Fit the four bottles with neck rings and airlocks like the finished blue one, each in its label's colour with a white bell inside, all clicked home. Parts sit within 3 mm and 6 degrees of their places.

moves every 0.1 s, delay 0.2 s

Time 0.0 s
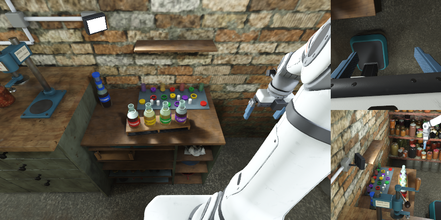C547 R599626354501600500600499501110e554522286

hold
R500499500
Re498505498
Re497510495
Re496514494
Re496515493
Re496516493
R500500500e496515494
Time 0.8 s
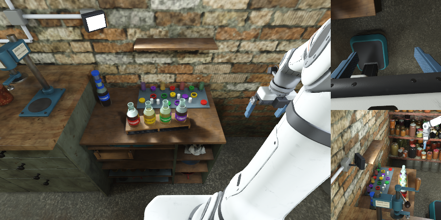C547 R599623354501600500600499501110e553522284

R500500500e497512496
Re498508497
hold
hold
hold
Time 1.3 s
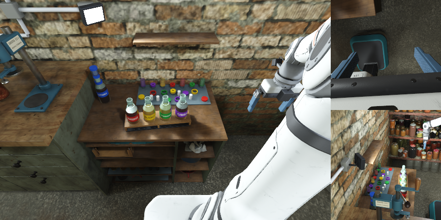C547 R599615354501600500600499501110e551521282

R500501500
hold
R498501502
R494501507500498500500
R486504515500496500460
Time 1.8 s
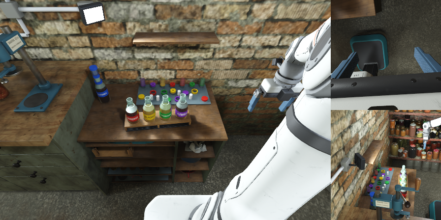C547 R599615354501600500600499501110e551521282

R476510526500494500460
R468516535500494500460
R463520540500495500460
R462521541500497500460
R462521541500499500468
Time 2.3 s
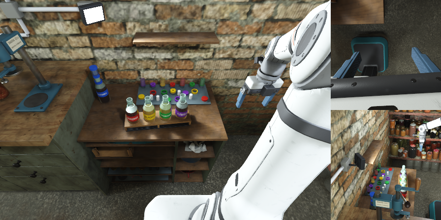C547 R588620366501600500600499509095e551522288

R462521540
R462522541501502501500
R462522541501503501500
R463522541500504501500
R463522541500505500500
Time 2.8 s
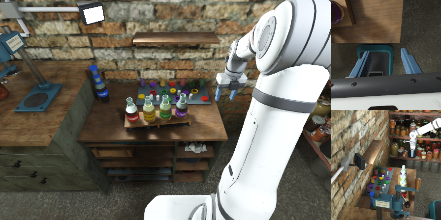C547 R569631387501600500600499509059e550528305

R463523540501506500500
R462523540501506500500
R463524540501506501500
R463525540500506501500
R464526540500506500500
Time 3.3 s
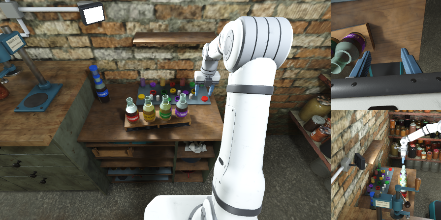C547 R550643408501600500600499500059e544538324

R464528539500506500500
R465531538501506500500
R467533536501505501500
R470535533501504501500
R474534529501504500500
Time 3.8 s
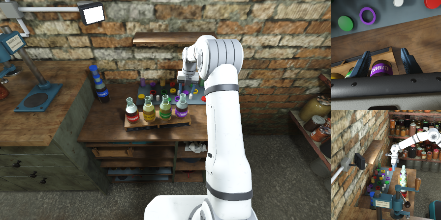C547 R531657427501600500599499489059e536556342

R481528521
R489518513500501500500
R496508505
hold
R500499500
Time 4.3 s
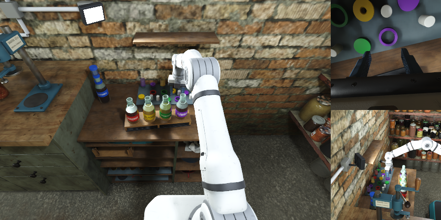C547 R521671439500600499599500485059e530574353

hold
R501501501501498500500
R503507504501492500500
R506513507500486500500
R507517510500483500500
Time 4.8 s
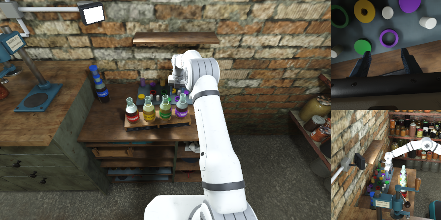C547 R521671439500600500599500487059e530575354

R506518509500485501500
R503521505500491500500
R501524501500497500500
R500518500
R500508500
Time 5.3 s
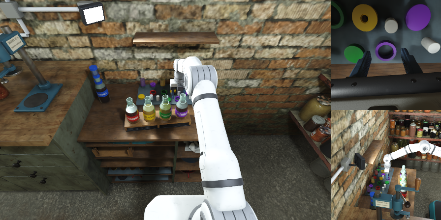C547 R524681443500600500600500509059e531583357

R500501500
hold
R500500500500500500480
hold
hold
hold
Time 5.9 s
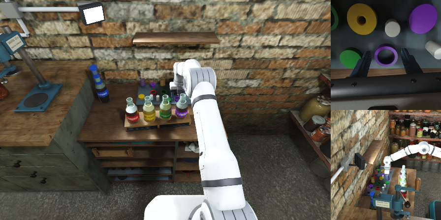C547 R524685443500600500600500509059e531586358

hold
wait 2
R500499499500500500495
hold
hold
R500500500
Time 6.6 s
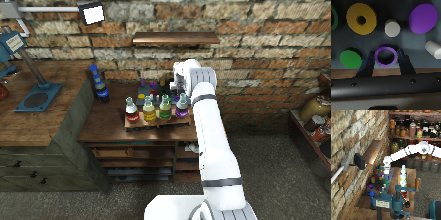C547 R524685443500600500600500509043e531586358

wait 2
R500492499500500500492
R500483497
R500469493
R501459488
R501450483
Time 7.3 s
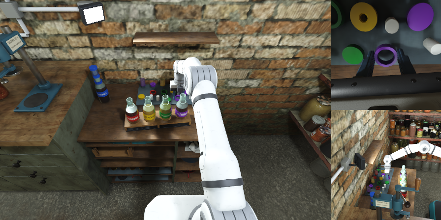C547 R524680442500600500600500509043e531584357

R501448480
R501449477
R501450476
R501451473
R501453469500499500500
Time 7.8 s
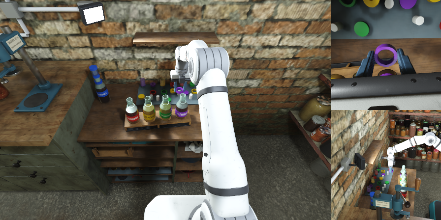C547 R524656433500600501600500509043e532564347

R501458464
R501463460
R502473457
R502484456
R502495464499499500500
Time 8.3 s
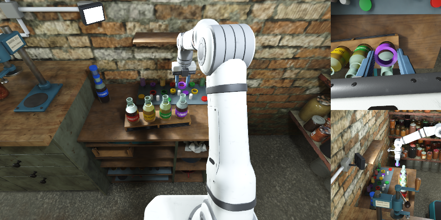C547 R525634415500600501600500510042e533543330

R501501476
R500503489
R500501496
hold
hold
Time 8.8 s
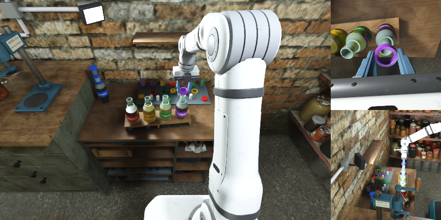C547 R525632402500600500599500511042e534534317

R500506501
R500511501
R501512500
R501509500
R500509500
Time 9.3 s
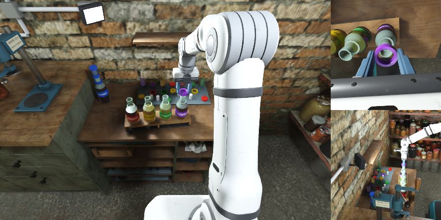C547 R525635402500600500599500511042e534535318

R500512500
R500516500
R500519500
R500520500
R500518500
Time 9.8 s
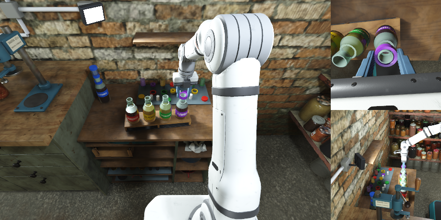C547 R525641402500600500599500511042e534536321

R500512500
R500506500500500500516
hold
hold
hold
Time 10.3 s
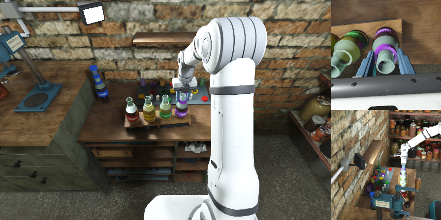C547 R525648402500600500599500511045e533539324

hold
hold
R500493500
R500486501
R499483503
R497487508
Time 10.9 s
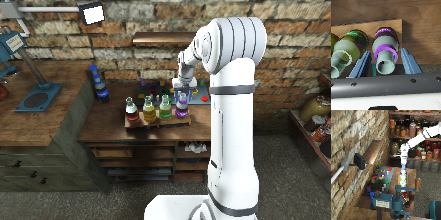C547 R525647402500600500599500511058e533538323

R491499520501497500500
R486512532502494500500
R482522541502490500500
R481525545503487501500
R480526547505484502500
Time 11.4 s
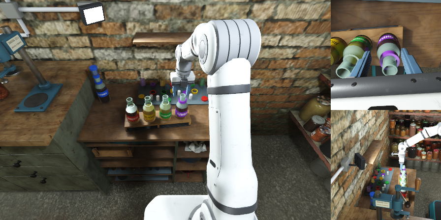C547 R522644410500600501599500515058e532541327

R480527547506483502500
R481527547505483502500
R480527547505483502500
R480527548505483503500
R480528547505483503500
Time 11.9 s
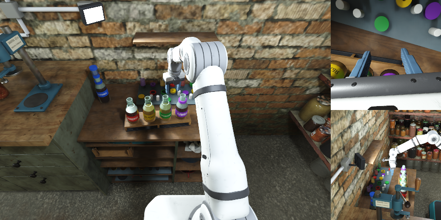C547 R512658433497600507592500540058e527560345

R481528545505485503500
R483528541504488502500
R488524529503492502500
R494519515502496501500
R498509505
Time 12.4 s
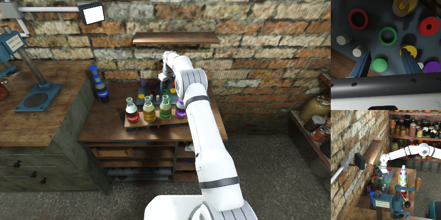C547 R503672455490599512578500563058e524591359

hold
hold
R500500500
R500501500
R499507501
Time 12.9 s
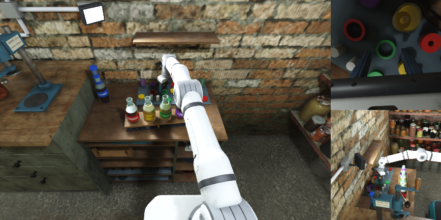C547 R501677459489598513575500566058e523601361

R499514502
R499516502
R499513502500499500500
R499508501
R499506501
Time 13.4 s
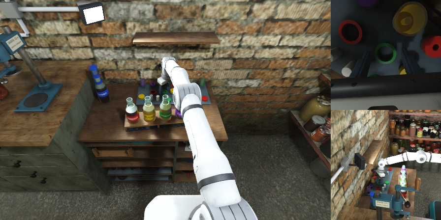C547 R501682460489598513575500566058e523605362

hold
hold
hold
R500500500500500500480
hold
hold
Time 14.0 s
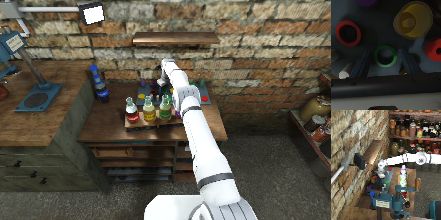C547 R500684460489598513575500566058e522609362

hold
hold
hold
hold
hold
hold
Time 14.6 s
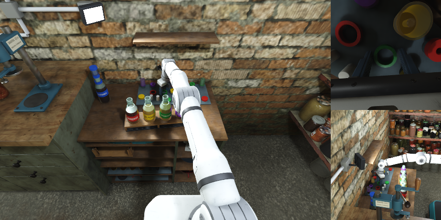C547 R500685460489598513575500566048e522609362

hold
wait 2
R500492498500500500492
R500484495
R501471486500502500500
R501463476500504500500
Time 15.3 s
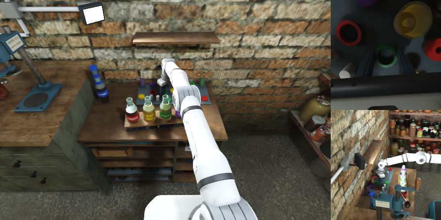C547 R500683460489598513575500566043e523608362

R501456469500507500500
R502455466500508500500
R502457465499510500500
R502458463499511500500
R501459461499511500500
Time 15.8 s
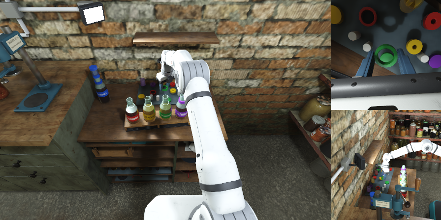C547 R501663447490598515581499558043e523577353

R501460460499511500500
R502461459499511500500
R502464458499512500500
R502467456499511499500
R502471454499509499500
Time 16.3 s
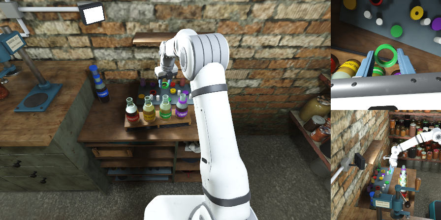C547 R502643427492598516591500541043e524550336

R502479452500508500500
R503487453500506500500
R502495463499504500500
R501499476
R500502489499501500500
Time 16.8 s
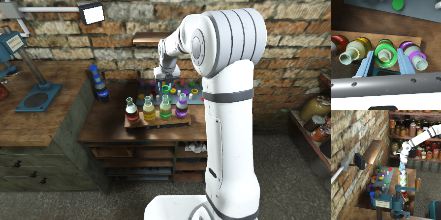C547 R503632404495598518596500528043e527533315

hold
hold
hold
R500506500
R499511501
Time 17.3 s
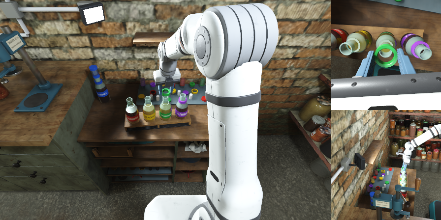C547 R503632400495598517597500526043e527531310

R499512501
R499508501
R500508499
R500512499
R500517500
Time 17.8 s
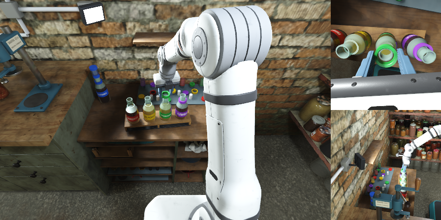C547 R503636400495598517596500526043e527532312

R500519501
R500519500
R500517500
R500512500
R500506500500500500515
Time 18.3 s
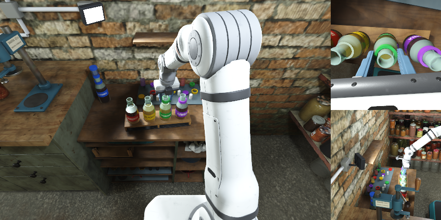C547 R503645400495599516596500526043e526534315

R500502500
hold
hold
hold
hold
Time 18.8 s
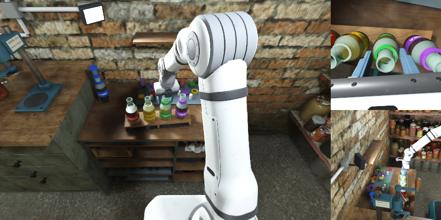C547 R503648400495599516596500526057e525535317

R500500500
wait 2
R500492500
R501483500
R503471503
R507464508500502500500
R515469519500504500500
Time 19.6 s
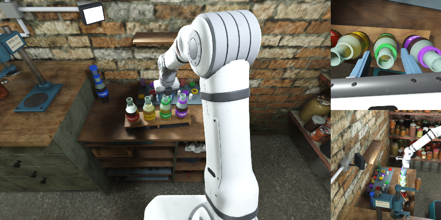C547 R503643400495599517596500526058e526534316

R524480529500506500500
R530497538500507500500
R533508541500508500500
R534517541500508500500
R533522540500507500500
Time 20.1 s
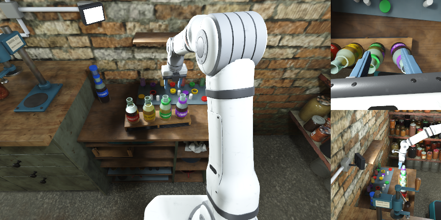C547 R513633413497599517598500518058e529535318

R532526539501506500500
R531528538501506499500
R530530537501506499500
R529532536501505500500
R528534535501504500500
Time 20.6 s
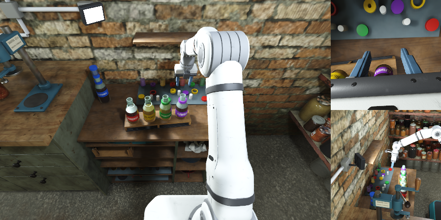C547 R530646433499599517600500506058e535549336

R527535534500504500500
R527537533500505500500
R526538532501504500500
R525537531501504500500
R523533529501503500500
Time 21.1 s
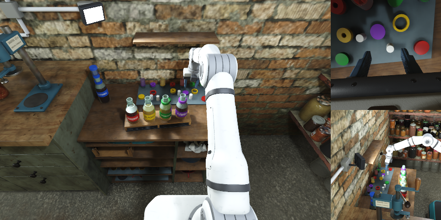C547 R544664450500599517600500497058e541570352

R518525522
R513515515501502500500
R505506507
R502502503
hold
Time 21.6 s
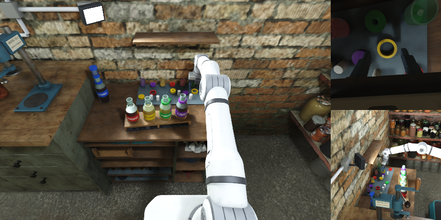C547 R553677462501598517600501493058e546595361

hold
R500508500
R500514501500500499500
R501516501
R500511502
R500508501
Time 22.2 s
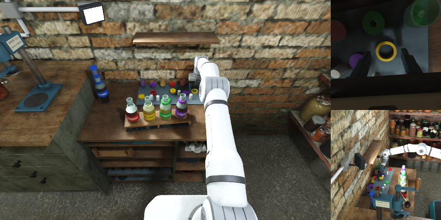C547 R554680462501598518600500493058e546598362

R500505501
R500502500
hold
R500500500500500500481
R500500500
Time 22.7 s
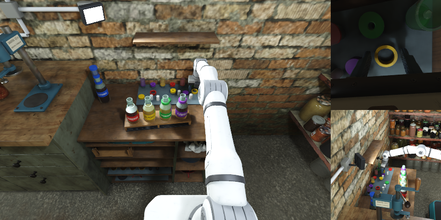C547 R554684463502598518600500493058e546602363

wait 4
R500500500500500500496
hold
hold
R498492498500499500492
R495483495
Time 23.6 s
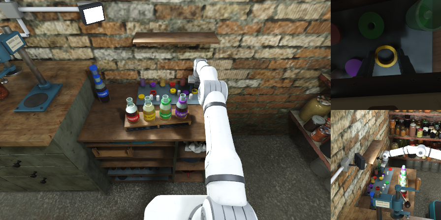C547 R554684463502598518600500493042e546602363

R486470487500498500500
R477464479500497500500
R469461472500496500500
R466464468499495500500
R464466467499494500500
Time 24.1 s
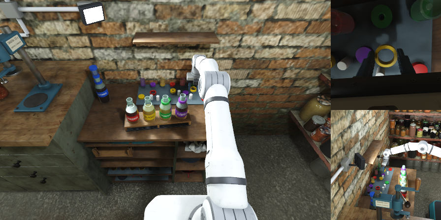C547 R549674458501598518600500496042e544587359

R463467466499494500500
R462468465500494501500
R462469465500494501500
R462471465499493500500
R461472465499492500500
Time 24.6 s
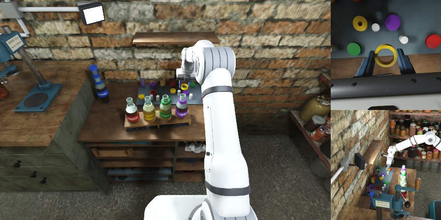C547 R530657442499598518600500505042e535561346

R461473465499492500500
R461473465500492500500
R460474464500492500500
R459475463500492500500
R459477463499491500500
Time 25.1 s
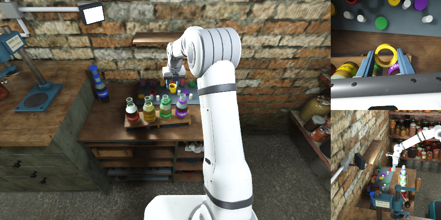C547 R510643424497598518598500519042e527545331

R459480463499491501500
R459485463499490501500
R461490465500491500500
R470497473500493500500
R480502482500495500500
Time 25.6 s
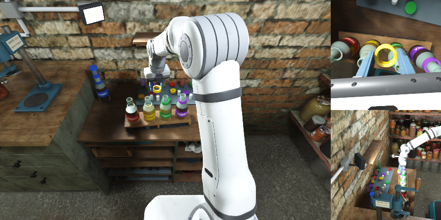C547 R489632405494598517594500534042e521535315

R491503492
R497501497
hold
R501500500
R500501500
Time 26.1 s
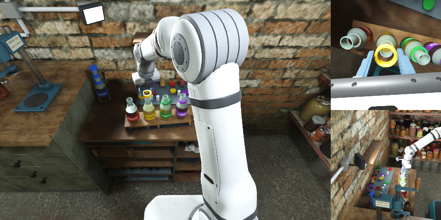C547 R480632397493598516591499541042e519533311

R500506501
R501510501
R501511501
R500509501
R500509500
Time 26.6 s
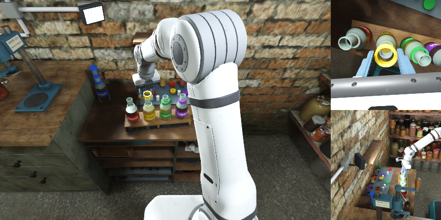C547 R480634397493598516591500541042e518533312

R500512500
R500516500
R500520500
R500520500
R500517500
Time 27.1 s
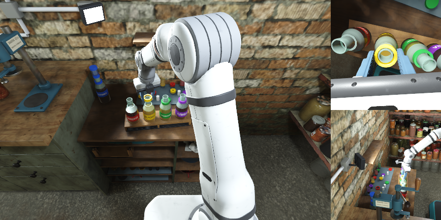C547 R480640397493598516591500541042e517535314

R500511500
R500507500500500500516
hold
hold
hold
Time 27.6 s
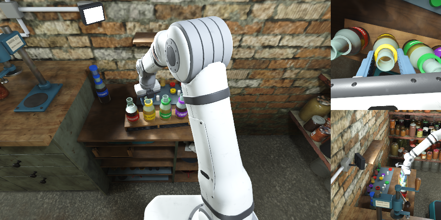C547 R480647397493598516591500541045e516537317

hold
hold
R500492500
R500486500
R500483503
R501487508
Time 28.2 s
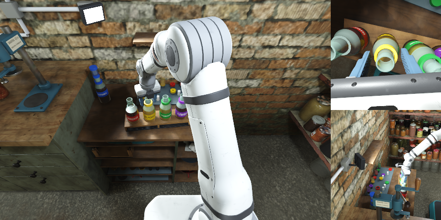C547 R480647397493598516591500541058e516537317

R501497521500501500500
R501508534500503501500
R500518544501504501500
R501523549502504501500
R501525550503503501500
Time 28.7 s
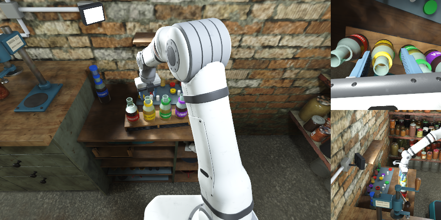C547 R480643405493598516592500539058e516539321

R501527550503503501500
R501529550503503501500
R501530549503503501500
R501531548503503501500
R501532546
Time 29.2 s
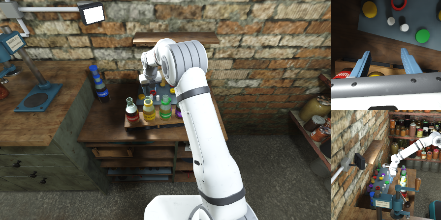C547 R481656430493598520594500534058e513558339

R501533544503502500500
R501532540503502500500
R501525530
R500517519501501501500
R500508509
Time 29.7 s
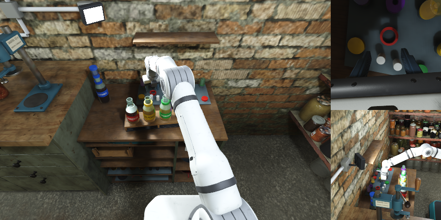C547 R482672452493597524595500530058e512585354

hold
R500499500
hold
hold
hold
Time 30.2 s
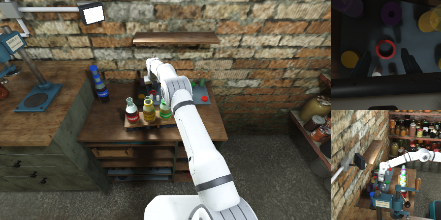C547 R482677458492597524596500529058e512594357

R499507502
R499514504
R499517504
R499512503
R499508502
R499506502
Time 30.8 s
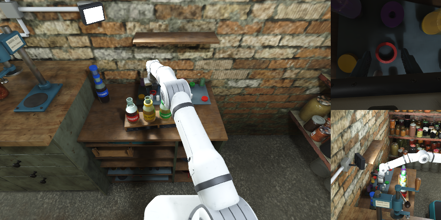C547 R481682459492597524596500529058e511599358

R500503501
hold
hold
R500499500500500500481
hold
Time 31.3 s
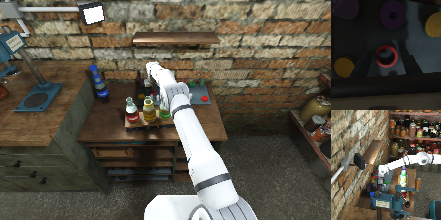C547 R481684459492597524596500529058e511602359

hold
hold
hold
hold
hold
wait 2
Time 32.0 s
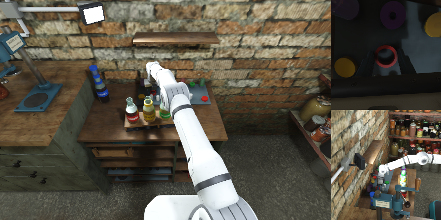C547 R481684459492597524596500529043e511603359

R500500500500500500495
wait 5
R499492497500500500492
R498483494
R495470484501499500500
R491462474500497500500
R488455466500496500500
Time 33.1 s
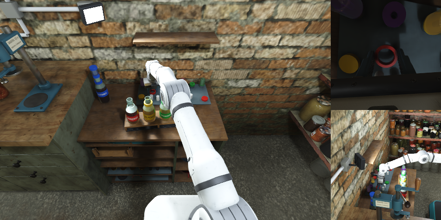C547 R481680458492597525596500529043e511599358

R487455463499496500500
R486457461499497499500
R486458460499496499500
R485459459500496500500
R486461458500495500500
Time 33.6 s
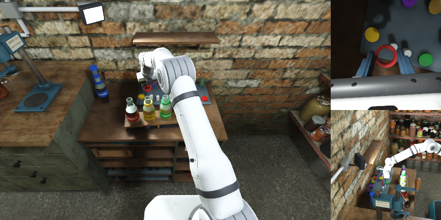C547 R474658441491597525594500535043e510570346

R485463456499495500500
R484465455499494500500
R483468454499494500500
R482471452499494500500
R482479450499493500500
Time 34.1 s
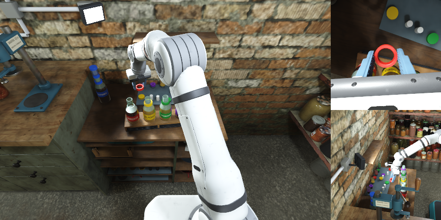C547 R466639419489596524590500543043e510548328

R483486452500493500500
R487494462500495500500
R491499475499496500500
R495502488
hold
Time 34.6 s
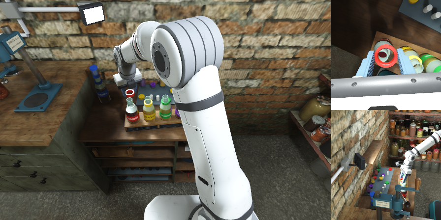C547 R458631397487597523585500552043e511536312

hold
hold
R500505501
R500510501
R500511500
R500508500
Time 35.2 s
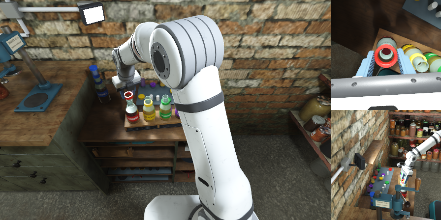C547 R457633395486597521584500554043e510535311

R500508500
R500512500
R500517500
R500520500
R500520500
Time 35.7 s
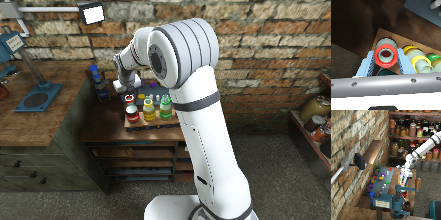C547 R457639395486597521584500554043e509537312

R500517500
R500511500
R500507500501500500515
hold
R500501500500500500500
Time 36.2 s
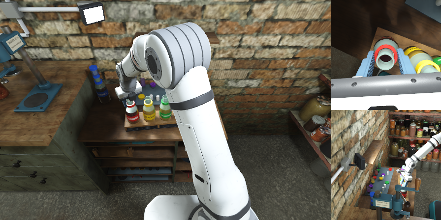C547 R457647395486597521584500554043e507539315

hold
hold
hold
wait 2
R500491500
R501481500
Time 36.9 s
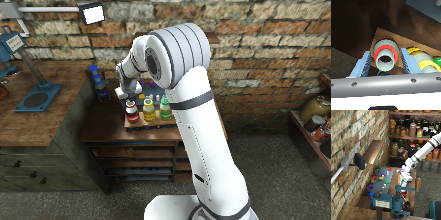C547 R457647395486597522584500554058e507539316

R502469505501501500500
R504466512501502501494
R509475528502504501500
R514490543503506502500
R516506553504507502500
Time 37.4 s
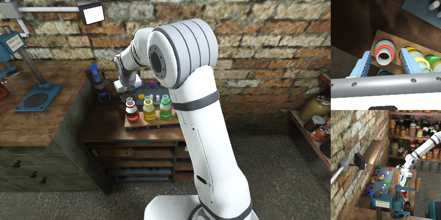C547 R458637397486596523585500552058e510537313

R517515555506507503500
R517520554507507503500
R517523554508506504500
R516525554508506503500
R516526553508506503500
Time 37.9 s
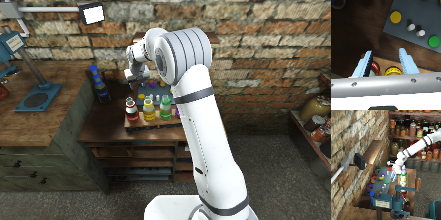C547 R466639422485594532591500542052e511546326

R516527553508505503500
R516529552508505503500
R516531551508505503500
R514533548508504502500
R514536545507504502500
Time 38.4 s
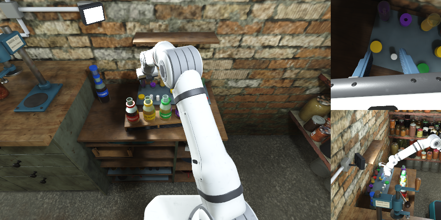C547 R474652449484588544594500534052e512562342

R512537540506503502500
R509531530504503501500
R506521519503502500500
R502510509
hold
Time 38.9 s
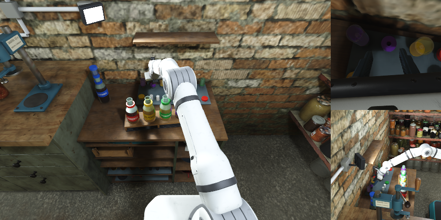C547 R481670469484583554596500528052e514585355

hold
hold
hold
R498506504
R497513508
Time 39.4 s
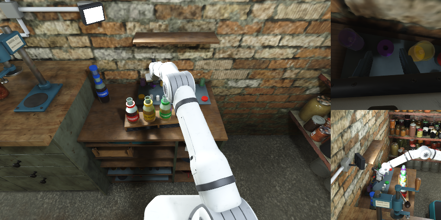C547 R482672472485582555596500527052e514589356

R497518510
R497515510
R498509508
R499506505
hold
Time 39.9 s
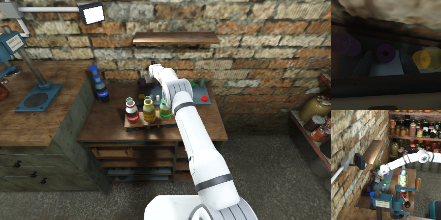C547 R480679476485582555596500527052e513598359

hold
hold
R500500500500500501474
hold
hold
hold
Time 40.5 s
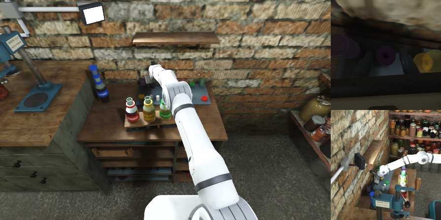C547 R480680477485582555596500527048e513602359

hold
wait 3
R500496499
R500492499
R500486500
R500481499
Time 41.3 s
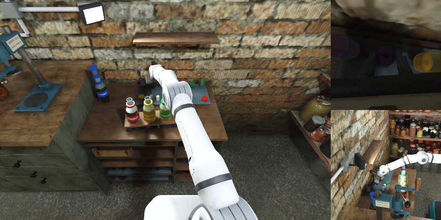C547 R480680477484582555596500527036e513601359

R505472492
R510465483
R516461474500501500500
R520463467
R522465463500502499500
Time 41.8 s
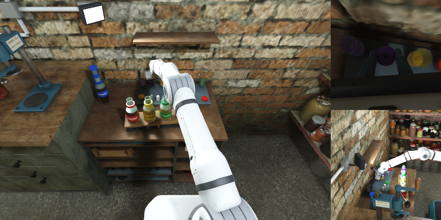C547 R482668474484582556596500527036e514589356

R523467461
R523469461499502500500
R525470460499502500500
R525471460499503500500
R525473459500503500500
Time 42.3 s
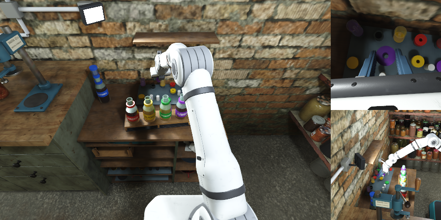C547 R493651456486581556597500524036e521559342

R525474458499503500500
R526475458499503500500
R526477457499503500500
R527480457500503500500
R527483456500503499500
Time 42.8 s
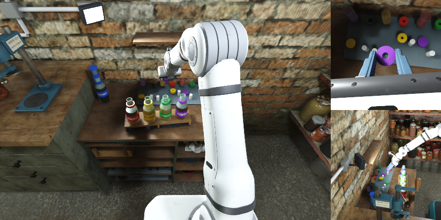C547 R506637435488582557598500519036e528539324

R528486455500504499500
R527492456499504500500
R525498459499504500500
R519503469
R512504480500502500500
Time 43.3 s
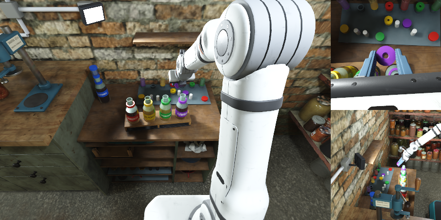C547 R520629412492581557599500513036e534527303

R506502491
hold
R500500500
hold
R500501500
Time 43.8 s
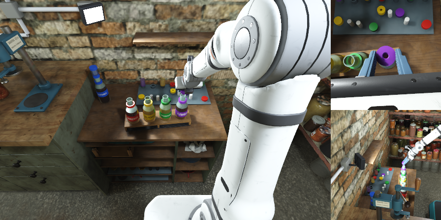C547 R525630403494582557599500510036e536524296

R500503500
R499506500
R499509500
R499511500
R500511500
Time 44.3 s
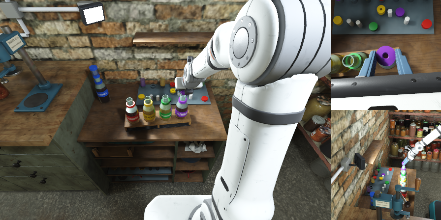C547 R525631403494582557599500510036e536524297

R500511500
R500512502
R500514503
R500517503
R500520504
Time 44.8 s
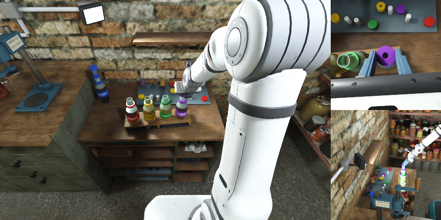C547 R525636403494581558599500510036e536526301

R500520504
R500519502
R500513500
R500506498
R501504498
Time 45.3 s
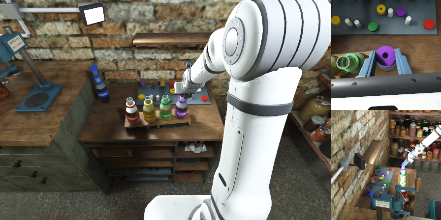C547 R525636405493580560599500511036e536526303

R501504499
hold
hold
R501503499498500499509
hold
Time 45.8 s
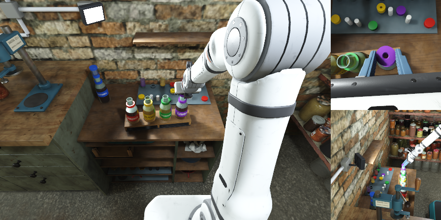C547 R525636404493581559599500511035e536526301

R501502499
R501501500499500500509
R501499500
R501497500499500500509
hold
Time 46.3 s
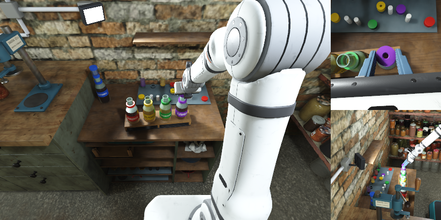C547 R525637403494582558599500511036e536526300

R500497500500500500509
hold
hold
R500499500
R500500500501501500516
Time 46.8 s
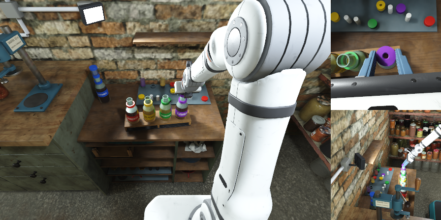C547 R525636403494582557599500511036e536526300

hold
R500501499500500500500
hold
R501500500
R500494500
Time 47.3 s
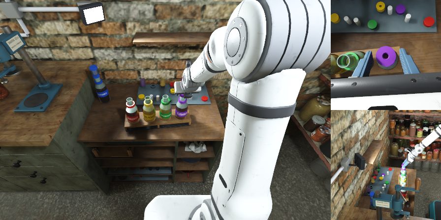C547 R525636403494582557599500510052e536526300

R501488502
R503488512500501500500
R507493524500502500500
R511502538499503500500
R515508546498503500500
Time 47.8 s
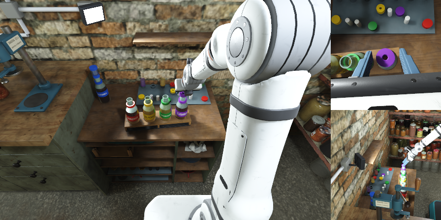C547 R526633405494582557599500510052e536525300

R517513550497504500500
R517517551497504500500
R517519549497503500500
R518522548497503500500
R519524546496503500500
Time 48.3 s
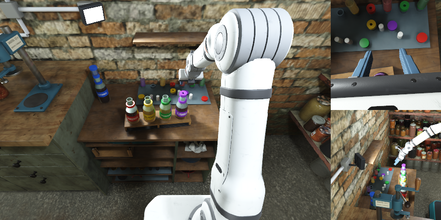C547 R533637427498584554600500504052e537535318

R519527544496503500500
R519530542497503500500
R518534539497503499500
R517537537497503499500
R516538536497502500500
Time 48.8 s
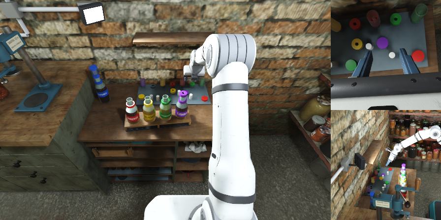C547 R542650450500588548600501499052e541554340

R513536537498502500500
R510532536498501500500
R506523529
R504514520
R501505510
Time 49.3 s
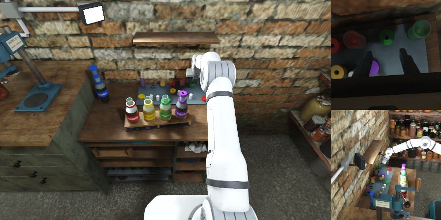C547 R550669469502590543600500495052e544581357

hold
hold
hold
hold
R500506504
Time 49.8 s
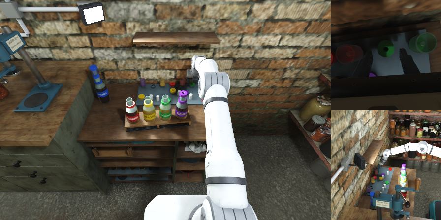C547 R551673474502590543600500495052e544591360

R501513507
R501517508499501500500
R501514506
R500509504500500500500
R500506503
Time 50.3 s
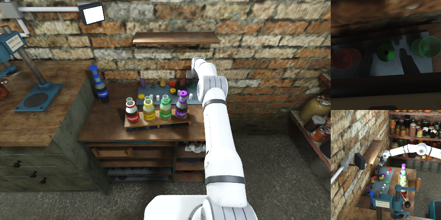C547 R551677476502591542600500495052e545598362

hold
R500501500
hold
R500499500500500500474
hold
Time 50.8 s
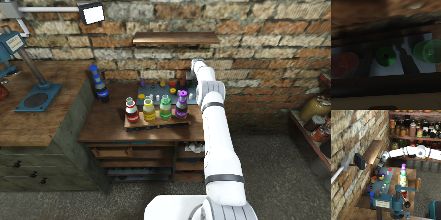C547 R551680478502591542600500495052e545603363

hold
hold
hold
hold
hold
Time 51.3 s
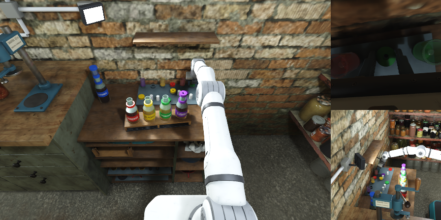C547 R551680478502591542600500495037e545603363

hold
R500496500
R500492500
R500486500
R499482498
R494474491500499500500
R489467481
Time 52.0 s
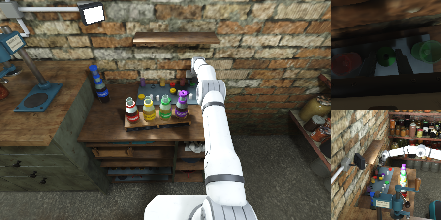C547 R551676478502591542600500495037e545601363

R482465470500498500500
R477468462500497500500
R474470458500496500500
R474471457499496500500
R475472457499496500500
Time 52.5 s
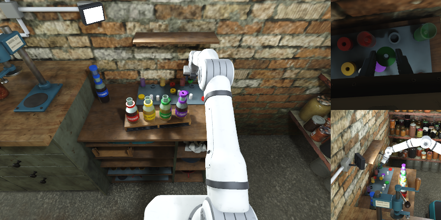C547 R543661465501590543600500498037e541576355

R474472458499496500500
R474471457499496500500
R474471458499495501500
R474472458499495501500
R474472458499495500500
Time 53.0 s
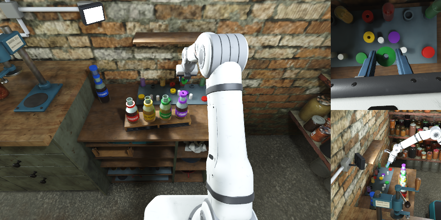C547 R530646444498590543600500505037e536551338

R473473457499495500500
R473475456499494500500
R473479455500494500500
R472483455500493500500
R472490455499493500500
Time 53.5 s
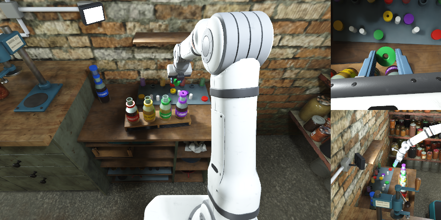C547 R516632422494591542599500515037e532535318

R474496458499493500500
R479501467499495500500
R486502478500496500500
R493502490
hold
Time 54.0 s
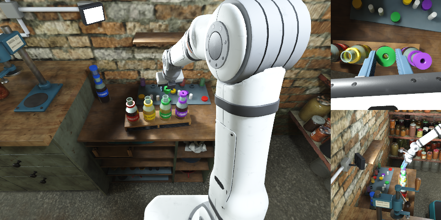C547 R504629402490591541597500525037e530527302

hold
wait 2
R501504500
R501508501
R500511501
R500511500
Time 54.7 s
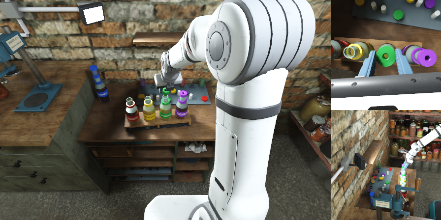C547 R502630400489591541596500527037e530526300

R500511500
R500511500
R500513501
R500514502
R500517502
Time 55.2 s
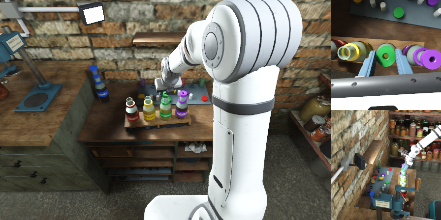C547 R502636400489591541596500527037e529527304

R500520504
R500520503
R500517502
R500508500
R500501498
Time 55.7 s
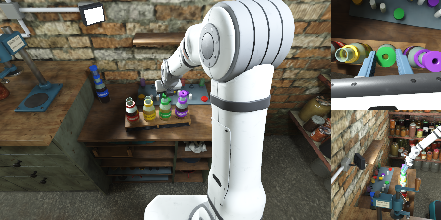C547 R502638402489590543597500526037e528528306

R501499498
hold
hold
hold
R500500499499500500509
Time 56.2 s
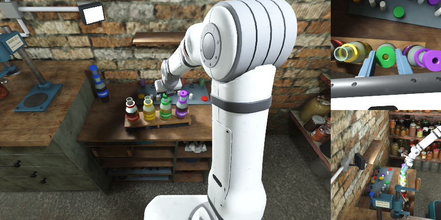C547 R503638401489591541596500527036e529528304

R500502499
R500501499499500500509
R500500500500500500509
R500498500500500500509
R500497500
R500497500500500500509
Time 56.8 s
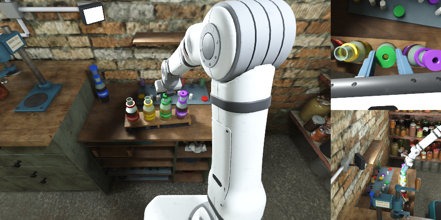C547 R503638400489591540596500526037e529528305

hold
R500497500500500501509
hold
R500497500501500500509
R500498499
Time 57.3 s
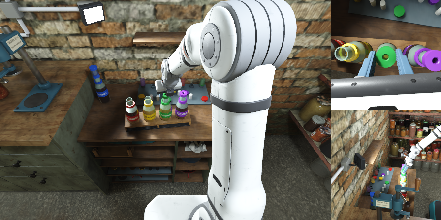C547 R503638400489591540596500526038e529528305

hold
hold
R500500500
R500500500500500500515
hold
R500501499
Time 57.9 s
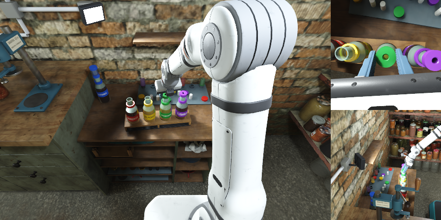C547 R502637400489591541596500526037e529528304

hold
R500499499
R500493500
R501486502
R503483511499501500500
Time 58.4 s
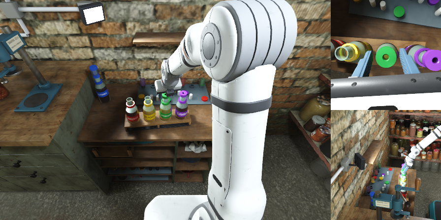C547 R502637400489591541596500526052e529528304

R505484522
R508496536497501500500
R510508545496500499500
R512519549495499499500
R511525548495498498500
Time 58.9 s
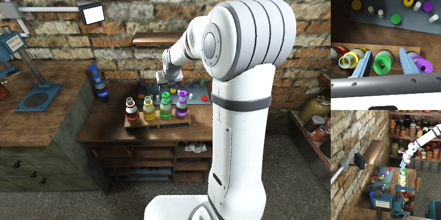C547 R504631409490591539597500525052e529529308

R511530544495497498500
R510533542494496498500
R510536540494496498500
R509538539494496498500
R508540537495496498500
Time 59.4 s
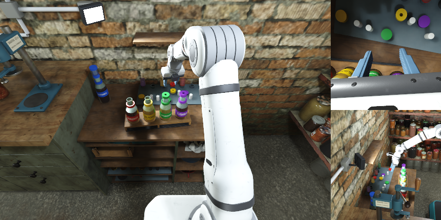C547 R510644432491595529596500529052e529546332

R508541535495496498500
R508541533496496499500
R507538531497497499500
R506528525498499499500
R504517517499500499500
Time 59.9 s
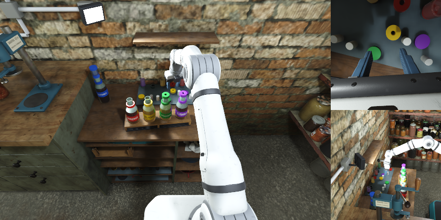C547 R514665450493598518593500536052e529574353

R502507508
hold
hold
hold
R499507502
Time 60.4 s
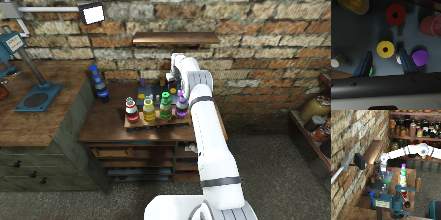C547 R516674458494599516593500537052e529589359

R498514504
R498516504
R499511502
R500507501
R500505501
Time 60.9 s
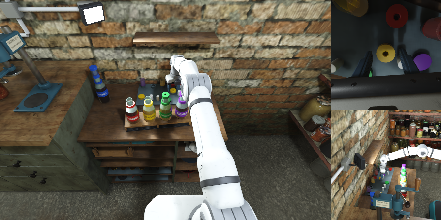C547 R516678459494599516593500537052e529594360

hold
R500501500
R500500499500499500474
hold
R500499500500500500500
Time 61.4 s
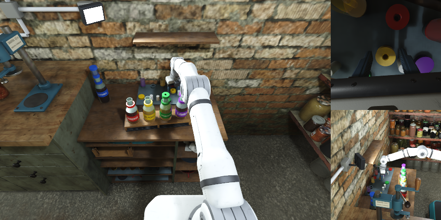C547 R516680459494598516593500537052e529596361

hold
hold
hold
hold
hold
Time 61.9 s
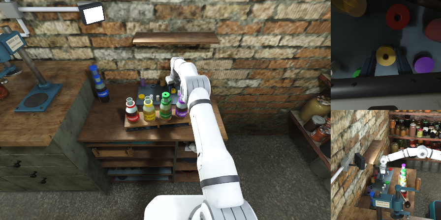C547 R516680459493599516593500537036e529596361

R500496500
R500492500
R500486500
R499482498
R494476490
R489471480500499500500
R484466471
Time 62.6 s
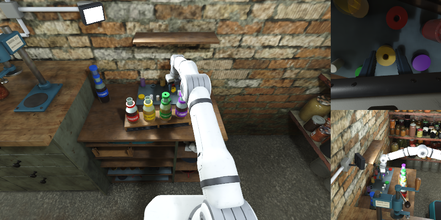C547 R516676459493599516593500537036e529593360

R481464466
R479464463
R480464463
R480465463499501500500
R480465463
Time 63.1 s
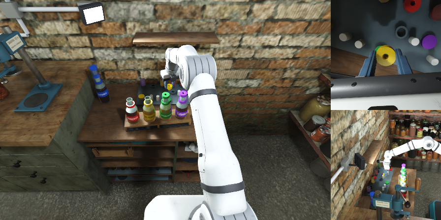C547 R508659445493598516592500538036e526568349

R479466463500501500500
R479466463500501500500
R478467462
R478468461
R478470460
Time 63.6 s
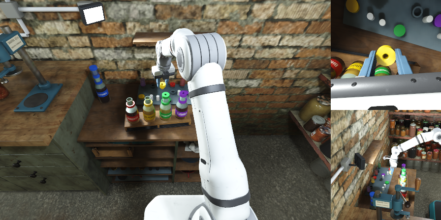C547 R497642427494598517593500537036e522548333

R477474459499499500500
R477486459499497500500
R478497461499497500500
R483504470500497500500
R489504480500498500500
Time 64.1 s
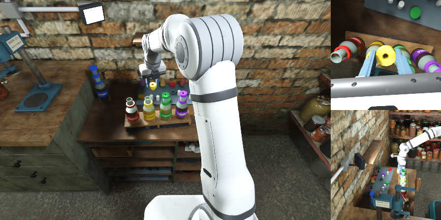C547 R485628406493598516593500538036e520535316

R495503490
hold
hold
hold
R500504500
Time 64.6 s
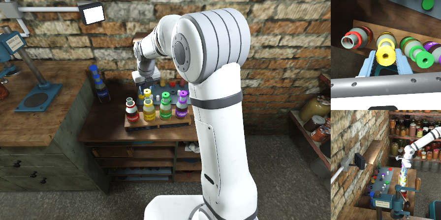C547 R480630397493599516591500541036e519532310

R500509500
R500511500
R500511500
R500511500
R500512500
R500513501
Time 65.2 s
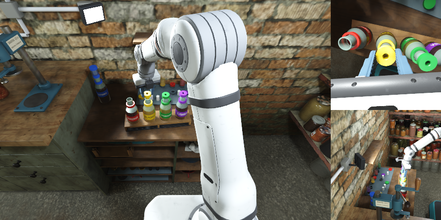C547 R480634397493599516591500541036e518533312

R500514501
R500516502
R499519502
R499520502
R500519502
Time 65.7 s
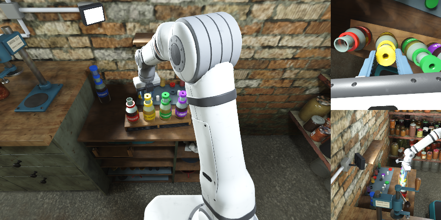C547 R480637398492598516591500541036e517535314

R500512501
R500505501
R500504500
hold
hold
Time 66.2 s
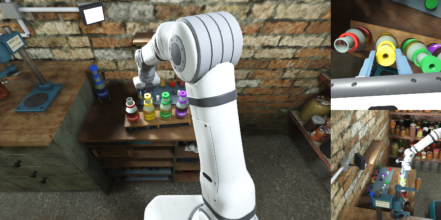C547 R480637398492598517591500540036e518534313

R500503500499499499509
R500502500
R500501500
R500500500500500500509
R500498500500500500509
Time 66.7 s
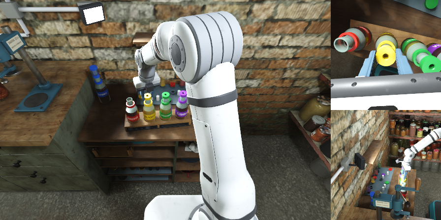C547 R480637397493598516591500541036e518534313

R500497500500500500509
hold
R500497500500500501509
hold
R500497500500500500509
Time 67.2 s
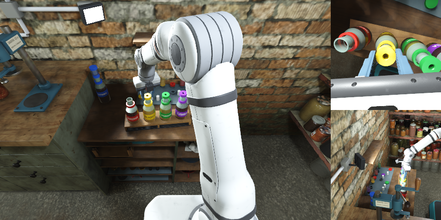C547 R480637397493599516591500541037e518534313

hold
hold
hold
R500500500
R500501500500500500516
hold
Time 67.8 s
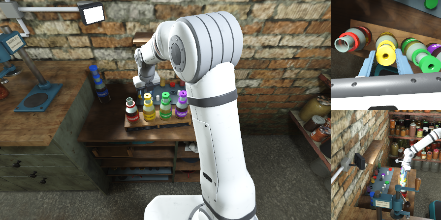C547 R480637397493599516591500541036e518534313

hold
hold
R501499499
R501492500
R502485502
R506482513501502500500
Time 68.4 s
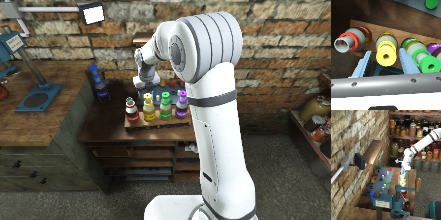C547 R480637397493599516591500541052e518534313

R512484527501505501500
R518496541502507501500
R522507549503507501500
R524518551504507501500
R524523551505507502500
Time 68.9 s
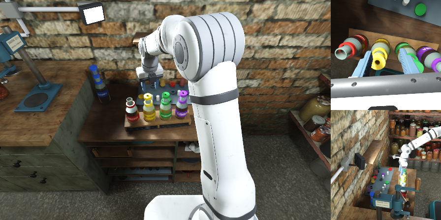C547 R485630407493598517593500536052e519536316

R523526549506506502500
R522528548506505501500
R521531547506505501500
R521532547507505501500
R521533546507505501500
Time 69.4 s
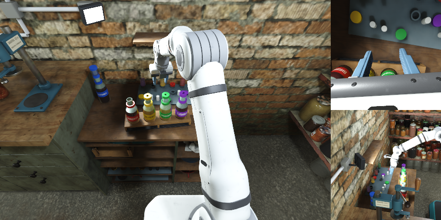C547 R496642432493596526597500525052e522549333

R521533545507505501500
R520535545506505501500
R520535545506504501500
R520534544505504501500
R518531541504503501500
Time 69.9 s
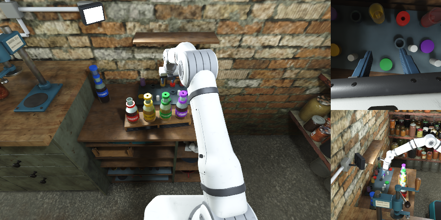C547 R507658455494593536599500517052e525568349

R514524532503503500500
R509516521
R504506510502501500500
hold
hold
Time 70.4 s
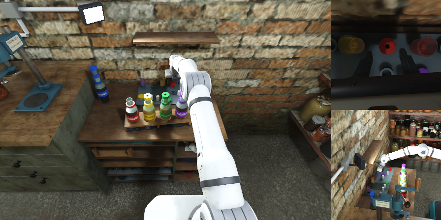C547 R515672473495591541599500512052e528592360

hold
R499507504
R499513507
R499517507
R500513506
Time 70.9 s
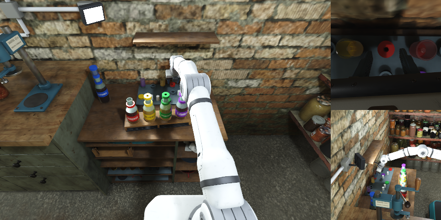C547 R516673475495591542599500511052e528594361

R500509504
R500506503
hold
hold
R500499500500500500474
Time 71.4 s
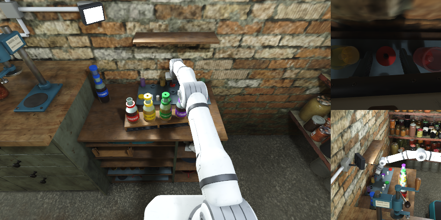C547 R515680477495591542599500511052e528604362

R500500500
hold
hold
hold
hold
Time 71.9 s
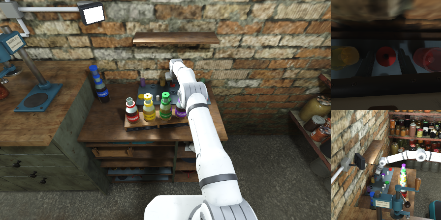C547 R515680477495591542599500511041e528604363

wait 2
R500496500
R500492500
R500486500
R499481498
R493473490500499500500
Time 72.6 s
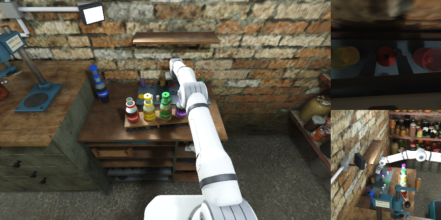C547 R515679477495591542599500511037e528604363

R485466479500497500500
R478462468500496500500
R473464461500496500500
R471467457499495500500
R470469455499494500500
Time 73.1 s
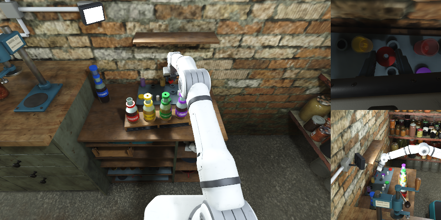C547 R510665470494590542599500515037e526584357

R470470455499494500500
R468472455499494500500
R468473455500494500500
R468474454500493500500
R468475454499493500500
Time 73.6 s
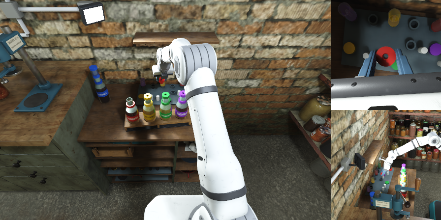C547 R495649448490591541597500524037e521557341

R468476454499493500500
R468477454499492500500
R468478453500492500500
R467480453500492500500
R466483452499491500500
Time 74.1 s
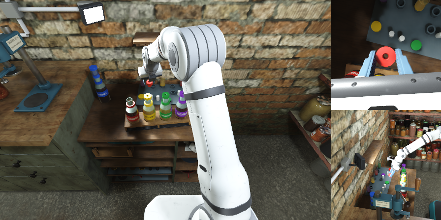C547 R478636425485591540593500536037e517541323

R467488452499490500500
R469493455499491500500
R475499465500493500500
R483503477500495501500
R492503489
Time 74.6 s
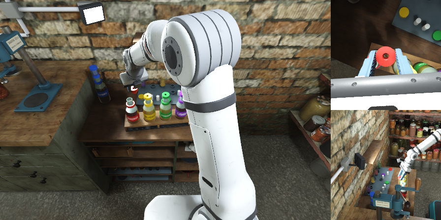C547 R462629401479591537587500550037e515532307

R498501497
hold
hold
hold
R501503500
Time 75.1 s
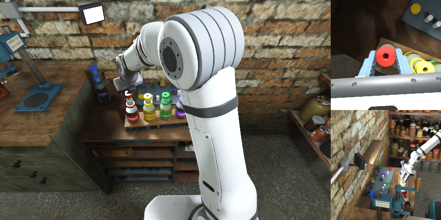C547 R457630395477590536584500554037e514531305

R500507500
R500510501
R500511500
R501512500
R500512500
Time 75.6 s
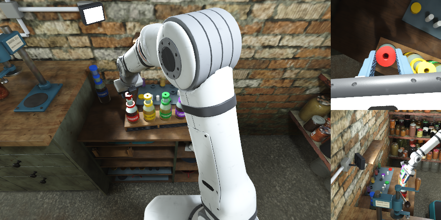C547 R457632395477590536584500553037e514532305

R499513501
R499514502
R499516502
R498519503
R499520503
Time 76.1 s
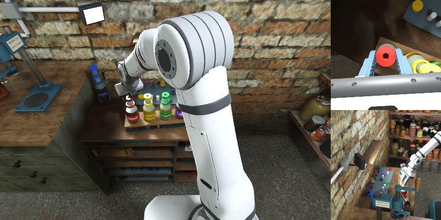C547 R457637396477590536584500554037e512533308

R500518502
R501509500
R501502499
R501500499
hold
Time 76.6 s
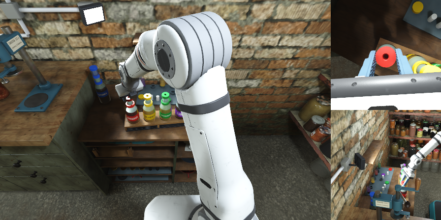C547 R457638396476590537584500554037e512533308

hold
hold
R501501500499500499509
R501502500
hold
R501500500
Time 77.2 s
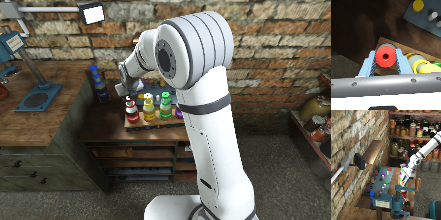C547 R457638395477590536584501554037e512533308

R500499500500500499509
R500497500500500500509
R500497500500500500509
hold
R500497500501500500509
hold
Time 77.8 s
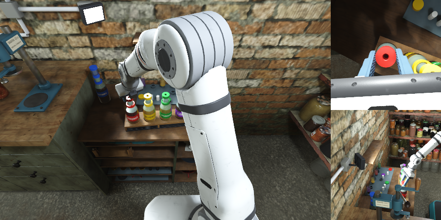C547 R457638395477591535584500554037e512533308

R500497499500500500509
hold
R501498500500500500509
hold
R501500499
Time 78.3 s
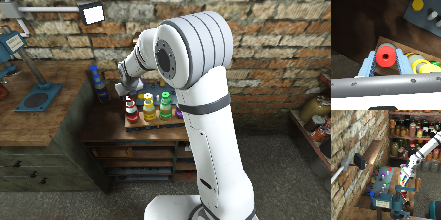C547 R457637395477591535584500554038e512533307

R500501499500500500515
hold
hold
hold
R500499500
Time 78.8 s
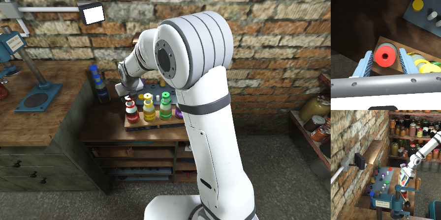C547 R457637395477591535584500554053e512533308

R500492500
R501485502
R502480512501502500500
R503482526501503501497
R504492542502505501500
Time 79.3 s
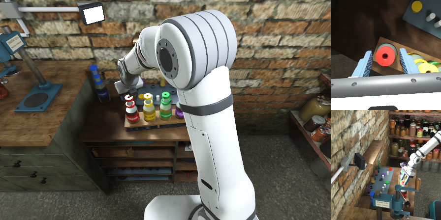C547 R457634396477591535584500554053e513532307

R506503553503506502500
R507512558504506502500
R507516558504505502500
R507519556505505502500
R506522555506505502500
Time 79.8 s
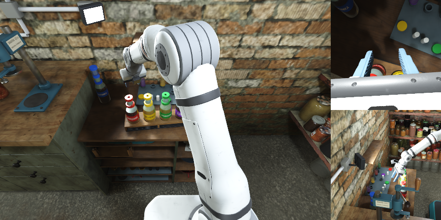C547 R460633419479589541589500546050e511539318

R506525554506505502500
R506528553505504502500
R506531551505504502500
R506534549505503502500
R505536545505503502500
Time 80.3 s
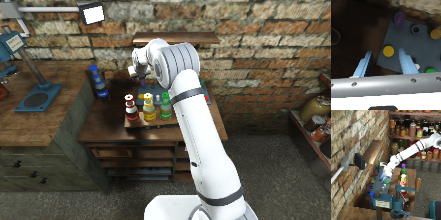C547 R463645447479585549592500539050e509557336

R504536540504503502500
R503529530503502501500
R502520520
R501510509
hold
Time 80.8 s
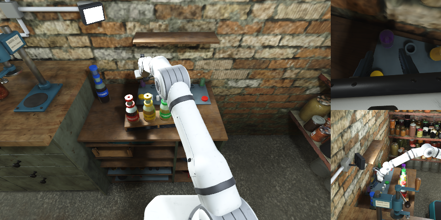C547 R466662466480581555594500535050e508580351

hold
hold
hold
hold
R498505504
R496512509501501500500
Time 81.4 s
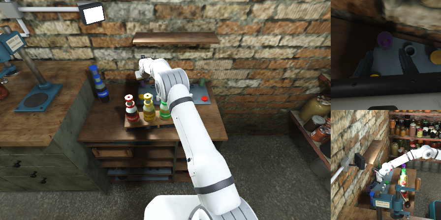C547 R466664467480581555594500535050e508584352

R494519513
R494520515
R494521516
R495521515
R496515510
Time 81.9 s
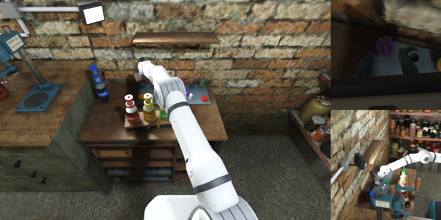C547 R464671473480580556594500534050e506595355

R498507505
hold
hold
hold
R500499500500500501475
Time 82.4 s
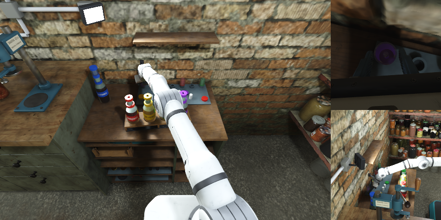C547 R462677476480580556594499534050e505610358

hold
hold
R500500500
hold
hold
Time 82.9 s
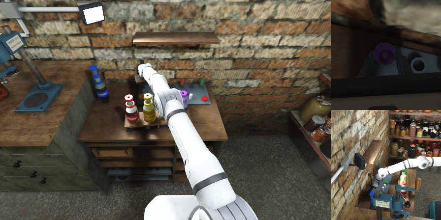C547 R462676477480580556594500534035e505609358

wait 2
R500495500
R500490500
R500482500
R501477498
R507469491
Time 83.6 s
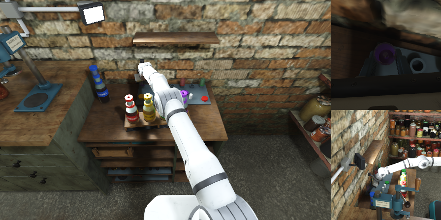C547 R463674477480580556594500534035e505609358

R515462483500501500500
R523459473
R528462466499502499500
R532465462499503499500
R533467460499503500500
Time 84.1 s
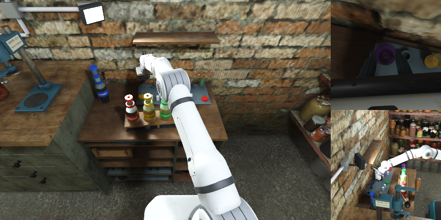C547 R469657469480580557594500533035e509585353

R534470459500503500500
R534471459500503500500
R535472459499503499500
R535473459499503500500
R535475458499504500500
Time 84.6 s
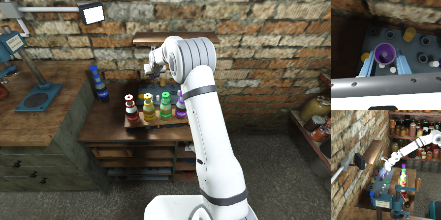C547 R486641449483580558596500528035e518553337

R536476458499504500500
R536477458499504499500
R537479458500505499500
R537481457500505500500
R537483456499505500500
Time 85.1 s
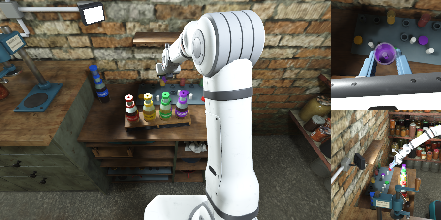C547 R504628428487580559598500522035e528535317

R537487457499506500500
R535492459499506500500
R527499469500505500500
R518504480
R508505491499502499500
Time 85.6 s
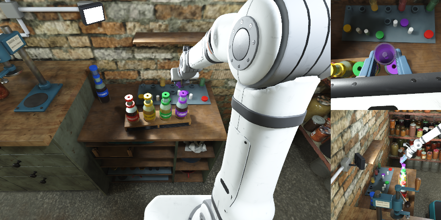C547 R522621406492580560599501512035e536524295

hold
hold
hold
R500503502
R500507503
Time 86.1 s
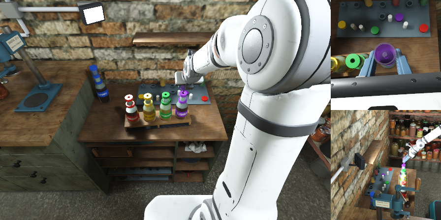C547 R525623402494580559599500510035e537522291

R501511503
R501512501
R500514499
R500516500
R500517502
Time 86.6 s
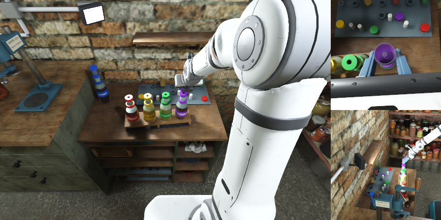C547 R525627403494580560599500510035e536523294

R500516503
R499516504
R499520505
R499521505
R500519504
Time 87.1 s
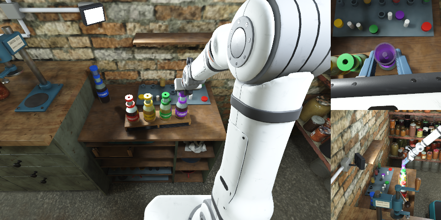C547 R525631405494579561600500510035e536525299

R500512502
R500504500
R500503500
hold
hold
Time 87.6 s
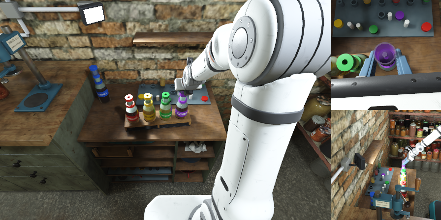C547 R525631404494579561599500510035e536524297

R500502499498500500509
hold
hold
R500500499499500500509
R500498500499500500509
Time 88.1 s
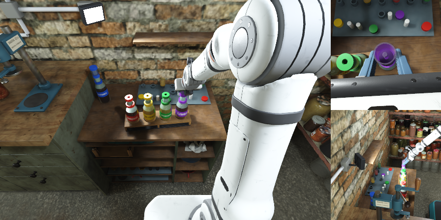C547 R525631403494580560599500510035e536524297

R500497500500500500509
hold
R499497500500500500509
hold
R500497500501500500509
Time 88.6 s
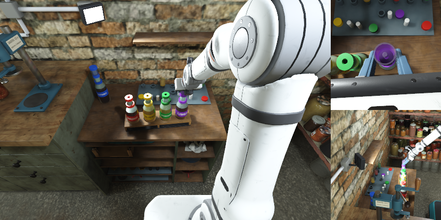C547 R525631403494580559599500510036e536524296

R500498499
hold
hold
R500500500
R500501500500500500514
hold
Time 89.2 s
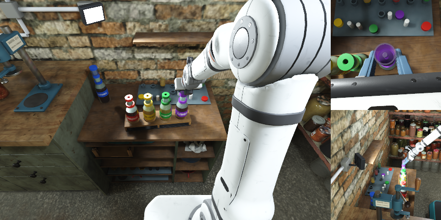C547 R525631403494580560599500510036e536524296

hold
hold
R500499499
R500492499
R500482500
R501468501
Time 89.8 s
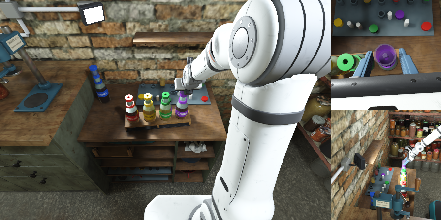C547 R525631403494580560599500510050e536524296

R502460504
R507468511499501500500
R513486520499503500500
R520507532498504500500
R524521539498505500500
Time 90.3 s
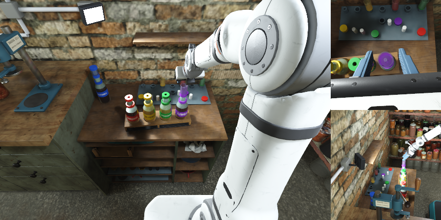C547 R526616405495580560600500510050e537522290

R526529543498505500500
R527532543498506500500
R527532542498505500500
R527532542498505500500
R526532542498504500500
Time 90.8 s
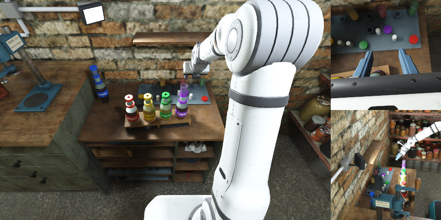C547 R538626424499582557600500501050e539530310

R526532542498504500500
R526532542498504500500
R527532543499504500500
R526531543499504500500
R526531542499503500500
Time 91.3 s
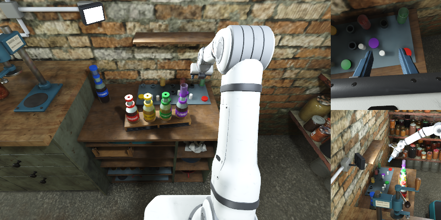C547 R552642445503585553600500494050e544546333

R525531541499503500500
R523531538499503500500
R517525528
R510518517500501500500
R505508507
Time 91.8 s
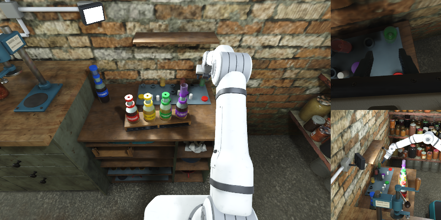C547 R564659466506586550599500488050e550571351

hold
hold
hold
hold
R500506504
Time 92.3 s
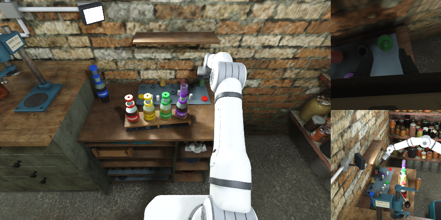C547 R567664471506587550599500487050e552579355

R500513507
R501520510
R501521511
R502520512
R502519512
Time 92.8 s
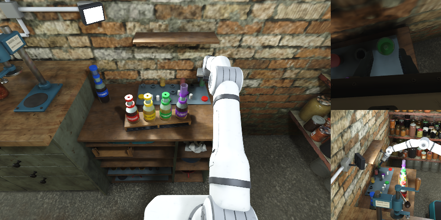C547 R568669474506587550599500487050e552584357

R501514509
R500508504
R500502501
hold
hold
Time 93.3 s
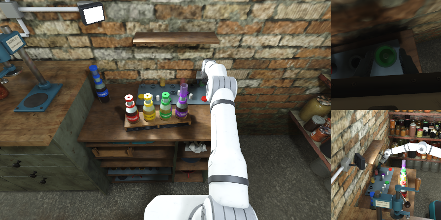C547 R568677478506587550599500487050e552596361

R500499500500500500474
hold
hold
hold
hold
hold
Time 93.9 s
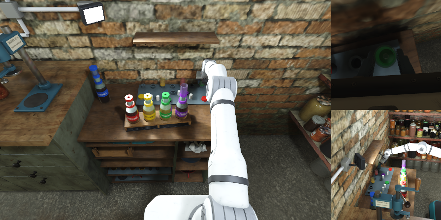C547 R568677478506586550599500487036e553596361

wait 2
R500495500
R500490500
R500483500
R499478498
R493470492
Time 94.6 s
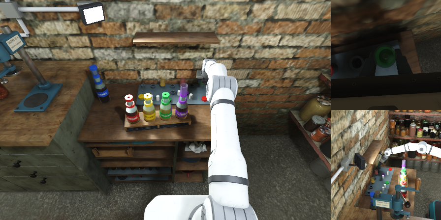C547 R568675478506586550599500487035e552595361

R487464483500499500500
R480460476500497499500
R476459471499497500500
R473461468499497500500
R472463466499496500500
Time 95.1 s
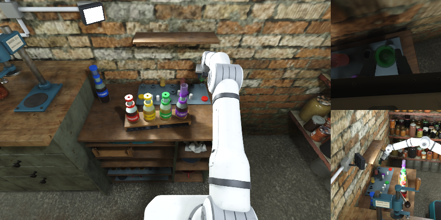C547 R564660472506586550599500489035e550578355

R470465464500496500500
R470467463500496500500
R469469462499496500500
R468471462499495500500
R467474461499495500500
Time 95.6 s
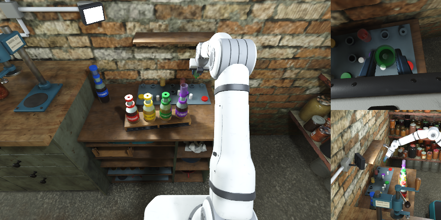C547 R549641455503586551600500495035e543553340

R466476460500494501500
R466479459500494501500
R466481458500494500500
R464484458499493500500
R463487458499492500500
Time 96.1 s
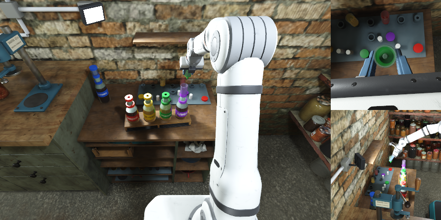C547 R532628435498586551600500504035e537537321

R464491457499492500500
R464493457500492500500
R465497458500492500500
R467500461500492500500
R475503470499494501500
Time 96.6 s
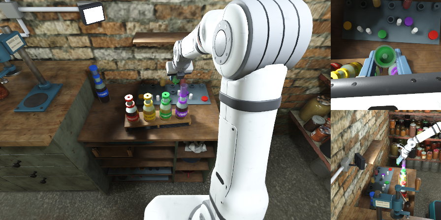C547 R514622414492586550599499517035e533527303

R483503480499496501500
R492502491
R497501497500499500500
hold
hold
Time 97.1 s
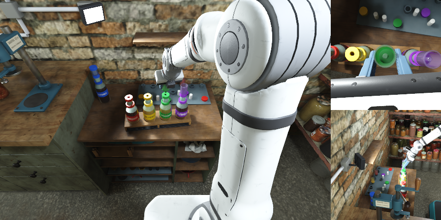C547 R502623400487586548597500526035e531524294

R501503501
R502507501
R502511500
R501512500
R500514500
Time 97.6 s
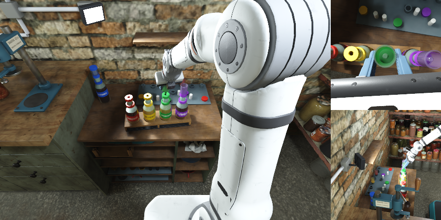C547 R503625400487586548596500526035e531524295

R500516500
R500517502
R499516503
R499516503
R499520504
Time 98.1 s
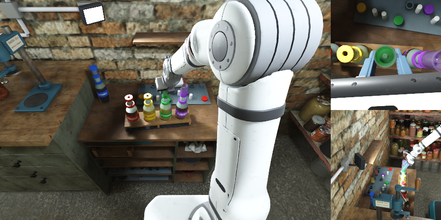C547 R503631401486586549596500526035e530525299

R500520504
R500519503
R500512501
R500505500
R500503500
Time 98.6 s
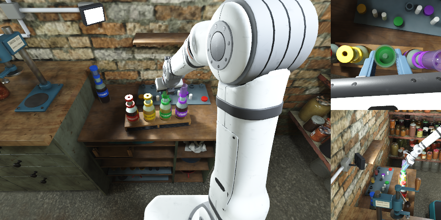C547 R502631402486585550596500526035e530526301

hold
hold
R501502499498500500509
hold
R501501499499500499509
R500500500499500499509
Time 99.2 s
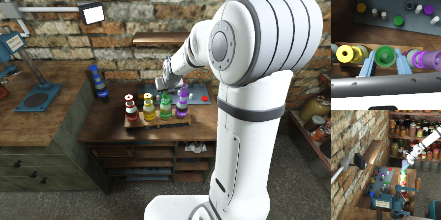C547 R503631401486586549596500526035e530525299

R500498500499500500509
R500497500
R500497500500500500509
hold
R500497500
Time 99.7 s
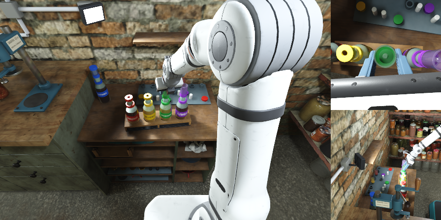C547 R503631400487587548596500526036e530525299

hold
R500497499501500500509
R500499499
R500500499500500500515
hold
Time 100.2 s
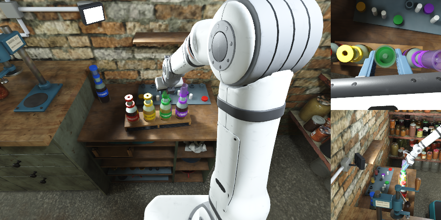C547 R503631400487587548596500526036e530525299

R501501500500500500500
hold
R500499500
R500492500
R500484501
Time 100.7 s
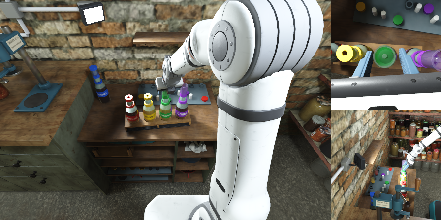C547 R503631400487587548596500526051e530525299

R500476505
R499473512
R498479529500501500500
R497489545500502500500
R497501556500502500500
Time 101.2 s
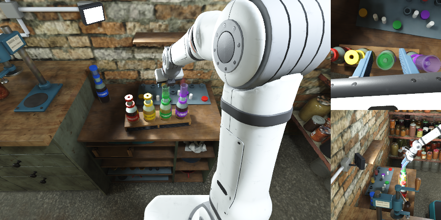C547 R502621404487586549596500526051e531524296

R497507558500502500500
R497513557
R497518556501502500500
R497525553501502500500
R497529550
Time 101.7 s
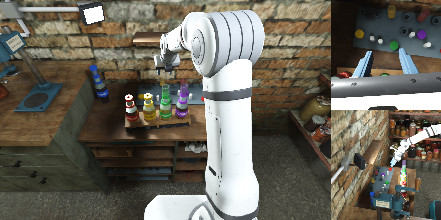C547 R501623432489587548597500523051e527534317

R498536546501501500500
R498541542
R498546536500501500500
R498549532
R499549530501501501500
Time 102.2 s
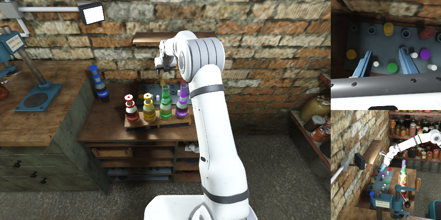C547 R500641455490587549598499521051e524554339

R499545528
R499534522501501500500
R499522516
R499509508
hold
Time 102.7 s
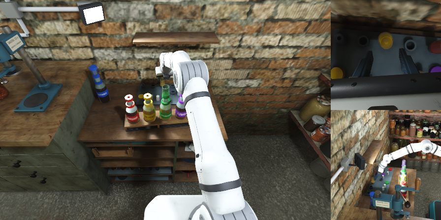C547 R499662469491587549598500519051e522577353

R500500500
hold
R500501500
R499506503
R498513507
R498519510
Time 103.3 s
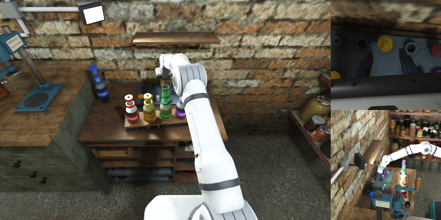C547 R499664470491587549598500519051e522581355

R498520511
R498520512
R497520511
R498515508
R499507504
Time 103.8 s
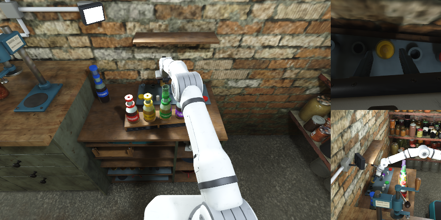C547 R498673475491587549598500519051e521592359

R500501502
hold
hold
R500499500500500500473
hold
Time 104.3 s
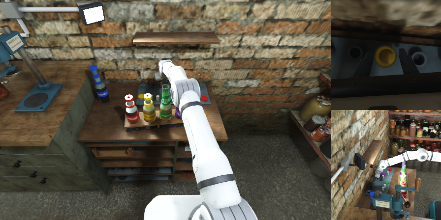C547 R498677477491587549598500519051e520599360

hold
hold
hold
hold
hold
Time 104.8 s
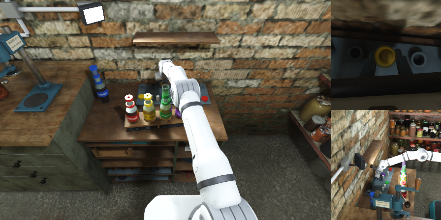C547 R498677477491587549598500519035e520599361

hold
R500495500
R500490500
R500483499
R500477498
R498468492
R497461484500499500500
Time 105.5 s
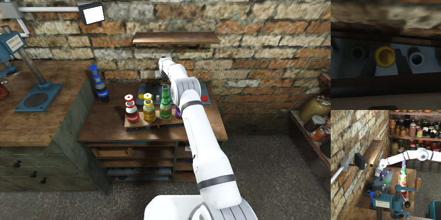C547 R498672477491587549598500519035e521597360

R495455476500498500500
R494454471
R493455467499498500500
R492457465499498500500
R492458463499498500500
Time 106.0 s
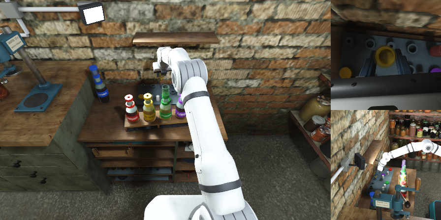C547 R495652467490586549598500521035e520576352

R491461460500497500500
R491464458500497500500
R491467456499497500500
R489471454499497500500
R489474451499496500500
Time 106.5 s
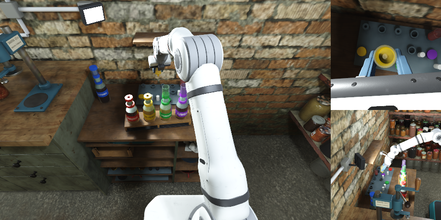C547 R491632447487586549597500526035e521551336

R489479449500496500500
R489484448500495500500
R488491447499495500500
R488495446499495500500
R488502448499495500500
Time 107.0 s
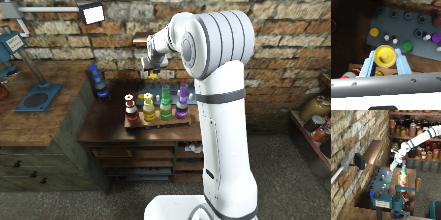C547 R485621422484586548595500533035e523534315

R489507452500494500500
R492508464
R495506476499497500500
R497503489
R499502497
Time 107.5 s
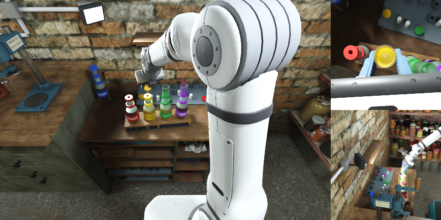C547 R480622399480586546592500540035e525526298

R500501500500500500500
R501500500
R501500500
R501503501
R501507502
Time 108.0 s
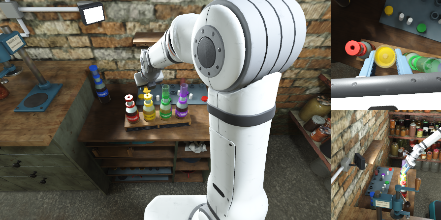C547 R480623397479587545591500541035e525525297

R501510501
R500511500
R500514500
R500516500
R500517502
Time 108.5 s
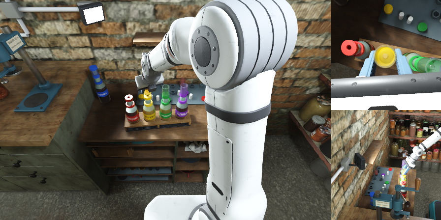C547 R480627398479587545591500541035e524526299

R499516502
R499516503
R499520504
R499520504
R499519504
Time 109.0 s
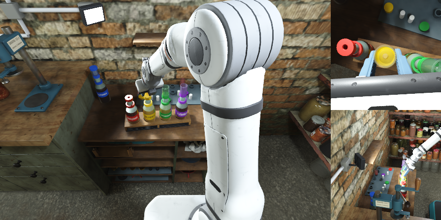C547 R479632399479586546591500541035e523528303

R500512502
R501505500
R501503500
hold
hold
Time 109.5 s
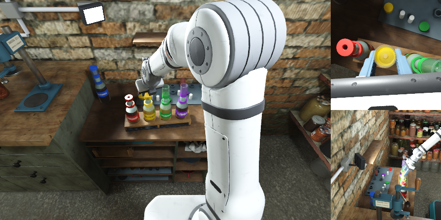C547 R480631398479586546591500541035e523527301

R501503500499500499509
R501502500
hold
R501500500
R501499500499500500509
R500497500500500500509
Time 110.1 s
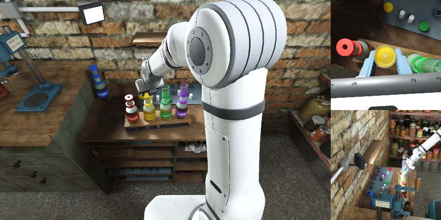C547 R480631398479586546591500541035e523527301

hold
R500497500500500500509
hold
R501497500500500500509
hold
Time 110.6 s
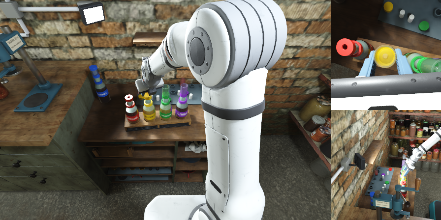C547 R480631398480587545591500541035e523527301

hold
R500499499
R500500499501500500515
hold
hold
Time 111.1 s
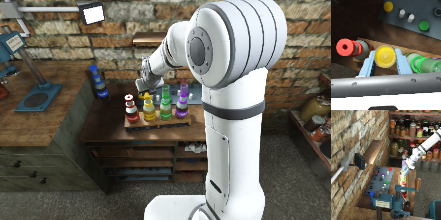C547 R480631398479587545591500541040e523527301

R500501500
R500499500
R500492500
R500482500
R501467502
R503457506500501500500
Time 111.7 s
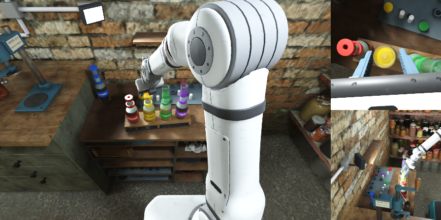C547 R480630398480587546591500541050e524527300

R507459517500503500500
R512472529500505500500
R517491541499506500500
R522506548500507500500
R524518550500507500500
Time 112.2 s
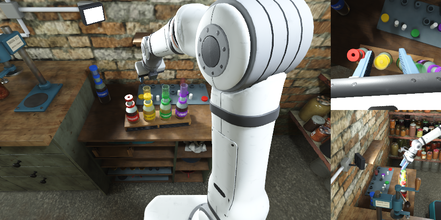C547 R483613404481586547593500538050e526525297

R525524549501507500500
R525527546501506500500
R526528545501506500500
R526529544500506500500
R527531543500506500500
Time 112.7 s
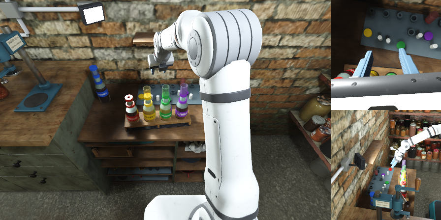C547 R495621428487587548596500527050e525535316

R528532541501506500500
R530531540501506500500
R531531538501506500500
R532532537500506500500
R533534534501506500500
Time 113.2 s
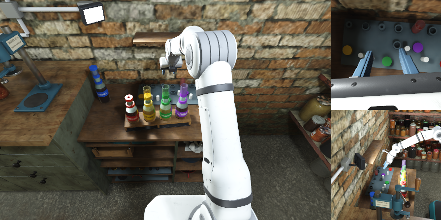C547 R509637450491587549599500517050e528550336

R534535532501505500500
R535536527501505500500
R532535521500505500500
R525529513500504499500
R516520506
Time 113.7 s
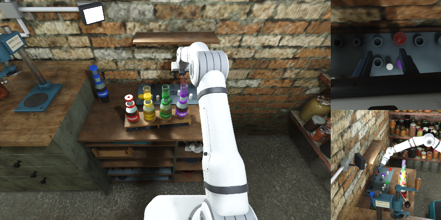C547 R526654467496587550600500507050e534569351

R507509502501501500500
R502503500
hold
hold
hold
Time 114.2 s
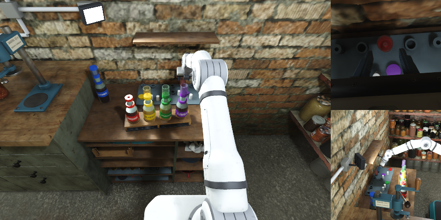C547 R534664470498587550600500503050e537577355

hold
R499506503
R499513507
R499520510
R499521511
R499521512
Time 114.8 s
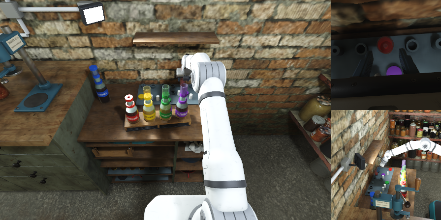C547 R533667472498587550600500503050e537579356

R500520512
R500514508
R500507504
hold
R500501500
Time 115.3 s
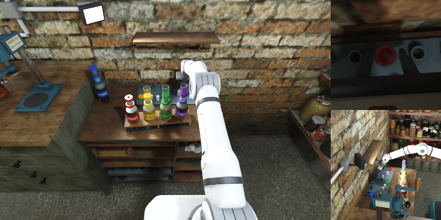C547 R533676477498587550600500503050e537592360

hold
R500500500500500500474
hold
hold
hold
hold
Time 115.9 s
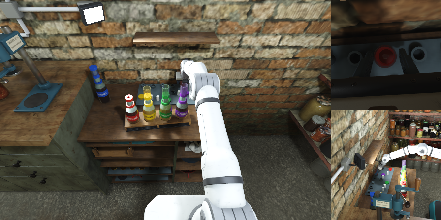C547 R533677478498587550600500503049e536593361

hold
hold
hold
R500495500
R500489500
R500482499
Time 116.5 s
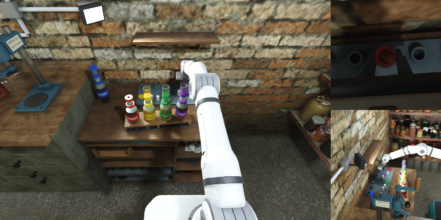C547 R533677478498587550600500503035e537593361

R499477498
R494468494500499500500
R488462487500498500500
R481458478500497500500
R476459472500497500500
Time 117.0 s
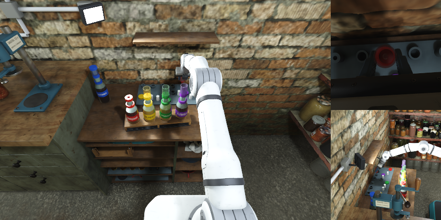C547 R531665476498586550600500504035e536586359

R472461469499496500500
R470463467499495500500
R469466465499495500500
R468468464500495500500
R467470464500494500500
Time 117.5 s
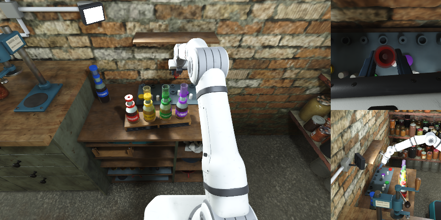C547 R518646462495586550599500511035e531563347

R467472463500494500500
R466474462499494500500
R465476461499493500500
R464478461500493500500
R464480460500493500500
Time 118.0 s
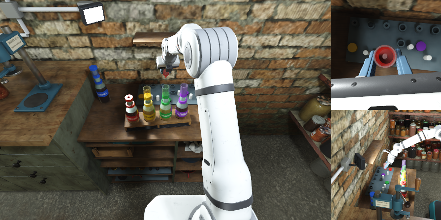C547 R501631443490586549598500521035e526546331

R464483459500492500500
R464485459499492500500
R463489459499491500500
R462492459499491500500
R461496458500491500500
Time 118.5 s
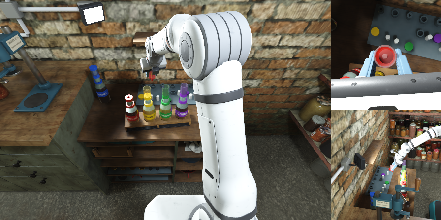C547 R483622422484586547594500534035e522535315

R462499458500491501500
R463503459500491501500
R467505463500491500500
R474506472499493500500
R483505482499495500500
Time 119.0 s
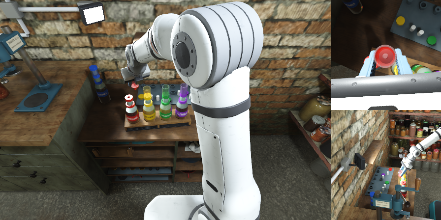C547 R463621401476586544588500548035e519529303

R492503491
hold
hold
hold
R500504501
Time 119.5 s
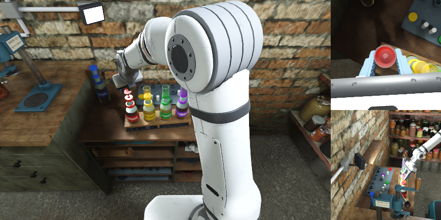C547 R457623394474587542585500553035e517528300

R499507502
R499511502
R500512501
R501515500
R500516500
R499517502
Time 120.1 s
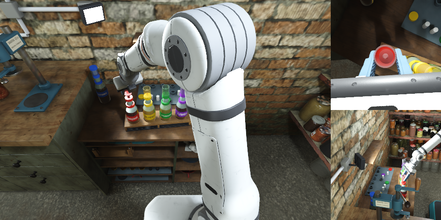C547 R457627395474587542585500553035e516529302

R499515502501500500500
R499516502
R498520504
R498520504
R498519503
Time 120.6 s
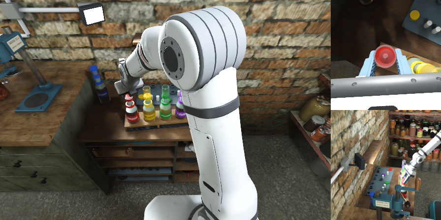C547 R456632396473586543585500553035e514531305

R499512502
R500505500
R500503500
hold
hold
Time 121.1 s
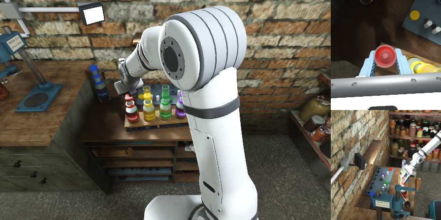C547 R457631396473586543585500553035e514530304

R501503500499500500509
hold
R501502500
R500501500499500499500
R500499500
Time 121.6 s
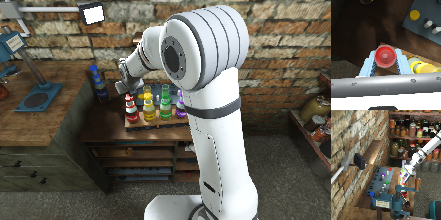C547 R457631395473586543585500553035e515530304

R500497500499500499509
R500497500500500500509
R500497500500500500509
hold
R500497500500500500509
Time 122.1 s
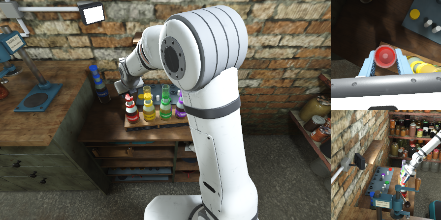C547 R457631395473587542585500553036e515530303

hold
hold
R500499499
R501500499501500500514
hold
R500502500500500500500
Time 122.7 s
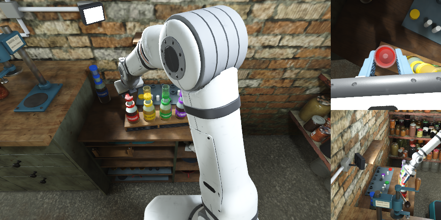C547 R457631395474587542585500553036e515530303

hold
R500499500
R501491499
R501482500
R502466501
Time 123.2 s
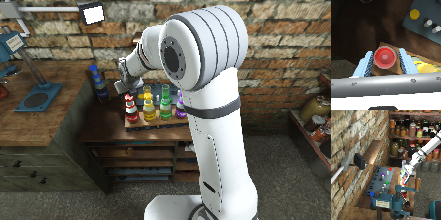C547 R457631395474587542585500553050e515530303

R504454503499501500497
R513450509498503499496
R524456517497506498500
R536471526496508498497
R544487530496510498500
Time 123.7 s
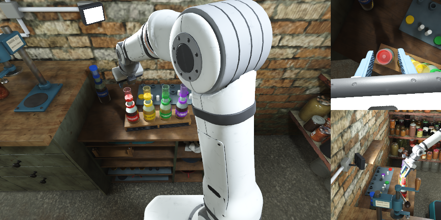C547 R459614397475587542585500552046e519527298

R548502531495510498497
R549511530495510497500
R549518528494510497497
R548523527493510497500
R547526526493510498497
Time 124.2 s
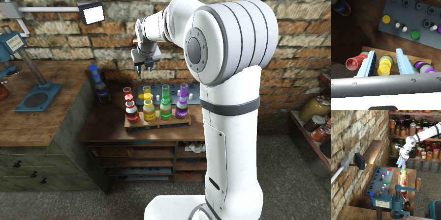C547 R481608411484591538593500538040e523529305

R546528524493510498500
R546529522493509498500
R546531520492508498500
R546533519492508498500
R545534518492509498500
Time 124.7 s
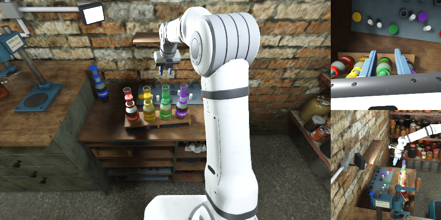C547 R505621424493596528598501521034e528537320

R544535516492508498500
R543536515492508499500
R542538514493507500500
R540540513494507500500
R536544513494506499500
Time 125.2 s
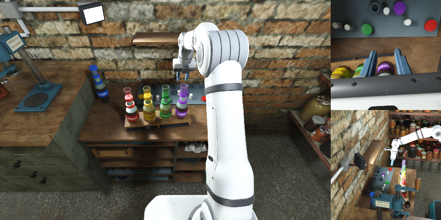C547 R528639432499599514600500507034e535550336

R530546515494505499500
R520548520495503500500
R511545523496502500500
R502535521
R499522515499500500500
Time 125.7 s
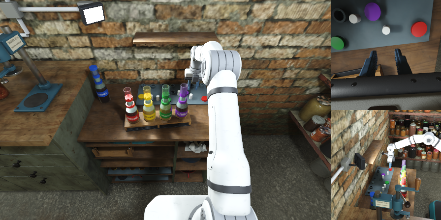C547 R545662440500600503600500497034e542569351

R498509508
R499503503
hold
hold
hold
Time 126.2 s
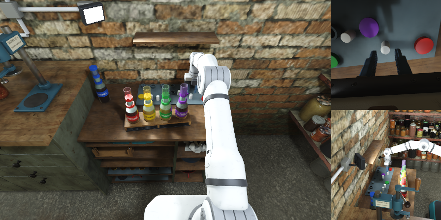C547 R545673447500600500600500497034e542584358

hold
R500504500
R500509500
R500512500
R500510500
R500507500
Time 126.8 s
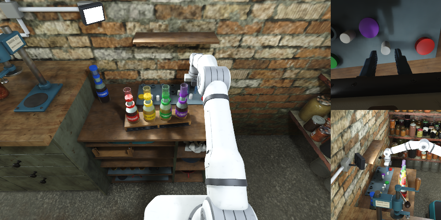C547 R545674447500600500600500497034e542585358

R500505500
R500503500
hold
hold
R500500499500500500482
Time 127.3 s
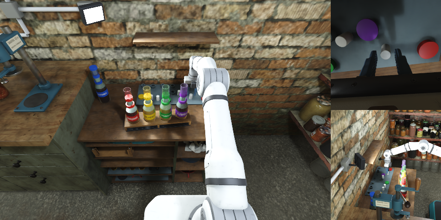C547 R545678447500600500600500497034e542587359

hold
hold
hold
hold
hold
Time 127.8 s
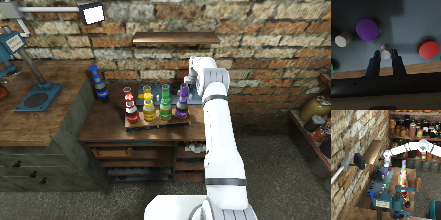C547 R545678447500600500600500497020e542587359

R500499500500500500495
hold
hold
R500500500
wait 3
R499492498500499500492
R498482495
R495467488
R492456480500499500500
R489448476
R489446475499498500500
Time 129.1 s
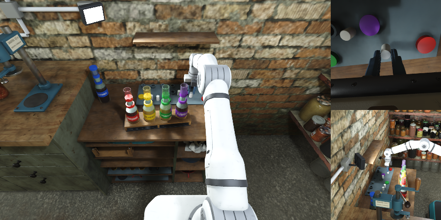C547 R544672445500600501600500498020e542581357

R490447477499498500500
R491446477
R490445478500498500500
R490445478
R490446478499498500500
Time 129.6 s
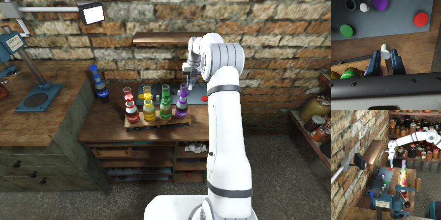C547 R539645433500600501600500500020e539558344

R490447477499498500500
R488451472500497500500
R485457466500497500500
R482472459500496500500
R481488456499496500500
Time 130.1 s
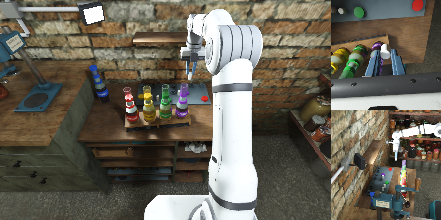C547 R534618421500600501600500504020e537542329

R484500463499496500500
R489503475
R494503488
R498502496
hold
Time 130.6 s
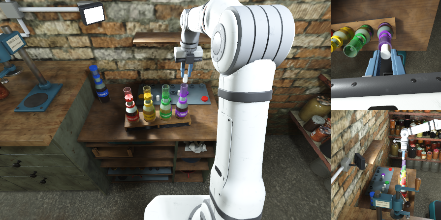C547 R526611403500600501599500510020e535531312

hold
hold
R500504500
R501510500
R501515500
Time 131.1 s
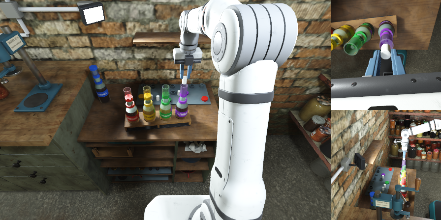C547 R525612402500600500599500510020e535531311

R501516500
R500515500
R500515500
R500512500
R500508500500500500515
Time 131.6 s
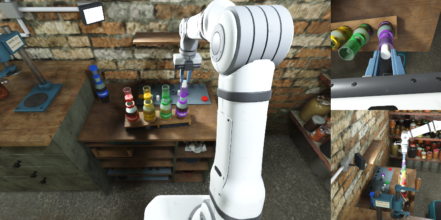C547 R525618402500600500599500510020e535532313

hold
R500501500
hold
hold
hold
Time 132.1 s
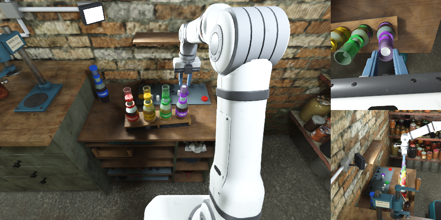C547 R525622402500600500599500510031e534532314

hold
hold
hold
hold
hold
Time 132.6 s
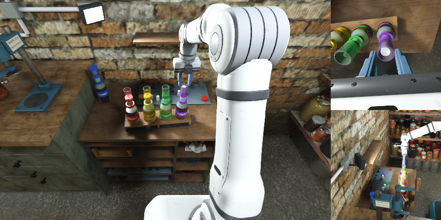C547 R525622402500600500599500510035e534532314

hold
R500496502
R500494505
R500499516501500500500
R500507529
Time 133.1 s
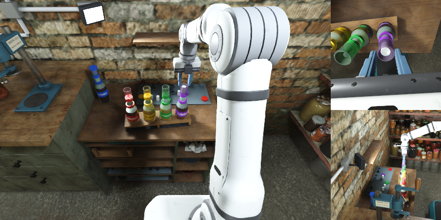C547 R525622402500600500599500510035e534532314

R501516541502501500500
R501522546503501500500
R500527546504501501500
R500530545504501501500
R500534544504501500500
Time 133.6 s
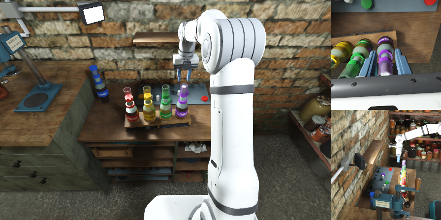C547 R526626417500600503600500509035e534541327

R501536541505501500500
R501540537506500500500
R501542534506500501500
R500545530505501501500
R500547527504501500500
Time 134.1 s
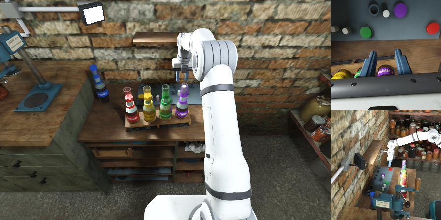C547 R526644439499600509600500508035e533558344

R500547524504500500500
R500543522504500500500
R501532517
R501519512
R500508506
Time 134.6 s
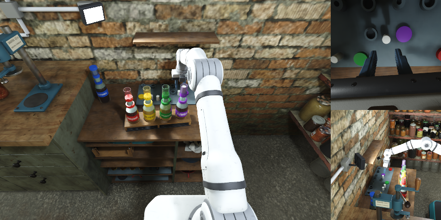C547 R526667452499599516600500508035e533577355

hold
hold
R500499500
hold
hold
R500506500
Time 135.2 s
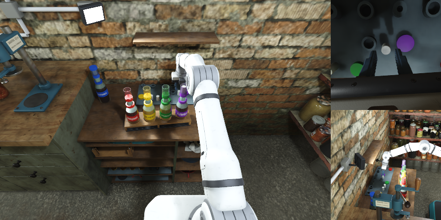C547 R526672456499599517600500507035e533583358

R500511501
R500513502
R500509502
R500507502
R500505501
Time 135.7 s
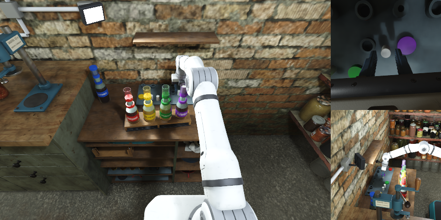C547 R526676456499599517600500507035e533586358

R500503501
R500500500
R500500500501500500481
hold
hold
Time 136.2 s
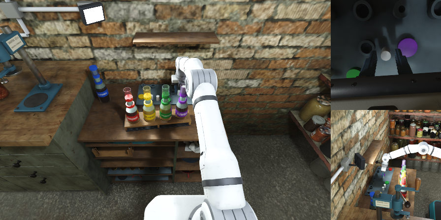C547 R526678457499599517600500507035e533588359

hold
hold
hold
R500499500500500500495
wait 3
R499492498500500500492
R499483496
R497468491
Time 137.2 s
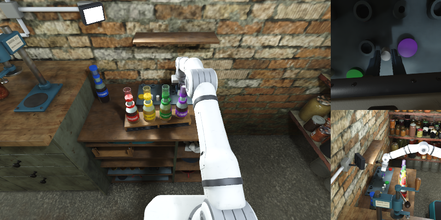C547 R526678457499598518600500507020e533587359

R495457486500499500500
R492449481
R491448478499498500500
R491449476499498500500
R490450474499498500500
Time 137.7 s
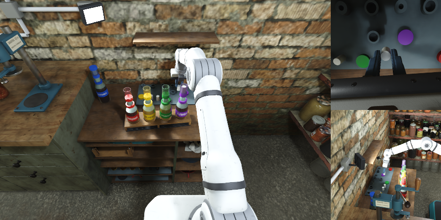C547 R524661452499598518600500508020e532573353

R489450472500498500500
R488452470500497500500
R488454468500497501500
R487456466500497501500
R485458464499497500500
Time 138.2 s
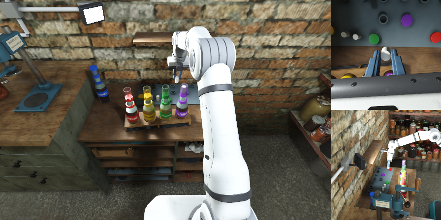C547 R519636438498598518599500512020e530552338

R484461461499496500500
R483466458500496500500
R483471455500495500500
R482480453499495500500
R482490455499495500500
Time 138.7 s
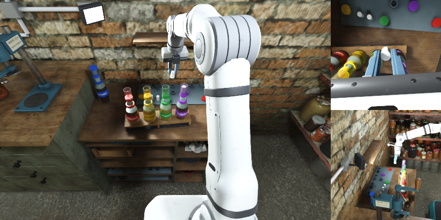C547 R511615419496598518598500518020e529536319

R486499465500496500500
R491504478500497500500
R496505490
hold
hold
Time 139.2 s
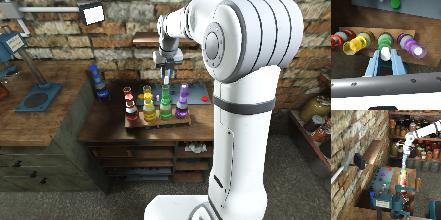C547 R503611400495598518597500526020e529527303

hold
R500505501
R500510501
R500514501
R500515501
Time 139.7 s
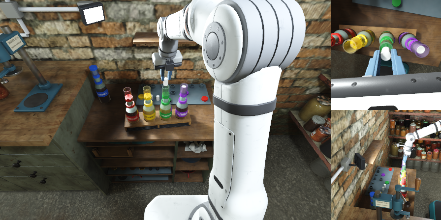C547 R503612400495598518597500526020e529527303

R500516500
R500514499
R500510500
R500507500500500500515
R500504500
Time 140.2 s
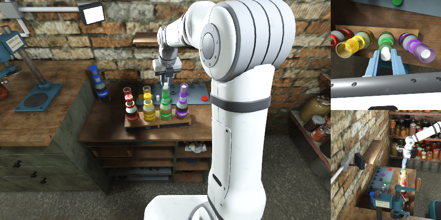C547 R503620400495598518597500526020e529528305

hold
hold
hold
hold
hold
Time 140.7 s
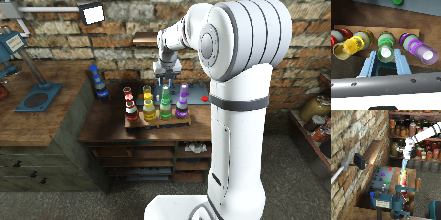C547 R503621400495598518597500526035e528529306

hold
hold
hold
hold
hold
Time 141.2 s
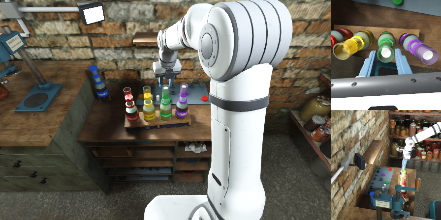C547 R503621400495598518597500526035e528528306

R499497502
R498496506
R495504517
R492516529499499500500
R489527539497499499500
R487531544496500499500
R486534545496500499500
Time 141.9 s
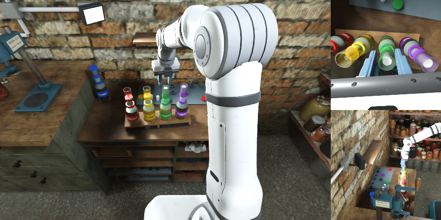C547 R501623406495598517596500527035e527532312

R487535545496500499500
R488538543496500499500
R488540540496500499500
R489545535495500498500
R491548530496500498500
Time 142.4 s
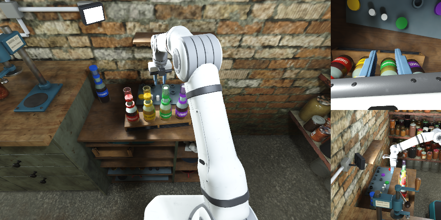C547 R495641428497600509596500527035e519553337

R494551523496500499500
R496549515497500500500
R498540508
R499527503500500500500
R500512501500500500500
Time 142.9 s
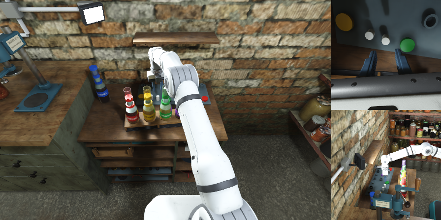C547 R491665442500600501596500527035e515583354

hold
hold
hold
hold
hold
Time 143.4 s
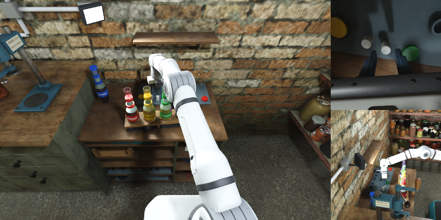C547 R490673443500600500596500527035e514589356

R500504500
R500509500
R500511500
R500510499
R500507499
R500505500
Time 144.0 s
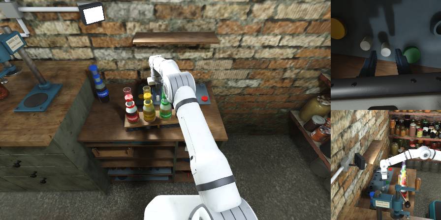C547 R490676443500600500596500527035e514590357

R500503500
R500501500
hold
R500499500500500500481
hold
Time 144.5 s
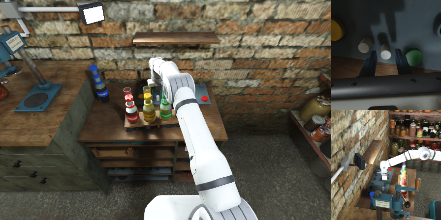C547 R490678443500600500596500527035e514591357

hold
hold
hold
hold
hold
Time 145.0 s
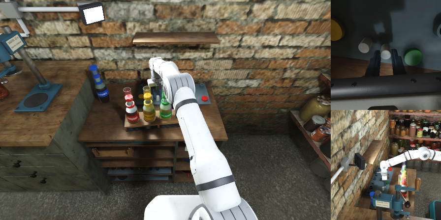C547 R490678443500600500596500527020e514591357

R500500500500500500495
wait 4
R500492498500500500492
R499482495
R497467487500499500500
R496457480500498499500
R495449476
R495446475500498500500
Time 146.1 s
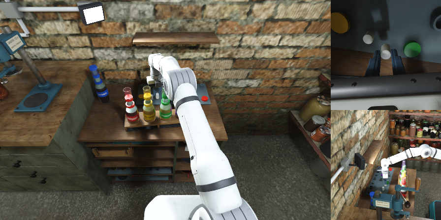C547 R490669439500600500596500527020e514585355

R495446476
R495445477499498500500
R495446477499498500500
R495445478500498500500
R495445478500498500500
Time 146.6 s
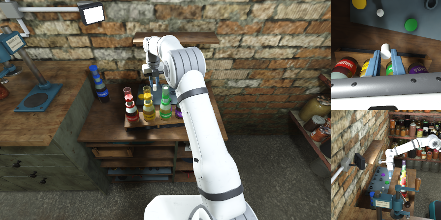C547 R487642428500600500595500531020e514562343

R495446476499498500500
R494452471499497500500
R493458465500496500500
R491473457500495500500
R491488454499495500500
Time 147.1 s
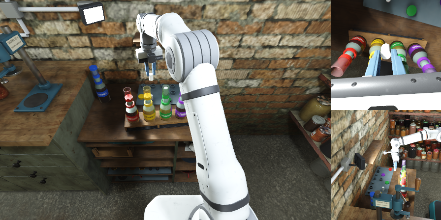C547 R484616415500600500594500535020e516547329

R492500461499496500500
R494503474
R497503487500499500500
hold
hold
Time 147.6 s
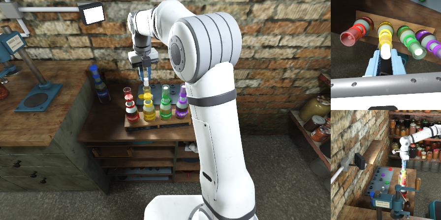C547 R480611397500600500591500540020e518535314

hold
R501505501
R501510500
R501515500
R500516500
R500516500
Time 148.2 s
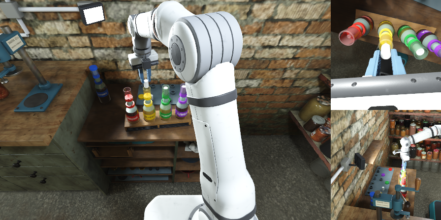C547 R480614397500600500591500541020e518534313

R500515500
R500511500
R500507500500500500515
R500503500
hold
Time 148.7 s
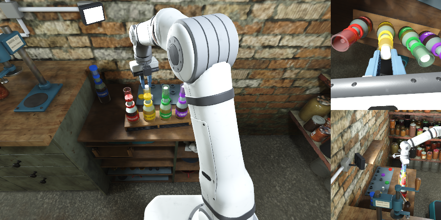C547 R480621397500600500591500541020e517535315

R500500500
hold
hold
hold
hold
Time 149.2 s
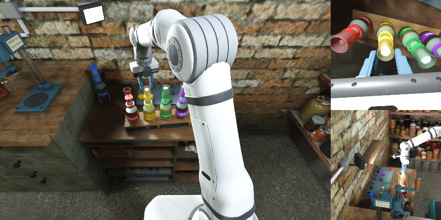C547 R480622397500600500591500541035e517536315

hold
hold
hold
hold
hold
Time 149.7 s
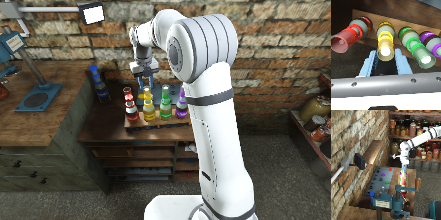C547 R480622397500600500591500541035e517536315

R500496502
R500493507
R500498522500501500500
R499509536500503500500
R499523545500503500500
R499532546500503500500
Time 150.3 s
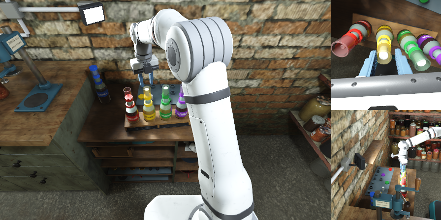C547 R480621403500600500592500540035e516537318

R499538544500503500500
R499543541500503500500
R499546537
R500548534501502500500
R499550531
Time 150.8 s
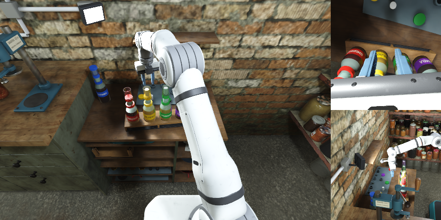C547 R480639424500600499594500535035e512557337

R499552529501502500500
R499551527
R500547525
R500535520500501500500
R500522515
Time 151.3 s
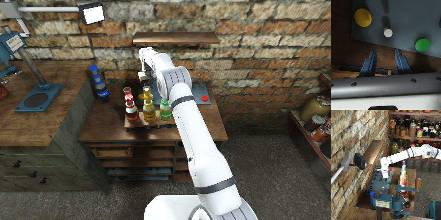C547 R480665439500600500595500533035e509582352

R500509508
hold
hold
hold
R499504500
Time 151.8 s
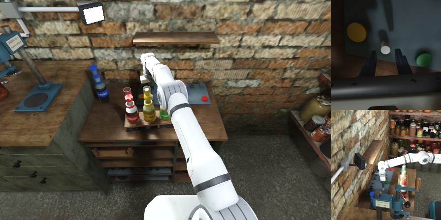C547 R480673445500600500595500532035e508599357

R499509501
R499511500
R500510500
R500507499
R500506500
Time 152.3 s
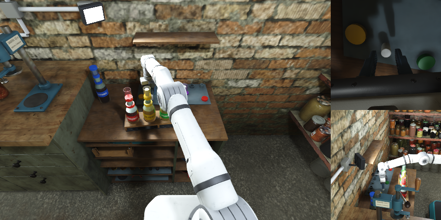C547 R480676445500600500595500532035e508601358

hold
hold
hold
R500499500501500500481
hold
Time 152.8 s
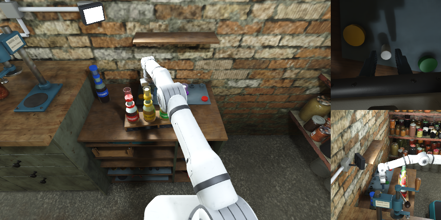C547 R480678445500600500595500532035e508602358

hold
hold
hold
hold
hold
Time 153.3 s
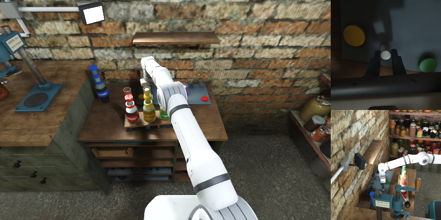C547 R479678445500600501595499532020e508601358

R500500500500500500495
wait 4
R500493498500500500492
R499485496
R496470491500499500500
R494460485
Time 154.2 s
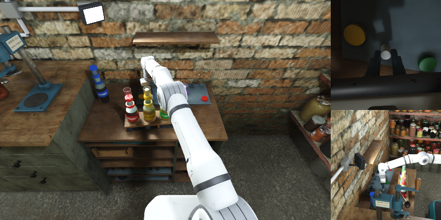C547 R480677444500600500595500532020e508600357

R492451481500498500500
R492450478500497500500
R490450477499497500500
R490451476499497500500
R490451475500497500500
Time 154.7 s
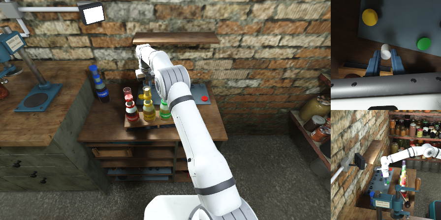C547 R476655436500600501594499535020e508580351

R489452475500497500500
R488452473500497500500
R488454472499496500500
R488455470500496500500
R486457468500496500500
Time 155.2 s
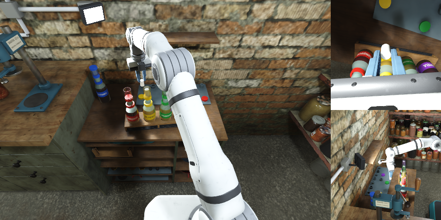C547 R470631423500600501592500540020e507561339

R485461464500495500500
R483467461499494500500
R482479459499494500500
R482492460499494500500
R487501468500495500500
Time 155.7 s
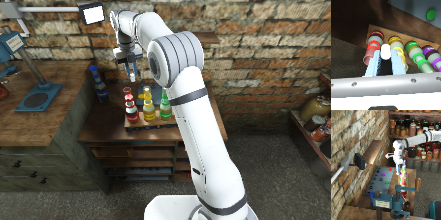C547 R462611406500600501588500548020e507546325

R492505479500496500500
R496504491
hold
R500500500
hold
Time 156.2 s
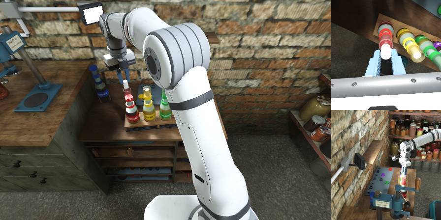C547 R457611394500600501584500554020e507539315

R500501500
R500505500
R501510500
R501514500
R501516500
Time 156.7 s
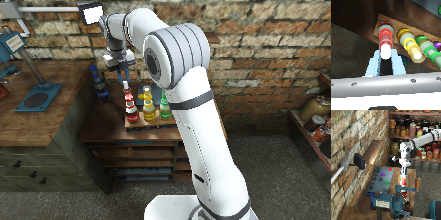C547 R457613394500600501584500554020e507539316

R500516500
R500516499
R500512500
R500508500500500500515
hold
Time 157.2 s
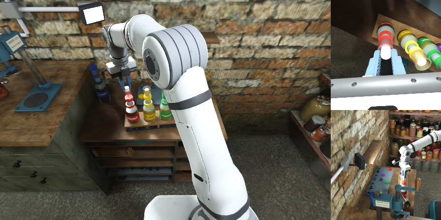C547 R458621394500600501584500554020e506540317

hold
hold
hold
hold
R500495502
R501491507500501500500
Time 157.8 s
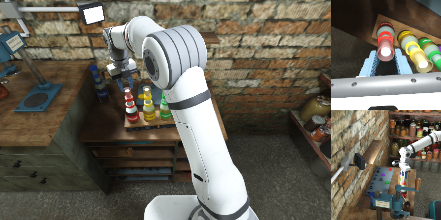C547 R458622394500600501584500554035e506541317

R503493522501501501500
R504501537502500502522
R505514548504497503500
R505524549505494503500
R506532547506492504500
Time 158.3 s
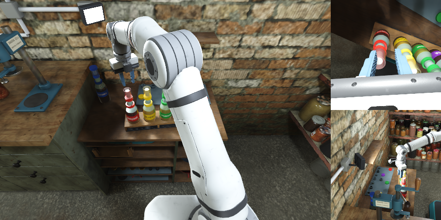C547 R459621405498600502584500553035e506544322

R506537545507490505500
R505541542508488506500
R504543539508488507500
R504545536507487507500
R504546534507487507500
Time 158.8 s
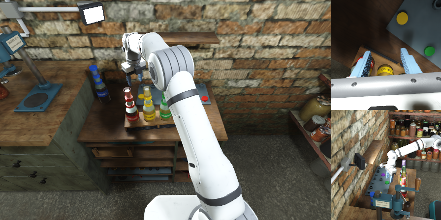C547 R461638427489599512574500567057e506558336

R503548531507488507500
R503549528506489506500
R502550524505490506500
R502549519504491505500
R501538511503494504500
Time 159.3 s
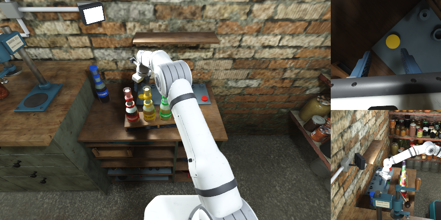C547 R463663443475595518559500581057e508575348

R501525505502496502500
R500511502
hold
hold
hold
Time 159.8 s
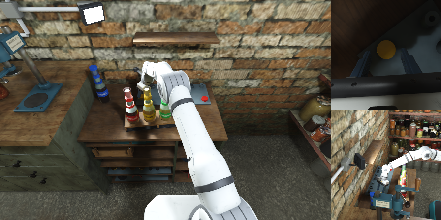C547 R464677448469593519552500586057e509588354

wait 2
R498507502
R496513503
R496516503
R497511502
R498507501
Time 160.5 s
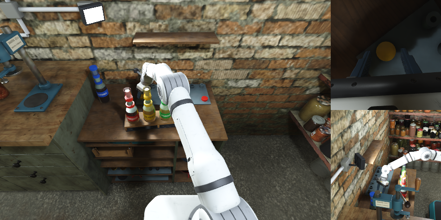C547 R463680448469593519552500586057e509590355

R498506501
hold
hold
R500499500
R500499500500500500474
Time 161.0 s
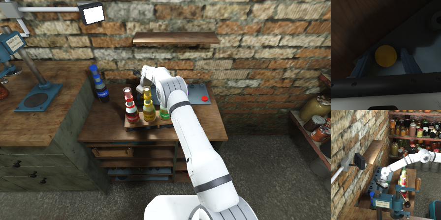C547 R462684449469593519552500586057e508594356

hold
hold
hold
R500500500
hold
hold
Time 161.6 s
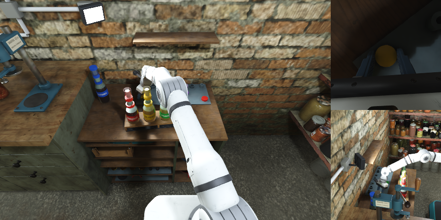C547 R462684449469593519552500586042e508594356

hold
R500493499
R501483498
R502468495500502500500
R503457491499505500500
R505450486499507500500
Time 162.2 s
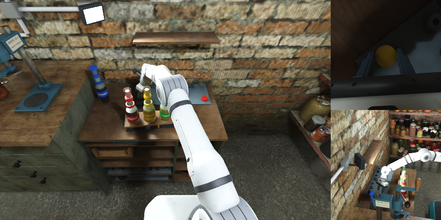C547 R462680449469593519552500585041e508592355

R506448482500509500500
R507449480500510500500
R507449478500511500500
R509451476499512499500
R509451474499513499500
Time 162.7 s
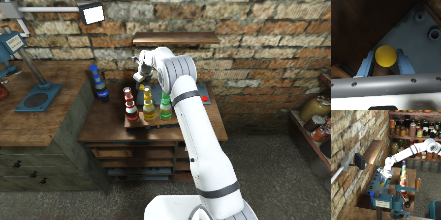C547 R465655441472593523564500577041e510569346

R510453471500513500500
R511456469500513500500
R513458466500513500500
R513461464499513499500
R514465460499512500500
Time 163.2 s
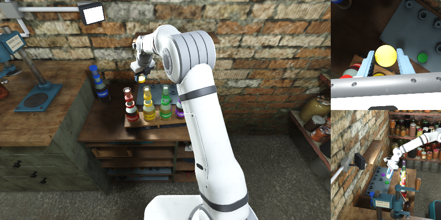C547 R470631427478593529580500560041e514547329

R515471457499510500500
R517481455500509500500
R516491456500507499500
R512500466499505499500
R507505478499503500500
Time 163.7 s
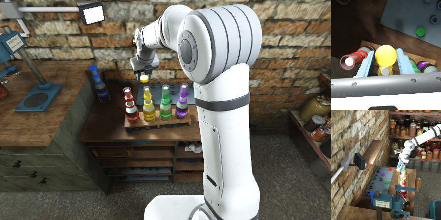C547 R477616406484593533590500544041e521531308

R503506491
hold
hold
hold
R501504499
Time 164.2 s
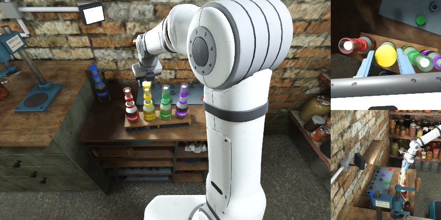C547 R480618398485593533591500541041e524527299

R501508499
R500511499
R500512500
R499513501
R499515502
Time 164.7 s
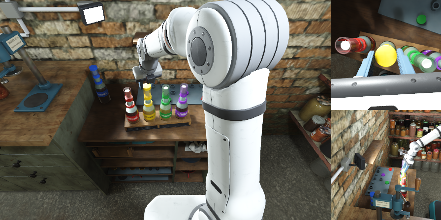C547 R480621397485593533591500541041e524527300

R499514502
R500517501
R499518502
R500517502
R500510501
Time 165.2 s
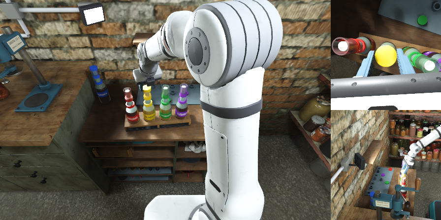C547 R480623399484592535591500541041e523528303

R501504499
R501503499
hold
hold
R500503500499500499509
hold
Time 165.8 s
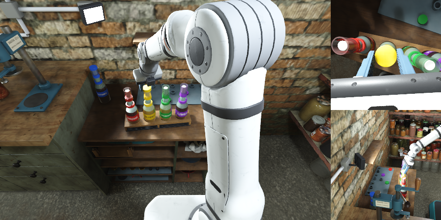C547 R480623398484593534591501541041e523527301

R501502500
R501500500500500500509
R500499500500500500509
R500497500500500500509
hold
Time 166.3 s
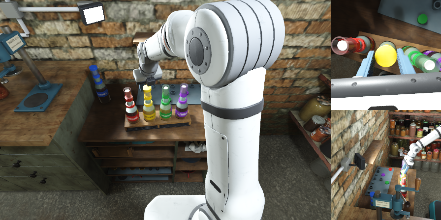C547 R480623397485593533591500541042e523527301

hold
R500498500500500500509
R500499500500500500514
hold
hold
hold
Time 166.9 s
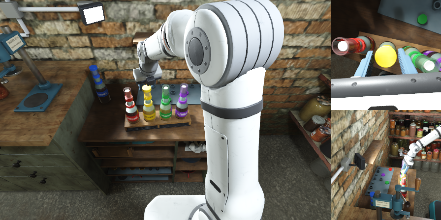C547 R480623398485593533591500541051e523527301

R500499499
R501494499
R503487502500501500500
R511482511500503500500
R520482521499505500500
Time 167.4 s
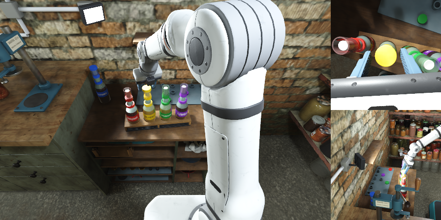C547 R480622397485593533591500541056e523527301

R529489532499507499500
R535497538498509499500
R538506540498509499500
R538511540498509499500
R537516539498508499500
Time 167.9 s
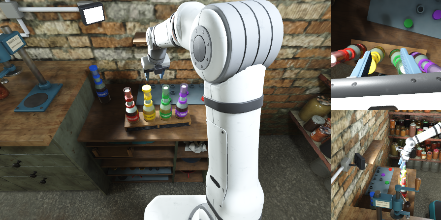C547 R491616409489594532595500532056e526529306

R535520537497508499500
R534525536497507499500
R533528534497507499500
R531532533497506499500
R529535531497506499500
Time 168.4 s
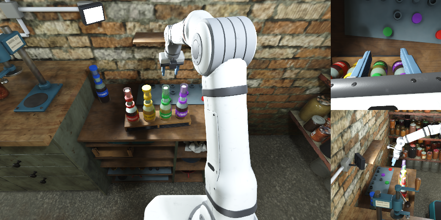C547 R510625429495596529598500518056e529539324

R527538529497505500500
R525540527497504500500
R524543525497504500500
R521545523498504499500
R519548520498503499500
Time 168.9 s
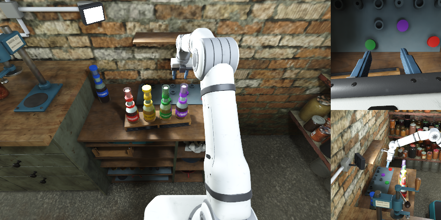C547 R525643444498597523600500509056e533556342

R517548518498503500500
R516548517498503500500
R514545515499502500500
R510534511499501500500
R508521508500501500500
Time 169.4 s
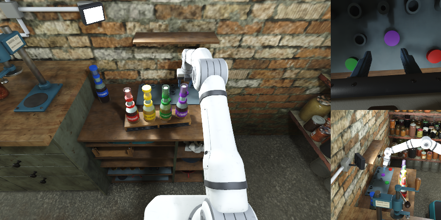C547 R534667454499598518600500503056e537578355

R505508505
hold
hold
hold
hold
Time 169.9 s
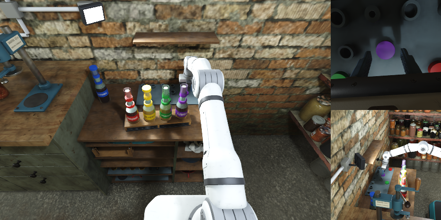C547 R538678458500598518600500501056e539588360

R499507500
R499514501
R499516502
R500512502
R500507501
R500505501
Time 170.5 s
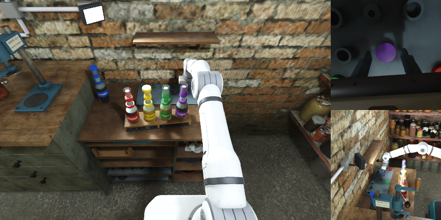C547 R538682458500598518600500501056e538591360

R500503501
R500501500
hold
R500499500500500500474
hold
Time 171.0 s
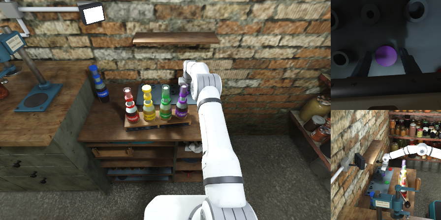C547 R537685459500598518600500501056e538594361

hold
hold
hold
hold
hold
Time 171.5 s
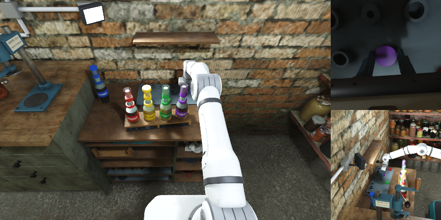C547 R537684459500598518600500501042e538594361

hold
R500492498
R499483496
R498469490
R497460483
R496452478499499500500
R495450475
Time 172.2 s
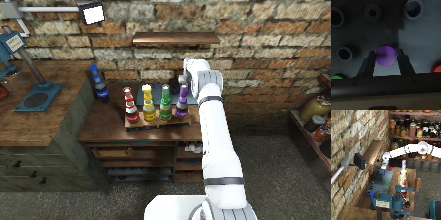C547 R537678457500598518600500501041e538588359

R494451474499499500500
R494451473500499500500
R494451472
R494452472500499500500
R493453470499499500500
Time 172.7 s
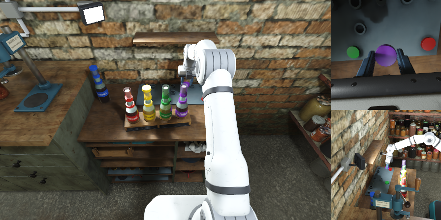C547 R535654445500598518600500503041e537563347

R493455469499498500500
R493456466
R493458464500498500500
R492462460500498500500
R491468457499498500500
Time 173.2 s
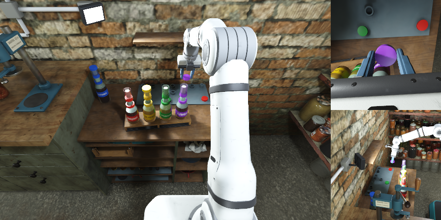C547 R531630430499598518600500505041e536544330

R490480455499498500500
R490492456499497500500
R493501465
R495505477500499500500
R498505489
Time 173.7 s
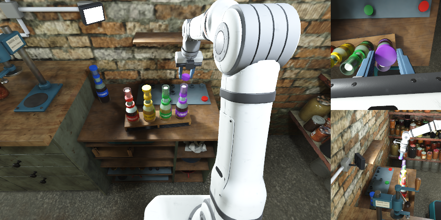C547 R527617408499598518600500509041e535530310

R499502497
hold
hold
R500504500
R500508500
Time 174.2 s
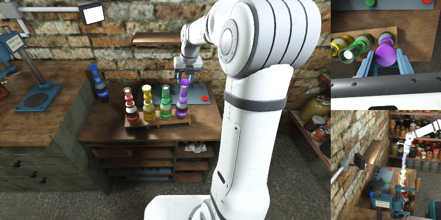C547 R525618402498598518600500510041e535527305

R500512500
R500512501
R500514501
R500515501
R500514501
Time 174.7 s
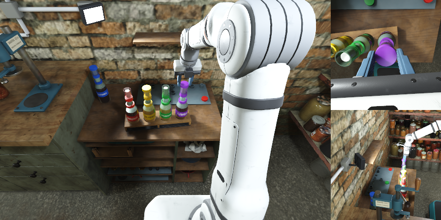C547 R525622403498598517600500510041e535528306

R500517501
R500518501
R500516501
R500509501
R500503500
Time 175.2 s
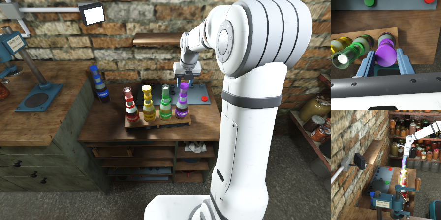C547 R525624403498598519600500510042e535529308

R500502500
hold
R500501500
hold
R500501500499500500509
R500502500
hold
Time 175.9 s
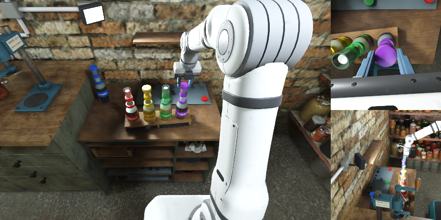C547 R525624403498598518599500510041e535529307

R500501499
R500500499
R500499500500500500509
R500497500500500500509
R500497500500500500509
hold
R500497500500500500509
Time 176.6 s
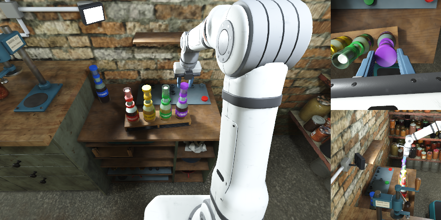C547 R525624402498598517600500510042e535528307

hold
R500498500500500500509
hold
R500500499500500500514
hold
hold
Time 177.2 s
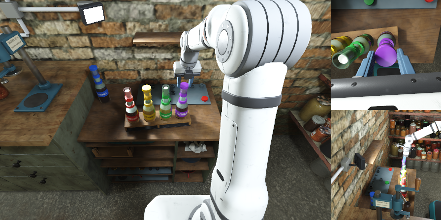C547 R525624403498599517600500510047e535529307

hold
R500499500
R500494500
R499489503
R494489514500499500500
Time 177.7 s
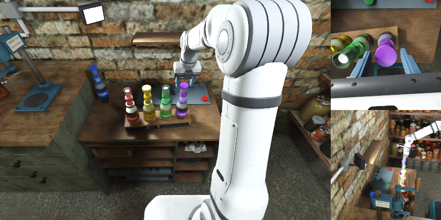C547 R525624403498599517600500510056e535529307

R487494526500498500500
R481506538498497500500
R479516544497497500500
R479527543497497500500
R481535539497497499500
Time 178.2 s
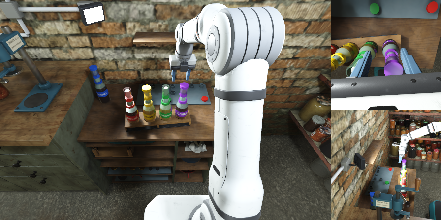C547 R520622414498599515599500513056e533533315

R483541533496498499500
R485546530496498500500
R488549526496499500500
R490550521496499499500
R492553517496499499500
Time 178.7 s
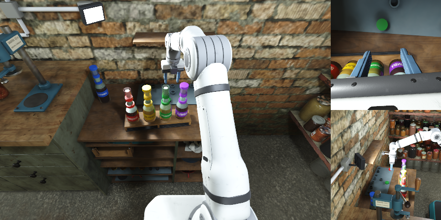C547 R511642432498600508599500517056e527552338

R493554515497499500500
R495553511498499500500
R496549508498500500500
R497538505498500499500
R499525503
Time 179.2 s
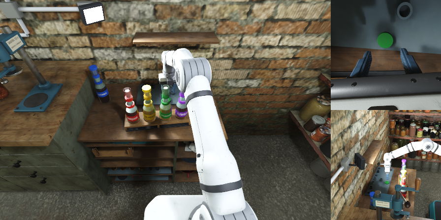C547 R507669440500600501598500519056e523574352

R500512500
hold
hold
hold
hold
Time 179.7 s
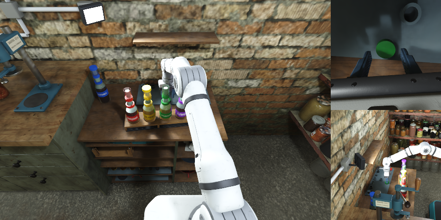C547 R507678441500600500598500518056e522583356

hold
R499506500
R499513500
R500515500
R500512500
R500507500
R500505500
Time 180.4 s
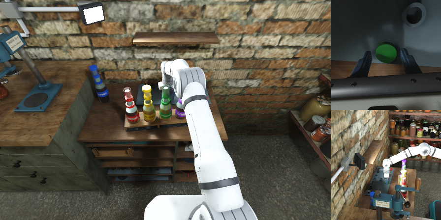C547 R507683441500600500598500518056e522585357

R500503500
hold
hold
R500499500500500501474
hold
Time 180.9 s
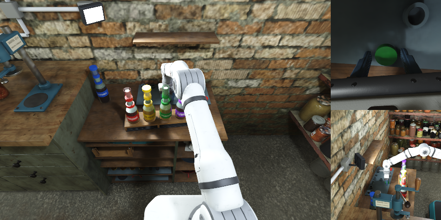C547 R507685441500600500598500518056e522587357

R500500500500500500500
hold
hold
hold
hold
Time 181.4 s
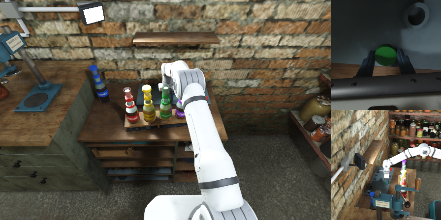C547 R506685441500600500598500518042e522587357

hold
R501491499
R501481499
R500464498
R499452497
R499443494
R500442490
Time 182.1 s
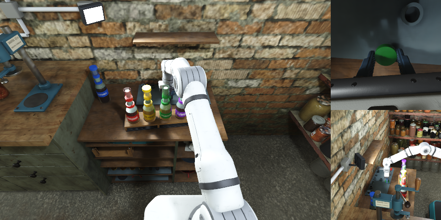C547 R507678440500600500598500518041e522582356

R499442486500499500500
R498443483
R498445479499499500500
R498447475499499500500
R498449471499498500500
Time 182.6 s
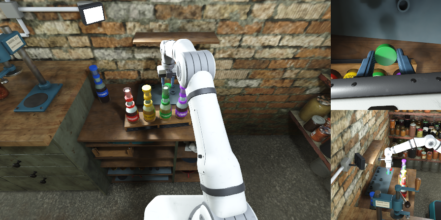C547 R506649435500600501598500519041e523564347

R497451466500498500500
R497455461500498500500
R497461457500498500500
R496473453499497500500
R496486453499497500500
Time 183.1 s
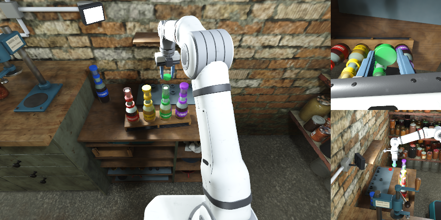C547 R505623420500600500598500522041e525545330

R497500463499498500500
R498507476
R499507490499499500500
R500503497
hold
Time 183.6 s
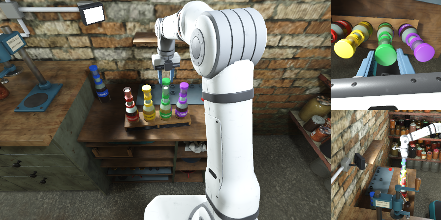C547 R503617400500600500597500526041e526533314

R500500500
hold
R500504500
R500509500
R500513500
R500513500
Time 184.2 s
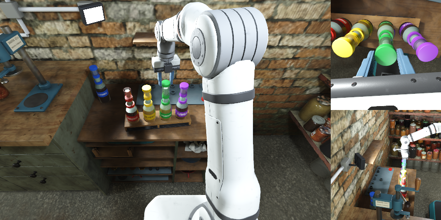C547 R503619399500600499596500526041e526533313

R500514500
R500515500
R500514500
R500517500
hold
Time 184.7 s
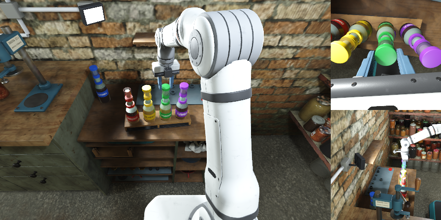C547 R503624400500600500596500526041e526534315

R500516500
R500509500
R500503500
R500502500
hold
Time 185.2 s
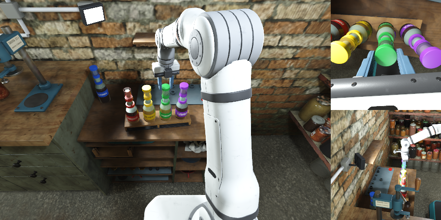C547 R503625400500600500596500526041e526534315

hold
R500502500500500500509
hold
R500501500
R500500500499500500509
R500498500499500500509
R500497500500500500509
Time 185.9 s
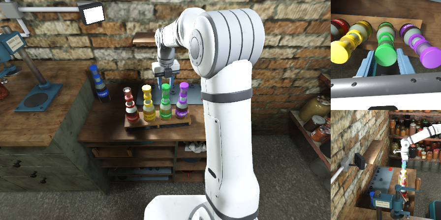C547 R503625399500600500596500526042e526533315

R500497500500500500509
hold
R500497500500500500509
hold
hold
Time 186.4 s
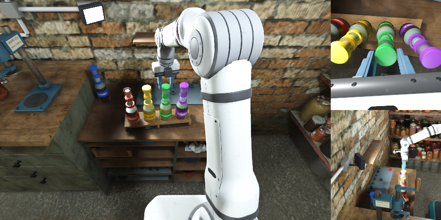C547 R503624399500600499596500527042e526534315

R500499500
R500500500500500500514
hold
hold
hold
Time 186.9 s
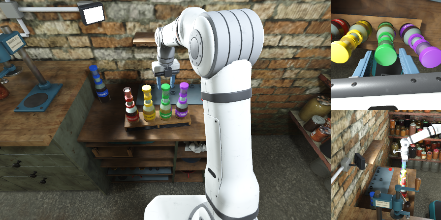C547 R503624399500600500596500527056e526534315

hold
R501494500
R503486502500501500500
R514478509501503500500
R526476517500506500500
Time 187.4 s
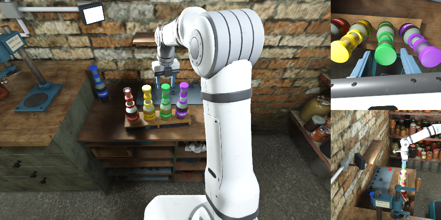C547 R503623399500600499596500527056e526533314

R537485526500508500500
R543500530500510500500
R543517530500510500500
R541528528500509500500
R536536525500507500500
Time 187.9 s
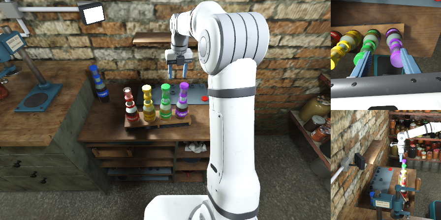C547 R519617410500600500599500514056e531536319

R533541524501506499500
R531544521501506499500
R530546520500506500500
R529547520500505500500
R528547520501505500500
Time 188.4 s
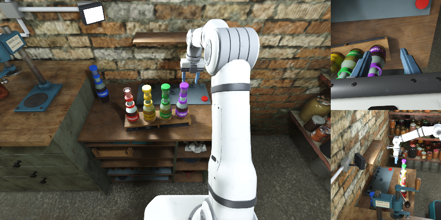C547 R537637423500600500600500502056e538546333

R527547519501505500500
R528546519501505500500
R530546521500504499500
R531543522500505499500
R533539523500505500500
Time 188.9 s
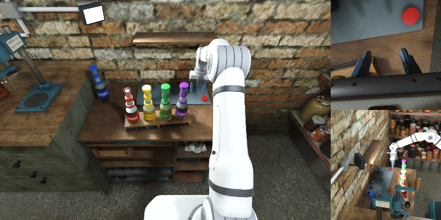C547 R551661433500600500600500493056e545562346

R533533522501505500500
R528522519501504500500
R519512513
R510504507
hold
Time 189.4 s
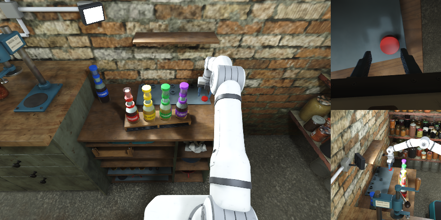C547 R567677443500600500599500485056e553583357

R500499500500501500500
hold
hold
R499508499
R499514499
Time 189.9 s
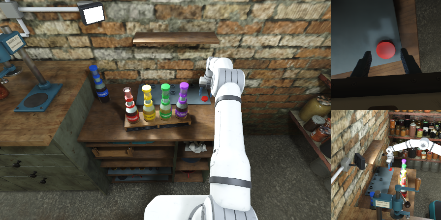C547 R568678444500600500599500484056e554586358

R500516499
R500511500
R500507499
R500505500
R500503500
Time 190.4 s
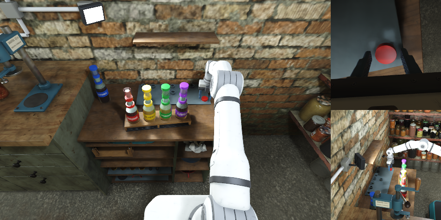C547 R568684444500600500599500484056e555589359

hold
hold
R500500500500500500474
hold
hold
hold
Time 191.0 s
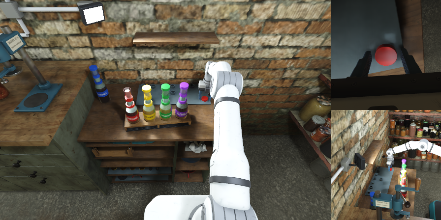C547 R568685444500600500599500484056e555590359

hold
hold
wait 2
R498492499
R495482497500499500500
R487468493500498499500
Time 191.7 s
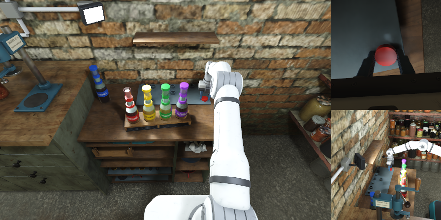C547 R568685444500600500599500484041e555590359

R479459490500496500500
R472453487500496500500
R469453485500495500500
R466454484500495500500
R465455484499494500500
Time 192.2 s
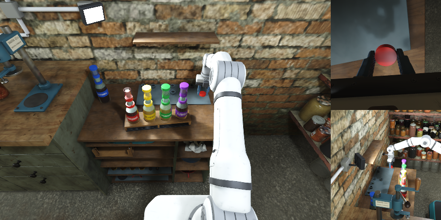C547 R561669440500600500599500488041e550576354

R464457483499494500500
R463458483500494500500
R461460482500494501500
R460461481500493501500
R458465480499492500500
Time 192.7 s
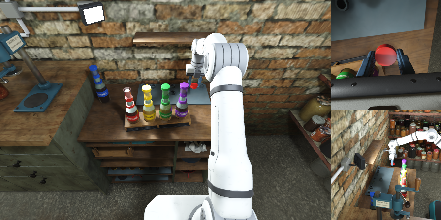C547 R542647432501600500600499498041e541558343

R457466480499492500500
R455469479499492500500
R454470479500491500500
R452474478500491500500
R451477478500490501500
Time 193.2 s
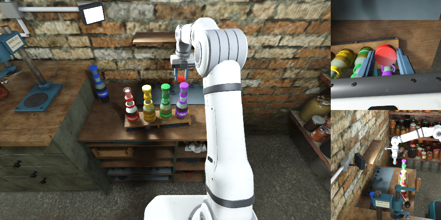C547 R521629422500600500599500512041e531546332

R451481477500490501500
R450483476500490500500
R448488476499490500500
R447492477499489500500
R447497476500489500500
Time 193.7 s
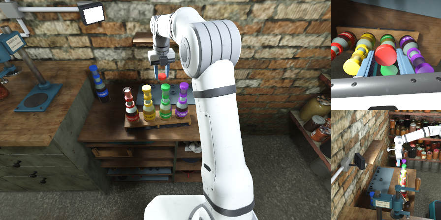C547 R496617411500600501596500529041e522540323

R447500476500489500500
R449505476500489501500
R453509479499490501500
R464508483500493501500
R476506489500495500500
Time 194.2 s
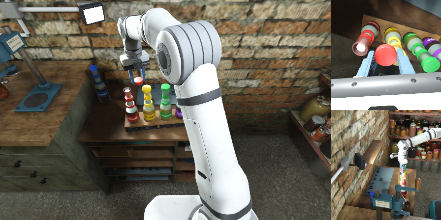C547 R469616399501600500588499547041e511539318

R489502495
hold
R500500500
hold
R500501500
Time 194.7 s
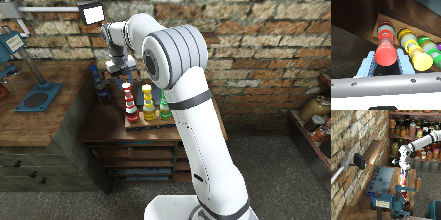C547 R458619394500600500584500553041e506540317

R500504500
R500508500
R500511500
R500512500
R500514500
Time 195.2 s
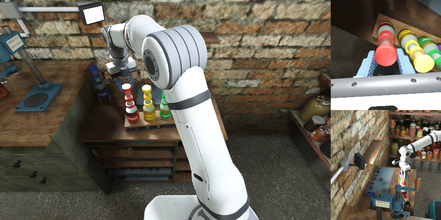C547 R458621394500600500585500553041e506541317

R500515500
R500514500
R500517500
R500518500
R500517500
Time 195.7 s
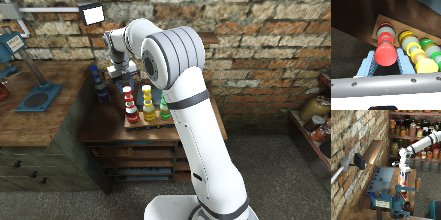C547 R457625395500600501585500553041e505542318

R500511500
R500505500
R500504500
hold
hold
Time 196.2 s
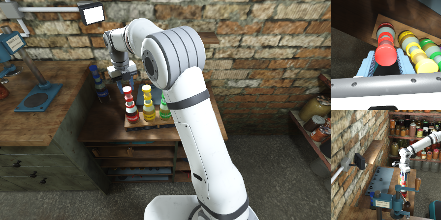C547 R457624394500600500585500553041e506541318

R500503500500500500509
hold
R500502500
R500501500499500500509
R500499500499500500509
R500498500500500500509
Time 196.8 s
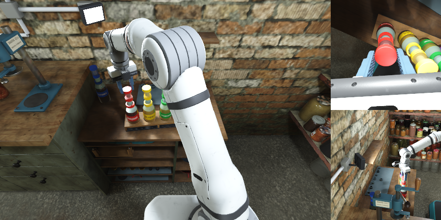C547 R457625394500600500585500553042e506541318

R500497500
hold
R500497500500500500509
hold
R500498499500500500509
R500499499
R500500499500500500514
hold
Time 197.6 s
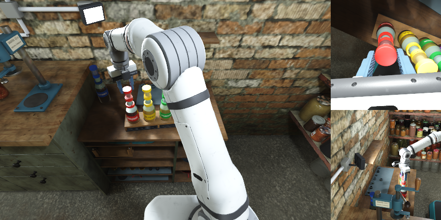C547 R458624394500600500585500553042e506541317

hold
hold
R501499500
R501494500
R500487500
R501478497
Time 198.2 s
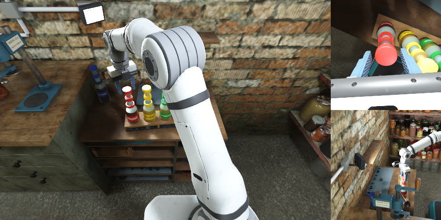C547 R458624394500600500585500553056e506541318

R503472494500500500540
R508469488500500500540
R511469483500500500540
R513475480500500500540
R512482480500500500539
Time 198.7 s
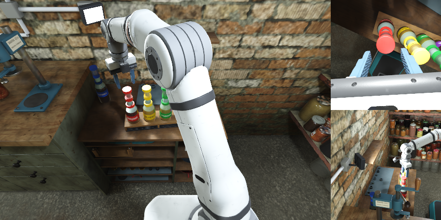C547 R459613392500600500585500553062e508538314

R508491487
hold
hold
hold
hold
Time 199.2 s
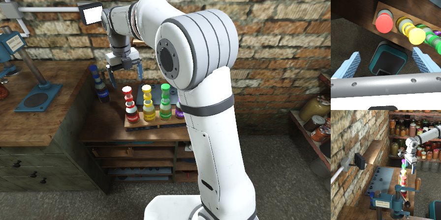C547 R464605384500600500585500553107e513532306

hold
hold
hold
hold
hold
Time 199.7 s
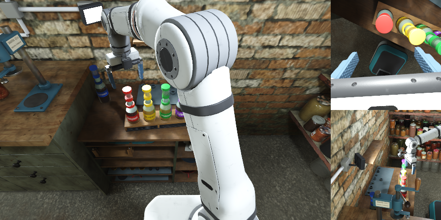C547 R464605384500600500585500553110e513532306

hold
hold
hold
hold
hold
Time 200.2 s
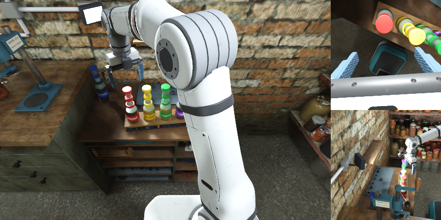C547 R464605384500600500585500553110e513532306

done
